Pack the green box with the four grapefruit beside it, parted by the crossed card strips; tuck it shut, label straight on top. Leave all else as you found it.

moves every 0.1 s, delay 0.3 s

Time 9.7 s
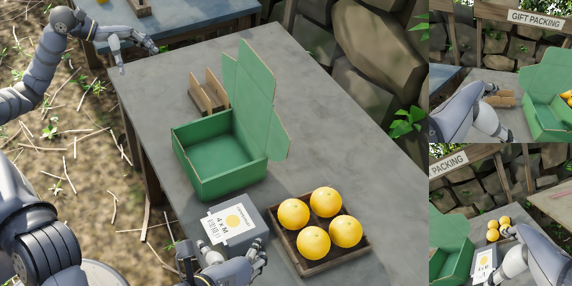C550 R511705358497556583600503501096t515488623i521606624m504606625r487607622l472604602e454746289 L449701499556568453427513432096t515512623i521394624m504394625r487393622l472396602e359739500

hold
R500498500 L500498500
R500495500e500495500 L500495500e500495500
R500489500e499489500 L500490500e500489500
R500484500e499484500 L500484500e499484499
R500480500e500480500 L499479500e500480500
R500476500e502477500 L500475500e501477501
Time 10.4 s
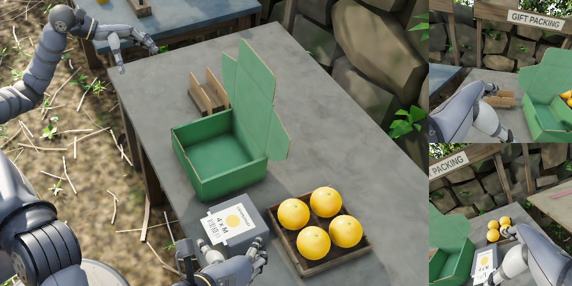C550 R511702358497556583600503501096t515488623i521606624m504606625r487607622l472604602e454743289 L449699499556568453427513432096t515512623i521394624m504394625r487393622l472396602e359736500

R500473500e504475499 L500473500e502475502
R500475500e502476499 L500476500e501477501
R499478500e500479500 L500479500e500479500
R499480500e499480500 L500480500e500479500
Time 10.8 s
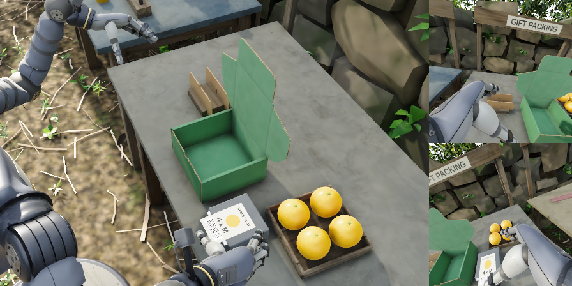C550 R511694358497556583600503501096t515488623i521606624m504606625r487607622l472604602e455736289 L449690499556568453428513432096t515512623i521394624m504394625r487393622l472396602e359729501

R500479500e500479500 L500479500e500479500
R500478500e500478500 L500478500e500478500
R500478500e500478500 L500477500e500478500
R500479500e499480500 L499479500e500479500
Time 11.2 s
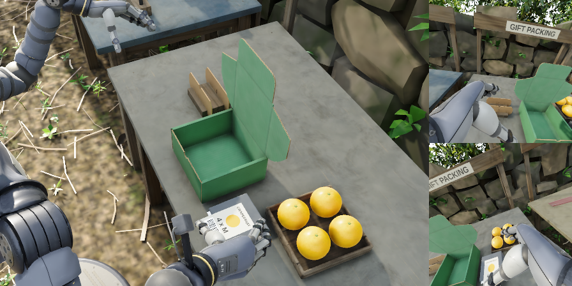C550 R511683358497556583600503501096t515488623i521606624m504606625r487607622l472604602e455724288 L449679499556568453427513432096t515512623i521394624m504394625r487393622l472396602e360717501

R500479500e500480500 L499480500e500480500
R500480500e499480500 L500481500e499480500
R500480500e499480500 L500480500e500479500
R500480500e499480500 L500479500e500479500
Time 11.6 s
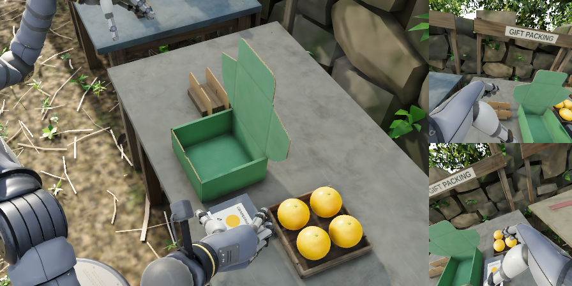C550 R511674358497556583600503501096t515488623i521606624m504606625r487607622l472604602e455715288 L449670499556568453427513432096t515512623i521394624m504394625r487393622l472396602e360708501

R500479500e500480500 L500479500e500480500
R500479500e500479500 L500479500e500479500
R500479500e500479500 L500479500e500479500
R499479500e500479500 L500479500e500479500
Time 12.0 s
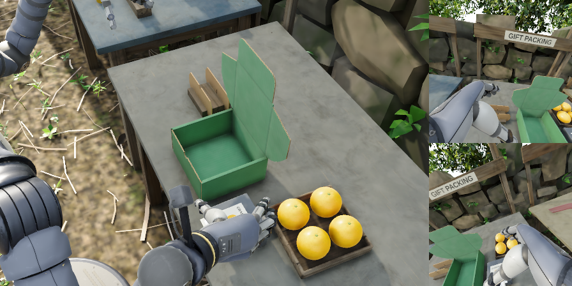C550 R511666358497556583600503501096t515488623i521606624m504606625r487607622l472604602e455708288 L449662499556568453427513432096t515512623i521394624m504394625r487393622l472396602e360702501

R499480500e499481501 L500480500e500480499
R500481500e498481501 L500481500e499481499
R500484500e496482501 L500484500e497482498
R500488500e496487501 L499488500e497487498
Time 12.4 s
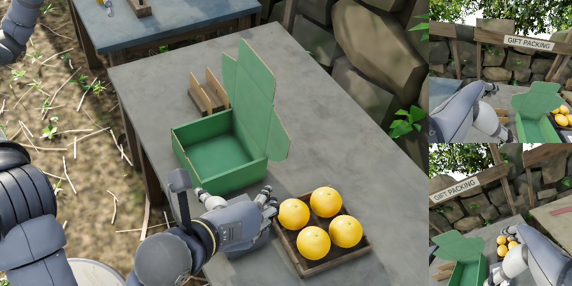C550 R510656358497556583600503501096t515488623i521606624m504606625r487607622l472604602e455697289 L449652499556568453428513432096t515512623i521394624m504394625r487393622l472396602e360690501

R500493500e498493501 L499493500e499493499
L500498500
hold
hold
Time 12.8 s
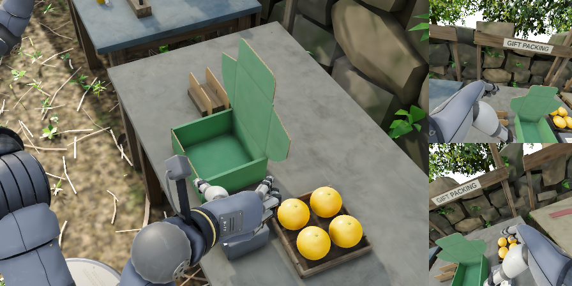C550 R510651358497556583600503501096t515488623i521606624m504606625r487607622l472604602e454692289 L449647499556568453428513432096t515512623i521394624m504394625r487393622l472396602e359685500

hold
hold
B501500495
B502500482
R500500499 B504500463
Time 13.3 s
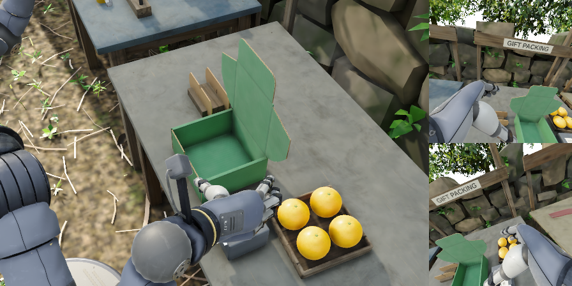C550 R511651358497556583600503501096t515488623i521606624m504606625r487607622l472604602e454692289 L449647499556568453428513432096t515512623i521394624m504394625r487393622l472396602e359685500

L502500499 B506500447
B508500439
R501500498 L502499498 B508500438
B507500445
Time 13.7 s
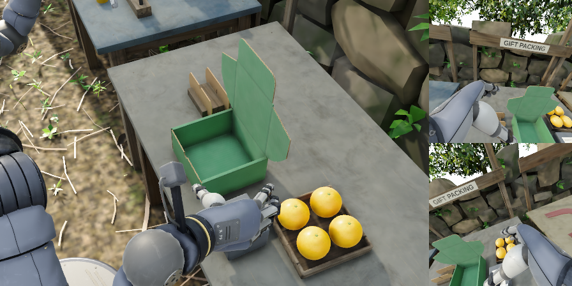C550 R510651352501556583600503496096t515488623i521606624m504606625r487607622l472604602e450692286 L456647495554568450424513436096t515512623i521394624m504394625r487393622l472396602e366685501

B505500459
B502500479
R499499502 L498500502
L497500502
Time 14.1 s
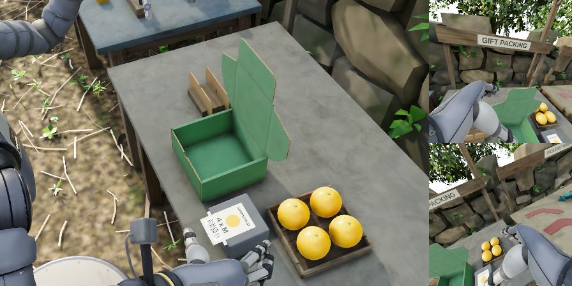C550 R506651329516556581598503479096t515488623i521606624m504606625r487607622l472604602e435692275 L479647480544568441414513450096t515512623i521394624m504394625r487393622l472396602e391685502

L498500502
hold
hold
hold
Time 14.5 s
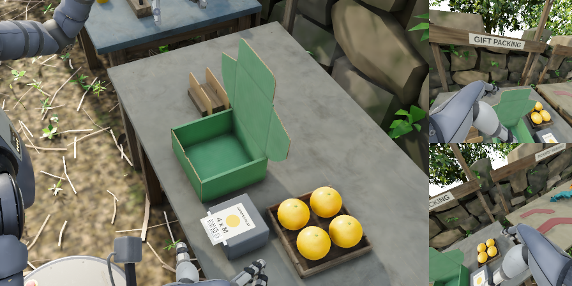C550 R504651325519556581597503475096t515488623i521606624m504606625r487607622l472604602e432692273 L482647477542568440412513454096t515512623i521394624m504394625r487393622l472396602e396685502

hold
hold
hold
Li501500500r500511501l500502501
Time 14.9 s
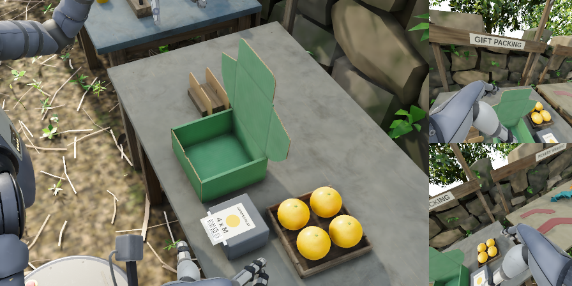C550 R505651325519556581597503475096t515488623i521606624m504606625r487607622l472604602e432692273 L482647477542568440412513454096t515512623i521394624m504394625r487393622l472396602e395685502

Li502500500m501500500r500542494l502524507
Li502500500m502500500r502563467l506554496
Lr503551448l507561468
Ll505539455
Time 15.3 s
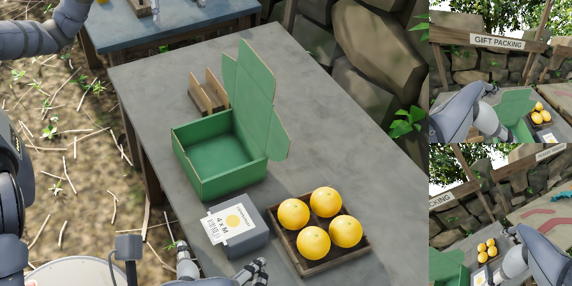C550 R504651325519556581597503475096t515488623i521606624m504606625r487607622l472604602e432692273 L482647477542568440412513454096t515512623i521394624m504394625r487396622l472396603e395685502

Ll501511465
Ll500499484
Lr500499495l500499494
Rm500498500
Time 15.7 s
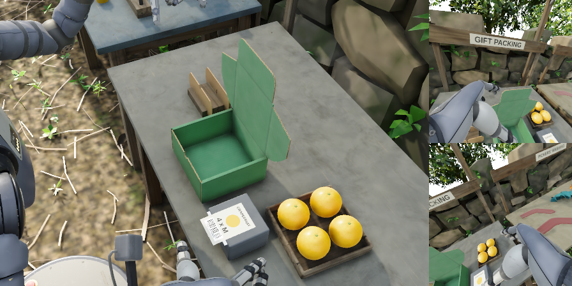C550 R504651325519556581597503475096t515488623i521606624m504606625r487607622l472604602e432692273 L482647477542568440412513454096t515512623i523394624m506394625r490461572l479463570e395685502

Ri498500500m500481499r500489501l500498501
Ri496500500m500456485r500458494l502476507
Ri495500500m502445462r502437467l506446496
Rm502459456r503449447l507439468
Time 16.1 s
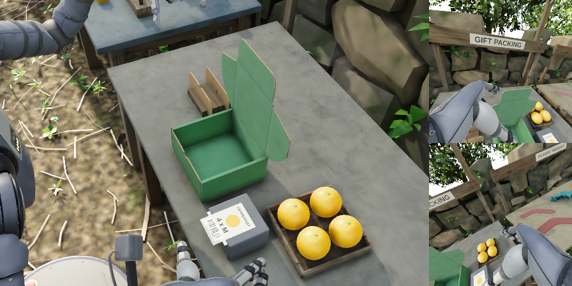C550 R504651325519556581597503475096t515488623i521606624m504606625r487607622l472604602e432692273 L482647477542568440412513454096t515512623i523394624m506394625r490460567l478461561e395685502

Ri498500500m502482469r502477457l505461455
Rl501489465
Rm500499494r500500496l500500486
Rm500500495r500500498l501500497 Lt500499500i501502501m500501500
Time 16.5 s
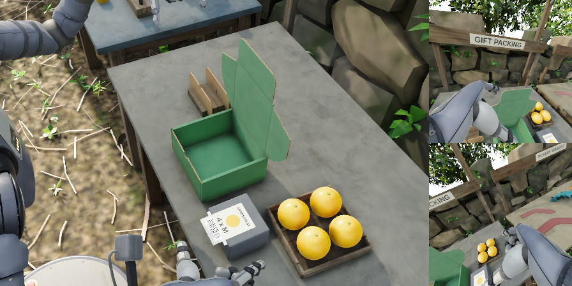C550 R504651325519556581597503475072t515488623i516604624m506545585r490540580l478541586e432692273 L482647477542568440412513454096t515512623i523394624m506394625r490460566l478461560e395685502

Rr500500498l501500498 L502507507502500501500t500491501i500512501m500509500
Rr500500498 L507517517505500503500t500489501i500514501m500512500
Rr500500498 L511528526507500505500t500486501i500512500m500512500
Rr500500498l500500498 L513535531509500505500t500488500i500510499m500512500
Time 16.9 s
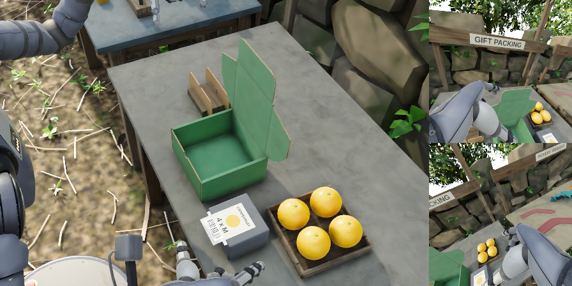C550 R504651325519556581597503475072t515488623i515605624m506543575r490539570l479538563e432692273 L482647477542568440412513454096t515511623i524396625m506395625r490460566l478461560e395685502

L515539532510500506500t500488500i500511500m500512500
L516541530511500506500t500487500i500512500m500512500
Rr500501499l500501499 L517543526512499506500t500487500i500512500m500512500
L518545523512499507500t500489500i500512500m500512500
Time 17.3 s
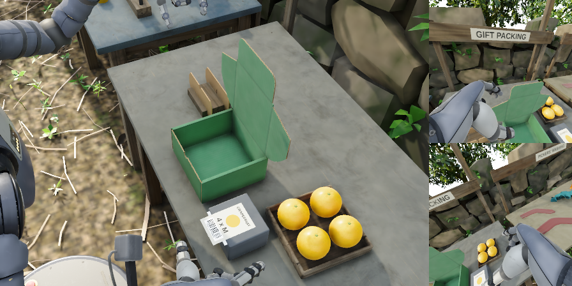C550 R504651325519556581597503475072t515488623i515605624m506543574r490539567l479538561e432692273 L487660489537577448411512455068t515495624i523413625m506411625r490460566l478461560e392685503

L518546521512500507500t500491500i500505500m501511500
L518546519512500507500t500497500i500505500m501505500
L518548516513499507500t500497500m500504500
L518548513513499507500t500501500i500501500m500501500
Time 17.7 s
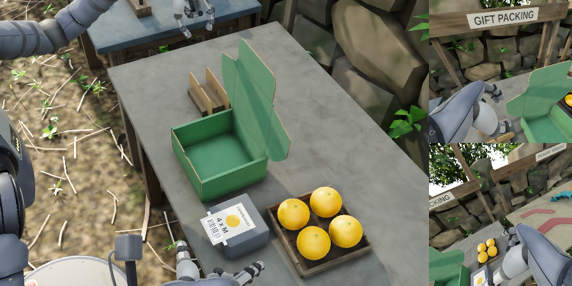C550 R504651325519556581597503475072t515488623i515605624m506543574r490540566l479539559e432692273 L493677499529587460410510457041t515482624i523427625m506424625r490460566l478461560e392686503

L517549511514500507500t500495499i500502499m500504499r500500499l500500499
L516550509514500508500t500497500i500501500m500501500
L514551507514499508500t500495499i500502499m500502499
L513550505514499507500t501492498i500505499m500504499r500500497l501499498
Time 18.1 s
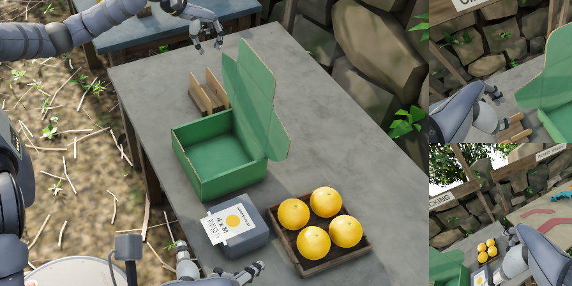C550 R504651325519556581597503475072t515488623i515605624m506543574r490540566l479539559e432692273 L501700508518596479409508458032t515478624i523431625m506431625r490460566l478461560e397688499

L510545503512500507500t500501500i500499500m500499500r500500501l501500500
L506536501510500506500r500500501
L503523500507500503500
hold
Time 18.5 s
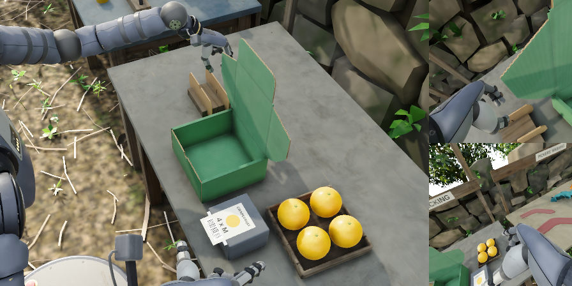C550 R504651325519556581597503475072t515488623i515605624m506543574r490540566l479539559e432692273 L506722512506600499409505459021t516470623i523435624m506435624r490460564l479461558e403690494

hold
L499499501
hold
hold
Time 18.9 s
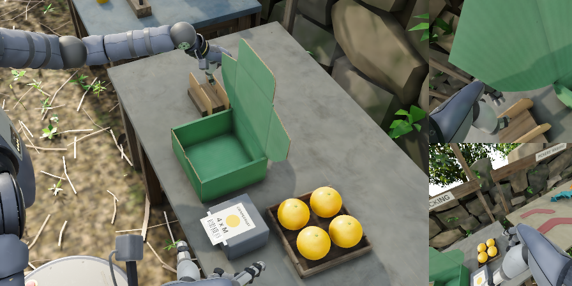C550 R504651325519556581597503475072t515488623i515605624m506543574r490540566l479539559e432692273 L508730512502600506408504460028t515475624i523432625m506432625r490460566l479461559e405691492

hold
hold
L500508501
L500516500
L500519499
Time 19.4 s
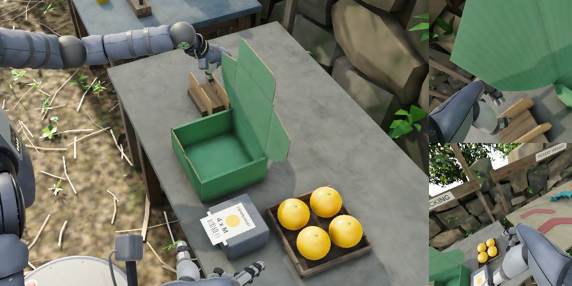C550 R504651325519556581597503475072t515488623i515605624m506543574r490540566l479539559e432692273 L507730512502600506408505460028t515475624i523432625m506432625r490460566l479461559e404691492

L500517500
L500516500
L500515499
L500509499
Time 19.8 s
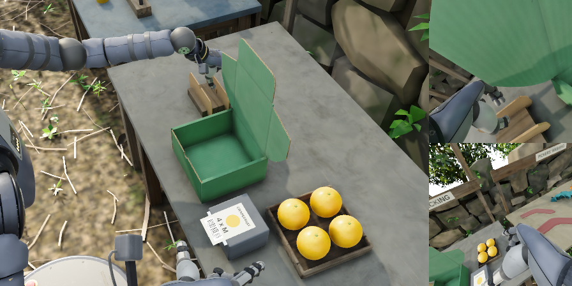C550 R504651325519556581597503475072t515488623i515605624m506543574r490540566l479539559e432692273 L507736512502600506408504460028t515475624i523432625m506432625r490460566l479461559e404693491

hold
hold
Lt500496500i500502500m500503500
Li500503500m500504500
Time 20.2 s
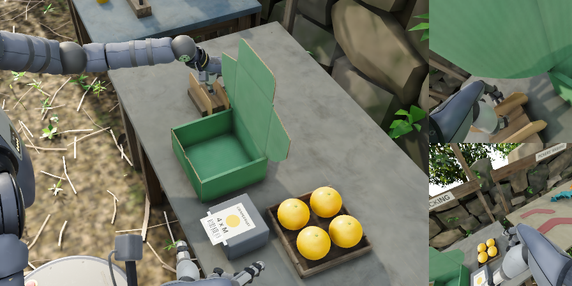C550 R504651325519556581597503475072t515488623i515605624m506543574r490540566l479539559e432692273 L507741512502600506408504460028t515475624i523432625m506432625r490460566l479461559e404694489

Lt500496500i500503500m500504500
Lt500496500i500503500m500504500
Li500503500m500504500
Lt500497500i500503500m500504500
Lt500497500i500503500m500504500
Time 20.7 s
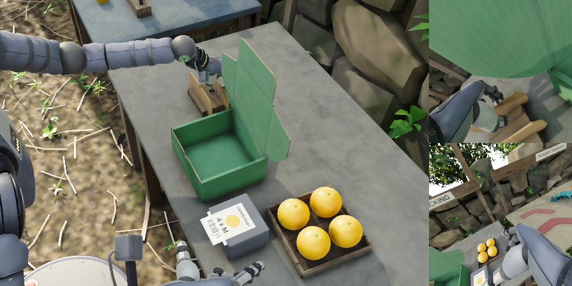C550 R504651325519556581597503475072t515488623i515605624m506543574r490540566l479539559e432692273 L507741512502600506408505460021t515471624i523434625m506436625r490460566l479461559e404694489

Lt500497500i500504500m500504500
Lt500497500m500505500
Lt500497500i500504500m500505500
Lt499497500i500504500m500505500
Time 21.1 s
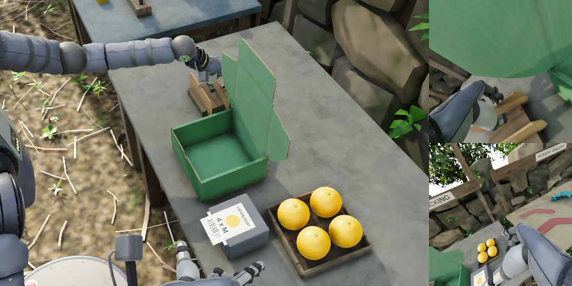C550 R504651325519556581597503475072t515488623i515605624m506543574r490540566l479539559e432692273 L507741512502600506408505460013t515467624i523438625m506441625r490460566l479461559e404694490

Lt499497500i500504500m500505500
Lt500496500i500504500
Lt500500501i500504500m499500500
Lt500501500i500504500m500500499
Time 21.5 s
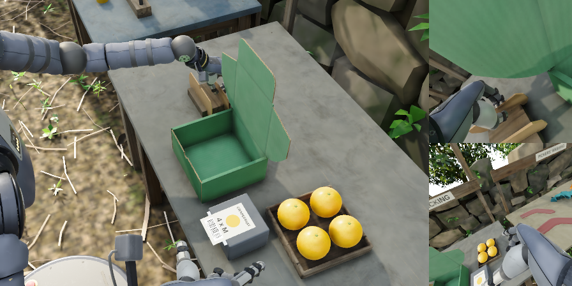C550 R504651325519556581597503475072t515488623i515605624m506543574r490540566l479539559e432692273 L507741512502600506408505460005t515464624i523442625m506446625r490460566l479461559e404694490

Lt500497499i500500499m500503499
Lt501491497i499502499m500505498r500500499l500499499
Lt501486495i499504498m499507497r500500497l500500497
L500498500t501485495i499506498m499508496
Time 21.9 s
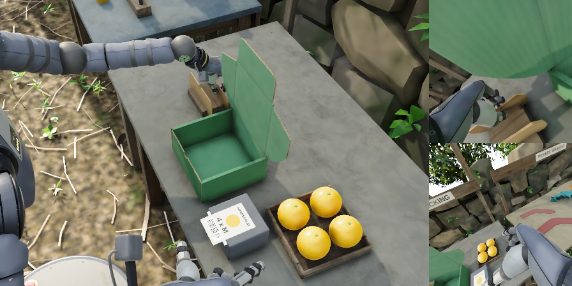C550 R504651325519556581597503475072t515488623i515605624m506543574r490540566l479539559e432692273 L507741512502600506408505460002t515464625i524447625m506447625r490460566l479461559e404694490

L500489500r500500497l501500497
L500477501r500500497
L498468505500502500500l501499498
L495463508500505500500r500500497l500500498
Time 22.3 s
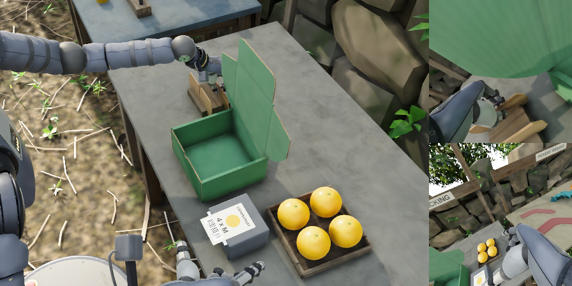C550 R504651325519556581597503475072t515488623i515605624m506543574r490540566l479539559e432692273 L507741512502600506408504460000t515461624i523447625m506448625r490460563l479461557e404694490

L492463511500509500500
L491466511500513500500r500499497l500500498
L489478507500516500500
L488491502500517501500
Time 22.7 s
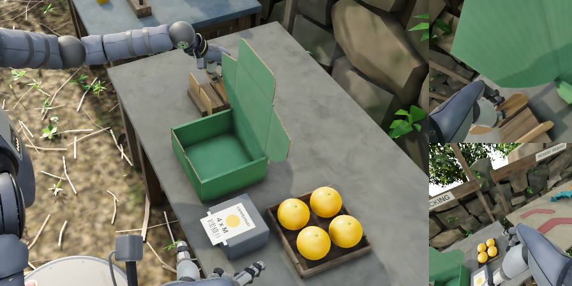C550 R504651325519556581597503475072t515488623i515605624m506543574r490540566l479539559e432692273 L507729514502600507407505463000t515461624i524447625m506448625r491460560l479460554e403691493

L487498499500518500500m499508496r499499498l500499499
L488499498499518500500
L488500499499518500500
L488500499500518500500r500498499l500499499
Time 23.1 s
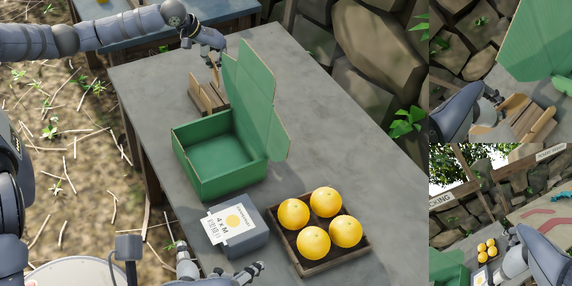C550 R504651325519556581597503475072t515488623i515605624m506543574r490540566l479539559e432692273 L502719517503600506401504484000t515461624i524447625m506448625r491459558l479460552e399686499

L489500498500518500500
L491500497500518500500
L492499497500518500500
L492499497500518500500
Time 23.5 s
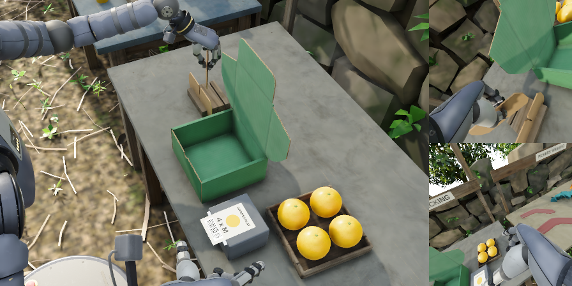C550 R504651325519556581597503475072t515488623i515605624m506543574r490540566l479539559e432692273 L496719516506600505401505514000t515461624i524447625m506448625r490458556l478459551e394685503

L492500497500518500500
L492500497500518501500
L492500496500518501500
L492500495499518500500
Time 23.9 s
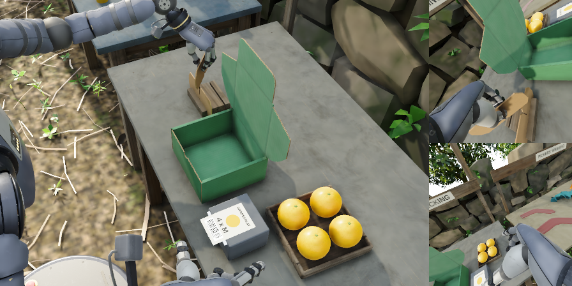C550 R504651325519556581597503475072t515488623i515605624m506543574r490540566l479539559e432692273 L493719515507600504407505537000t515461624i524447625m506448625r490457556l478459551e394684503

L493500495499518500500
L495500495500518500500
L495501494500518500500
L495501494500518500500
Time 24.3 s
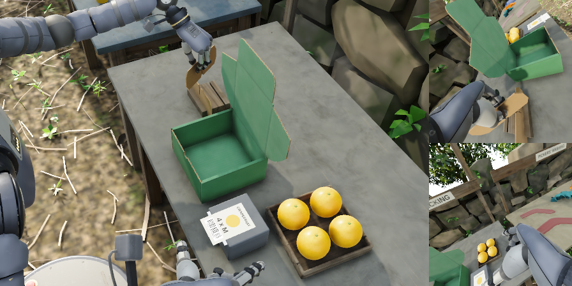C550 R504651325519556581597503475072t515488623i515605624m506543574r490540566l479539559e432692273 L490719513507600501422505563000t515461624i524447625m506448625r490457556l478459551e397682503

L495501495500518500500
L496501495500518501500
L496501495500515501500
L497501496500512500500
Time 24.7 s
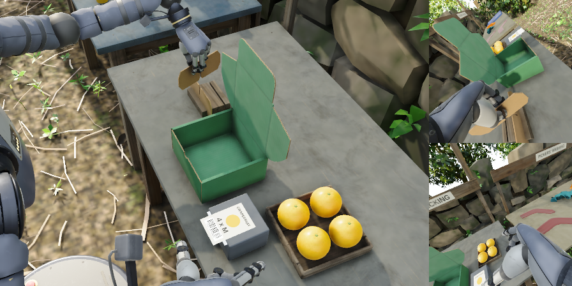C550 R504651325519556581597503475072t515488623i515605624m506543574r490540566l479539559e432692273 L487719510507600499442505581000t515461624i524447625m506448625r490457556l478459551e402679503

L498501497
L499500499500502500500
Lt501487495i499505498m499509495
hold
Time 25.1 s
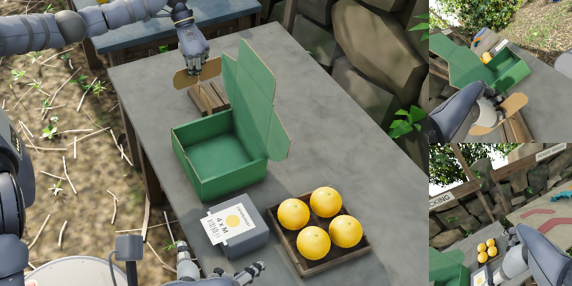C550 R504651325519556581597503475072t515488623i515605624m506543574r490540566l479539559e432692273 L486720509507600498458505591000t515461624i524447625m506448625r490457556l478459551e405678502

hold
hold
hold
L501500499
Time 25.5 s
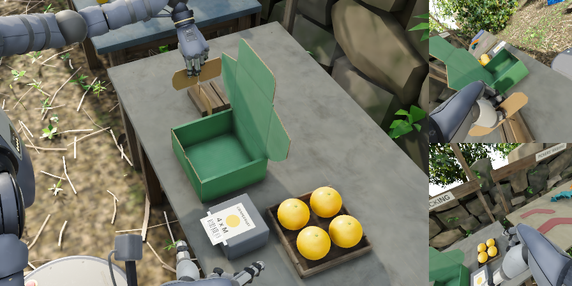C550 R504651325519556581597503475072t515488623i515605624m506543574r490540566l479539559e432692273 L486720508507600498460505592000t515461624i524447625m505449625r490457556l478459551e406678501

hold
hold
hold
L501504500501503501500
L502508500502505502500
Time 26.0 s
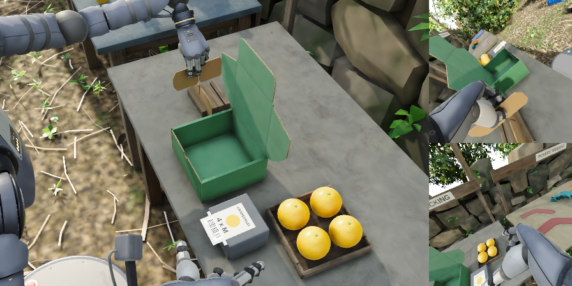C550 R504651325519556581597503475072t515488623i515605624m506543574r490540566l479539559e432692273 L486720508507600498460505592000t515461624i524447625m505449625r490457556l478459551e406678501

L503510500501504502500
L501511499
L500513500
L499514500
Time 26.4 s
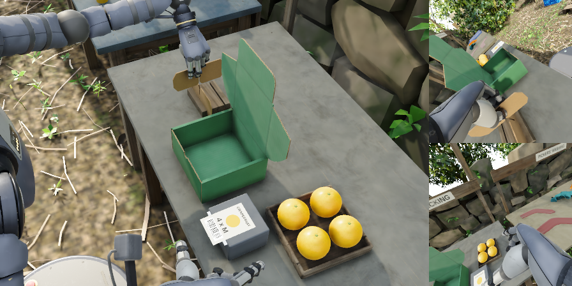C550 R504651325519556581597503475072t515488623i515605624m506543574r490540566l479539559e432692273 L487721508505600499463503593000t515461624i524447625m505449625r490457556l478459551e408677500

L500516500
L500518500
L500520500
L500518500t500490497i499504499m500506497
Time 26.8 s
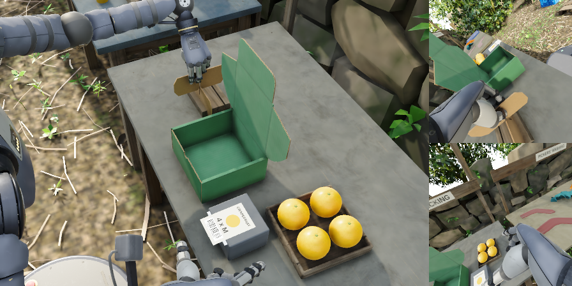C550 R504651325519556581597503475072t515488623i515605624m506543574r490540566l479539559e432692273 L487728508504600499465503593000t515461624i524447625m505449625r490457556l478459551e410678498

L500511500t500497499i500501500m500502499
Lt500501500i500499500m500499500
Lt500502500i500498500m500498500
Lt500503500i500496500m500497500
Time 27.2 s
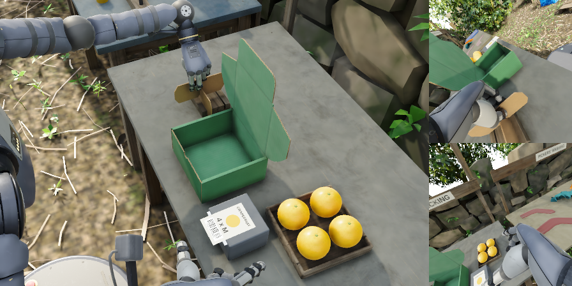C550 R504651325519556581597503475072t515488623i515605624m506543574r490540566l479539559e432692273 L487735508504600499465503593000t515462624i524447625m505449625r490457556l478459551e412679496

Lt500504500i500495500m500496500
Lt500507500i500492500m500490500r500502504l500500503
Lt500505500i500493500m501491500l500501503
Lm501493500r500502507l501502506
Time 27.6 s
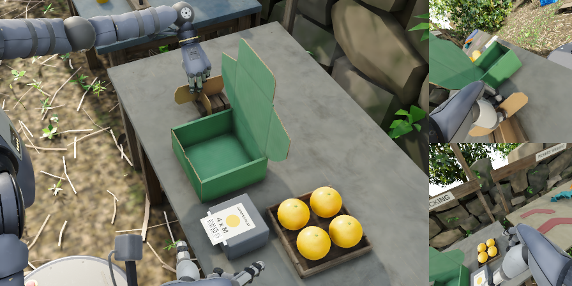C550 R504651325519556581597503475072t515488623i515605624m506543574r490540566l479539559e432692273 L487736508504600499465503593004t515464624i524445625m505447625r490457556l478459551e412679496

Lr500500504l500501504
L500497500r500500504l500500503
L500483500l500500502
L500470500500499500500t500503500i500497500m500498500r500500502e491493511
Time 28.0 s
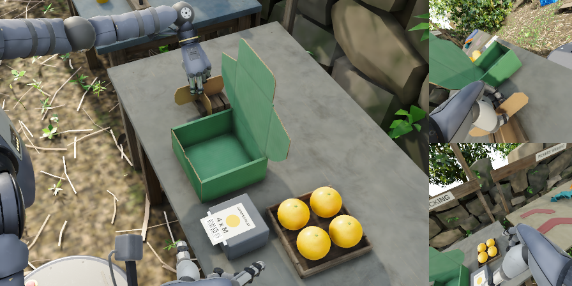C550 R504651325519556581597503475072t515488623i515605624m506543574r490540566l479539559e432692273 L487736508504600499465502593018t515470624i524437625m506437625r490459560l478460554e412679496

L500472501500492500500r500500502
L499483501499485500500t500502500l501500501
L499492501499482500500r500501501
L500495502499481500500
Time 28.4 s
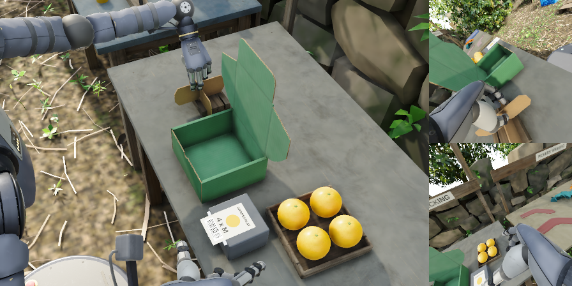C550 R505651325519556581597503475072t515488623i515605624m506543574r490540566l479539559e432692273 L487729508505600499464502593020t515471624i524436625m506435625r490459564l478460558e410678499

L501498502499481500500l500501501
L501499502499481500500
L500500502499481500500
L500500503499481500500
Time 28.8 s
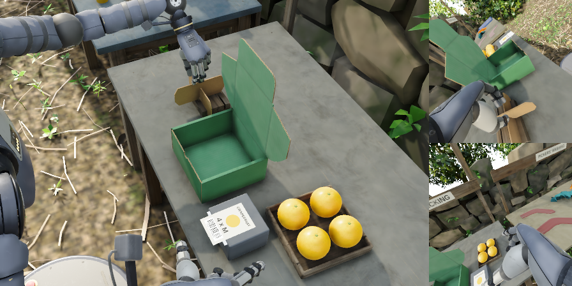C550 R504651325519556581597503475072t515488623i515605624m506543574r490540566l479539559e432692273 L487724509504600499443503582024t515473624i524433625m506434625r490460566l479460559e401681502

L500501503499482500500
L501502503499482499500
L501502502499481499500
L500501502499481500500
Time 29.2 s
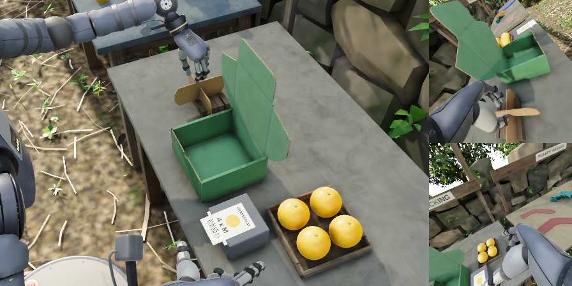C550 R504651325519556581597503475072t515488623i515605624m506543574r490540566l479539559e432692273 L487724510504600499422504562024t515473624i524433625m506434625r490460566l479461560e394684503

L500500503499481500500
L501500503499481500500
L501501504499481500500
L501501504499481500500
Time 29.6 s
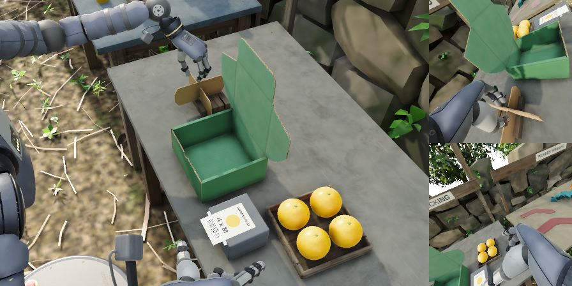C550 R504651325519556581597503475072t515488623i515605624m506543574r490540566l479539559e432692273 L487724511505600499407505535024t515473624i524433625m506434625r490460566l479461560e387687504

L501500504499481500500
L501500504499482500500
L501501504499482500500
L501503504499481500500
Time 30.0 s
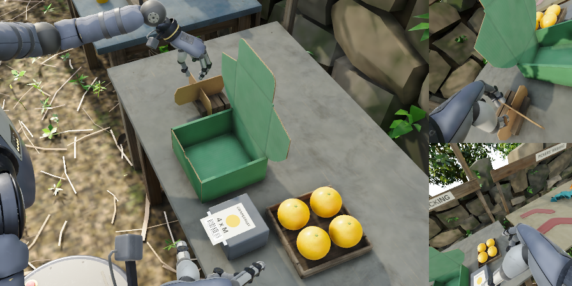C550 R504651325519556581597503475072t515488623i515605624m506543574r490540566l479539559e432692273 L488725513505600499400506508024t515473624i524433625m506434625r490460566l479461560e384689503

L501508504499481500500
L500513505499482500500e500506495
L501512504499484500500
L501510503499487500500
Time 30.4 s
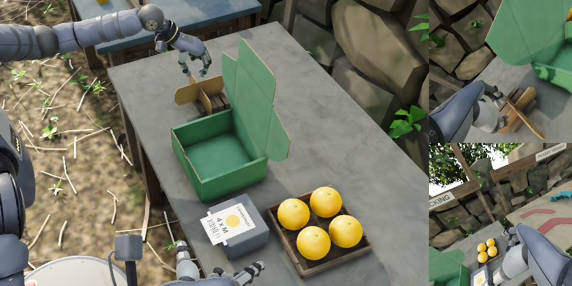C550 R504651325519556581597503475072t515488623i515605624m506543574r490540566l479539559e432692273 L488725514506600499401506484024t515473624i524433625m506434625r490460566l479461560e383691502

L500507501500493501500
hold
hold
hold
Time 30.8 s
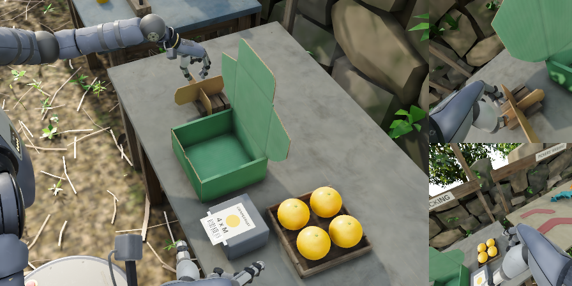C550 R504651325519556581597503475072t515488623i515605624m506543574r490540566l479539559e432692273 L489730516506600498408505461024t515473624i524433625m506434625r490460566l479461560e384694500

L500511501
L501522501
L501526500
L501521500
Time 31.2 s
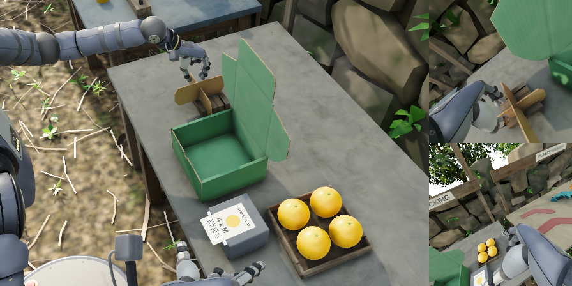C550 R504651325519556581597503475072t515488623i515605624m506543574r490540566l479539559e432692273 L489731516505600499409504459024t515473624i524433625m506434625r490460566l479461560e384694499

L500513500500499499500
hold
L500500500500500500500
Lt500496500i500503500m500504500
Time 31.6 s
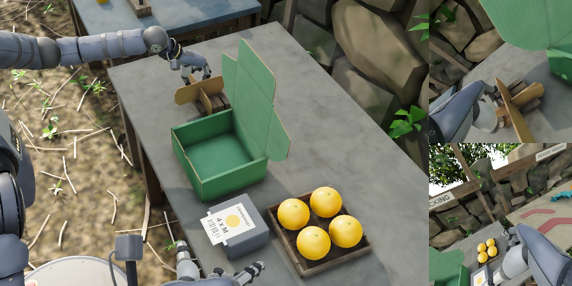C550 R504651325519556581597503475072t515488623i515605624m506543574r490540566l479539559e432692273 L489740516505600499409504460024t515473624i524433625m506434625r490460566l479461560e384696497

Lt500495500i500504500m500505500
Li500504500m500505500
Lt500496500i500504500m500505500
Lt500496500i500504500m500505500
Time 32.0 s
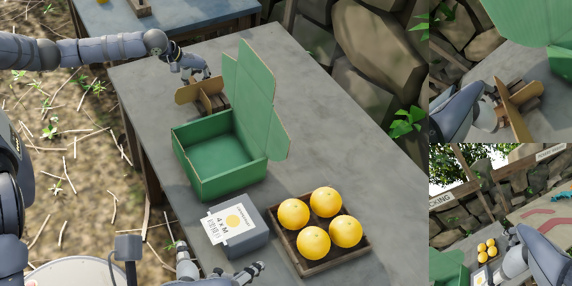C550 R504651325519556581597503475072t515488623i515605624m506543574r490540566l479539559e432692273 L489741516506600499409505459023t515472624i524434625m506435625r490460566l479461560e384697497

Lt500496500i500504500m500505500
Lt500496500i500504500m500505500
Lt500496500i500505500m500505500
Lt500496500i500505500m500505500
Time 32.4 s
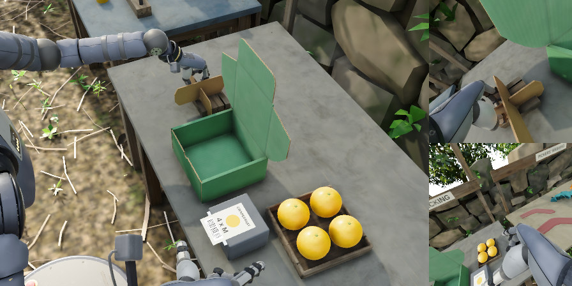C550 R504651325519556581597503475072t515488623i515605624m506543574r490540566l479539559e432692273 L489741516506600499409505459010t515466624i524440625m506442625r490460566l479461560e384697497

Lt500495500i500505500
Lt500501500i500505500m500500499
L499500500t501494498i499501499m500503498l500500499
Lt501489496i498503498m500506497r500500497l501500498
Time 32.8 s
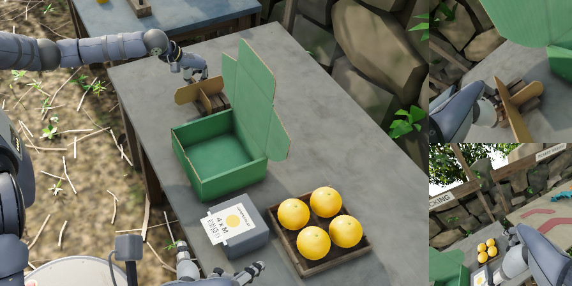C550 R504651325519556581597503475072t515488623i515605624m506543574r490540566l479539559e432692273 L489741516506600499409505459001t515462625i524445625m506447626r490460566l479461560e384697497

Lt502484494i498504498m499507497l501500497
L500498500i499505498r500500497
L500489500i499506498m499508496r500500497l501500497
L500479500t501487495r500500497
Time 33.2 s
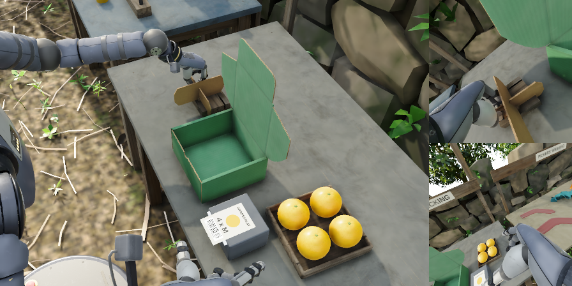C550 R504651325519556581597503475072t515488623i515605624m506543574r490540566l479539559e432692273 L489741516506600499409505459000t515461624i523447625m507448625r490460564l479461558e384697497

L498473497r500500497l501500498
L494472491r500500497l500500498
L487469481
L482467471r500499498l500499498
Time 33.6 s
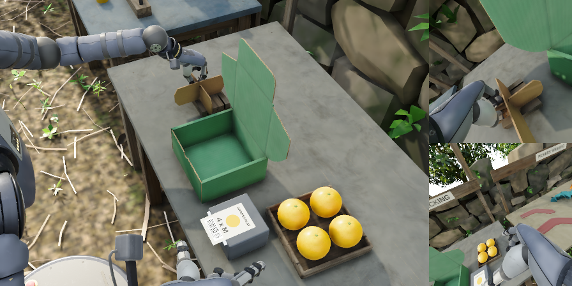C550 R504651325519556581597503475072t515488623i515605624m506543574r490540566l479539559e432692273 L489735516506600499409505459000t515461624i524447625m506448625r490460561l480461555e384695498

L482467464
L485468460
L492472456r499499498l500499499
L500477452
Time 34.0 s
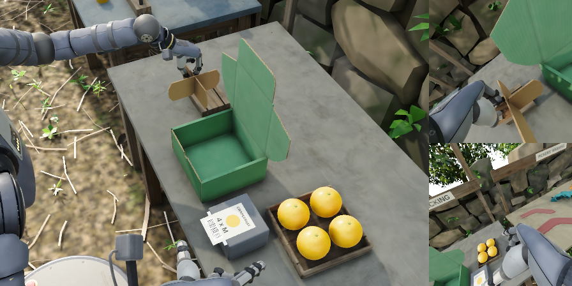C550 R504651325519556581597503475072t515488623i515605624m506543574r490540566l479539559e432692273 L483722507506600499409505459000t515461624i524447625m506448625r491460558l479461553e379694500

L509483450
L516489450
L523496451r500498499l500499499
L527500453e538503477
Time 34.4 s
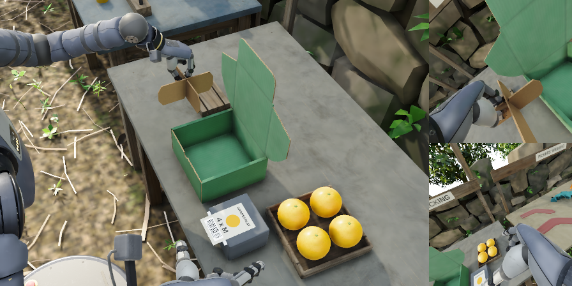C550 R504651325519556581597503475072t515488623i515605624m506543574r490540566l479539559e432692273 L481711488506600499409505459000t515461624i524447625m506448625r490459557l479459552e386696497

L529503455500501500500
L529505459
L525505466
L519504474
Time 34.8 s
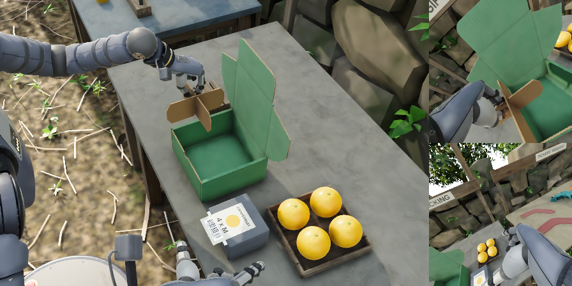C550 R504651325519556581597503475072t515488623i515605624m506543574r490540566l479539559e432692273 L491709467505600499409505459000t515461624i524447625m506448625r490457556l478458551e402698487

L510502486
L503501496
hold
hold
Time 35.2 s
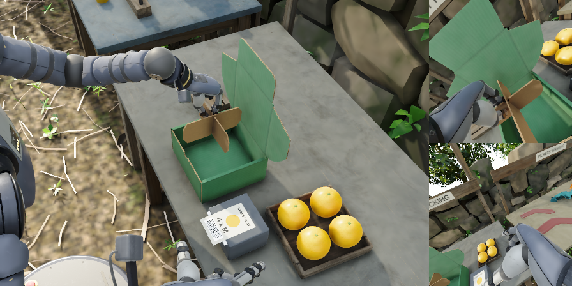C550 R505651325519556581597503475072t515488623i515605624m506543574r490540566l479539559e432692273 L501711454505600499409504460000t515461624i524447625m506448625r490457556l478458551e411698479

hold
hold
L504508501500501499500
L507517502501503498500
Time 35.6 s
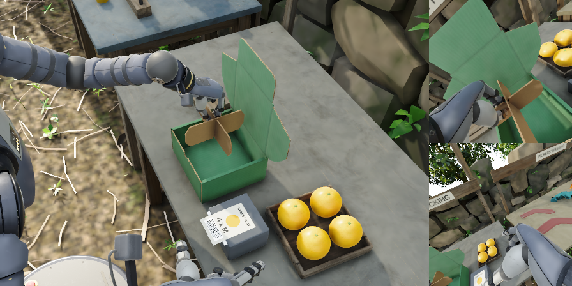C550 R504651325519556581597503475072t515488623i515605624m506543574r490540566l479539559e432692274 L501711454506600499409505460000t515461624i524447625m506448625r490457556l478458551e411698479

L505522502
L502523501500501499500
L501524500
R500501501499499500500t500503501i500498501 L500525500
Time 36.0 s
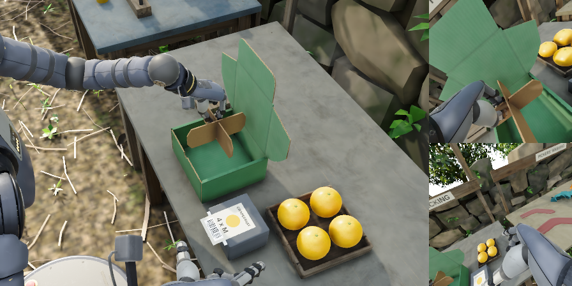C550 R504651325519556581597503475072t515488623i515605624m506543574r490540566l479539559e432692274 L503715454507600499408506462000t515461624i524447625m506448625r490457556l478458551e410699479

R503507505495496497500t500505501i500496501r500500499 L500529500e492506499
R507514511491493495500t500502501i500498501r500500499 L500531501
R510518515488491494500t500505501i500496501 L500530501t500487496m499507497
R511520517487490492500t500499500i500503499r500500501 L500527500
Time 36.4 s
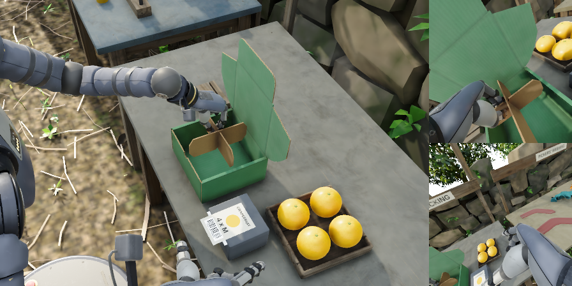C550 R504651325519556580597503476071t515488623i515605624m506543574r490540566l479539559e432691273 L503725454507600499408507462000t515461624i524447625m506448625r490457556l478458551e406702478

R511521518486489492500 L500521500
R511521518486489492500 L499515499t500490496i499504498m500505497
R512521518486489492500 L500508500t500497499i500501499m500502499
R512522519486490492500 Lt500501500i500499500m500499500
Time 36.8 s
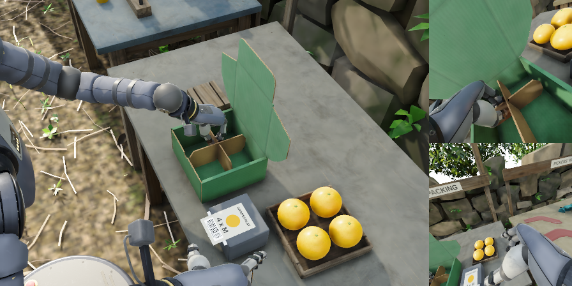C550 R509660331514569571599489491064t515492624i516598626m506543574r490540566l479539559e432691273 L503739454507600499408507462000t515461624i524447625m506448626r490457556l478458551e403705476

R511521520486490492500 Lt500502500i500498500m500498500
R511521521487489492500 Lt500503500i500497500m500497500
R512522522487489492500 Lt500504500i500496500m500496500
R512522522486490492500 Lt500506500i500494500m500492500r500502504l500501504
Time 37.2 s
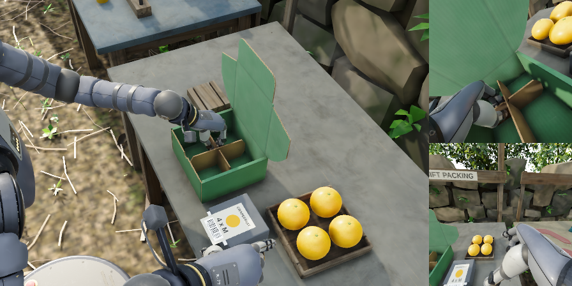C550 R514669339512581557597478510066t515491624i516600625m506543574r490540566l479539559e435688271 L503742454508600499408507462001t515462624i524446625m506447626r490457556l478458551e402706476

R512522523486490492500 Li500495500r500501504l500501503
R512522524486489492500 Lr500502507l501502505
R512522526487489492500 Ll500500503
R512522526487489492500 L500497500r500500504l500500503
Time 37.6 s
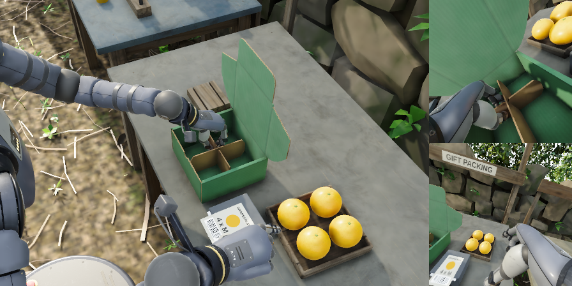C550 R518678347514589544592472528066t515491624i516600625m506543574r490540566l479539559e440684270 L503742454508600499408507462010t515466624i524441625m506442626r490458557l478459551e402706476

R512523527487489492500 L500483500r500500502l500500503
R512523527486490492500 L499468502t500504500i500496500m501496500r500500502l500500502
R513523527486490492500 L494464509497496497500t500512500i500487500m501487500r500500502
R513523529487490492500 L489468517494491493500t500520500i500479500m500480500l501501501
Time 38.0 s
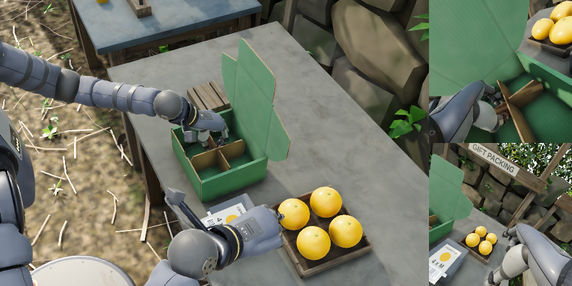C550 R524689358519595526580470551066t515491624i516600625m506543574r490540566l479539559e453671269 L503741454508600499408507462016t515469624i524438625m506438626r490459564l478460557e403705476

R513524532487489493500 L485475523492488491500t500525500i500475500m500476500r500500501l501501501e478502514
R513524533486489492500 L483480526491488490500t500526500i500474500m500474500
R513525534486489492500 L483483526490488490500t501522499i500479500m500476499
R513526534487489492500 L483484526490487490500t501516498m500484499
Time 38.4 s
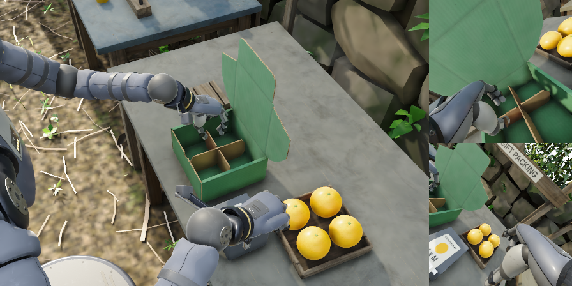C550 R529699367526596511570473567066t515491624i516600625m506543574r490540566l479539559e463673276 L501728458513599496411510456039t515480625i524426625m507426626r490459566l478460559e401705479

R514526534487489492500 L483484525491487490500i500493498
R515527535486489492500 L483485525491487490500i500497499
R515528537486489492500 L484486525491487491500
R515528538487490492500 L484486524491487491500
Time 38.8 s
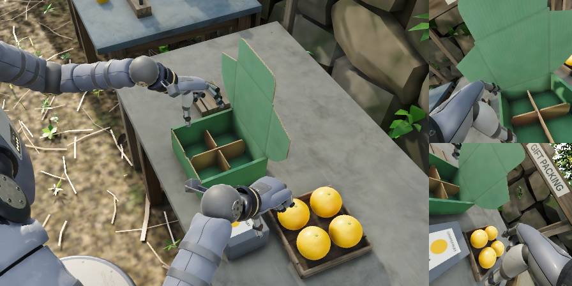C550 R535709381536593497555482582066t515491624i516600625m506543574r490540566l479539559e471685292 L495720468529595486422515439096t515509624i524397625m506396625r490460566l479461559e389707484

R514526533489491493500 L484486524491487490500
R511522525492493495500 L484487523491487490500e477504499
R506512513496496497500 L484487522491487490500e479504498
L484486521491487490500e481505495
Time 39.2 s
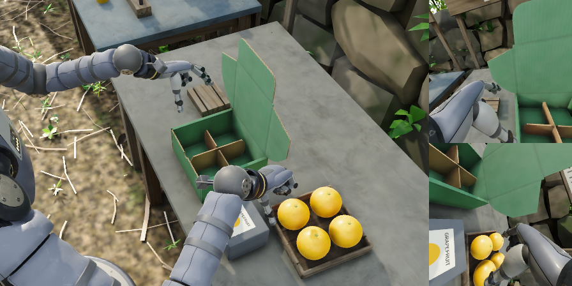C550 R542721396548586485539494592066t515491624i516600625m506543574r490540566l479539559e478691310 L488713479545587481438516423096t515512623i524394624m506394625r490460566l479461559e378709484

R500500499500500500500 L484487521491487490500e483506492
R500500499 L485487521491487490500e485506491
L485488521491487490500
L486488520491487490500
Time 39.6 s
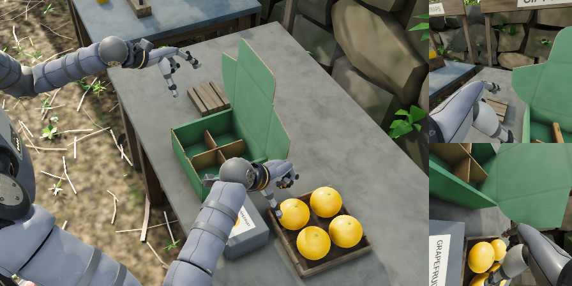C550 R546727403553582481533500594066t515491624i516600625m506543574r490540566l479539559e480693317 L481706489564575480459512410096t515512623i524394624m506394625r490460566l479461559e367711482

L488490517492489491500
L490491513494491493500
L494495507496495496500
hold
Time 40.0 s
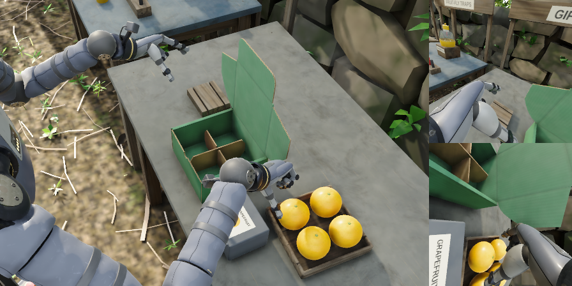C550 R546727403553583481533500594066t515491624i516600625m506543574r490540566l479539559e480693317 L476701498577562485478504403096t515512623i524394624m506394625r490460566l479461559e363714477

hold
hold
hold
hold
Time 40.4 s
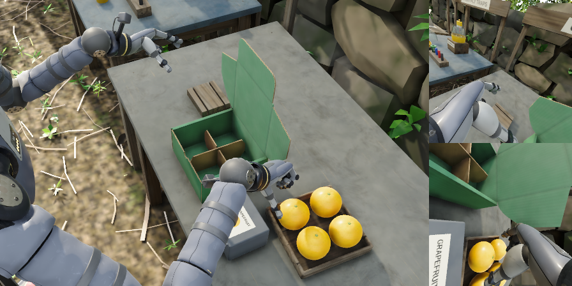C550 R546727403553583481533500594066t515491624i516600625m506543574r490540566l479539559e480693317 L474699501581557486484500401096t515512623i524394624m506394625r490460566l479461559e362715476

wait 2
Li499500500m500503500
Li497500500m499519498
Li494500500m498547483
Li493501500m499556459
Li494501500m501539454
Lm501515468
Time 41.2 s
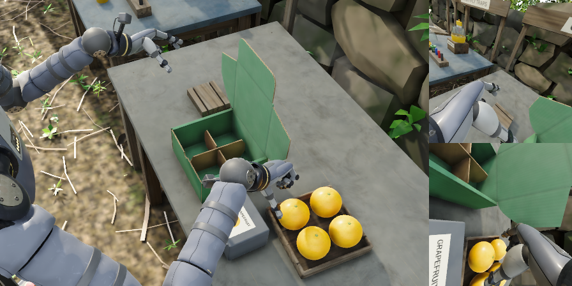C550 R546727403553583481533500594066t515491624i516600625m506543574r490540566l479539559e480693317 L474699501581557486484500401096t515513623i522394624m506407624r490460566l479461559e362715476

Lm501503487
hold
hold
R503508498
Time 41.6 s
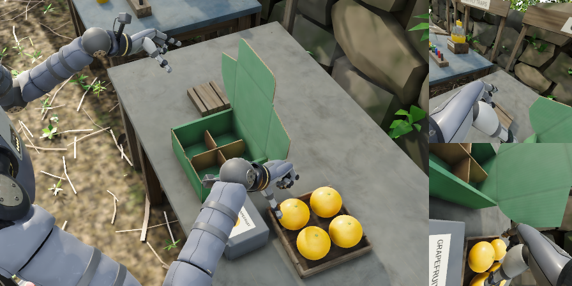C550 R546727403553583481533500594066t515491624i516600625m506543574r490540566l479539559e480693317 L474699501581557486484500401072t515512623i515395624m506456576r490460566l479461559e362715476

R507520495
R510527494
R510526495
R509521496
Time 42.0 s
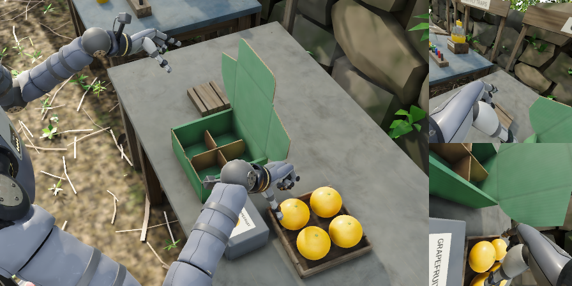C550 R547731402553583481533500594066t515491624i516600625m506543574r490540566l479539559e479693317 L474699501581557486484500401072t515513623i515395624m506457575r490460566l479461559e362715476

R507515497
R505509498
hold
Rm500500501
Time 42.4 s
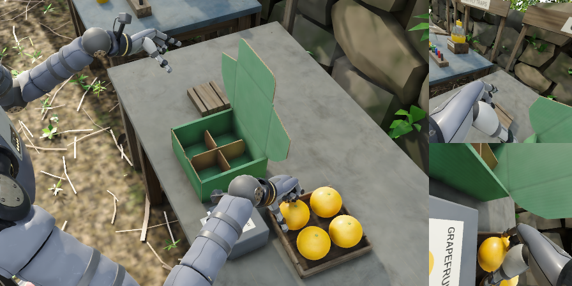C550 R551739401553583481533500594066t515491624i516600625m506543574r490540566l479539559e478695318 L474699501581557486484500401072t515513623i515395624m506457575r490460566l479461559e362715476

Rt500502501i499500500
Rt500506500i500497500
Ri500497500
Rt500504500i500497500
Ri500496500
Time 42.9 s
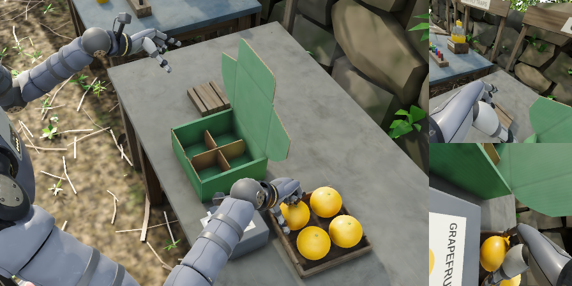C550 R552741400553583481533500594066t515491624i515600626m506543574r490540566l479539559e478695319 L474699501581557486483500401072t515513623i515395624m506457575r490460566l479461559e362715476

hold
Rt500500499i500496500
Rt500504500i500502500
Rt500505500
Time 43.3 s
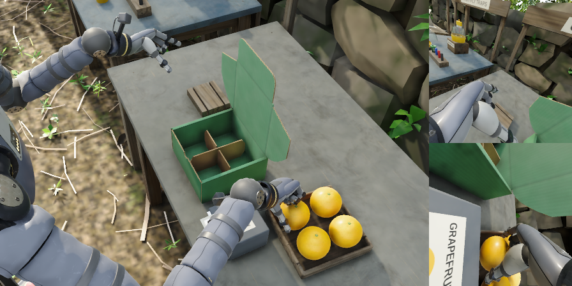C550 R552741400553583481533500594057t515498625i515596626m506543574r490540566l479539559e478695319 L474699501581557486483500401072t515513623i515395624m506457575r490460566l479461559e362715476

hold
Rt500504500
Rt500504500i500501500
Rt500504500
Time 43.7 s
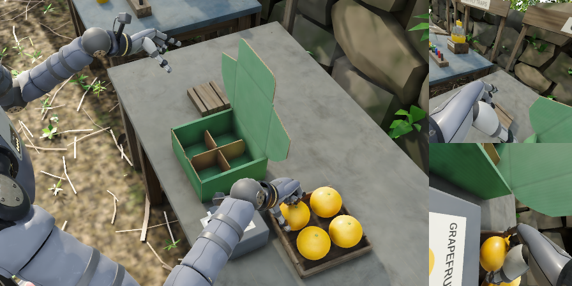C550 R552741400553583481533500594053t515501625i515596626m506543574r490540566l479539559e478695319 L474699501581557486483500401072t515513623i515395624m506457575r490460566l479461559e362715476

Rt500504500
Ri500496500r500500499
Rt500511500i500487502m500500498r500500497l500500498
Rt501521499i501478501m500500497
Rt501526498i501475501m500500497r500500497l501500497
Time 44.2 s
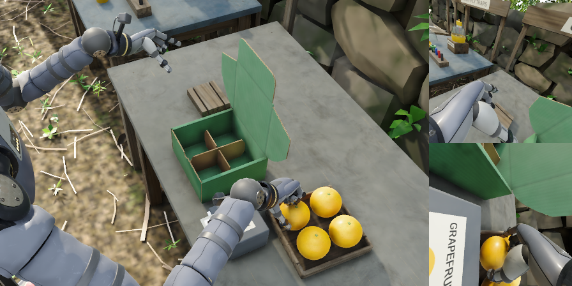C550 R552741400553583481533500594050t515505624i515596626m506543574r490540566l479539559e478695319 L474699501581557486483500401072t515513623i515395624m506457575r490460566l479461559e362715476

Rm500500497r500500497
Rt502526497i501474499m500500497r500500497l501501498
Rm500500497r500500497l501501498
R500494500m500500497r500500497l500500498
R500486500m500500497l500500498
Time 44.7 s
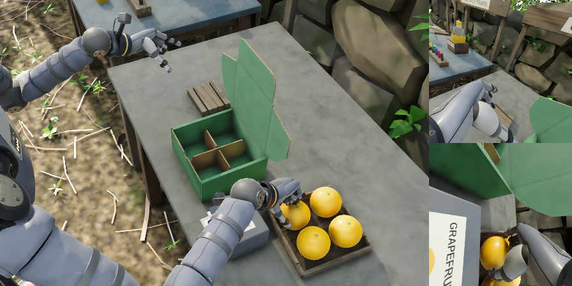C550 R552741400553583481533500594044t515509625i515592627m506543570r490540562l479539556e478695319 L474699501581557486483500401072t515513623i515395624m506457575r490460566l479461559e362715476

R496475500501500500500m500500497r500501497l500500498
R488468501501499501500
R475465503502499503500t500525496m500501497l500501498
R464466506504500505500
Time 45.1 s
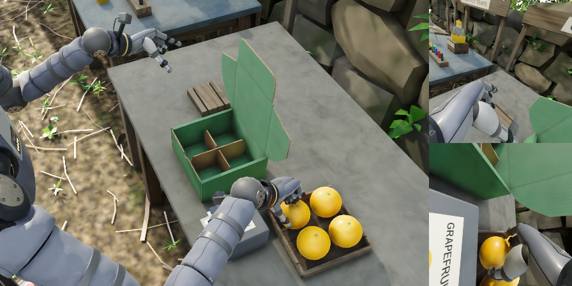C550 R552737400553583481533500594044t516509625i515591626m506544566r490540559l479540553e479694317 L474699501581557486483500401072t515513623i515395624m506457575r490460566l479461559e362715476

R458470512504500506500i502476499r500501499
R457472518504499506500
R459475525504499506500
R462478531504499506500t500524497r499502499l500501500
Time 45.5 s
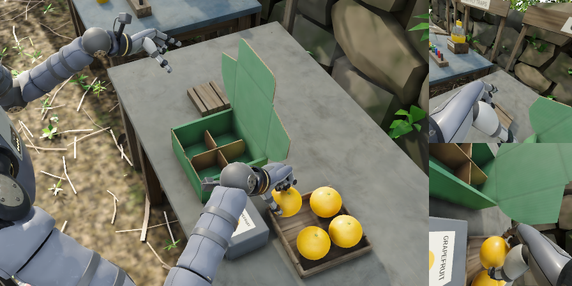C550 R540723402549586485532498595044t516509625i515591626m506544563r490541557l478541551e479692314 L474699501581557486483500401072t515513623i515395624m506457575r490460566l479461559e362715476

R465482538505499507500
R469485542505499507500
R473489546504499506500
R477494548504499506500
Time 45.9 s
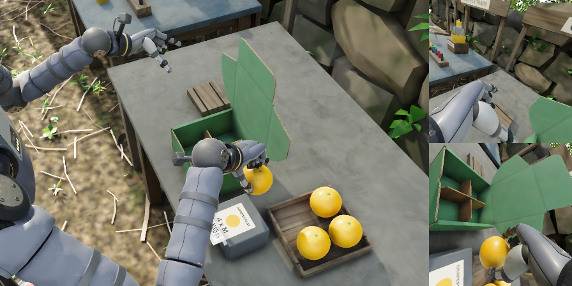C550 R523714414542591491531495595044t515509625i516591626m506545563r490542556l478542551e479694322 L474699501581557486484500401072t515513623i515395624m506457575r490460566l479461559e362715476

R482497550505499506500
R487500551505500506500
R491503552505499506500
R494506552505499506500
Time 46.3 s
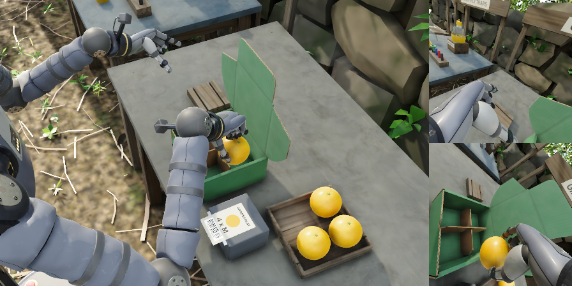C550 R511710433533594498530492595044t515509625i516591626m506545563r490543556l478542551e480696340 L474699501581557487484500401072t515513623i515395624m506457575r490460566l479461559e362715476

R498508545505499505500
R501508535504500504500
R502506520
R501502507501500501500
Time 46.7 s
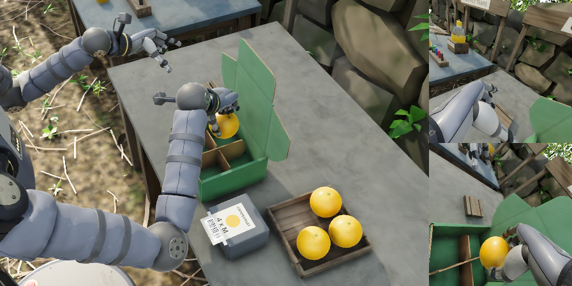C550 R508712453525597504530489595044t515509625i516591626m506545563r490543556l478542551e478696355 L474699501581557487484500401072t515513623i515395624m506457575r490460566l479461559e362715476

hold
hold
R505508500501500499500t502524497
R509518501
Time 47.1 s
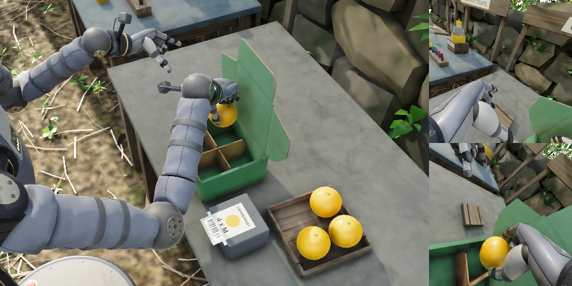C550 R508715464521598506531487594044t514509624i516591626m506545563r490543556l478542551e476695363 L474699501581557486484500401072t515513623i515395624m506457575r490460566l479461559e362715476

R508527500
R504530500
R501531500e495506497
R499530500
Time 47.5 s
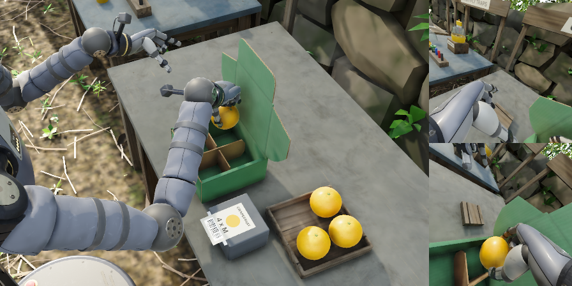C550 R510718464521597507531486594044t515509625i516591626m506545563r490543556l478542551e476695362 L474699501581557486484500401072t515513623i515395624m506457575r490460566l479461559e362715476

R499527499
R499524500
R500519500
R500515500t502519498i501482500
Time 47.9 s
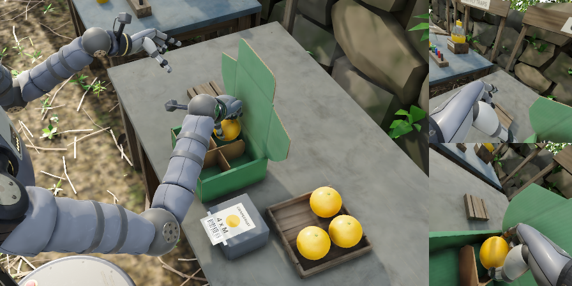C550 R511733464521597507531486594044t515509625i516591626m506545563r490543556l478542551e472699361 L474699501581557486483500401072t515513623i515395624m506457575r490460566l479461559e362715476

R500507500t500506500i500494501
Rt500499500i500501500
Rt500498500i500502500
R500499499t500497500i500502500
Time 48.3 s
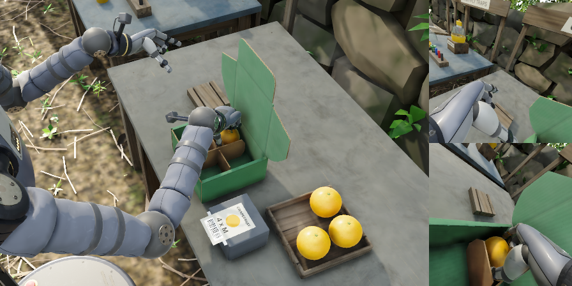C550 R511740464521597507531486594044t515509625i516591626m506545563r490543556l478542551e471700361 L474699501581557486484500401072t515513623i515395624m506457575r490460566l479461559e362715476

Rt500497500i500503500
Rt500497500
Rt500495500m500499502r500499502l500499501
R500498500i500498500
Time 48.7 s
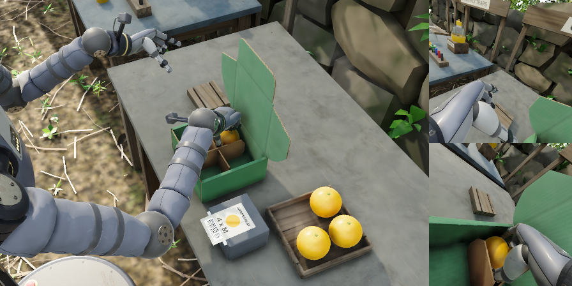C550 R511741464521597508530486594049t515506625i516595626m506545563r490543556l478542551e471701361 L474699501581557486483500401072t515513623i515395624m506457575r490460566l479461559e362715476

R500484500t500495500i500496500m500500503l500499502
R500468499t500492500i500503500m500500505r500498503l501499504
R500459496t500490499i500508499m500500506r501497504
R501460490499499499500t500493499m500500506r500499506l501499505
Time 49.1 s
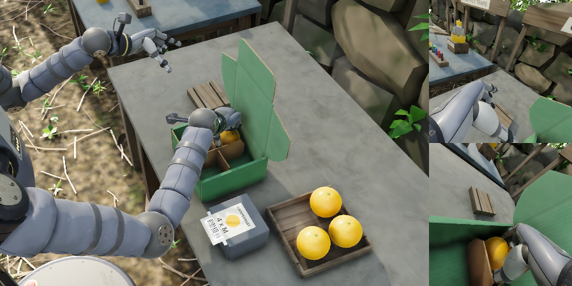C550 R511740464521597507531486594054t515501625i516595626m506544565r490542558l478541552e471700361 L474699501581557486483500401072t515513623i515395624m506457575r490460566l479461559e362715476

R506471472497499496500i500504499m500500505
R510484455496499493500r500501503l501499503
R514494446495499491500r500500502l500500501
R516497445495498490500l500499501
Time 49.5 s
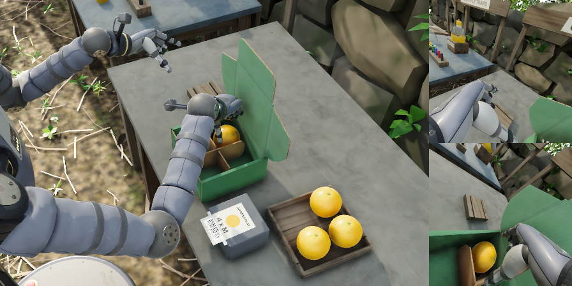C550 R511724461523597507530486595067t515491624i516602625m506544572r490540563l479540557e476697356 L474699501581557486483500401072t515513623i515395624m506457575r490460566l479461559e362715476

R518499446495498491500r500500501
R519500448495498491500
R521501449495498490500
R523502449495498490500e501489453
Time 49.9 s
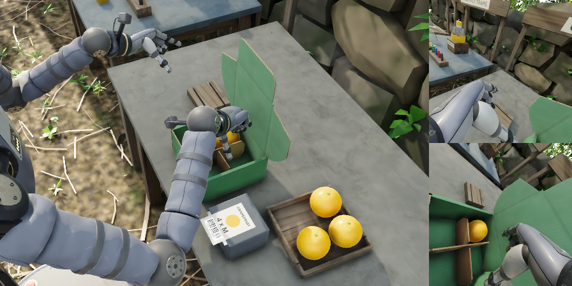C550 R518721438536593501526489596068t515490624i516603625m506544574r490540565l478539559e478698336 L474699501581557486483500401072t515513623i515395624m506457575r490460566l479461559e362715476

R525504450495499490500e499487455
R526505451495499490500
R528507452495498489500
R530508453495498489500
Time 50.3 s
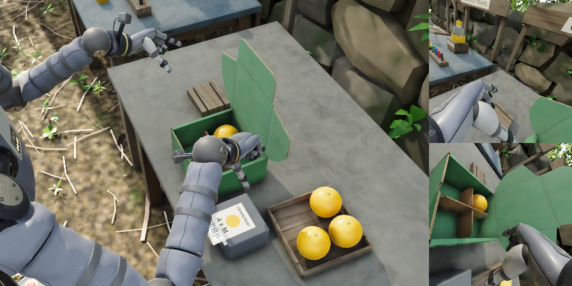C550 R528721416549587496522492597068t515490624i516603625m506544574r490540566l478539560e479693316 L474699501581557486483500401072t515513623i515395624m506457575r490460566l479461559e362715476

R531510455494498489500
R532511459494498489500
R528512466495499491500
R523511475497499493500
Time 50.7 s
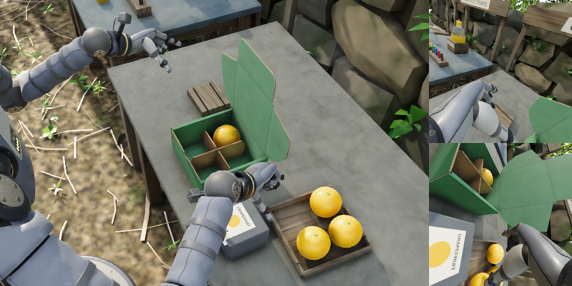C550 R541724395562578492518496598068t515490624i516603625m506544574r490540566l478539560e476688301 L474699501581557486483500401072t515513623i515395624m506457575r490460566l479461559e362715476

R513507487498499496500
hold
hold
hold
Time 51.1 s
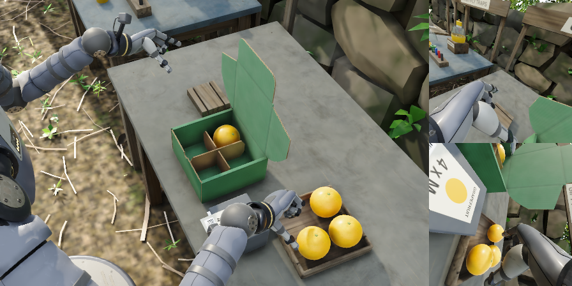C550 R552728382572569488516500599068t515490624i516603625m506544574r490540566l478539560e474685296 L474699501581557486483500401072t515513623i515395624m506457575r490460566l479461559e362715476

hold
R506511499
R512522497
R514526497
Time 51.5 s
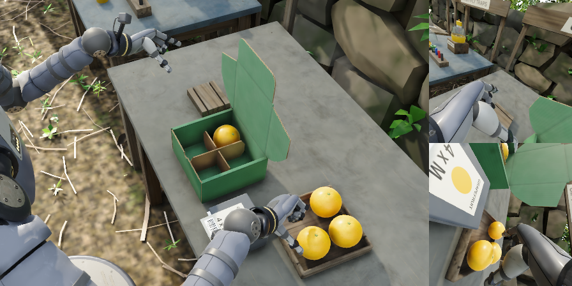C550 R553728382572568488516500599068t515490624i516603625m506544574r490540566l478539560e474685296 L474699501581557486484500401072t515513623i515395624m506457575r490460566l479461559e362715476

R513522498
R511516498
R509511498
R505506499
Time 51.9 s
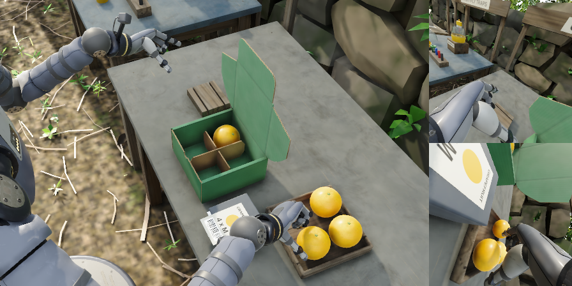C550 R557736381572569488516500599068t515490624i516603625m506544574r490540566l478539560e475687299 L474699501581557486484500401072t515513623i515395624m506457575r490460566l479461559e362715476

hold
hold
Rt500506501i499496501
Rt500507501i499495501
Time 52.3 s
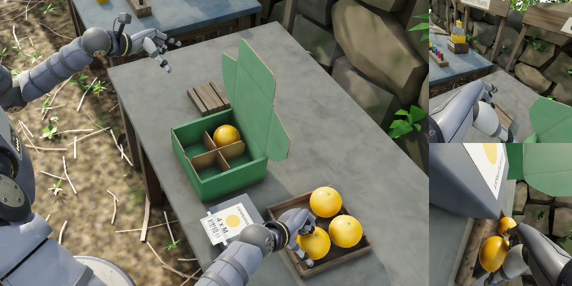C550 R561741380572569488516500599068t515490624i516603625m506544574r490540566l478539560e475688301 L474699501581557486484500401072t515513623i515395624m506457575r490460566l479461559e362715476

Ri500495500
Rt500504500i500496500
Rt500503500i500496500
Rt500503500i500495500
Rt500503500
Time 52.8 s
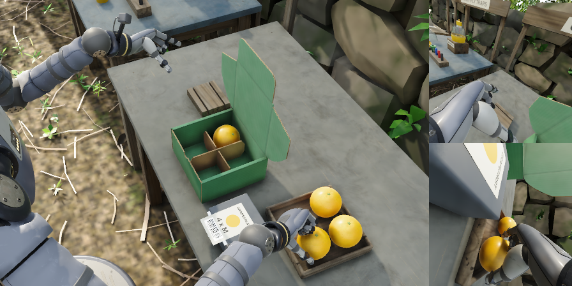C550 R561741380572569488516500599059t515497625i515598626m506544574r490540566l478539560e475688301 L474699501581557486483500401072t515513623i515395624m506457575r490460566l479461559e362715476

Rt500503500i500496500
Rt500503500i500496500
Rt500499500i500499500
Rt500509501i501490501m500500499r500500499l501501499
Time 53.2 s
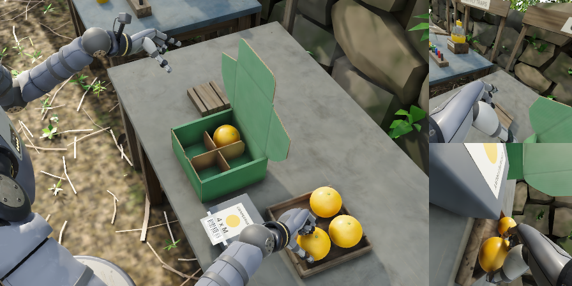C550 R561741380572569488516500599052t515501625i515592625m506544574r490540566l478539560e475688301 L474699501581557486483500401072t515513623i515395624m506457575r490460566l479461559e362715476

Rt500520500i501480500m500500497r500500497l501500497
Rt501528498i502474498l501500497
Rm500500497r500500497l501500497
R500498500t501526498i502474497m500500497r500500497l501500497
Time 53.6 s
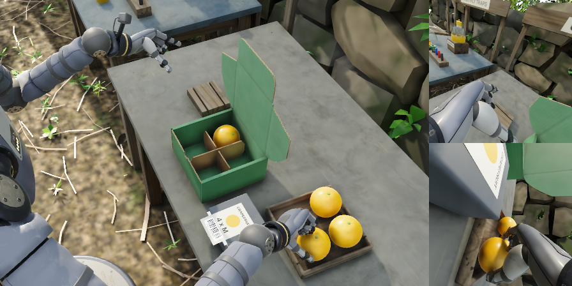C550 R561741380572569488516500599050t515502625i515590626m506544573r490540565l479539559e475688301 L474699501581557486484500401072t515513623i515395624m506457575r490460566l479461559e362715476

R500492500m500500497
R499483501m500500497r500500497l500500498
R494473504501501501500m500500497l500500498
R487467510502501504500m500500497r500501497
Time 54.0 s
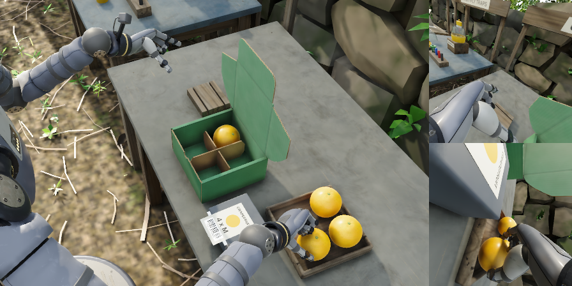C550 R561741380572569488516500599046t516505625i516587626m506544569r490540561l480539555e476688301 L474699501581557486483500401072t515513623i515395624m506457575r490460566l479461559e362715476

R476467518503501507500
R468470526504502509500m500500497l500501499
R464473532505502510500
R465476535505502511500m500501498r499501499l500501499
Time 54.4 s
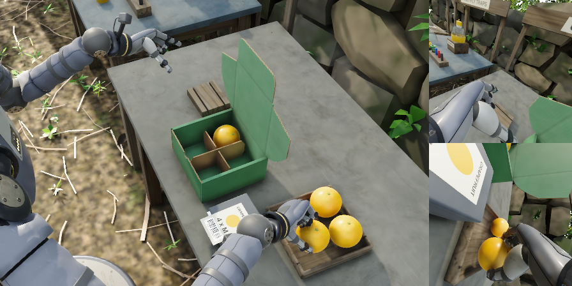C550 R557730383569572489517499599046t516505625i516587626m506544565r491540558l479539553e477684299 L474699501581557486483500401072t515513623i515395624m506457575r490460566l479461559e362715476

R466479537504502511500
R467481540504502511500
R469483542505503511500r500501499l500501499
R471485544505503511500
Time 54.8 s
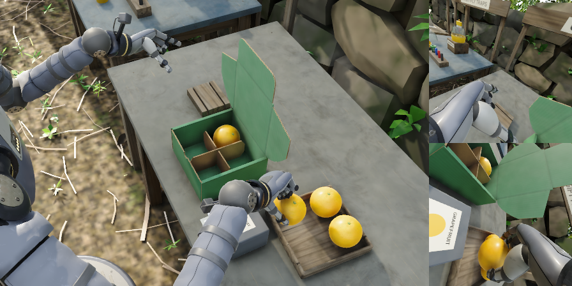C550 R542719397557582492520495598046t516505625i516587626m506544563r490541557l479540552e479686305 L474699501581557486484500401072t515513623i515395624m506457575r490460566l479461559e362715476

R473489546505502511500e509505539
R475493547505502511500
R479496548505502511500
R483500548504502511500
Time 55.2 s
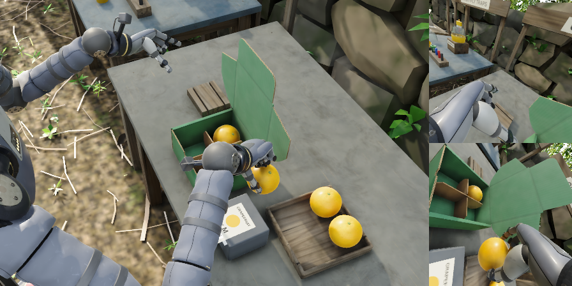C550 R528713415543590496525492596046t516505625i516587626m506545563r490542556l478541551e483689321 L474699501581557487484500401072t515513623i515395624m506457575r490460566l479461559e362715476

R489504542504502509500
R494507533504501506500
R498505517502500503500
R499501505501500501500
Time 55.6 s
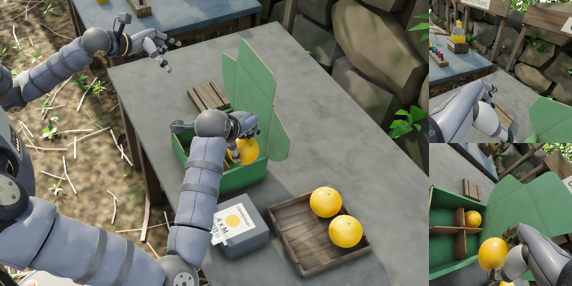C550 R519713435527596501530491595046t516505625i516587626m506545563r490542556l478541551e484691339 L474699501581557487484500401072t515513623i515395624m506457575r490460566l479461559e362715476

hold
hold
hold
hold
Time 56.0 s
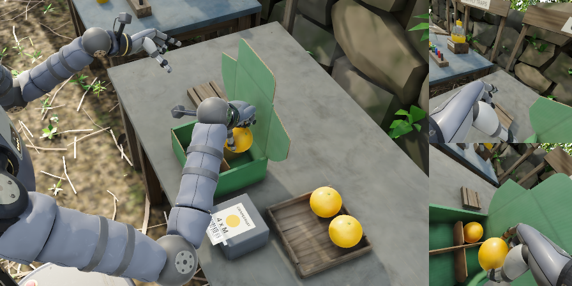C550 R518715442523597503531490595046t516505625i516587626m506545563r490542556l478541551e483692343 L474699501581557486484500401072t515513623i515395624m506457575r490460566l479461559e362715476

R506507501
R512517501
R510525501
R504529501
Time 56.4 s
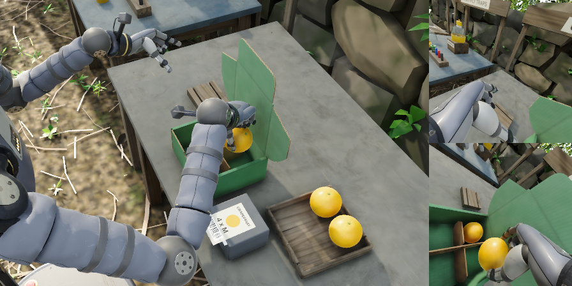C550 R518715442523597503531490595046t516505625i516587626m506545563r490542556l478541551e483692343 L474699501581557486483500401072t515513623i515395624m506457575r490460566l479461559e362715476

R500531501500500500500
R500530500
R500528499
R500525499
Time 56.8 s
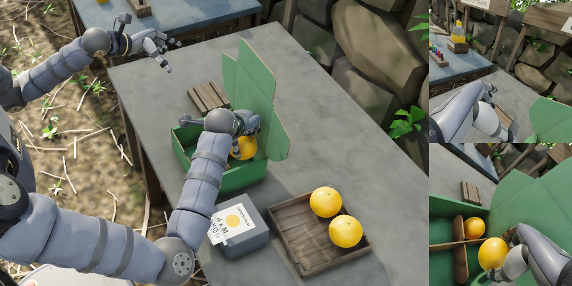C550 R522726443523597503531490595046t515505625i516587626m506545563r490542556l478541551e480695343 L474699501581557486484500401072t515513623i515395624m506457575r490460566l479461559e362715476

R499520499
R500514500t501519499i501482499r500501500
R500507500t500506500i500494500
Rt500499500i500501500r500499500
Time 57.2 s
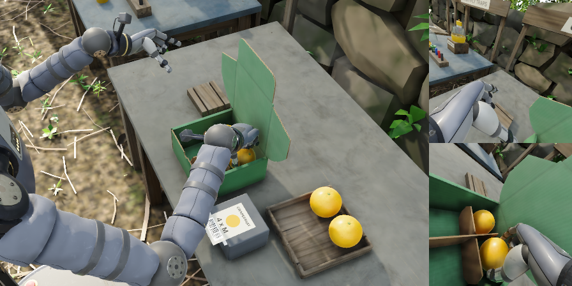C550 R522738442523597503531490595046t515505625i516587626m506545563r490542556l478541551e477699343 L474699501581557486484500401072t515513623i515395624m506457575r490460566l479461559e362715476

R499499500t500498500i500502500r500499500
Rt500498500i500503500
Rt500497500i500504500
hold
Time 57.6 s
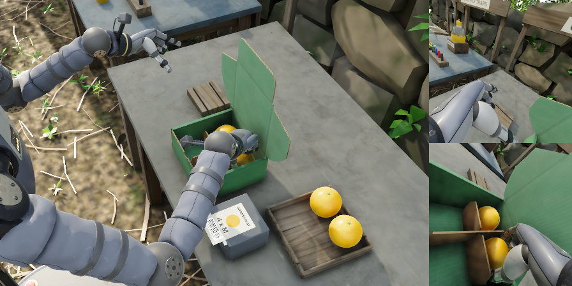C550 R522741442523597503531490595048t516503625i516588626m506545563r490543556l478541551e477699343 L474699501581557486484500401072t515513623i515395624m506457575r490460566l479461559e362715476

Rt500499500i500504500m500499503r500499502l500499501
R500498500m500499507r500499503l500498505
R500485500t500499500m500498507r500499507l500499504
R500470499t500495500i500505500m500500506
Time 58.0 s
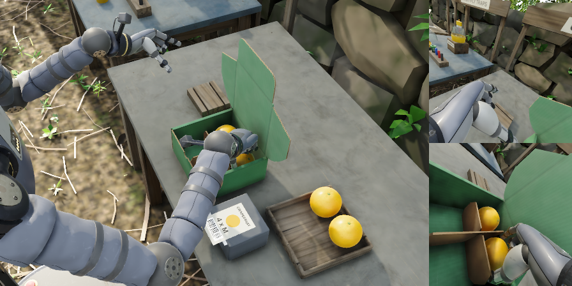C550 R522741443523597503531490595054t515499625i515593626m506545563r490542556l478541551e477699343 L474699501581557486483500401072t515513623i515395624m506457575r490460566l479461559e362715476

R500461497t500491499i500508499m500500505r500500504l501500502
R499461491r500500502
R497472473498501499500t499494499r500500502
R495485455497501498500t499497499r500500502l500500502
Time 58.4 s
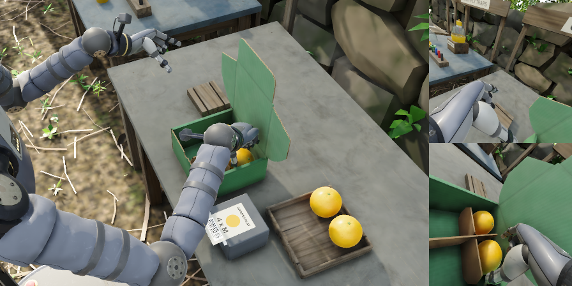C550 R521730442523597503531489595061t516496625i515600625m506543572r490540563l478540555e479697342 L474699501581557486483500401072t515513623i515395624m506457575r490460566l479461559e362715476

R495494446497500497500m500500501
R497496445498500498500t500501500l500500502
R501497446497500498500l500500502e495490449
R505498447497500498500e495485450
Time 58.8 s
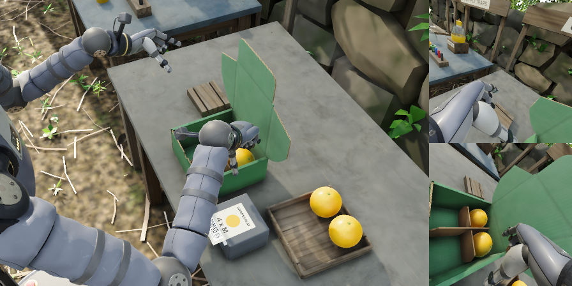C550 R520722426526596500531491595069t515489623i515603625m506543574r490540565l479539558e480695328 L474699501581557486483500401072t515513623i515395624m506457575r490460566l479461559e362715476

R511498448497501498500
R519499451497501498500
R531500461497501497500
R542502474497500497500
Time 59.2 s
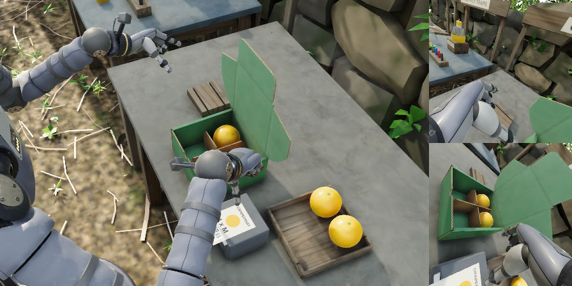C550 R522721403530595497531494595067t516491624i515603625m506543574r490540566l478539560e478689307 L474699501581557486483500401072t515513623i515395624m506457575r490460566l479461559e362715476

R549503492497500498500
R551503508497501498500
R549504521497501497500
R547505528497500497500
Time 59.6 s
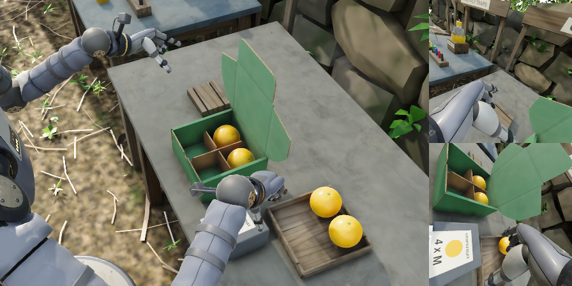C550 R539721391533594492532496595067t515491624i515603625m506543574r490540566l478539560e479684302 L473699501581557487484500401072t515513623i515395624m506457575r490460566l479461559e362715476

R543505532498500497500
R539505533498501496500
R532506529
R523506523498500497500
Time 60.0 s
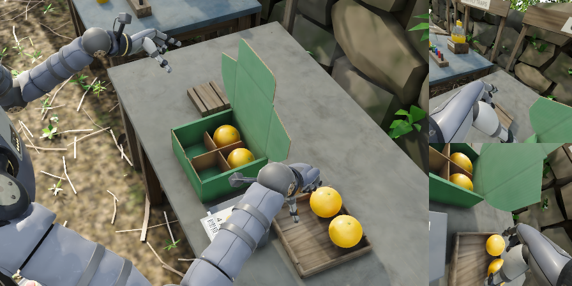C550 R559723402536593489532499595067t515491624i515603625m506543574r490540566l478539560e487684322 L474699501581557487484500401072t515513623i515395624m506457575r490460566l479461559e362715476

R512504514
hold
hold
hold
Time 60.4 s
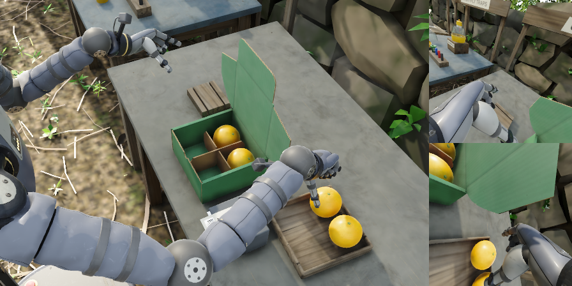C550 R570725411539591486533501594067t515491624i515603625m506543574r490540566l478539560e490681337 L474699501581557486484500401072t515513623i515395624m506457575r490460566l479461559e362715476

hold
hold
hold
hold
hold
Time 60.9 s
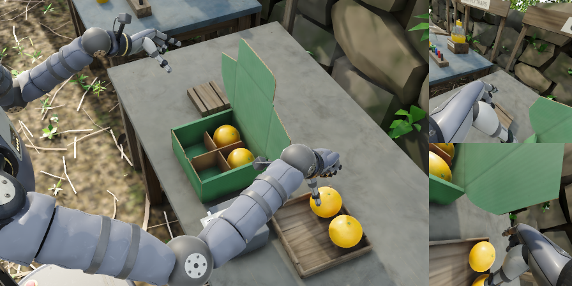C550 R570725411539591486533500594067t515491624i515603625m506543574r490540566l478539560e490681337 L474699501581557486483500401072t515513623i515395624m506457575r490460566l479461559e362715476

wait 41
R504513498
R507526497
R507530497
R507525498
R506520497
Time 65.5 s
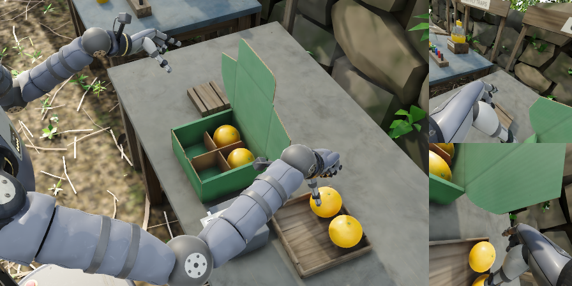C550 R570727411540591486533500594067t515491624i515603625m506543574r490540566l478539560e490682338 L474699501581557486483500401072t515513623i515395624m506457575r490460566l479461559e362715476

R505515498
R503508499
hold
R500501500
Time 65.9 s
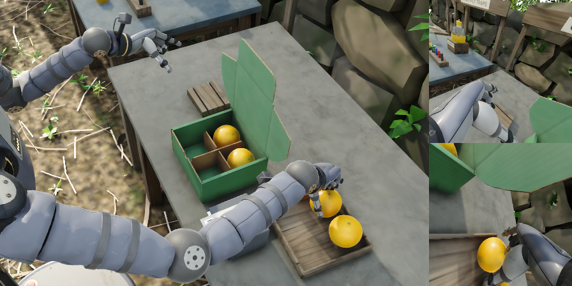C550 R574739410539591486533500594067t515491624i515603625m506543574r490540566l478539560e489684343 L474699501581557486484500401072t515513623i515395624m506457575r490460566l479461559e362715476

Rt500507501i500493501
Rt500508501i500492501
hold
Rt499504500i499496500
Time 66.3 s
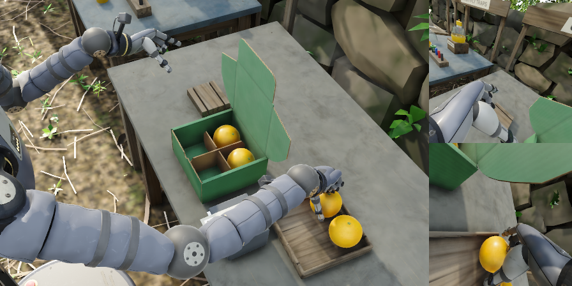C550 R574740410540591486533500594065t515492624i515601625m506543574r490540566l478539560e489684344 L474699501581557486483500401072t515513623i515395624m506457575r490460566l479461559e362715476

Rt499504500i499496500
Rt500504500i500496500
Rt500504500i500501500
Rt500504500
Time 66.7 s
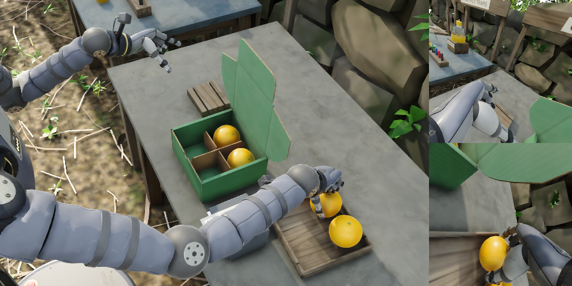C550 R574740410540591486533500594053t515500625i515594626m506543574r490540566l478539560e489684344 L474699501581557486483500401072t515513623i515395624m506457575r490460566l479461559e362715476

Rt500504500
Rt501508501i501490501m500500499l501500499
Rt501517500i501479501m500500497r500500497l501500497
Rt501526498i502472499
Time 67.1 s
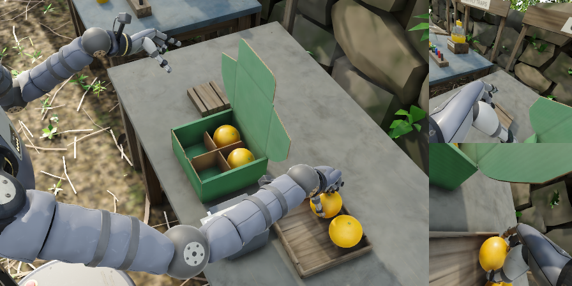C550 R574740410539591486533500594050t515504625i515595625m506543574r490540566l478539560e489684344 L474699501581557486483500401072t515513623i515395624m506457575r490460566l479461559e362715476

Rm500500497r500500497
Rm500500497r500500497l500500498
R500499500t502525497m500500497l500500498
R500492500m500500497r500500497l500500498
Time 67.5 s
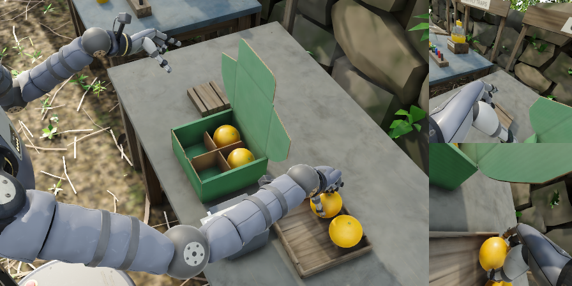C550 R574740409539591486533500594046t515506625i515590626m506543571r490540563l479539557e489684344 L474699501581557486483500401072t515513623i515395624m506457575r490460566l479461559e362715476

R498484499m500500497r500500497l500501498
R493475496501500501500
R484471490i501475498m500500497r500501498l500501498
R471473483501500503500
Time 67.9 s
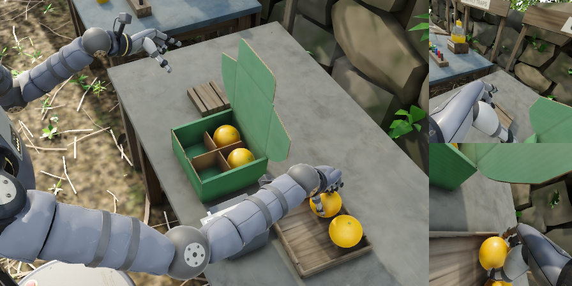C550 R574738409539591486533500594044t516507625i515590626m506543567r491540559l479540554e489683342 L474699501581557486483500401072t515513623i515395624m506457575r490460566l479461559e362715476

R459478479502500504500e492504451
R454481479502500505500m500501498r499501498l500501498e490501451
R452482482502500505500
R450483486502500505500
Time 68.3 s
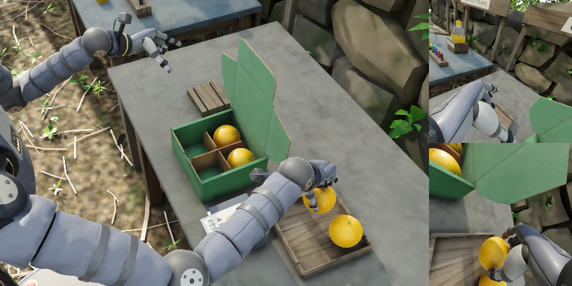C550 R563727403536592488533500594044t516507625i515589626m506543564r491541558l479541552e487684326 L474699501581557486483500401072t515513623i515395624m506457575r490460566l479461559e362715476

R449483491502500505500t500525498m500501500r500502499
R449484496502500505500
R449484500503500505500
R449486507503500506500
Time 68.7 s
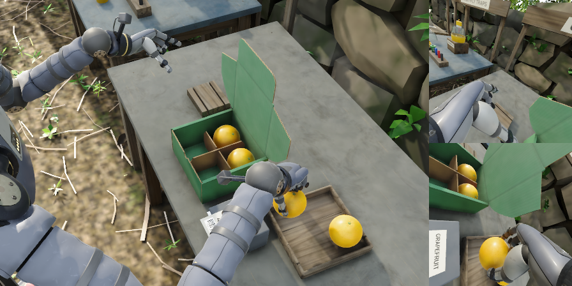C550 R542720397530595491533499594045t516507625i515589626m506544563r490542556l478542551e483685310 L474699501581557486483500401072t515513623i515395624m506457575r490460566l479461559e362715476

R449487514502500506500
R452489522502499506500
R455490528502499505500
R460493535502500505500
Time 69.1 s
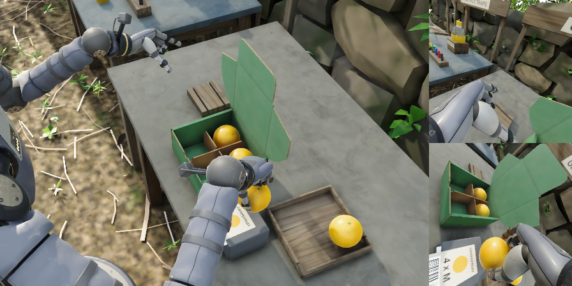C550 R523715398524597494533497594045t515506625i515589626m506545563r490543555l478542551e480685304 L474699501581557486483500401072t515513623i515395624m506457575r490460566l479461559e362715476

R465495540503500505500
R470497544503500506500
R474498546502500506500
R478500549502500505500
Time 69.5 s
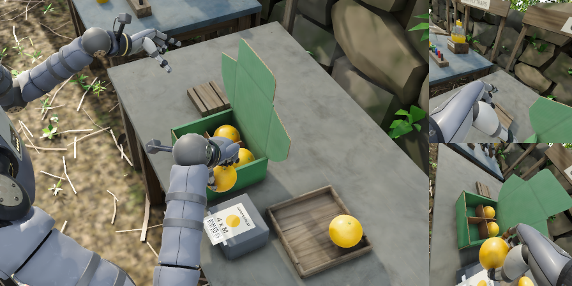C550 R504711411517598497533497594045t515506625i515589626m506545563r490543555l478542551e480689312 L474699501581557486484500401072t515513623i515395624m506457575r490460566l479461559e362715476

R482502551503500505500
R487504551503499505500
R491505548503499505500
R495505541503500504500
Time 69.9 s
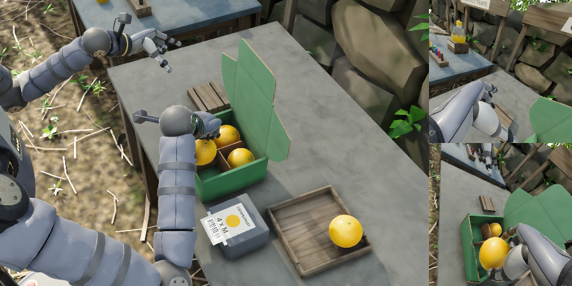C550 R492711434508600501533496594045t515506625i515589626m506545563r490543555l478542551e481695337 L474699501581557487484500401072t515513623i515395624m506457575r490460566l479461559e362715476

R498505531502500503500
R500503516
hold
R500499499
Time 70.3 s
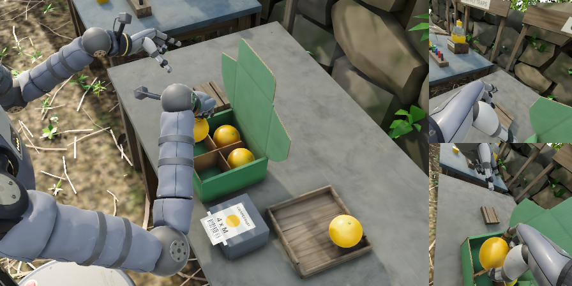C550 R489714451502600504533496594045t515506625i515589626m506545563r490543555l478542551e479696350 L474699501581557486484500401072t515513623i515395624m506457575r490460566l479461559e362715476

hold
R500501500
R500510500
R501520499
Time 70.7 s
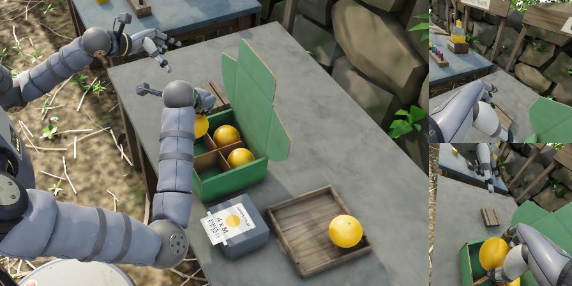C550 R489714453502600504533495594045t515506625i515589626m506545563r490543555l478542551e478696353 L474699501581557486483500401072t515513623i515395624m506457575r490460566l479461559e362715476

R501526499
R500529499
R499530499
R499530500
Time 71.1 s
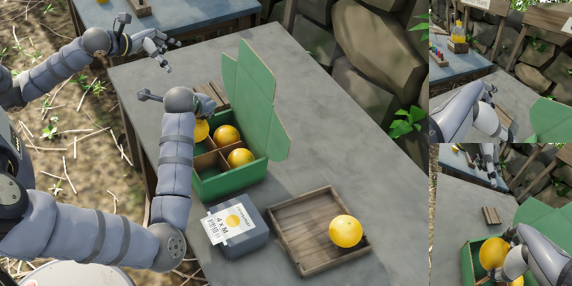C550 R490722453502600504533495594045t515506625i515589626m506545563r490543555l478542551e476698352 L474699501581557486483500401072t515513623i515395624m506457575r490460566l479461559e362715476

R500527500
R500523500
R500518499
R499514500t501519499i501482500
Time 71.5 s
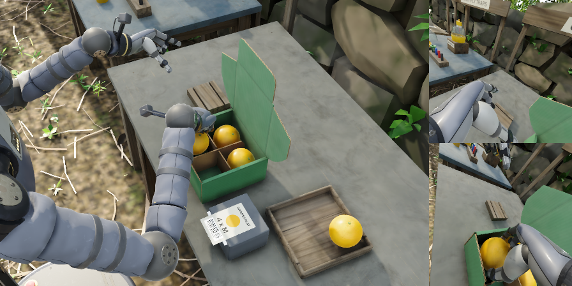C550 R489733453501600504533495594045t515506625i515589626m506545563r490543555l478542551e474701350 L474699501581557486484500401072t515513623i515395624m506457575r490460566l479461559e362715476

R499507500t500506500i500494500
R499502500t500499500i500501500
Rt500498500i500502500
Rt500497500i500503500
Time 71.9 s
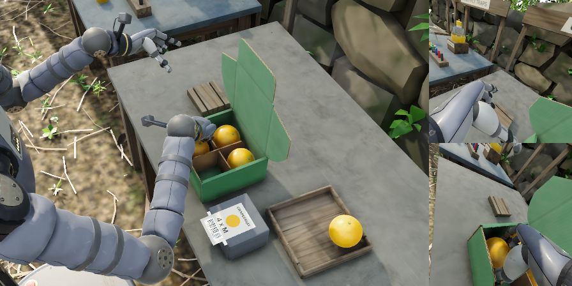C550 R489741453501600504533495594046t515506625i515589626m506545563r490543555l478542551e471704349 L474699501581557486484500401072t515513623i515395624m506457575r490460566l479461559e362715476

Rt500497500
hold
Rt500497500m500499504r500499502l500499501
R500498500t500497500i500501500m500498507r500498506l501498505
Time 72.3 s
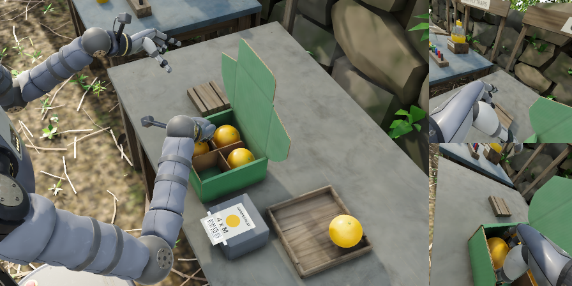C550 R489741453502600505533495594052t515502625i515593626m506545563r490543555l478542551e471704349 L474699501581557486483500401072t515513623i515395624m506457575r490460566l479461559e362715476

R500485500i500502500m500498508r500498504l500498504
R500471499t500495500i500506500m500500506r500497504l500500504e510491501
R501462498500500499500t500492499i500509499m500501504r500498504l500499504e513487501
R503461494499500498500l501499504
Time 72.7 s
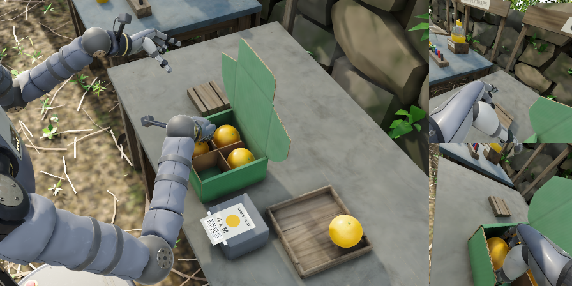C550 R489740453502600504533495594054t515499625i515594626m506543568r490542559l478540554e471704349 L474699501581557486483500401072t515513623i515395624m506457575r490460566l479461559e362715476

R511471480498499494500i501503499m500500502
R519485464496498489500r500500502l501500502
R525494457496498487500l500500501
R529497457496498486500r500501501
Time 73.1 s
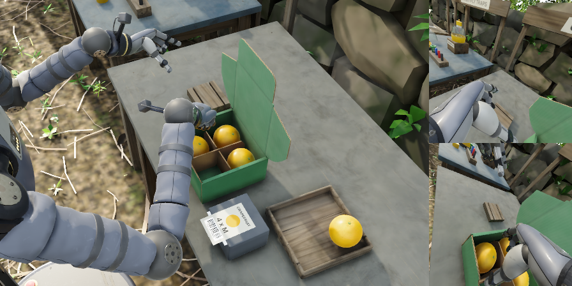C550 R492724450506600504532495595066t515492624i515602625m506544574r490539564l479539559e477698348 L474699501581557486483500401072t515513623i515395624m506457575r490460566l479461559e362715476

R531499459495497486500r500501501
R533500461495497487500
R535501463496498488500
R537502464496498488500
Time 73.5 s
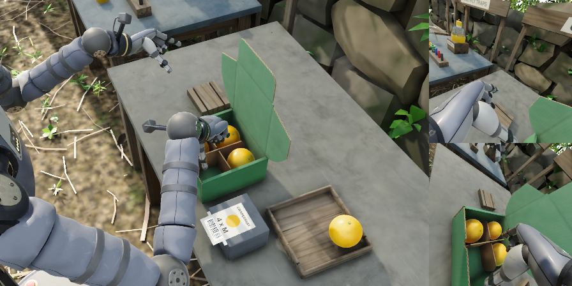C550 R502722433524597499528494596066t515491624i515600626m506543574r490540565l478539560e480696335 L474699501581557486483500401072t515513623i515395624m506457575r490460566l479461559e362715476

R538503465496498488500
R540503467496498488500
R542504469496498488500
R543504471496498489500
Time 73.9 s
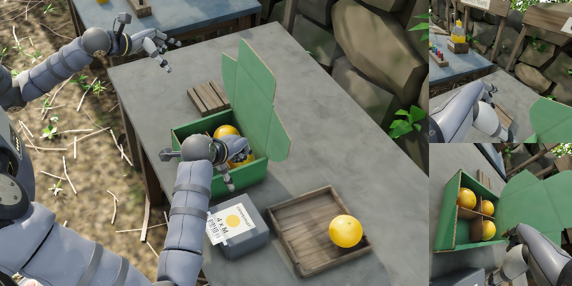C550 R521722416543590494523495597066t515491624i515600626m506543574r490540566l478539560e481690317 L474699501581557486483500401072t515513623i515395624m506457575r490460566l479461559e362715476

R544505473497498489500
R545505475497499489500
R546506477497499490500e504490493
R546506479497498490500
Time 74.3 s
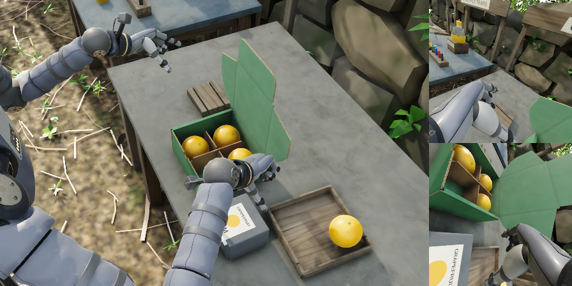C550 R537723405556582491520497598066t515491624i515600626m506543574r490540566l478539560e481687311 L474699501581557486483500401072t515513623i515395624m506457575r490460566l479461559e362715476

R547507481497498491500
R545509483497499491500
R539508488498499492500
R529508492498499495500
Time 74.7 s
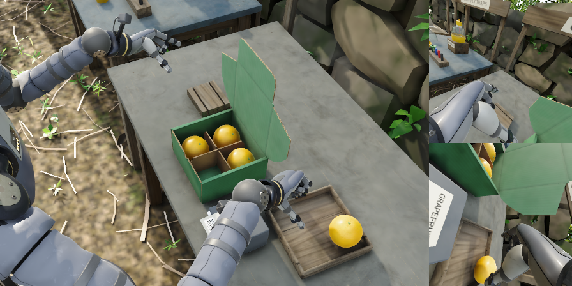C550 R557726395568573489518499598066t515491624i515600626m506543574r490540566l478539560e483683307 L474699501581557486484500401072t515513623i515395624m506457575r490460566l479461559e362715476

R516504496499499497500
hold
hold
hold
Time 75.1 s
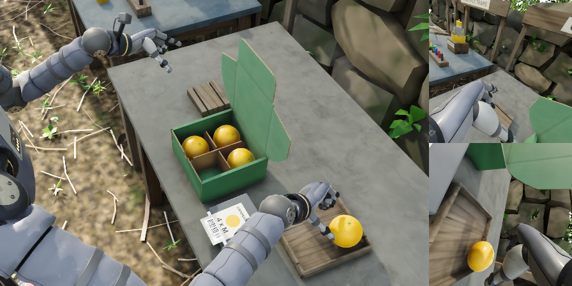C550 R573729390575565488516500599066t515491624i515600626m506543574r490540566l478539560e485681311 L474699501581557486484500401072t515513623i515395624m506457575r490460566l479461559e362715476

R506511499
R512522498
R515525498
R514521497
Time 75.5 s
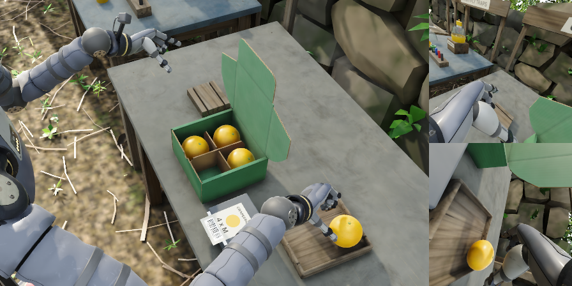C550 R573729390575565488516500599066t515491624i515600626m506543574r490540566l478539560e485681311 L474699501581557486483500401072t515513623i515395624m506457575r490460566l479461559e362715476

R512516498
R509511498
R505505499
hold
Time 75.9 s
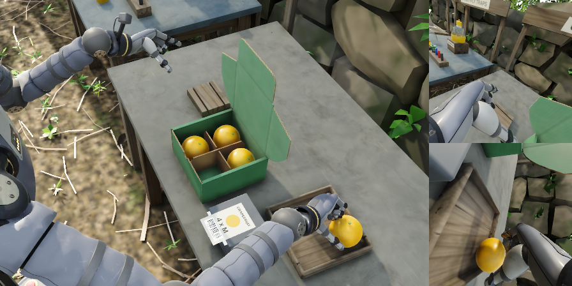C550 R580739389575565488516500599066t515491624i515600626m506543574r490540566l478539560e486683317 L474699501581557486484500401072t515513623i515395624m506457575r490460566l479461559e362715476

R500500500
Rt501506501i500498500
Rt500507501
Rt500506500
Rt500504500
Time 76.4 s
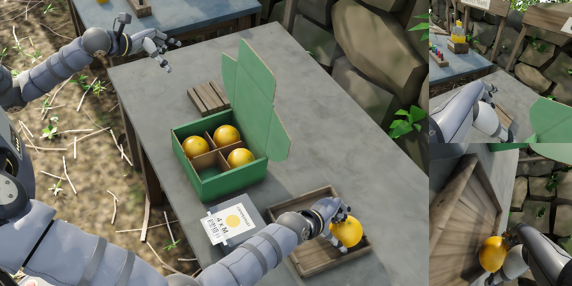C550 R582741388575565488516500599066t515491624i515600626m506543574r490540566l478539560e487682320 L474699501581557486483500401072t515513623i515395624m506457575r490460566l479461559e362715476

Rt500504500
Rt500505500i499504498
Ri500508498
Rt500504500i500508498
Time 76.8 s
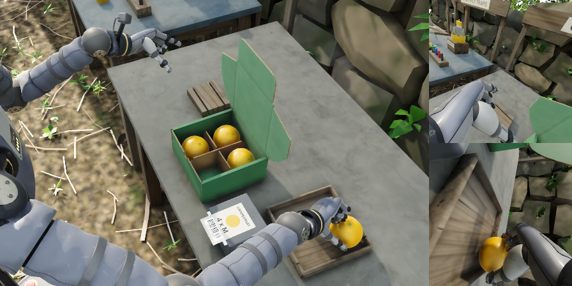C550 R582741388575565488516500599053t515500625i516594627m506543574r490540566l478539560e487682320 L474699501581557486483500401072t515513623i515395624m506457575r490460566l479461559e362715476

Rt500504500i500507498
Rt500505500
Rt500501500
Rt501508500i500493502m500500499r500500499l500500499
Rt501518499i500482503m500500497r500500497l501500497
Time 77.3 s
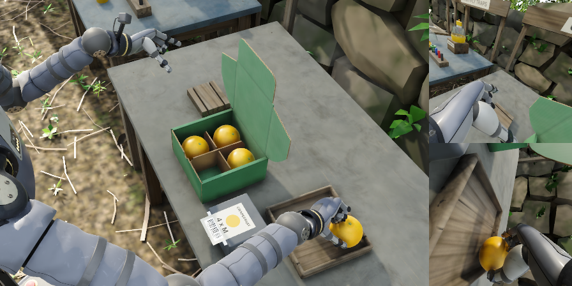C550 R582741388575565488516500599052t515505624i515600625m506543574r490540566l478539560e487682320 L474699501581557486483500401072t515513623i515395624m506457575r490460566l479461559e362715476

Rt502526497i501474502
Rt501525497m500500497r500500497l501501497
Rt501527497i501479501m500500497r500500497l501501497
R500499500t501528496i501482500m500500497
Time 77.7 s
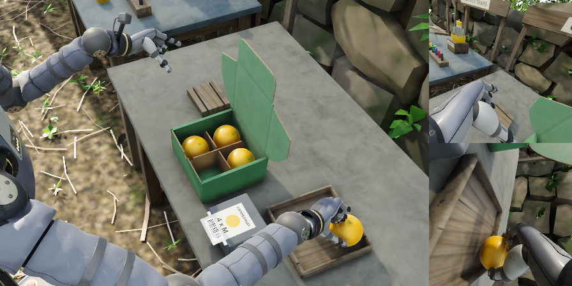C550 R582741389575565488516500599045t515508624i515594627m506544572r490540564l479539558e487682320 L474699501581557486483500401072t515513623i515395624m506457575r490460566l479461559e362715476

R500492500m500500497r500500497l500500498
R499484500m500500497r500500497l500500498
R494474500501501502500
R486469502502501504500i500483500m500500497r499501498l500501498
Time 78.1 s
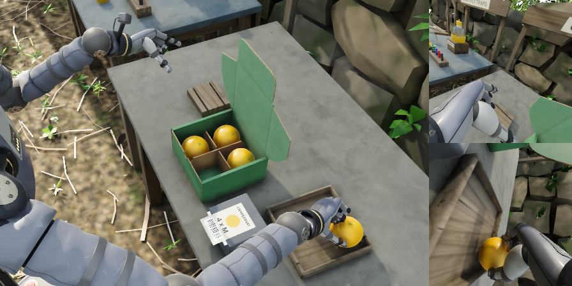C550 R582741389575565488516500599044t515508625i516589628m506544569r490540561l479540555e487682320 L474699501581557486484500401072t515513623i515395624m506457575r490460566l479461559e362715476

R473468504503501507500
R461472507503501510500
R455475510503502512500m500501498r500501499l500501499
R454477512504502512500
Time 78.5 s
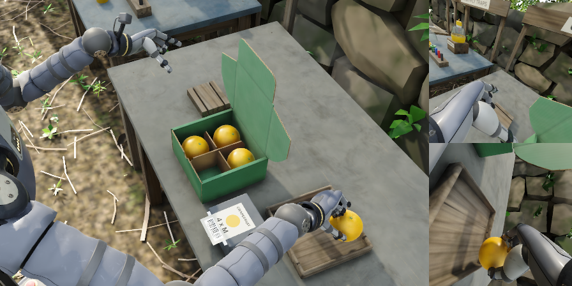C550 R577730389572568488517499599043t516509625i516590628m506544565r490541558l479540552e487678312 L474699501581557486483500401072t515513623i515395624m506457575r490460566l479461559e362715476

R454479514504502513500
R454482516504502513500r500501499
R454483519504502513500
R454485520504503513500
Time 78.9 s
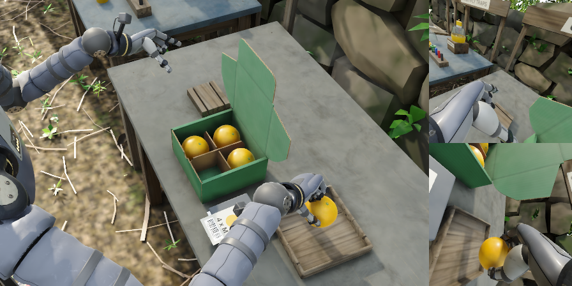C550 R561721393561578490519497598044t516509625i516590628m506544563r490541557l478541551e486676306 L474699501581557486483500401072t515513623i515395624m506457575r490460566l479461559e362715476

R455487523504502513500e504499507
R456489524504502513500
R457491526504502513500
R457493528504502513500
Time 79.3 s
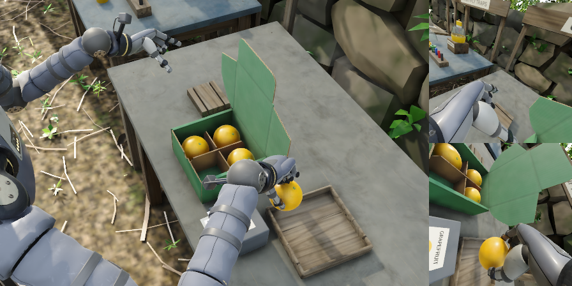C550 R538714401543590494524495597044t516509625i516590628m506545563r490542556l478542551e486676306 L474699501581557486483500401072t515513623i515395624m506457575r490460566l479461559e362715476

R459495531504502513500
R460498532504502513500
R463501534504502512500
R466504534504502512500
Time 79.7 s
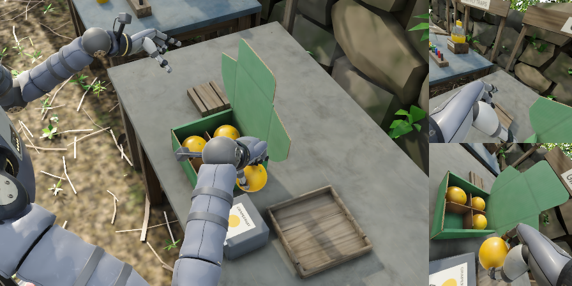C550 R521711411528596498527495596044t515509625i516590628m506545563r490542556l478542551e487678311 L474699501581557486484500401072t515513623i515395624m506457575r490460566l479461559e362715476

R474506530503502511500
R482508524502501508500
R491505514502501504500
hold
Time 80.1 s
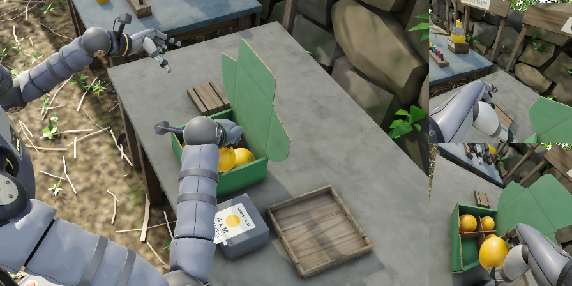C550 R503712427507600503531495595044t515509625i516590628m506545563r490542556l478542551e487685326 L474699501581557486484500401072t515513623i515395624m506457575r490460566l479461559e362715476

R500499499
hold
hold
hold
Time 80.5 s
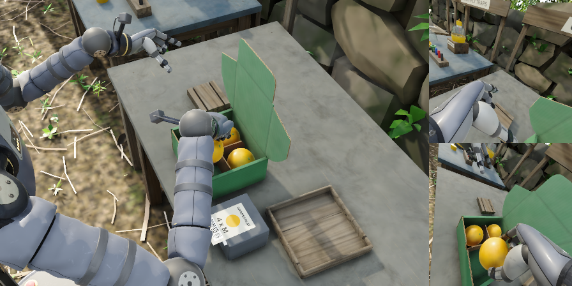C550 R500714432502600505533495594044t515509625i516590628m506545563r490542556l478542551e487686329 L474699501581557486484500401072t515513623i515395624m506457575r490460566l479461559e362715476

R501510500
R502520499
R501528499
R501530499i500484500r500501500
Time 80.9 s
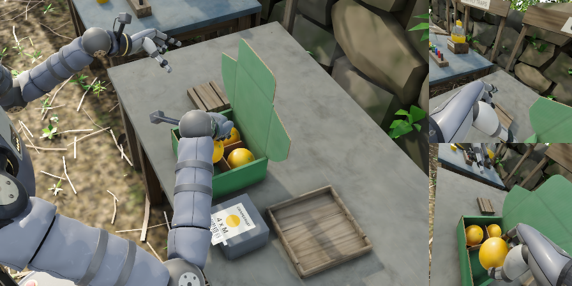C550 R500715432502600505533494594044t515509625i516590628m506545563r490542556l478542551e487686329 L474699501581557486483500401072t515513623i515395624m506457575r490460566l479461559e362715476

R500530500
R500529500
R499527500
R499523500e496505500
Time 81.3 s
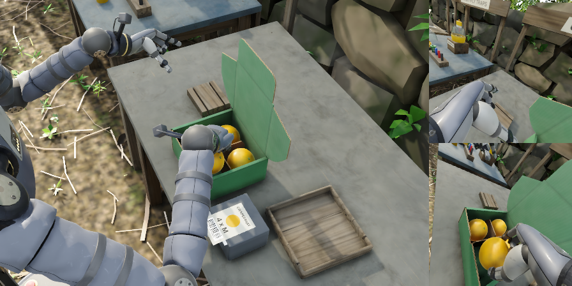C550 R500727432502600505533495594044t515509625i515590628m506545563r490543556l478542551e484690327 L474699501581557486483500401072t515513623i515395624m506457575r490460566l479461559e362715476

R500518500
R500514500t501521498i501488501
R499508500t500507500i500496501
R499499500t500499500i500501500
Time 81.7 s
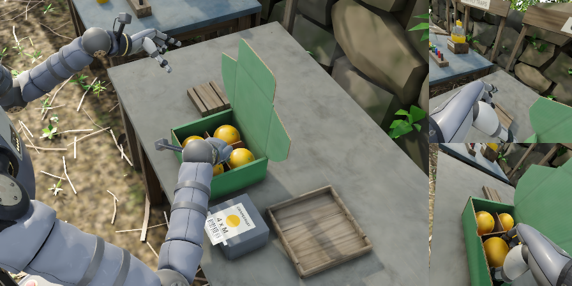C550 R500738432502600505533495594044t515509625i515590628m506545563r490543556l478542551e481694327 L474699501581557486484500401072t515513623i515395624m506457575r490460566l479461559e362715476

R500483500t500499500i500502500
R501468500t500501500i499500500
R500458500500500499500t500498500i500501500m500500502r500499501l500499501
R499454500501500498500t500492500i500504499m500499506r500500503l501498503
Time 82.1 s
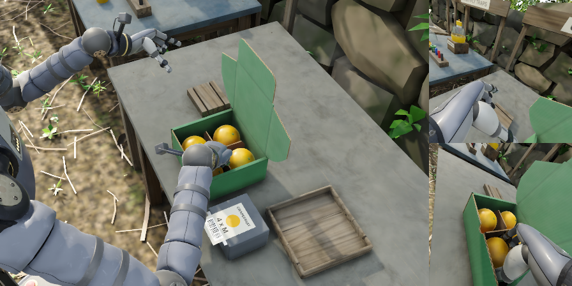C550 R500738432502600505533494594046t515507625i515591628m506545563r490543556l478542551e481694327 L474699501581557486483500401072t515513623i515395624m506457575r490460566l479461559e362715476

R501449502503500492500r500499504l500498505
R502446503505501487500i500504498m500500506r500497504
R505445505506501485500i500505498m500500506r500497504
R507445506506501485500i500502498r500498504l501500502
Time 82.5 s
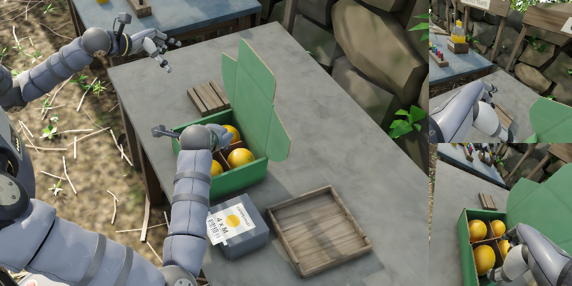C550 R500722432505600507533492594050t515502625i515592627m506544567r490542558l479540553e484690327 L474699501581557486483500401072t515513623i515395624m506457575r490460566l479461559e362715476

R509446508505501485500r500500502
R511447509505501486500m500500501r500500502l501500502e512480511
R514448511505501487500r500500502l500500502
R517450512505501487500r500500502
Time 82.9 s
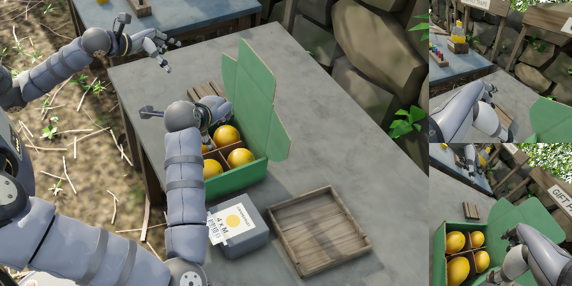C550 R504695435530594516530475592054t515499625i515593626m506544574r490539564l479539557e489683330 L474699501581557486483500401072t515513623i515395624m506457575r490460566l479461559e362715476

R521453514505501488500r500501501
R526457517505500489500l500500501
R534467521504500489500
R538481522504501490500
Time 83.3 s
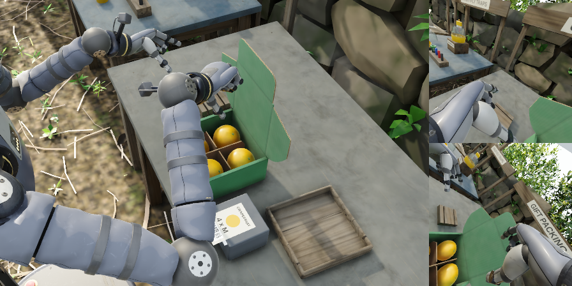C550 R512673440547586522526463589054t515499625i515594625m506544574r490540566l479539559e494674336 L474699501581557486484500401072t515513623i515395624m506457575r490460566l479461559e362715476

R533500519504501492500
R524513513503500494500
R512513506
hold
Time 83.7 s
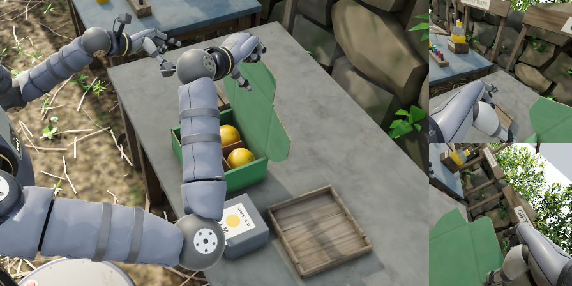C550 R525664449557578525521456587054t515499625i515594625m506544574r490540566l478539560e495670341 L474699501581557486484500401072t515513623i515395624m506457575r490460566l479461559e362715476

hold
R499500500
R500502500 Lt500496501i500504501
R498507499 Lt500488502i500511502
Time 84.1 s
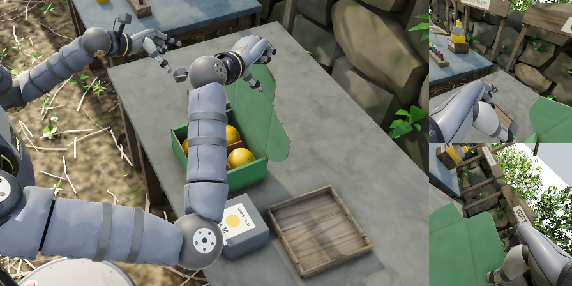C550 R530667451560575527519453586054t515499625i515594625m506544574r490540566l478539560e494672343 L474699501581557486483500401072t515513623i515395624m506457575r490460566l479461559e362715476

R494512497 Lt500490503i500509503m500500499r500500499
R489513494e498506492 Lt500496500i500504500r500501500
R485511492 Lt500497500i500504500r499500500
R482511491 Lt500483501i501518501m500500498r500500498l500500498
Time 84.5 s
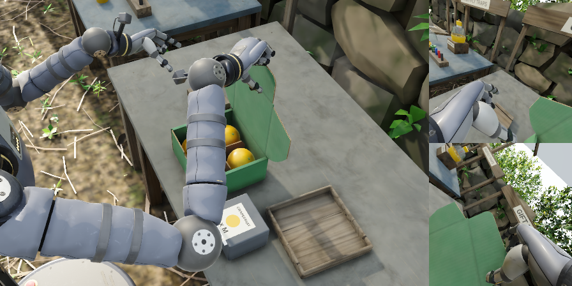C550 R529670451560575527519453586054t515499625i515594625m506544574r490540566l478539560e493674342 L474699501581557486483500401058t516503625i515404626m506457575r490460566l479461559e362715476

R480513491 Lt500499500i500499500m500500501r500499500l500500501
R480517491 Lt500490500i500510500m500500499r500500499l500500499
R482522492 Lt499507498i499491498m500500501r500500501l500500501
R485528493 Lt500498500i500503500m500500499r500500499l500500499
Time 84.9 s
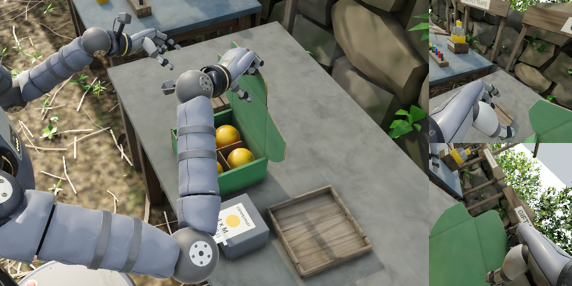C550 R523673448561574528519452586055t515499625i514595625m506544574r490540566l478539560e493677339 L473699501581557486483500401044t515494626i516414627m506457573r490460565l479461559e362715476

R489532494 Lt500508499i500491499m500500501r500500501l500500501
R492530496i502497501m500499501
R494529497 Li500495499
R498529499498500500500i503494502
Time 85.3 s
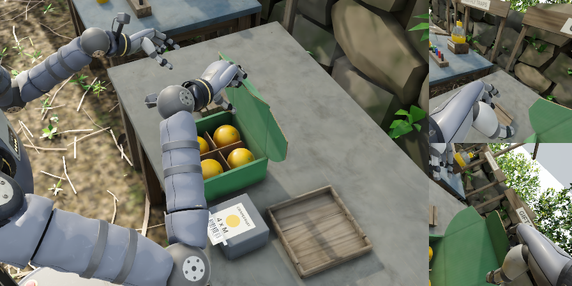C550 R514681443561574528519452586056t515499625i513598624m506544574r490540566l478539560e489684333 L473699501581557486483500401047t515496625i515411626m506457573r490460565l478461559e362715476

R502527501i503494502
R503518502i502493501m500501500
R502507499
R499491490
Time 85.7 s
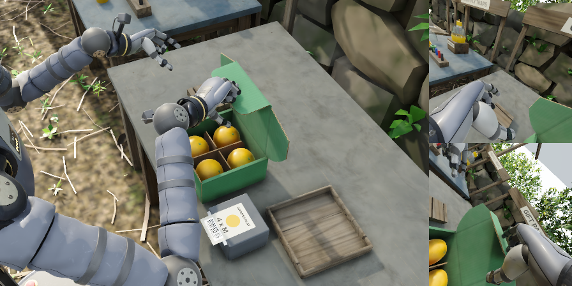C550 R512690443561574528519452586056t515499625i515597625m506543575r490540566l478539560e486688331 L473698501581557486483500401055t515501624i515406625m506457574r490460566l478461560e362715476

R497479479500501501500i501495501e507487484
R497476473502503504500
R498482472505504507500
R500493476508506509500i500498500
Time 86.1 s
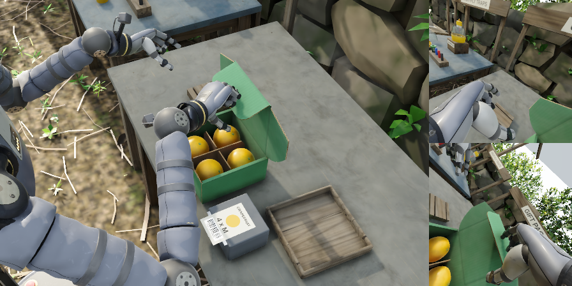C550 R512689439561575527519453586054t515499625i516593626m506544575r490540566l478539560e486687327 L474699501581557486483500401055t515501624i515406625m506457574r490460566l478461560e362715476

R502502481510508511500i499499500
R503506483511508512500i499500500
R504507483511508512500i499501500
R505508483511509512500
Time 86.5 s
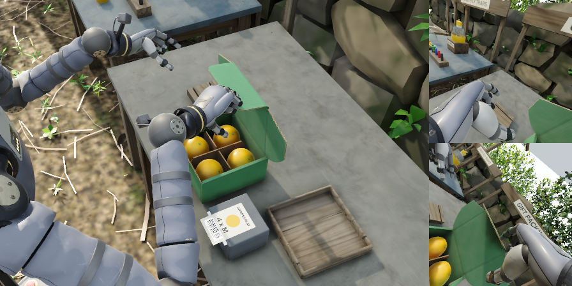C550 R511684429555578530530448580053t515499625i516591626m506544575r490540566l478539560e485687320 L474699501581557486483500401055t515501624i515406625m506457574r490460566l478461560e362715476

R507509483511509512500
R508510484511508512500i499499500
R508510485511508512500
R509510485511508512500i500501500
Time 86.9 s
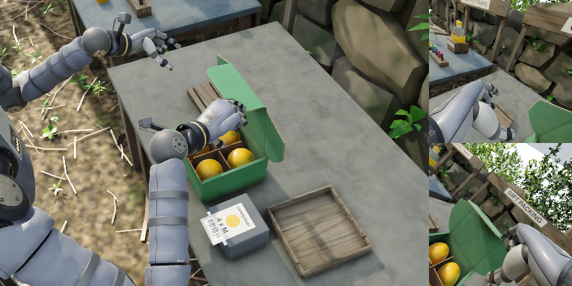C550 R513687422544581538549443565055t515499625i515594626m506544575r490540566l478539560e479691314 L474699501581557486483500401055t515501624i515406625m506457574r490460566l478461560e362715476

R510510485511508512500e488505487
R512511486511508512500e488505489
R513511487511509512500e488506492
R515511488511509512500e488507495
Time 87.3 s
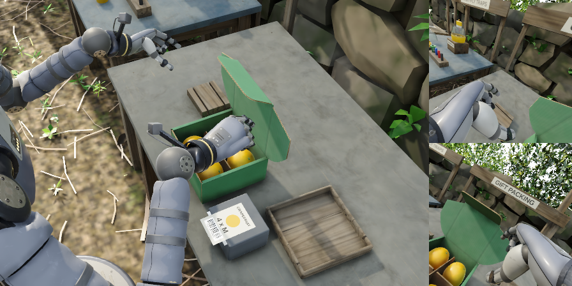C550 R517692415533581548569444547055t515499625i515594626m506544575r490540566l478539560e472696306 L474699501581557486483500401055t515501624i515406625m506457574r490460566l478461560e362715476

R516511490511508512500
R517512492511508512500
R518512494511508512500
R519511496511508512500
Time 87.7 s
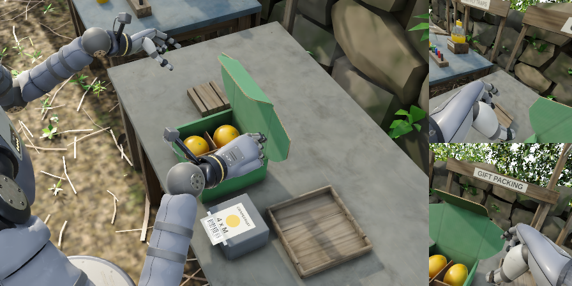C550 R523697411525578557583452529055t515499625i515594626m506544575r490540566l478539560e467698303 L474699501581557486483500401055t515501624i515406625m506457574r490460566l478461560e362715476

R520511498511509512500 L502500500
R520511502511509512500 L514504499500503500500
R520511505511508512500 L529508497500507499500
R519510509511508512500 L541511495500510498500e523496508
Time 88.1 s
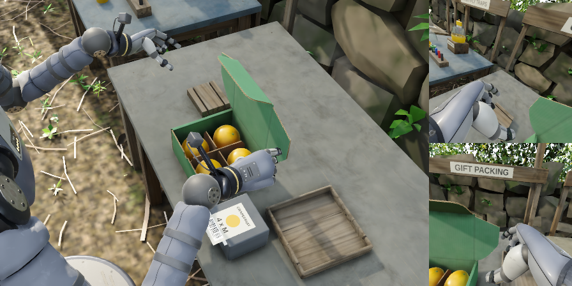C550 R529701409520573566592463514055t515499625i515594626m506544575r490540566l478539560e464701304 L474699501581557486484500401055t515501624i515406625m506457574r490460566l478461560e362715476

R518509513511508512500 L546513493499512498500
R512507518511509512500 L547513490499513498500
R507505521511509512500 L545512488499514498500
R501504520509507510500 L536509485499512498500
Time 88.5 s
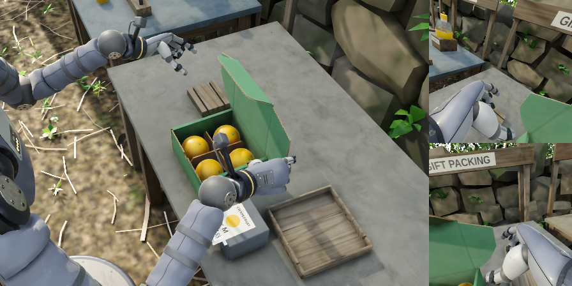C550 R538706413515563576598482495055t515499625i515594626m506544575r490540566l478539560e463707315 L489703499579556476471500404055t515501624i515406625m506457574r490460566l478461560e372713479

R498502516507505507500 L526505485500509498500
R498501508504503504500 L514502489500506499500
R499500502
hold
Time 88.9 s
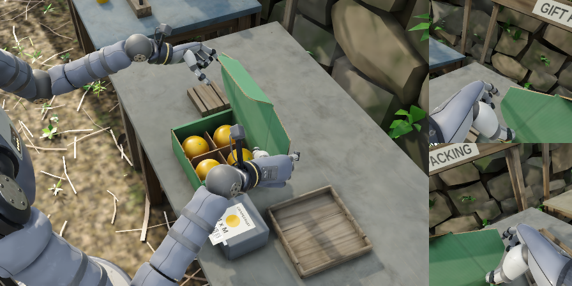C550 R540707421514555582599497485055t515499625i515594626m506544575r490540566l478539560e461711325 L504707493576553463456500410055t515501624i515406625m506457574r490460566l478461560e380711480

hold
R494500502500501500500 L497500494500499500500
R487500503500502500500e492505501 L494500488500498500500
R482500501500503500500 L490500486500497500500
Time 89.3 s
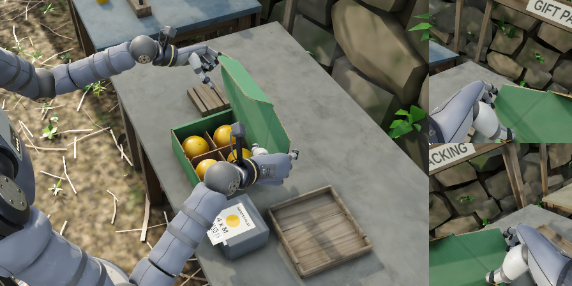C550 R540707422515553583599500483055t515499625i515594626m506544575r490540566l478539560e460712328 L506707491575553460453500412055t515501624i515406625m506457574r490460566l478461560e383710481

R481499499500503500500 L488499486500497500500
R480500502500504500500 L489500483500497500500
R478499505500504500500i500499500 L490500480500496500500e494509484
R474499507 L489499476
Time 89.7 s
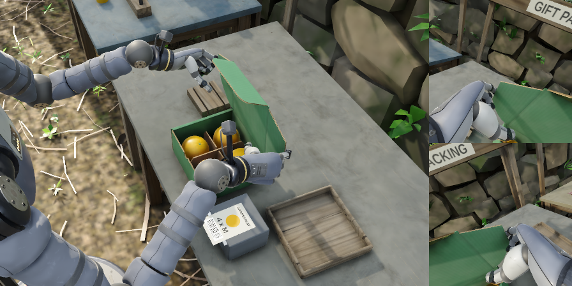C550 R533707423518553583598500479055t515499625i515595626m506544575r490540566l478539560e455715329 L503707486576553463456500410055t515501624i515405625m506457574r490460566l478461560e380714476

R471497508500498500500 L487497473500501500500
R471494508500491499500i501496501 L488494473500509499500i501504501
R475493506500485499500i502495501 L489493478500515500500
R483493504500482499500 L492494485500519500500i501505502
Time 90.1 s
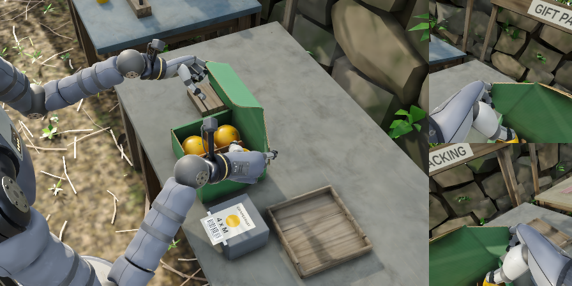C550 R525707424521553582597501475056t515499625i514597625m506544575r490540566l478539560e450717331 L499707479577553466459500409056t515501624i514403625m506457574r490460566l478461560e378716471

R488494504500480500500i502491501e524483472 L495495488500520500500i502508502
R492496504500480500500i502492501e528480473 L498496492500519500500i502508502
R494496504500481500500i502493501e528479477 L500496492500519500500
R496496505500481500500i502494501 L502496493500519499500i502506501
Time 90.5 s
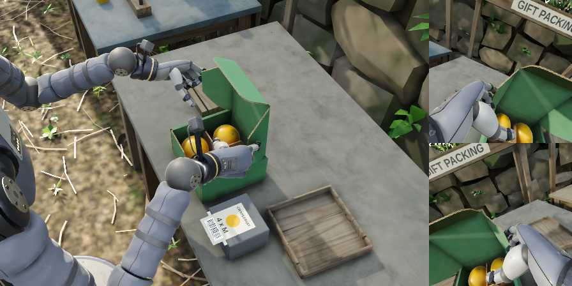C550 R515705427500553585600500499056t515499625i514597625m506544575r490540566l478539560e454714322 L494705470566553448438500421056t515501624i514403625m506457574r490460566l478461560e372712480

R497496507500482500500 L503496494500518499500i502505501
R498497507500484500500 L504497495500515500500
R499498507500488500500 L505497495500512500500
R500499504501493500500i501499501 L503498496499508500500i501502500
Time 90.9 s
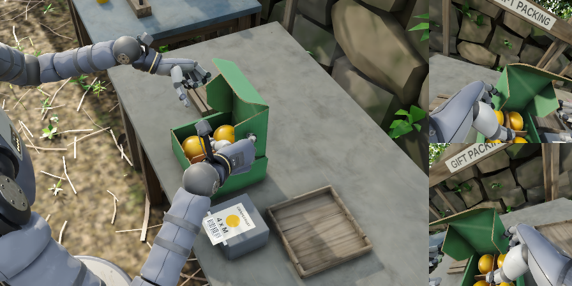C550 R513703428480554582597500523054t515499625i515593625m506544575r490540566l478539560e462708316 L494704467553553434422500438055t515501624i515407626m506457574r490460566l478461560e373706490

R501499499i501500501 L500499501
R508498487i501501501 L496498515i501500499e494491509
R517496476t500503500i500497500 L492496529t500496500i500501499
R524495470500498498500t500509500i499499499 L491495537502502499500t499495500i499503499
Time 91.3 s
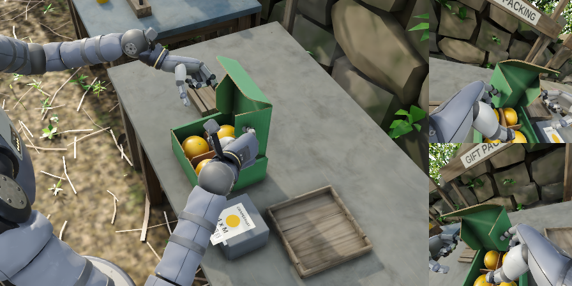C550 R512703430469553579593500537053t515499625i516590626m506544575r490540566l478539560e469702314 L495703465542553426413500450053t515501624i516410626m506457574r490460566l478461560e376700496

R526494471500495496500t500503500i499502499 L493495537504505497500t500495500i499505500
R522495482500491493500t500509500i500494500m500500498r500500499l501500499 L499495529506508495500t500495500
R517496494500488489500t501521499i501478499m500500497r500500497l501500497 L504496519508511493500t500495500i500502500
R514496502501487488500t500501500i500499500m500499500r500500501l501500500 L509496512509513492500t500495500i500506500l501500499
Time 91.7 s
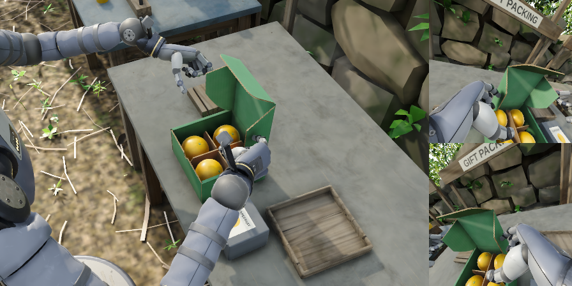C550 R521701419468554578592497540047t515505625i515589626m506544575r490540566l478539560e472695305 L492701479541554426412503453047t515497624i515413625m506457574r490460566l478461560e372694502

R514495504501487488500t500504499i500496499m500500501r500500501l500500501 L512495510509513491500t500498500i500499500l501500500
R515494506501487487500t499491500i499509500 L514494509509513491500i500499500
R516493508501487487500 L516493507510513491500i500497500
R516492512501487487500t500495500 L520492503510513491500
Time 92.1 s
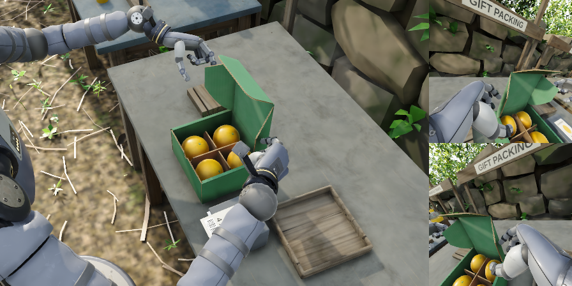C550 R528699418463559572581483556035t515513625i515581626m506543574r490540565l479539559e476692308 L495699486534559427406518471040t515491624i515418625m506457574r490460566l479461559e378693502

R515492517501488488500 L524492500509513492500
R513493521501489489500 L526494495508511493500
R510495522500491491500 L524495493506509494500
R505497514500495495500 L515497494504505497500
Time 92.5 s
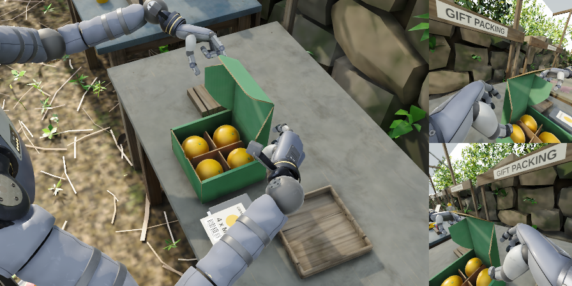C550 R533696422461564567567469568041t515509625i515585626m506544574r490540566l479539559e480691317 L501696487529564429406531490041t515492624i515415625m506457574r490460566l479461560e388691500

R501499505
hold
hold
hold
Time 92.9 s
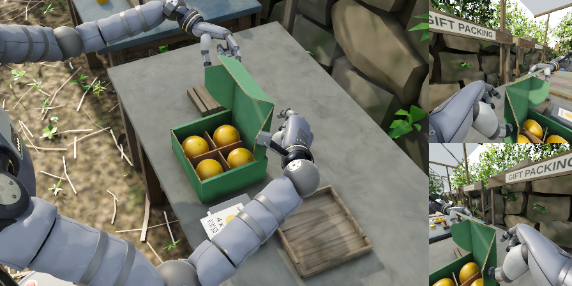C550 R537695429461567563555463574041t515508624i515585626m506544574r490540566l479539559e485688329 L510695485525567431407537503041t515492624i515415625m506457574r490460566l479461560e402687497

hold
R492501506503501505500t500503500i500499500 L499501490494498501500t500497500i500503500
R483502512506503510500t500508500i500495500m500500498r500500499l500500499 L498502480488497501500t500492500i500508500m500500498r500500498l500500498
R477503515509502510500t500503500i500499500m500499500r499500500l500500501 L497504473486498499500t500497500i500502500m500500499r500500499l500500499
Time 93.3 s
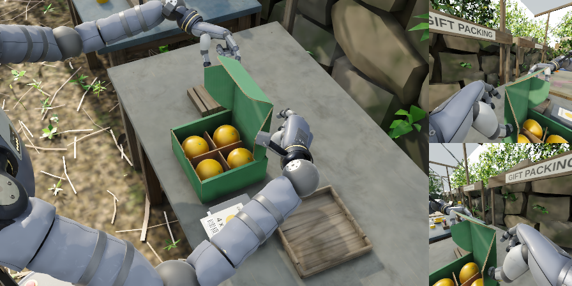C550 R537695429461567563556463574041t515508624i515585626m506544574r490540566l479539559e485688329 L509695485525567431407538503041t515492624i515415625m506457574r490460566l479461560e402687497

R475505513511500507500t501499500i500501500m500500501l500500501 L495505473488499496500t501502500i500498500m500500501r500500501l500500501
R473509503511500498500t502496500r500500501l500500501 L486509476495500491500i500495500m500500501r500500501l500500501
R471512492510501489500 L476512482502500486500t502503500i500497500m500500501
R470514487508500485500t502498500e471523480 L471514485506500484500t502502500i500499500
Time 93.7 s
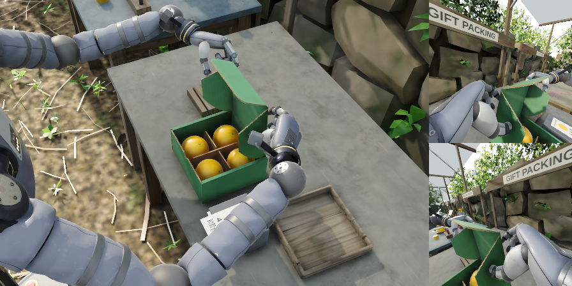C550 R530695434456556570562462569036t514512624i515582626m506543573r490540565l479539559e482693329 L509695477528556422408538494036t514488624i515419625m506457573r490460565l479461559e399693494

R471516487507499484500 L471516486508501484500i500501500
R474519488504497485500t501501500i500501500 L474519488510503487500
R477522489501496485500t501507500i501496500m500500499r500500499l500500499 L477522489511504490500t501496500i501504500e477511492
R479523489497496487500t501512499i501490499m500500497r500500497l501500497 L478524491512503494500t501491500i501508500m500500498r500500498l500500498
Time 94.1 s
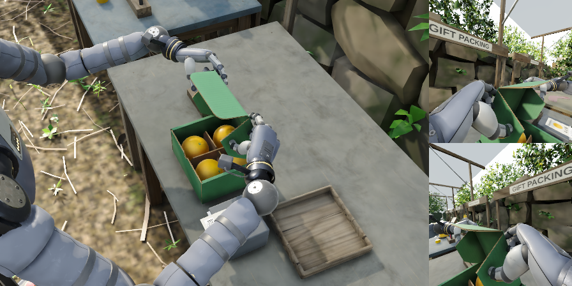C550 R518701431464552577554445563041t515508624i515585626m506544575r490540566l478539560e471703324 L499701469538552424417555496042t514492624i515414625m506457574r490460566l479461560e388703488

R481522489493498489500t501514499i501487499r500500498l501500498 L479523491512503499500t501488500i501510500m500500497l501500498
R482514489488500494500t501507500i500493500 L481513492511500506500t501494500i500506500m500500498
R484503491485502499500t501496500i500503500m500500501r500500501l500500501 L483502493510498511500t501502500i500499500m500500501r500500501l500500501
R486494493483504503500t501489501i500508500m500500502r500500502l500500502 L485494493509496515500t500508500i499493500m500500502r500500502
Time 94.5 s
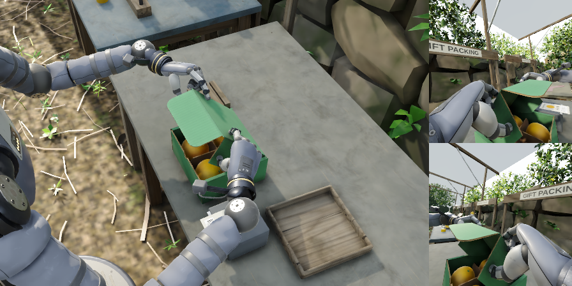C550 R509710426472560575539435566033t515515624i516581625m506544573r490540564l479539558e461709319 L490710465542559432425565510036t515488624i515417625m506457573r490460565l478461558e378709484

R487489495483506505500t501488500i500508500m500500502 L488489494507494516500t500508500i500493500m500500502l500500502
R489487497484507506500t500493500i500506500 L491488494506493516500i500496500
R490488500484507506500i500502500 L494488493505493516500
R492489501484508505500 L496489492505492516500
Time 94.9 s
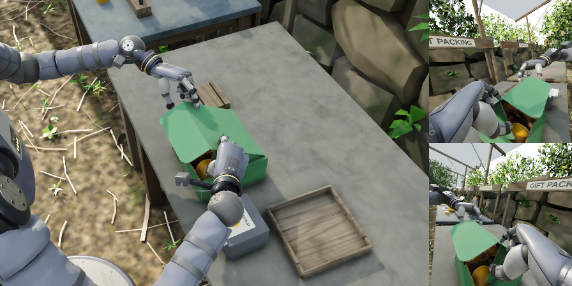C550 R503711422475575561541451577037t515512624i515583625m506544573r490540565l479539559e464704308 L482711463533575443414549515038t515489624i515415626m506457573r490460566l478461559e370704491

R493490503484509505500 L497490492506491516500i500501500
R491491506485510504500 L499491489507490515500
R490492510485510502500 L502492486508490513500
R490494514487509499500 L504494484508491509500i500502500
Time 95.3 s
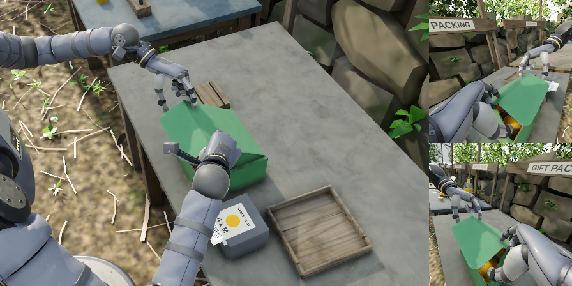C550 R498707421475587543554476580044t515507624i515587625m506544574r490540566l479539560e472697309 L479707460518587454403524507043t515492624i515412625m506457574r490460566l479461560e372696500

R491496515490507498500 L506497484507493506500
R494498510495504498500 L504499489505496503500i500501500
hold
R499500500500500500500
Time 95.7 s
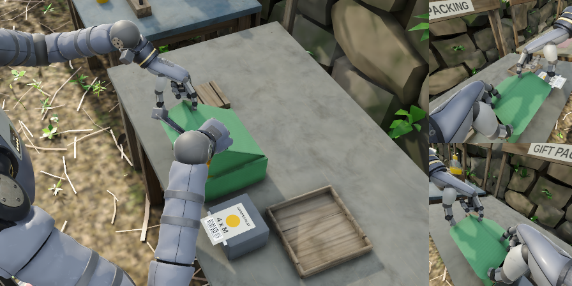C550 R494705425479593530564490576044t515507624i515587625m506544574r490540566l479539560e477696318 L480705455511593464401511496043t515493624i515413625m506457574r490460566l479461560e381695500

hold
L500500500
hold
R500501500501501497500 L500501500501499497500
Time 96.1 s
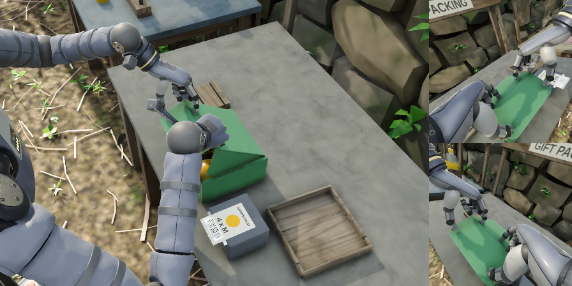C550 R493704427481594528566491575044t515507624i515587625m506544574r490540566l479539560e478696322 L481704453511594468401509494043t515493624i515413625m506457574r490460566l479461560e385695498

R500504500504501492500 L500503500504499492500
R500506500506502488500 L499506500506498488500
R499507499508502485500 L499507500507498485500
R499508499508502483500t500501500 L499508501508498483500
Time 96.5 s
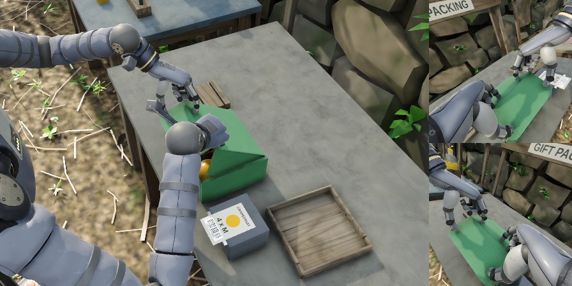C550 R494705427484594529566488574044t515507624i515587625m506544574r490540566l479539560e477696322 L481705453514594469401512494043t515493624i515414625m506457574r490460566l479461560e384695498

R500508500508501483500 L500508501509499483500
R500508501507500483500t499501500 L501508500509500484500
R500509501506500482500 L501509499510500485500
R500509502505499482500e481511491 L501508499511501485500
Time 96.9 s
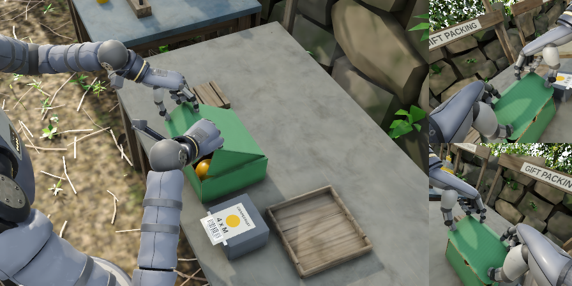C550 R495708427508591541562463569044t515507624i515587625m506544574r490540566l479539560e469703315 L482708454538591481408538494043t515493624i515414625m506457574r490460566l479461560e373701495

R499508502504498482500e482510492 L501507499511501485500
R500507502504498482500e480510494 L501507499512502486500
R500507502503498481500e479510495 L501507498512502486500
R500508501502498481500 L501508498513502487500
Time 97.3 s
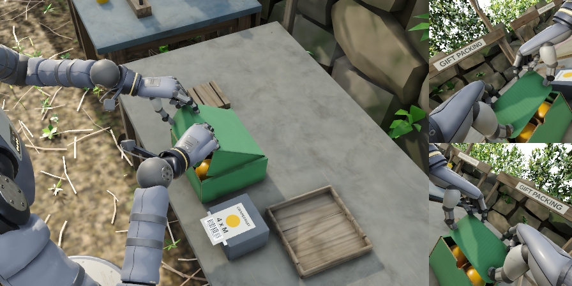C550 R495711428530582548548443567043t515507624i515587625m506544574r490540566l479539560e460707311 L483711454557582495418557503043t515493624i515414625m506457574r490460566l479461560e364706489

R499510501502498482500t499500501 L500510498513502487500
R498511501502498483500 L499511497512502488500
R497512500501499485500 L498512496510502490500t499500500
R498509500501499490500t499499500i500498500 L498509497507501494500
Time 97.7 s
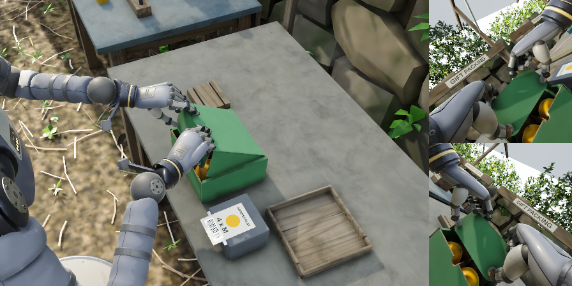C550 R495713428547571552531431566043t515507624i515587625m506544574r490540566l479539560e454710309 L483713454570571506429569516043t516493624i515414625m506457574r490460566l479461560e359710484

R499505500t500505499i500493500m500500499r500500499l500500499 L499505499504500498500i501500500
R501502500500500499500t500512499i501487500m500500497r500500497l500500497
Rt500517499i501483499 L501500500500500500500
Rt500510500i501489500m500500497r500500497l501500497
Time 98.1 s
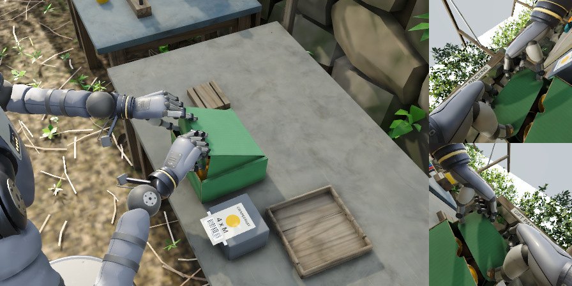C550 R494716429558561554517426565043t516506625i515586625m506544574r490540566l479539560e442715310 L483717453579560513439574527043t515493624i515413625m506457574r490460566l479461560e354714474

R501500500t499509499i500490499m500500497r500500497l501501498
Rt498505499i500493499m500500497l501501498 L500500500i499500500
R499504498498501500500t498503499i500496499m500500497r500500497l500500498 L498504500500499502500
R496512495495502501500t498500500i500497500r499501498l500501498 L494511499501498505500
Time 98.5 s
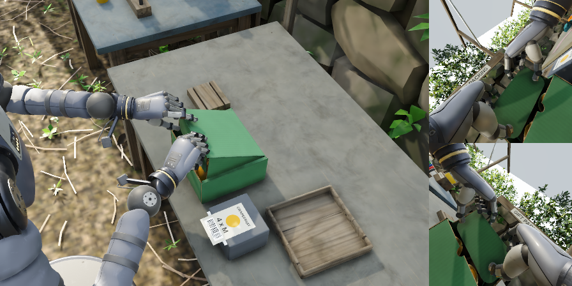C550 R495717429558561554517426565030t517516625i515577626m506544570r490540562l479539556e442715310 L483717453579560513439574527043t515493624i516414625m506457574r490460566l479461560e354715474

R495513491493502505500t498499500i500498500m501500500r499501500l499500500 L490512500501497509500
R497507486492503510500t498499500i500498500m500500502r500501502l500500502 L487507504498497513500
R498506485492503512500t498499500i500498500m500500503r500500503 L487506506496497514500
R498512487493502510500t499496500i500503500m499500506l500500502 L489511506496498511500
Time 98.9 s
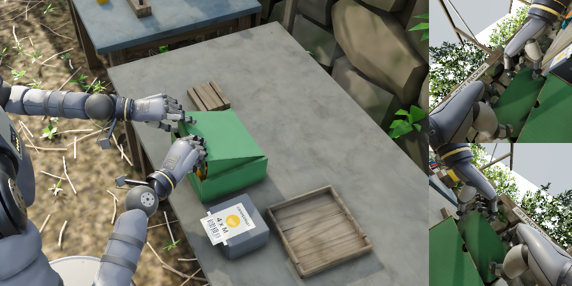C550 R493720427558564550519429568029t517517624i515578625m506544567r490540559l479540554e441715309 L481720453575564515434571526043t515493624i515413625m506457574r490460566l479461560e353715474

R497517491496501506500t500491500i501509500r500500502l500500502 L492517504498499506500
R498519494i501510499m500500504r500500502 L494519502
R499521496i501507499r500500502l500500502 L496520501
R500520498i500504500r500500502 L498520500
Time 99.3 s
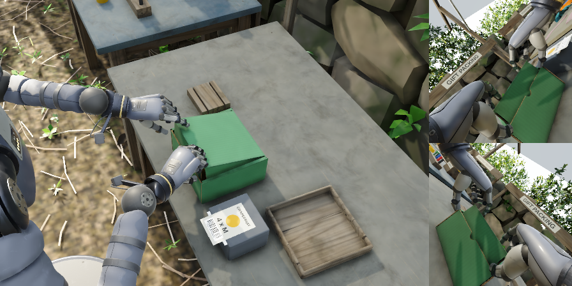C550 R492724421550577541531440574033t515514624i515581625m506544572r490541562l478540556e447711305 L476724455563577514423560521043t515493624i515413625m506457574r490460566l479461560e352710481

R500518499i500501500r500500502 L499519501
R499517500499500500500i500498500e494502501 L499518501500499501500i501502500
R499514500i500496500l501499501e496502501 L499514501
Re498501500
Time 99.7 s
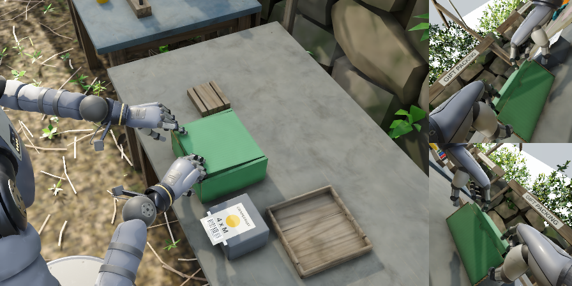C550 R492734420549577540532441574045t515507624i515591625m506544574r490541565l478540558e442713304 L474733455562577514422559521043t515493624i515412625m506457574r490460566l479461560e348712477

Ri500497501 L500502500i500503500
Ri500496501
R499493499t500509500i500497500 L499493499
R497478497t500512500i500499500 L496479499e500492515
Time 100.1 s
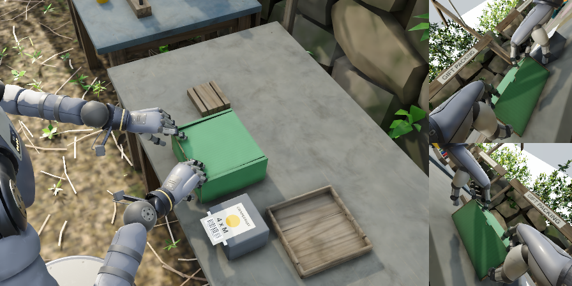C550 R491737420549577540532441574044t515507624i515589625m506544574r490541566l479539559e441713304 L474737455562577515422559520044t515493624i515412625m506457574r490460566l479461560e348713475

R496472487504502500500t500512500i500501500 L496468506500502500500t500508500i500493501e501484527
R497479470510504500500t500509500 L496464520500503499500i500491500e500475539
R498489458515506500500t500508500 L504466530499505498500
R499498455517507500500t500504500i500499500 L517470533499506498500
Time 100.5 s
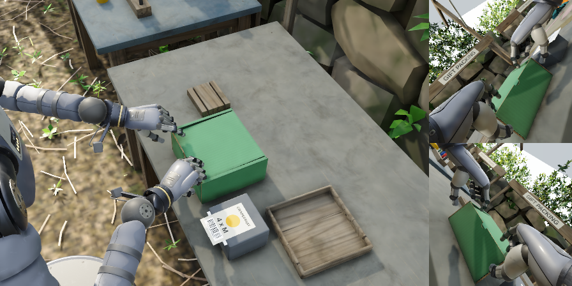C550 R491731419549577540532441574034t515516624i515587625m506544574r490541566l479539559e443712303 L473731455562577514422559520043t515493624i515415625m506457574r490460566l479461560e348712477

R499505456517508500500t500500499i500493500m500500499 L528474531499508497500
R499510457516508500500t500499500i500497500m500499500 L534479529499509497500
R499513459515508499500t500501500i500490500m500499500 L532483525498508497500
R499514460515508499500t500501501i500488500m500500501 L526486519498507497500
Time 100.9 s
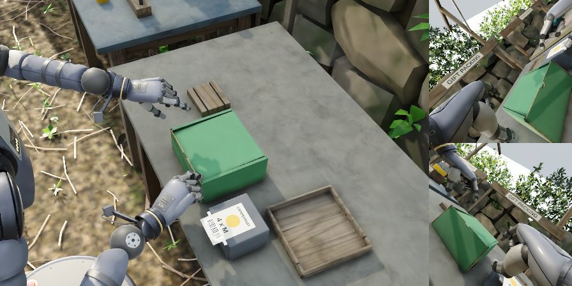C550 R490727400554566553539425554026t515524624i515586625m506544574r490541566l479539559e414711293 L479716468565575508426561527054t515501624i515406625m506457574r490460566l479461560e354696499

R499514465515508500500t500502500i500488500 L517491512499505498500
R502513472513507500500t500502500i500489500m500501500 L508496505
R503509482509505500500t500503500i500495500
R502504492t500501500
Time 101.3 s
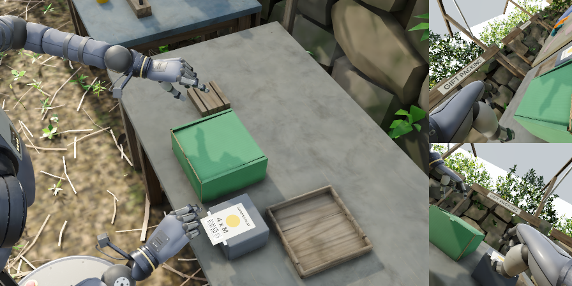C550 R490732384560553560544416531019t515524624i515573625m506543575r490541566l479539559e384711310 L490710477568573499431565533054t515501624i515406625m506457574r490460566l479461560e365684509

Rt500509498i501492498m500500498r500500499l500500499
R500500500500500500500t500501500i500497500m500499500r500499500l501500500
Rt500506498i500492498m500500499r500500499l500500499 L500500500
Rt499497501i499503501m500500501r500500501l500500501
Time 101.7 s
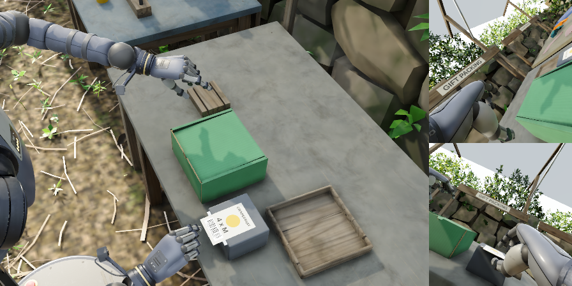C550 R491734379563548561545413522012t515528624i516566625m506544574r490541566l479539559e381712315 L490710477568573499431565533054t515501624i515406625m506457574r490460566l479461560e365683509

R504502502t500497501
R510506505
R515507507
R515506507
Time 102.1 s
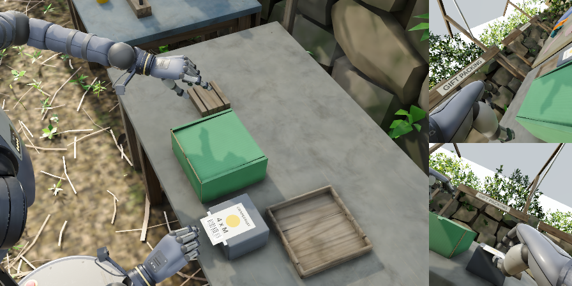C550 R491734379563548561545413522008t515530624i515563625m506544574r490540566l479539559e381712315 L490710477568573499431565533054t515501624i515406625m506457574r490460566l479461560e365683509

R515504506
R514502506
R510500505
R505500503500501500500
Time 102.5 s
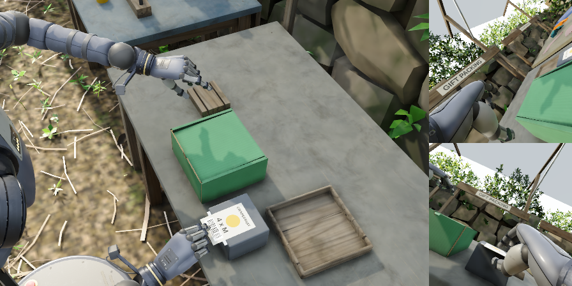C550 R498737382563548561545413522012t515527624i515566626m506544574r490540566l479539560e388716317 L491710477568573499431565533054t515501624i515406625m506457574r490460566l479461560e365683509

hold
hold
Rt500506500i501494500
hold
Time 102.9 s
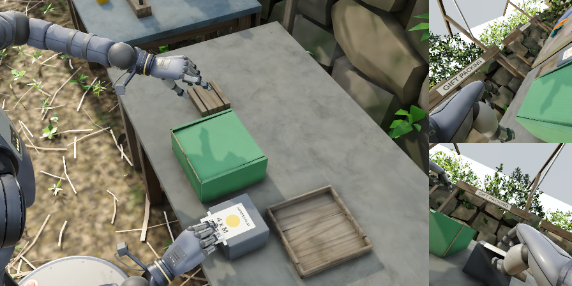C550 R500737384563548561545413522012t515527624i515566626m506544574r490540566l479539560e390717318 L491710477568573499431565533054t515501624i515406625m506457574r490460566l479461560e365683509

Ri501494500
Rt499505500i500494500
Rt500504500i500494500
Rt500504500i500494500
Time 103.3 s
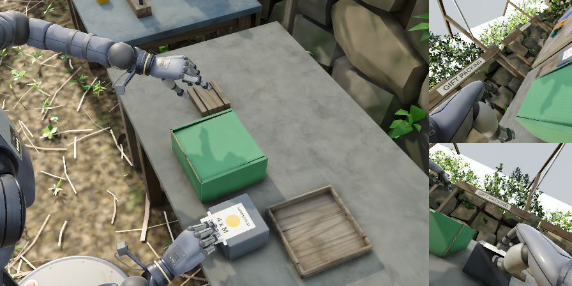C550 R500737384563548561545413522004t515533624i516560626m506544574r490540566l479539560e390717318 L490710477568573499431565533054t515501624i515406625m506457574r490460566l479461560e365683509

Rt500505500i501494500
Rt500505500i500499499
Rt500505500i500499499
Rt500505498i501492498
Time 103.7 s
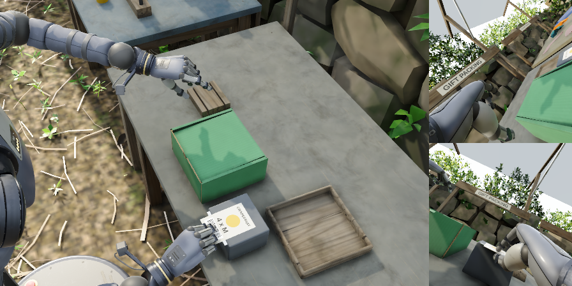C550 R500737384563548561545413522000t515537624i516555626m506544574r490540566l479539560e390717318 L490710477568573499431565533054t515501624i515406625m506457574r490460566l479461560e365683509

R501499500t501513495i502485495m500500498r500500497l500500498
R501496500t502519492i504478491m500500497l501500497
R500494500t502520492i504477490m500500497r500500497
R500493500m500500497r500500497l501501497
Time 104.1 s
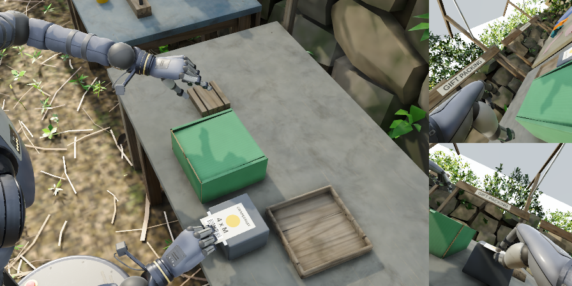C550 R500737384563548561545413522000t515538625i516554626m506544574r490540566l479539560e390717318 L490710477568573499431565533054t515501624i515406625m506457574r490460566l479461560e365683509

R499492500m500500497r500500497
R499491500t501517493m500500497r500500497l500500498
R498487499m500500497r500500497l500500498
R497480499t500510496i502484493m500500497l500500498
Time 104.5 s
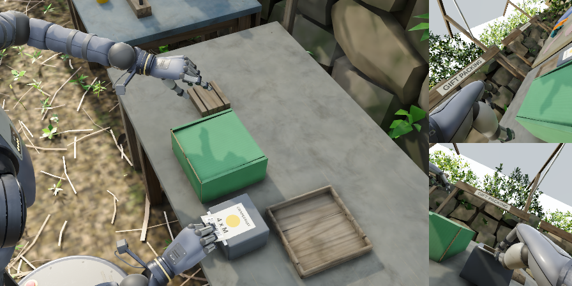C550 R501734384563548561545413522000t516542624i517552626m506544570r490540562l479540556e390717317 L491710477568573499431565533054t515501624i515406625m506457574r490460566l479461560e365683509

R497472499t500505498i501489496m500500497r500501497l500501498
R498465499m500500497l500501498
R499464507m500500497
R499468521t501506498m500501498r499501499l500501499
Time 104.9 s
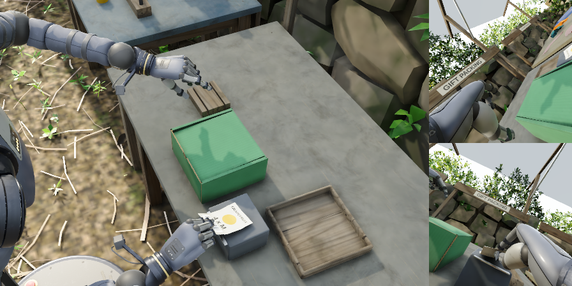C550 R500726383563548561545414522000t516542624i518551626m506544566r490540559l479540553e390715311 L490710477568573499431565533054t515501624i515406625m506457574r490460566l479461560e365683509

R501473533
R502478541
R502482544r500501499l500500499
R501486545500499500500
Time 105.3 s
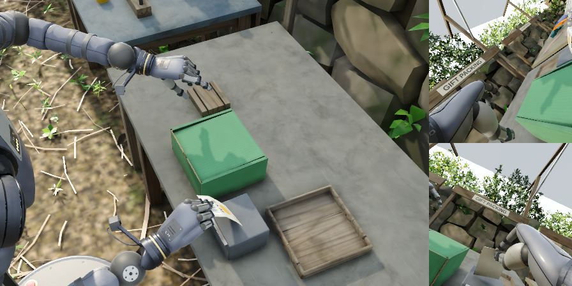C550 R499712391563548561545414522000t515541624i517551626m506545563r490542557l478541552e397715307 L490710477568573499431565533054t515501624i515406625m506457574r490460566l479461560e365683509

R501489546t501509497i502488495r500501499e526512527
R502493547t501507498i501490496e521511533
R502496547t502509497i502488495e515509539
R501499547t502506498i502490496r500501500e509507543
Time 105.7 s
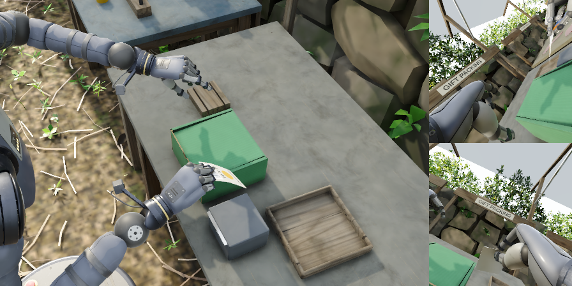C550 R500706410563548561545414522000t515541624i517551626m506545563r490542556l478541551e408721317 L490710477568573499431565533054t515501624i515406625m506457574r490460566l479461560e365683509

R501502547t501508497i502487495e504504546
R501504547t502510497i503485495e503501545
R502505542t501508497i502487495e504499538
R501505534t501506498i501489496e505498530
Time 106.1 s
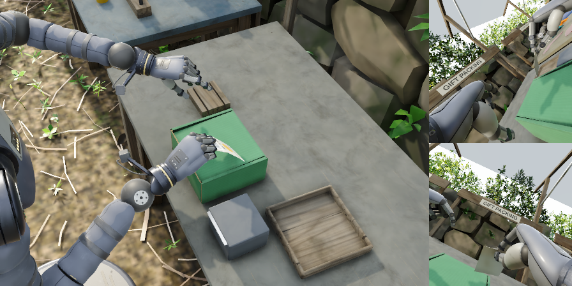C550 R501705428563548561545413522000t515541624i517551625m506545563r490543556l478541551e412724330 L490710477568573499431565533054t515501624i515406625m506457574r490460566l479461560e365683509

R501503522t500508498i499491497e503498519
R500501510t502510497i501493498e502499508
hold
Rt502509497
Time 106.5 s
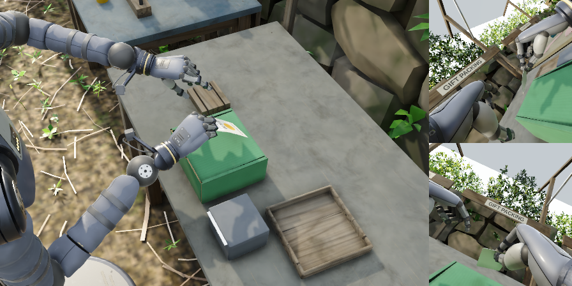C550 R501707446563548561545413522000t515539624i517549625m506545563r490543556l478541551e413723349 L490710477568573499431565533054t515501624i515406625m506457574r490460566l479461560e365683509

hold
Re506501496
Re518502487
Re529502480
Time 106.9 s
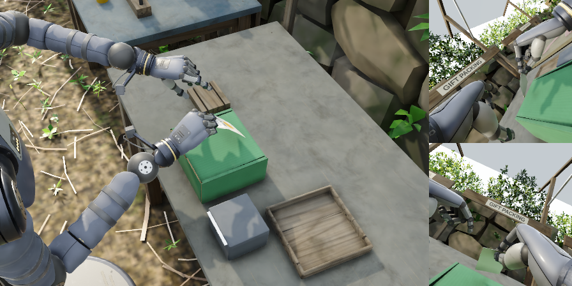C550 R501707446563548561545413522000t515540624i517550625m506545563r490543556l478541551e413723349 L490710477568573499431565533054t515501624i515406625m506457574r490460566l479461560e365683509

Re536500477
Re540497477
Re543494478
Re544491481
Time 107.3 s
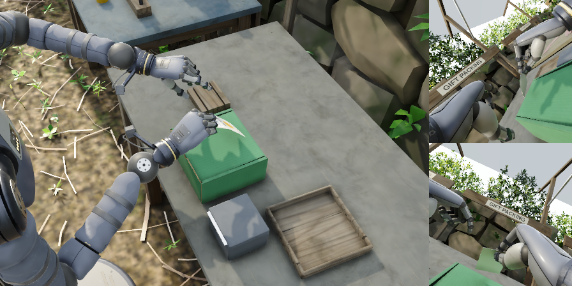C550 R501707446563548561545413522000t515540624i517550625m506545563r490543556l478541551e420724344 L490710477568573499431565533054t515501624i515406625m506457574r490460566l479461560e365683509

Ri502490497e545488484
Rt503510496i502489496e544485487 Lt500498500i500503500
R501502499502501501500t502508497i501492497e526490494 Lt500495500i500506500
R501505499506504503500i501491497e503499502 Li500506500
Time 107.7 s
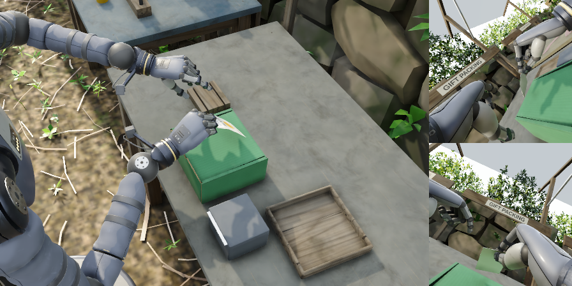C550 R501707446563548561545413522000t515540624i517550625m506545563r490543556l478541551e438722335 L490710477568573499431565533054t515501624i515406625m506457574r490460566l479461560e365683509

R499507500508505504500 L507501494500504499500t501495500i500506500
R498508500509506504500 L517504485499508497500t500495500
R500509499508505504500 L527506477499511496500t500497500i500504500
R501510499505504503500e498501504 L533508471498513496500t500499500i500501500
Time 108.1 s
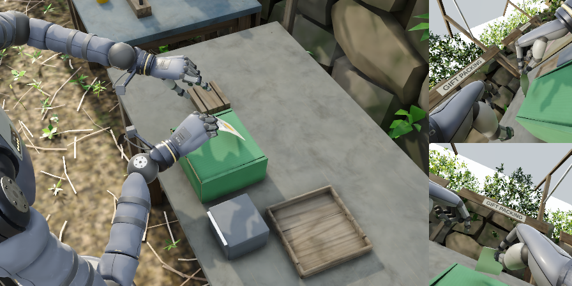C550 R502708446564546562548414515000t515540624i517551625m506545563r490543556l478541551e449718332 L491710477568573499431565533047t515496624i515412625m506457574r490460566l479461560e365683509

R501510499e503499501 L535508470498514495500t500499500
R500511499501501500500 L533509470498513495500i500499500
R496513497 L526509472499510497500
R492513496 L519509474500506498500
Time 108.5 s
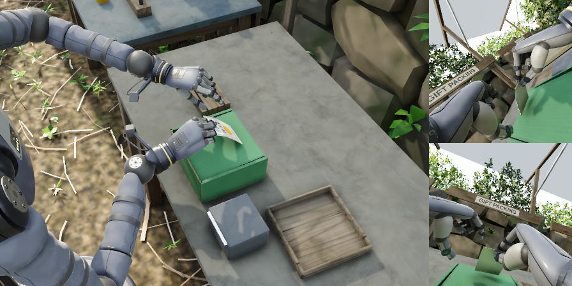C550 R502712446566543562552415504000t515540624i517551625m506545563r490543556l478541551e445719335 L505714464571568483444570544042t515493624i515416625m506457574r490460566l479461560e384680509

R490514496 L514510476
R491515496 L511512477
R492516496 L508512483
R494516497t503509498e491502497 L505511491500500500500
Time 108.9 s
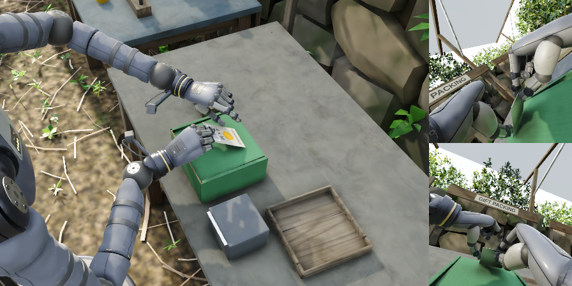C550 R500717444566543562552415503000t515540624i517551625m506545563r490543556l478541551e444720334 L513717454572565475451572549042t515492624i515415625m506457574r490460566l479461560e396680505

R496512498t503509497 L501511497
L500510499
Rt501504499i501496499 L500508500
Rt499500500i500501500 L501507500
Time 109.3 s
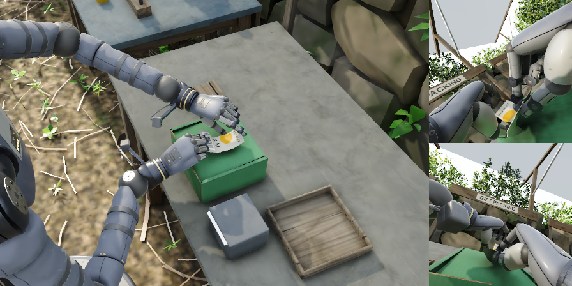C550 R497724443566543562552415503000t516539624i517551625m506545563r490543556l478541551e441721333 L517722448572565475451572549041t515492624i515415625m506457574r490460566l479461560e400685500

R502501500t500498500i500502501 Lt503505500
Rt500497500i499504501 Lt503507500
Rt500497499i499505500
Rt500491500i498511500m500499504r500499502l500499501 Lt504509500
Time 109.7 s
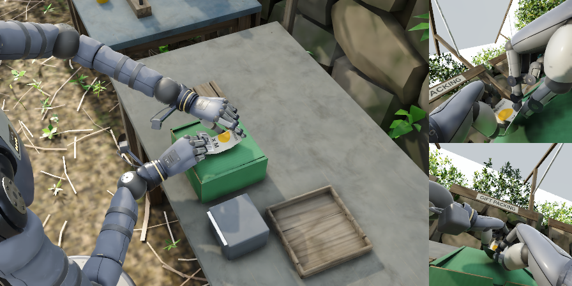C550 R496725443566543562552415503000t515538625i517550625m506545563r490543556l478541551e440721333 L516723448572565475452572549036t513487624i515415625m506457574r490460566l479461560e400686499

Rt500490500r500498506l501498505 Lt504510501
Rt500490500i499507500m500499507r500499504l501499504 Lt504511501
Rm500500504r500498506l501499506 Lt505512501
Rm500501504r500499505 Lt505512500
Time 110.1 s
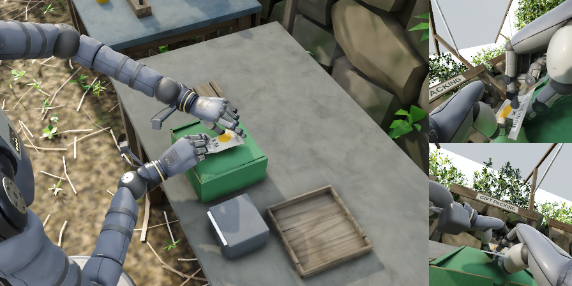C550 R496725443566543562552415503007t515530624i515560626m507544566r490542558l478540552e440721333 L516723448572565475452572549037t514487624i515415625m506457574r490460566l479461560e400686499

R500501500m500500502r500498503l500499504 Lt505513500
R498501499m500500502r500500502l500500502
R496501498t499501501m500500502 Lt506514499
R496501497m500500502r500500501
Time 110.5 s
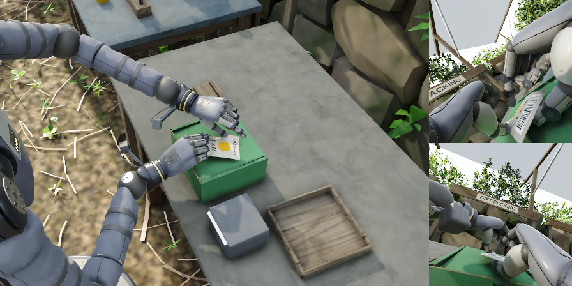C550 R496725443566543562552415503014t515524624i515563626m507544571r490540565l479539558e440721333 L516723448572565475452572549038t514488625i515415625m506457574r490460566l479461560e401686499

R496501497t500502501 Lt506515499
R496501498t500503500m499500501 Lt506515499
R496501498 Lt506516499
R496501498t500502500m500500501
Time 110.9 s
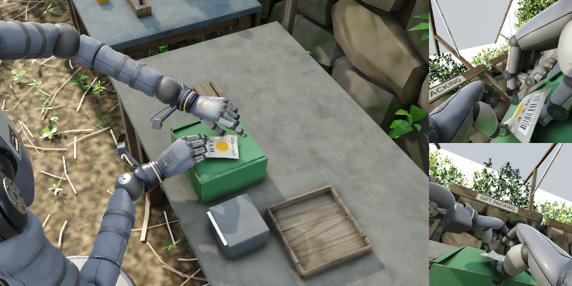C550 R494725442566543562552415503013t515525625i515563626m507544573r490540566l478539559e439721331 L517723448572565475452572549038t514489624i515415625m506457574r490460566l479461560e401686499

R496501498t500502500 Lt506516499
R496500498 Lt506516499
R497500498
R497501498t500500499 Lt507516499
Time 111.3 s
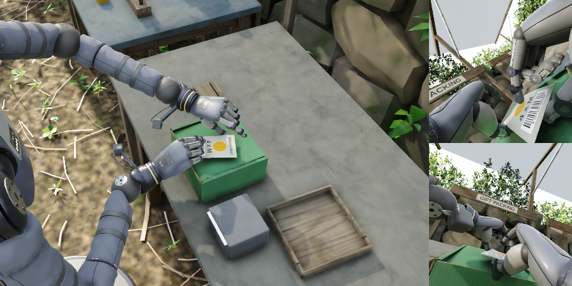C550 R492725441566543562552415503010t515528625i515563626m506544574r490540566l479539559e438721330 L517722448572565475452573549039t514490624i515415625m506457574r490460566l479461560e401686499

R497501499
L499508501
Lt508515498
hold
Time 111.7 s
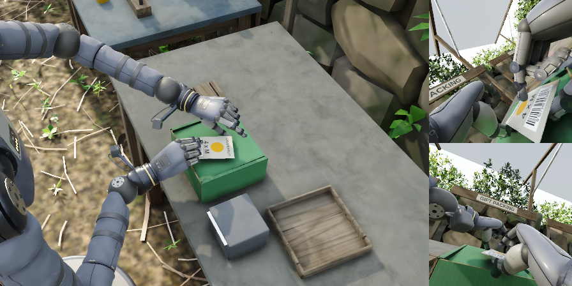C550 R490725440566543562552415503009t515529624i515563626m507544574r490540566l479539559e437721329 L517722448572565475452573549040t514490624i515415625m506457574r490460566l479461560e401686499

Lt508514498
R501500500 Lt510514498
Rt500499501i501494500 Lt509513499
Lt505512499
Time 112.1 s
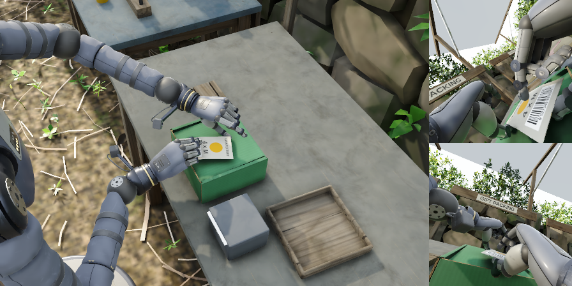C550 R490725440566543562552415503010t515529624i515563626m507544574r490540566l479539559e437721329 L517723448572565475452573549040t515490623i515415625m506457574r490460566l479461560e401686499

Ri501494500 Lt504511499
Ri500494500 Lt503511498
Ri500494500 Lt502512498
Rt500504499i500497499
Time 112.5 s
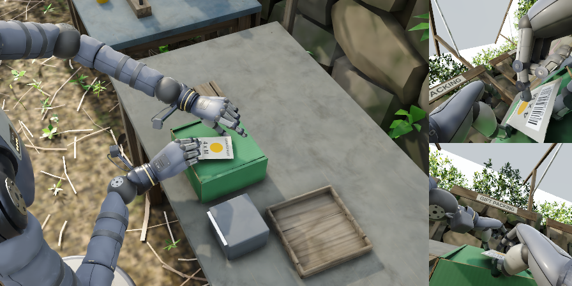C550 R490725440566543562552415503008t515528625i516557626m507544574r490540566l479539559e437721329 L517723448572565475452572549039t515490623i515415625m506457574r490460566l479461560e401686499

Rt501510498i501494497m500500499r500500499l500500499 Lt502513499
Rt501516495i502489494m500500497r500500497l501500497 Lt504514500
Rt502518494i503488493 Lt505515500
Rt501509497i502494495m500500497r500500497l501501497 Lt505513500
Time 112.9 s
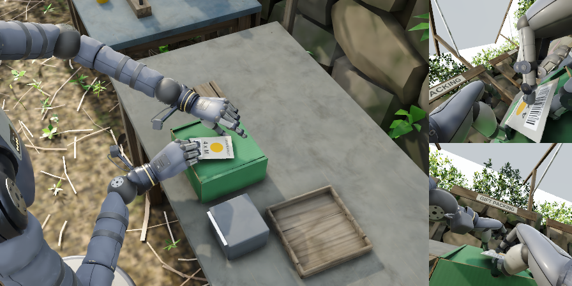C550 R490725440566543562552415503003t515529624i517550625m507544574r490540566l478539559e437721329 L517723448572565475452573549040t514490621i515415625m506457574r490460566l479461560e401686499

R501497501t501508499i502490496m500500497r500500497l501500498 Lt505514499
R501488501t500506499m500500497l500500498 Lt503512499
R502481501m500500497r500500497l500500498 Lt504514499
R502481501t500509497i501487494m500500497l500500498 Lt502514499
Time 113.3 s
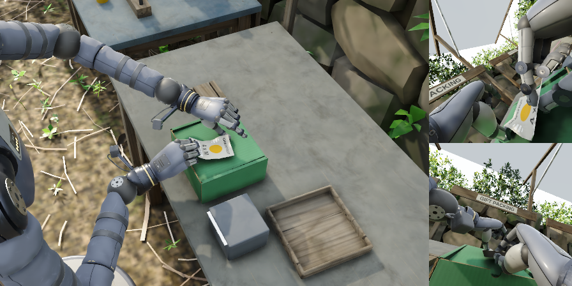C550 R490725440566543562552415503000t516538622i518548623m507544571r490540562l479540556e437721329 L517723447572565475452573549041t514491622i515415625m506457574r490460566l479461560e401686499

R502483502t501510497m500500497r500501497l500501498 Lt503514499
R502485502 Lt503511499
R503487502m500500497l500501498 Lt504513499
R503488502r499501499 Lt503511499
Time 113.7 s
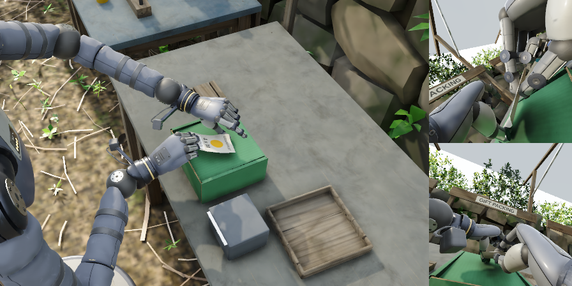C550 R491718440566543562553415503000t516537623i519547624m507544567r490540559l479540553e437721329 L517723447572565475452573549041t514492621i515415625m506457574r490460566l479461560e401686499

R503489501 Lt504513499
R503488501m500501499r500501499l500501499 Lt503511499
R503488502 Lt504513500
R503488502 Lt503512500
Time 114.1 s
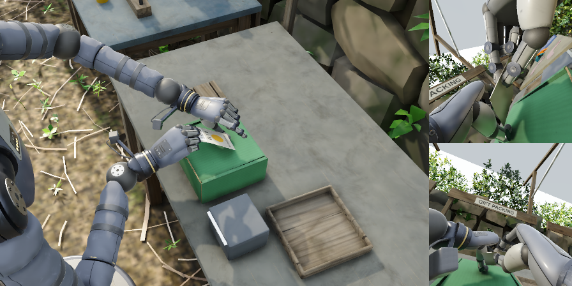C550 R492711441566543562553415503000t516537623i520547624m507544564r490541557l478541551e437721330 L517723447572565475452573549041t514492621i515415625m506457574r490460566l479461560e401686499

R502488502t502510497r499502499 Lt504513500
R503488502 Lt503511499
R503490501 Lt504512499
R502494501 Lt502513499
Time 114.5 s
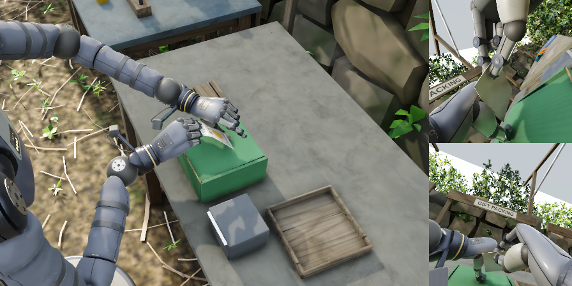C550 R493707441566543562552415503000t516537623i520547624m507545563r490542556l478542551e438721331 L517723447572565475452573549041t514492621i515415625m506457574r490460566l479461560e401686499

Lt502512500
Lt503512500
R500501500
hold
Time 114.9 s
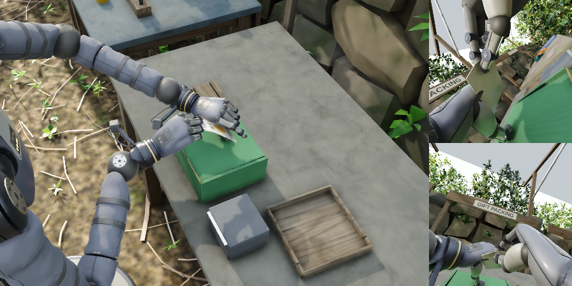C550 R493703442566543562553415503000t516537623i520547624m507545563r489543556l478542551e438721333 L517723447572565475452573549041t514492621i515415625m506457574r490460566l479461560e401686499

Lt503511499
R501501500 Lt504512499
Rt503510497i500487494 Lt503511499
R501501501
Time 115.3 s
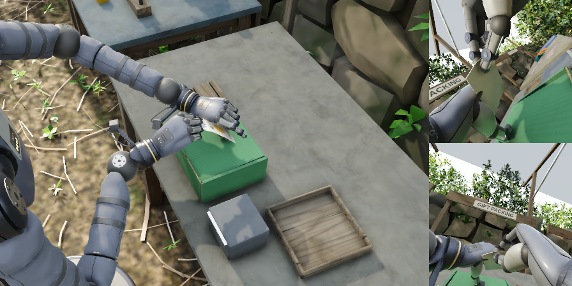C550 R493703442566543562552415503000t516537623i520547624m507545563r489543556l478542551e438721333 L517723447572565475452573549041t514491622i515415625m506457574r490460566l479461560e401686499

R501501501 Lt503512499
Ri502488495 Lt504513500
Lt503512500
R504502499500499500500 L497500506t504513500
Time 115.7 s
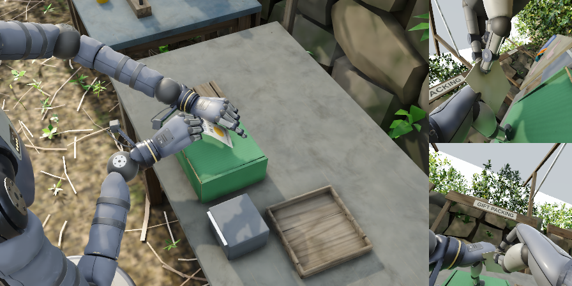C550 R494704442566543562552415503000t516537624i517547624m507545563r489543556l478542551e438721333 L517723447572565475452573549041t514491621i515415625m506457574r490460566l479461560e401686499

R508503497500497501500t502513496i499486493 L493493512t503511499
R511504499500494501500i498485493 L488488522t502511499
R510504503500490500500e521493488 L483485531t502507499
R510504506500488500500t504514495i501486493 L479484537t499494503
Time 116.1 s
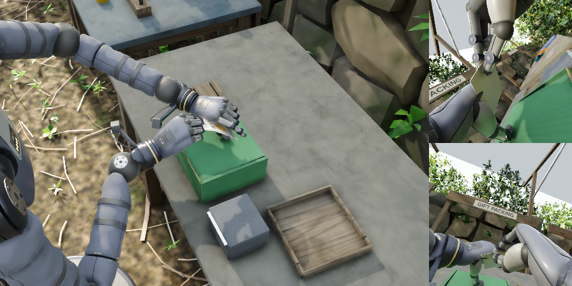C550 R495704441565543563553415504000t517537624i521546624m507545563r489543556l478542551e440721331 L515722450572565475451572549047t517497621i515415625m506457574r490460566l479461560e399685500

R510504507500487500500 L477484540t499493504
R510504507500487500500 L479487536t499490503
R510504506500488500500 L483489530t499493501
R507503504500492500500 L490493519t499496500
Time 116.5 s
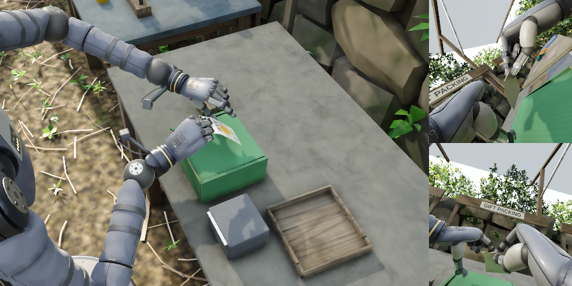C550 R499706444553543573552415513000t516537624i518547624m507545563r489543556l478542551e448718327 L507715464572565475451572549048t517499623i515415625m506457574r490460566l479461560e390676509

hold
R500500500 L499500500
hold
hold
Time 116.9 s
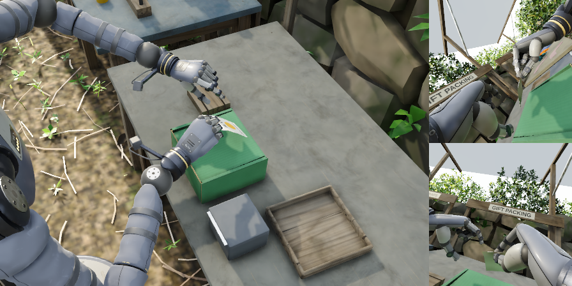C550 R502707446544543578550415519000t516537624i518547624m507545563r489543556l478542551e453715325 L502712473572565475451572549042t516492624i515415625m506457574r490460566l479461560e385671513

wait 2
R499499500
hold
L500499500
hold
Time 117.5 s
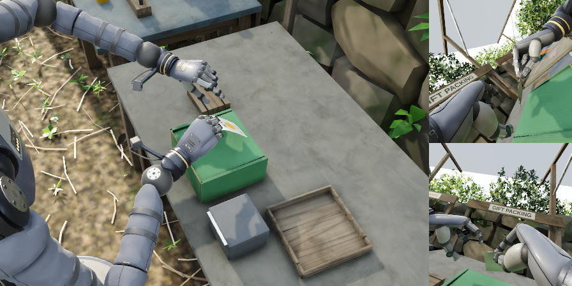C550 R502707446545543578550415519000t516537624i518547624m507545563r489543556l478542551e453715325 L502712473572565475451572549042t516492624i515415625m506457574r490460566l479461560e385671513

hold
R500505500504501502500
R499511499509501504500
R498514499511502505500e486506504
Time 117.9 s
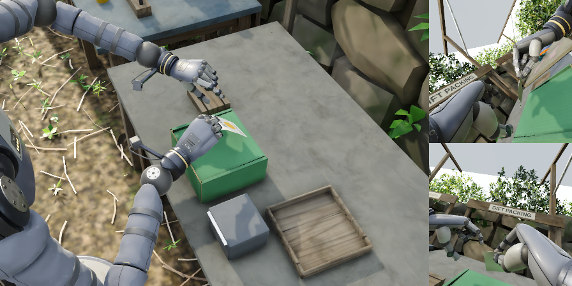C550 R501707446545543578550415519000t516537624i518547624m507545563r489543556l478542551e453715325 L502712473572565475451572549042t516492624i515415625m506457574r490460566l479461560e385671513

R498514499510502505500e491504504
R499513499507502504500
R499513499504501502500
R498512499502500501500
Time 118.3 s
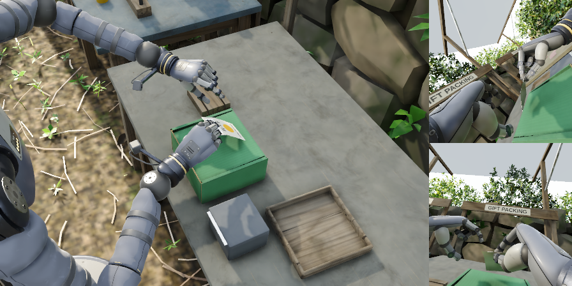C550 R501712446544535583555417506000t516537624i518547624m507545563r489543556l478542551e448718327 L502712473572565475451572549042t516492624i515415625m506457574r490460566l479461560e385671513

R497512498 L501500498
R495514497 L507501488
R493516497 L515502477
R493517496 L520503468
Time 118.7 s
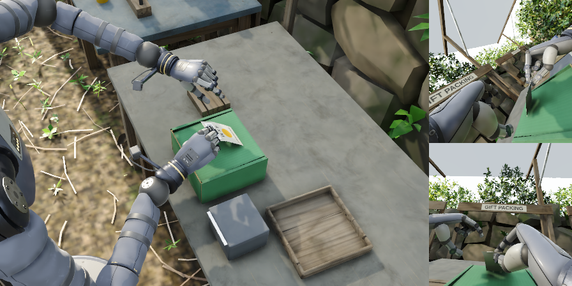C550 R500717445544533584557418502000t516537624i518547624m507545563r489543556l478542551e447718327 L502712473572565475451572549042t516492624i515415625m506457574r490460566l479461560e385671513

R494516496 L522504464
R497511498 L520506465
L516507469500500500500
L513508474
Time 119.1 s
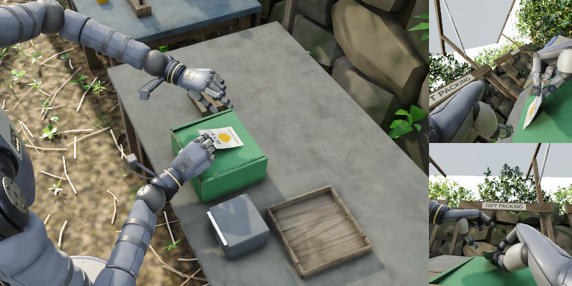C550 R497723444544533584557418502000t516537624i518547624m507545563r489543556l478542551e446718326 L509713462572565475451572549042t516492624i515415625m506457574r490460566l479461560e390674510

L510508479
L506505488
hold
L500500500
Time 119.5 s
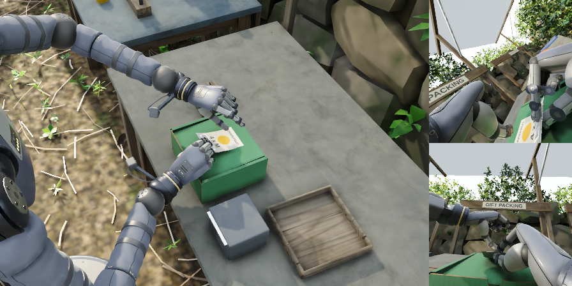C550 R497725444544533584557418502000t516537624i518547624m507545563r489543556l478542551e446718326 L516716450571565475451572549042t516492624i515415625m506457574r490460566l479461560e398681503

Rt506514495i502487494
L500501500
L501508500
L502515501
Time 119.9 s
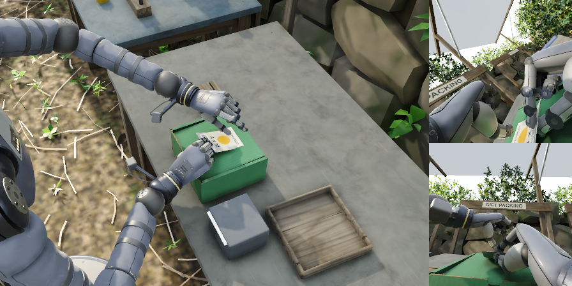C550 R497725444544533584557418502000t516537624i518547624m507545563r489543556l478542551e446718326 L517717448572565475451572549042t516492624i515415625m506457574r490460566l479461560e400683501

L501517501
Rt504510497i502490496 L500513500
Rt501503499i500497499 L500508500t500501500
Rt500499500i500501500
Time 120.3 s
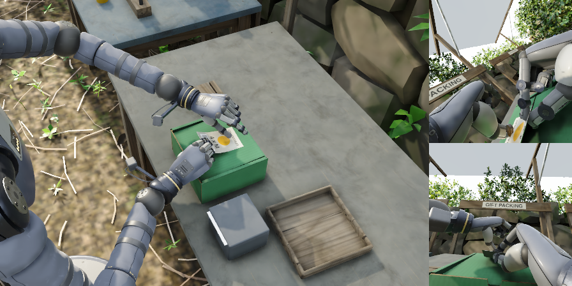C550 R497725444544533584557418502000t516537624i517547624m507545563r489543556l478542551e446718326 L517721448572565475451572549042t516492624i515415625m506457574r490460566l479461560e401685500

Rt500498500i499502500 Lt501506500
Rt501497500i500503500
Rt501496500i499504500 Lt501508500
Rt501493500i499511500m500500502r500498504l500498504 Lt501509500
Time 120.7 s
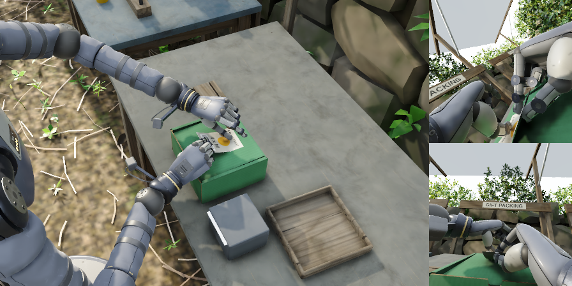C550 R497725444544533584557418502000t515536624i517548625m507545563r489543556l478542551e446718326 L517723448572565475451572549036t514487624i515415625m506457574r490460566l479461560e401686499

Rt501492501i499511501m500499507r500499503l500499503 Lt502510501
Rt501493501i499509501m500499505r500498507l501498506 Lt502511501
R500500500m500497505r500499504l501499503 Lt502512500
Rt502497500m500499504r500500504 Lt502512500
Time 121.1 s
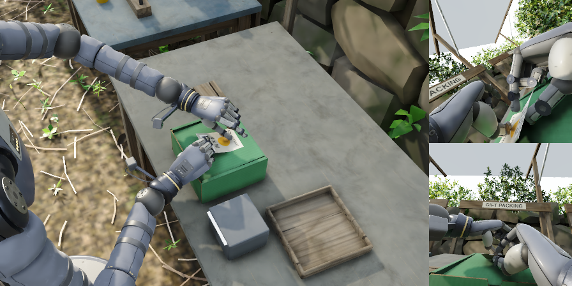C550 R497725444544533584557418502005t514530624i516555624m507545564r490542558l478541553e446718326 L517723448572565475451572549036t514487624i515415625m506457574r490460566l479461560e401686499

R499500500r500500502l500500502 Lt502513500
R497501499r500500502
R495501498t503500500m500501502r500500502 Lt502514499
R494500497l501500502 Lt502514499
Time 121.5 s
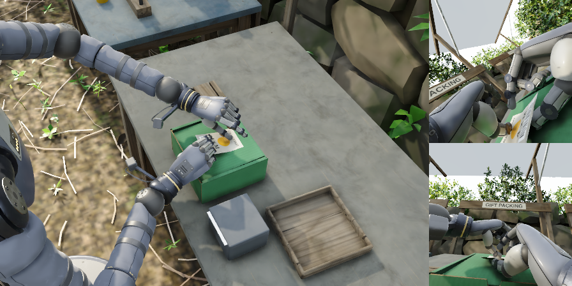C550 R497725444544533584557418502012t514525624i516562625m507542572r490541563l478539557e446718326 L517722448572565475452572549038t514488625i515415625m506457574r490460566l479461560e401686499

R494500497t504501500r500499501 Lt502515499
R495500497m499500501
R495500498t503501500r500499501 Lt501515499
R494500498t504501500
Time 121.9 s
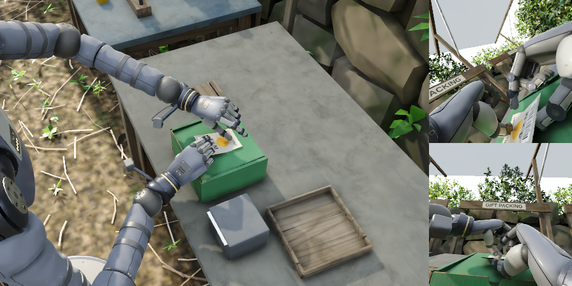C550 R495725443544533584557418502012t514526624i516562625m507543573r490541565l478539559e445718325 L517722448572565475452572549039t516489625i515415625m506457574r490460566l479461560e401686499

R493500498 Lt500515498
R494501497t501502500
R497501498t498504500 Lt500515498
R498501499 Lt501515499
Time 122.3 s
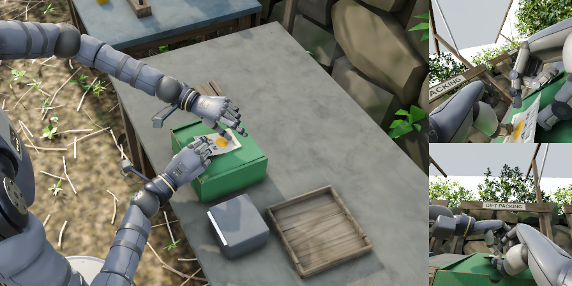C550 R493725442544533584557418502011t517527624i516562625m506543574r490540566l479539560e444719324 L517722448572565475452572549040t516490625i515415625m506457574r490460566l479461560e401686499

R497501499 Lt502515499
R497501499t499501500 Lt502514499
R499501499 Lt502513499
hold
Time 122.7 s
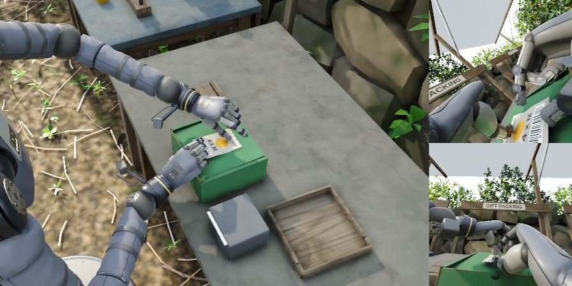C550 R491725441544533584557418502007t516531624i516562625m506543574r490540566l479539560e443719322 L517722447572565475452573549041t516491624i515415625m506457574r490460566l479461560e401686499

Lt503512498
Lt503511498
Lt503510498
Lt502509499
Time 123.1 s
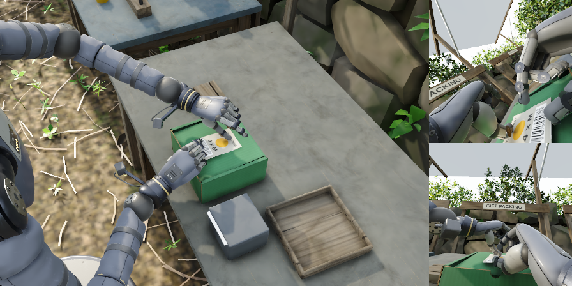C550 R491725440544533584557418502007t515531624i516562625m506543574r490540566l479539560e442719322 L517722448572565475452573549040t516491624i515415625m506457574r490460566l479461560e401686499

Lt501511499
Lt502510499
hold
Lt502510499
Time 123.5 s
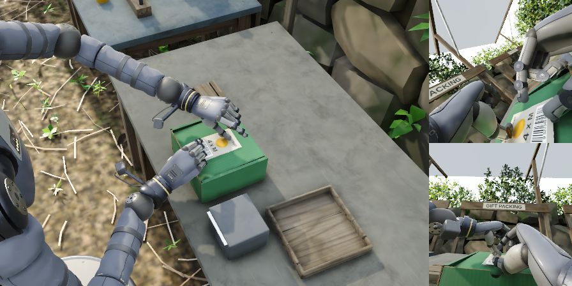C550 R491725441544533584557418502007t515531624i516562625m506543574r490540566l479539560e443719322 L517723448572565475452572549039t517490622i515415625m506457574r490460566l479461560e401686499

Lt503511499
Lt502511500
R497497497t500492500i499509500 L497501499t503512500
R490492490499500499500t500483500i499518500 L492496496t502513500
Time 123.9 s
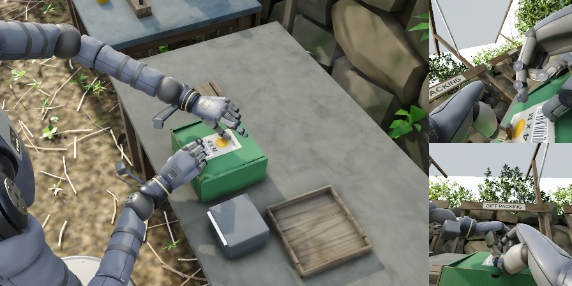C550 R491725441544533584557418502007t515531624i516562625m506543574r490540566l479539560e443719322 L517723448572565475452572549040t517490621i515415625m506457574r490460566l479461560e401686499

R488488480498499499500t500476500i499524500 L485494492
R491485469497498498500t500480500i500519500 L477497489t500511499
R495484461496498498500 L478504489t500504499
R498485459495498498500 L487510494t501503500
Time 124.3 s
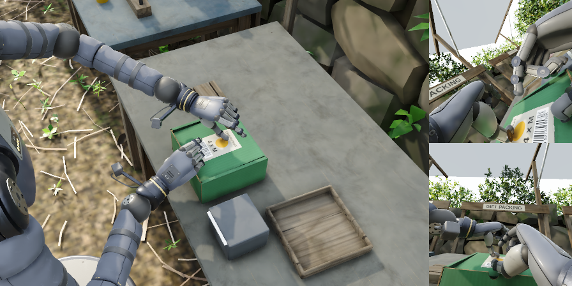C550 R488723438544533583557418503024t515520625i515574626m506543574r490540566l479539560e441719320 L516721447572565475451572549047t518497622i515415625m506457574r490460566l479461560e400686499

R498486460495498497500t500499500 L496512498t504502500
R499485460495498497500 L499510499t504503500
R499486460495498498500 L498506498t505505500
R499486460495498498500 L493499495t503508500
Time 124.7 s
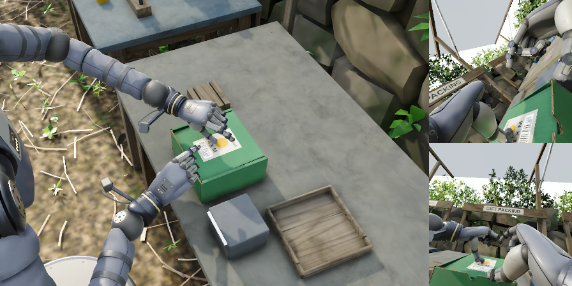C550 R486716419543538582553416511047t515504625i515589625m506543574r490540566l479539560e441710298 L508722444572565475452572549046t514497621i515415625m506457574r490460566l479461560e393690500

R498486463495498498500 L486496492t505506500
R497487468496498498500 L478498490t504506500
R498490478497499498500 L479504491t501504500
R499496490 L488510495t501501500
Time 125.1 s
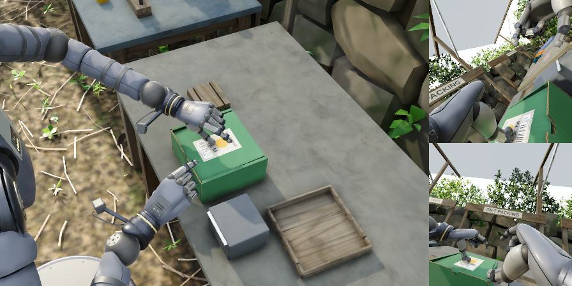C550 R485710402541543580550416520047t515504625i515589625m506543574r490540566l479539560e443696281 L505722442571565475451572549048t515499621i515415625m506457574r490460566l479461560e390691500

L496512498t501503500
Lt504503500
L501502500t504504500
L501492500
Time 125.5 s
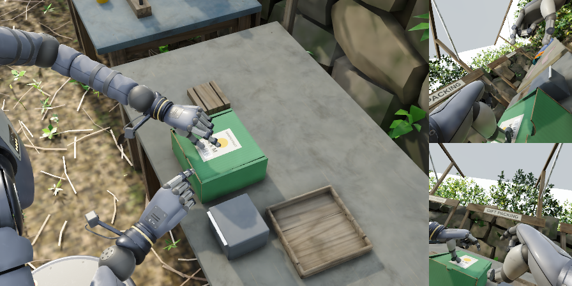C550 R484707396541545579549416522047t515504625i515589625m506543574r490540566l479539560e445688275 L499723439572565475452572549045t513496621i515415625m506457574r490460566l479461560e385694499

R501500500 L495483504499499500500t504512500i500491500
L485479513499497501500t503508501
L474481522500495502500t501502502
L468483527501494501500t498498502
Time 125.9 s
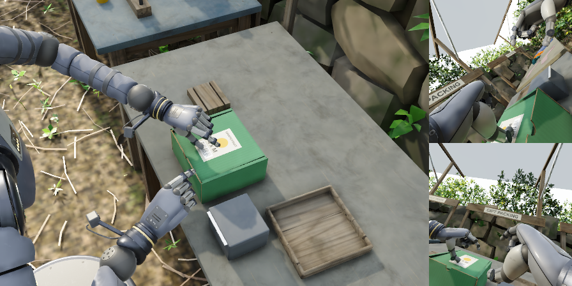C550 R485708396541545579549416522047t515504625i515589625m506543574r490540566l479539560e445689275 L499721439571566475451572549047t516498622i515415625m506457574r490460566l479461560e384694500

L466485528501494502500t497497502
L466485528501494502500
L467485528501494502500
L467486528501494502500
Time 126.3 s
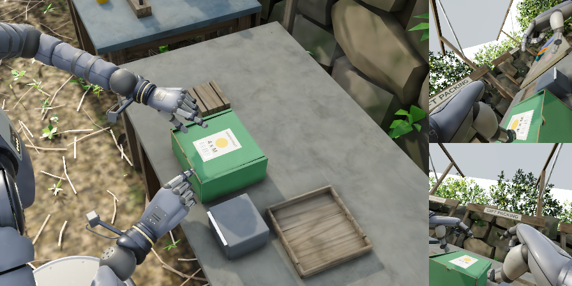C550 R485708396541545579549416522047t515504625i515589625m506543574r490540566l479539560e444689275 L488713449572567481446571546056t516502624i515406625m506457574r490460566l479461560e372690504

L470487525500495502500
L476489519500496501500
L485493512501497501500
hold
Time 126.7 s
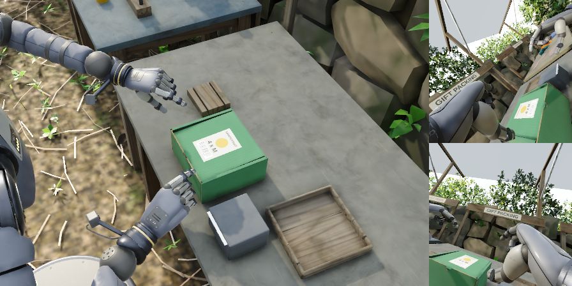C550 R485708396541545579549416522047t515504625i515589625m506543574r490540566l479539560e445689275 L472707462571570489439568541055t515501625i515406625m506457574r490460566l479461560e351681509

L499500501
hold
hold
hold
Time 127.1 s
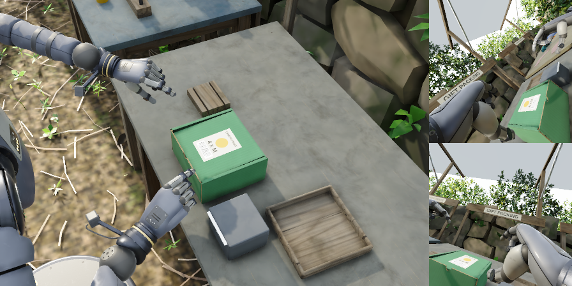C550 R485708396541545579549416522047t515504625i515589625m506543574r490540566l479539560e445689275 L468705465570571491438567540055t515501625i515406625m506457574r490460566l479461560e346678509

hold
R499500499 L501500500
hold
hold
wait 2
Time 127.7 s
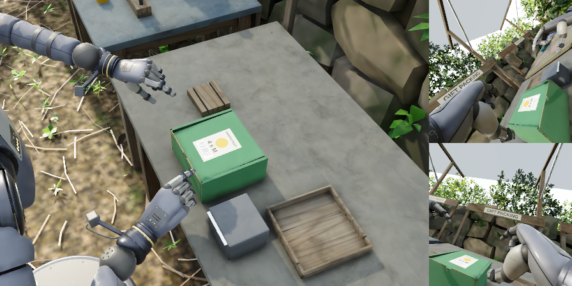C550 R484708396541545579549416522047t515504625i515589625m506543574r490540566l479539560e444689275 L468705466570571491438567540055t515501625i515406625m506457574r490460566l479461560e346678509

hold
hold
hold
hold
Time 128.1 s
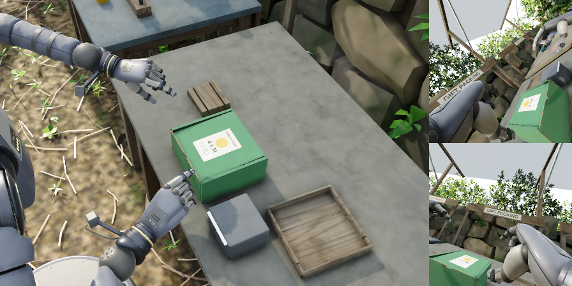C550 R484708396541545579549416522047t515504625i515589625m506543574r490540566l479539560e444689275 L468705466570571491438567540055t515501625i515406625m506457574r490460566l479461560e346678509

hold
hold
hold
hold
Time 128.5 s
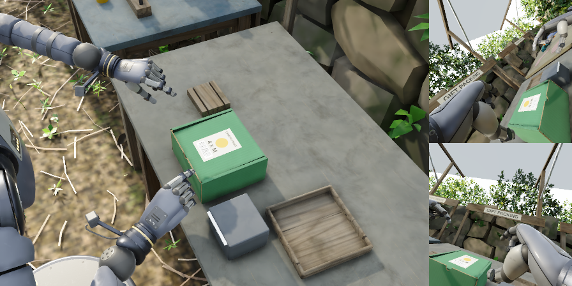C550 R484708396541545579549416522047t515504625i515589625m506543574r490540566l479539560e444689275 L468705466570571491438567540055t515501625i515406625m506457574r490460566l479461560e346678509

done
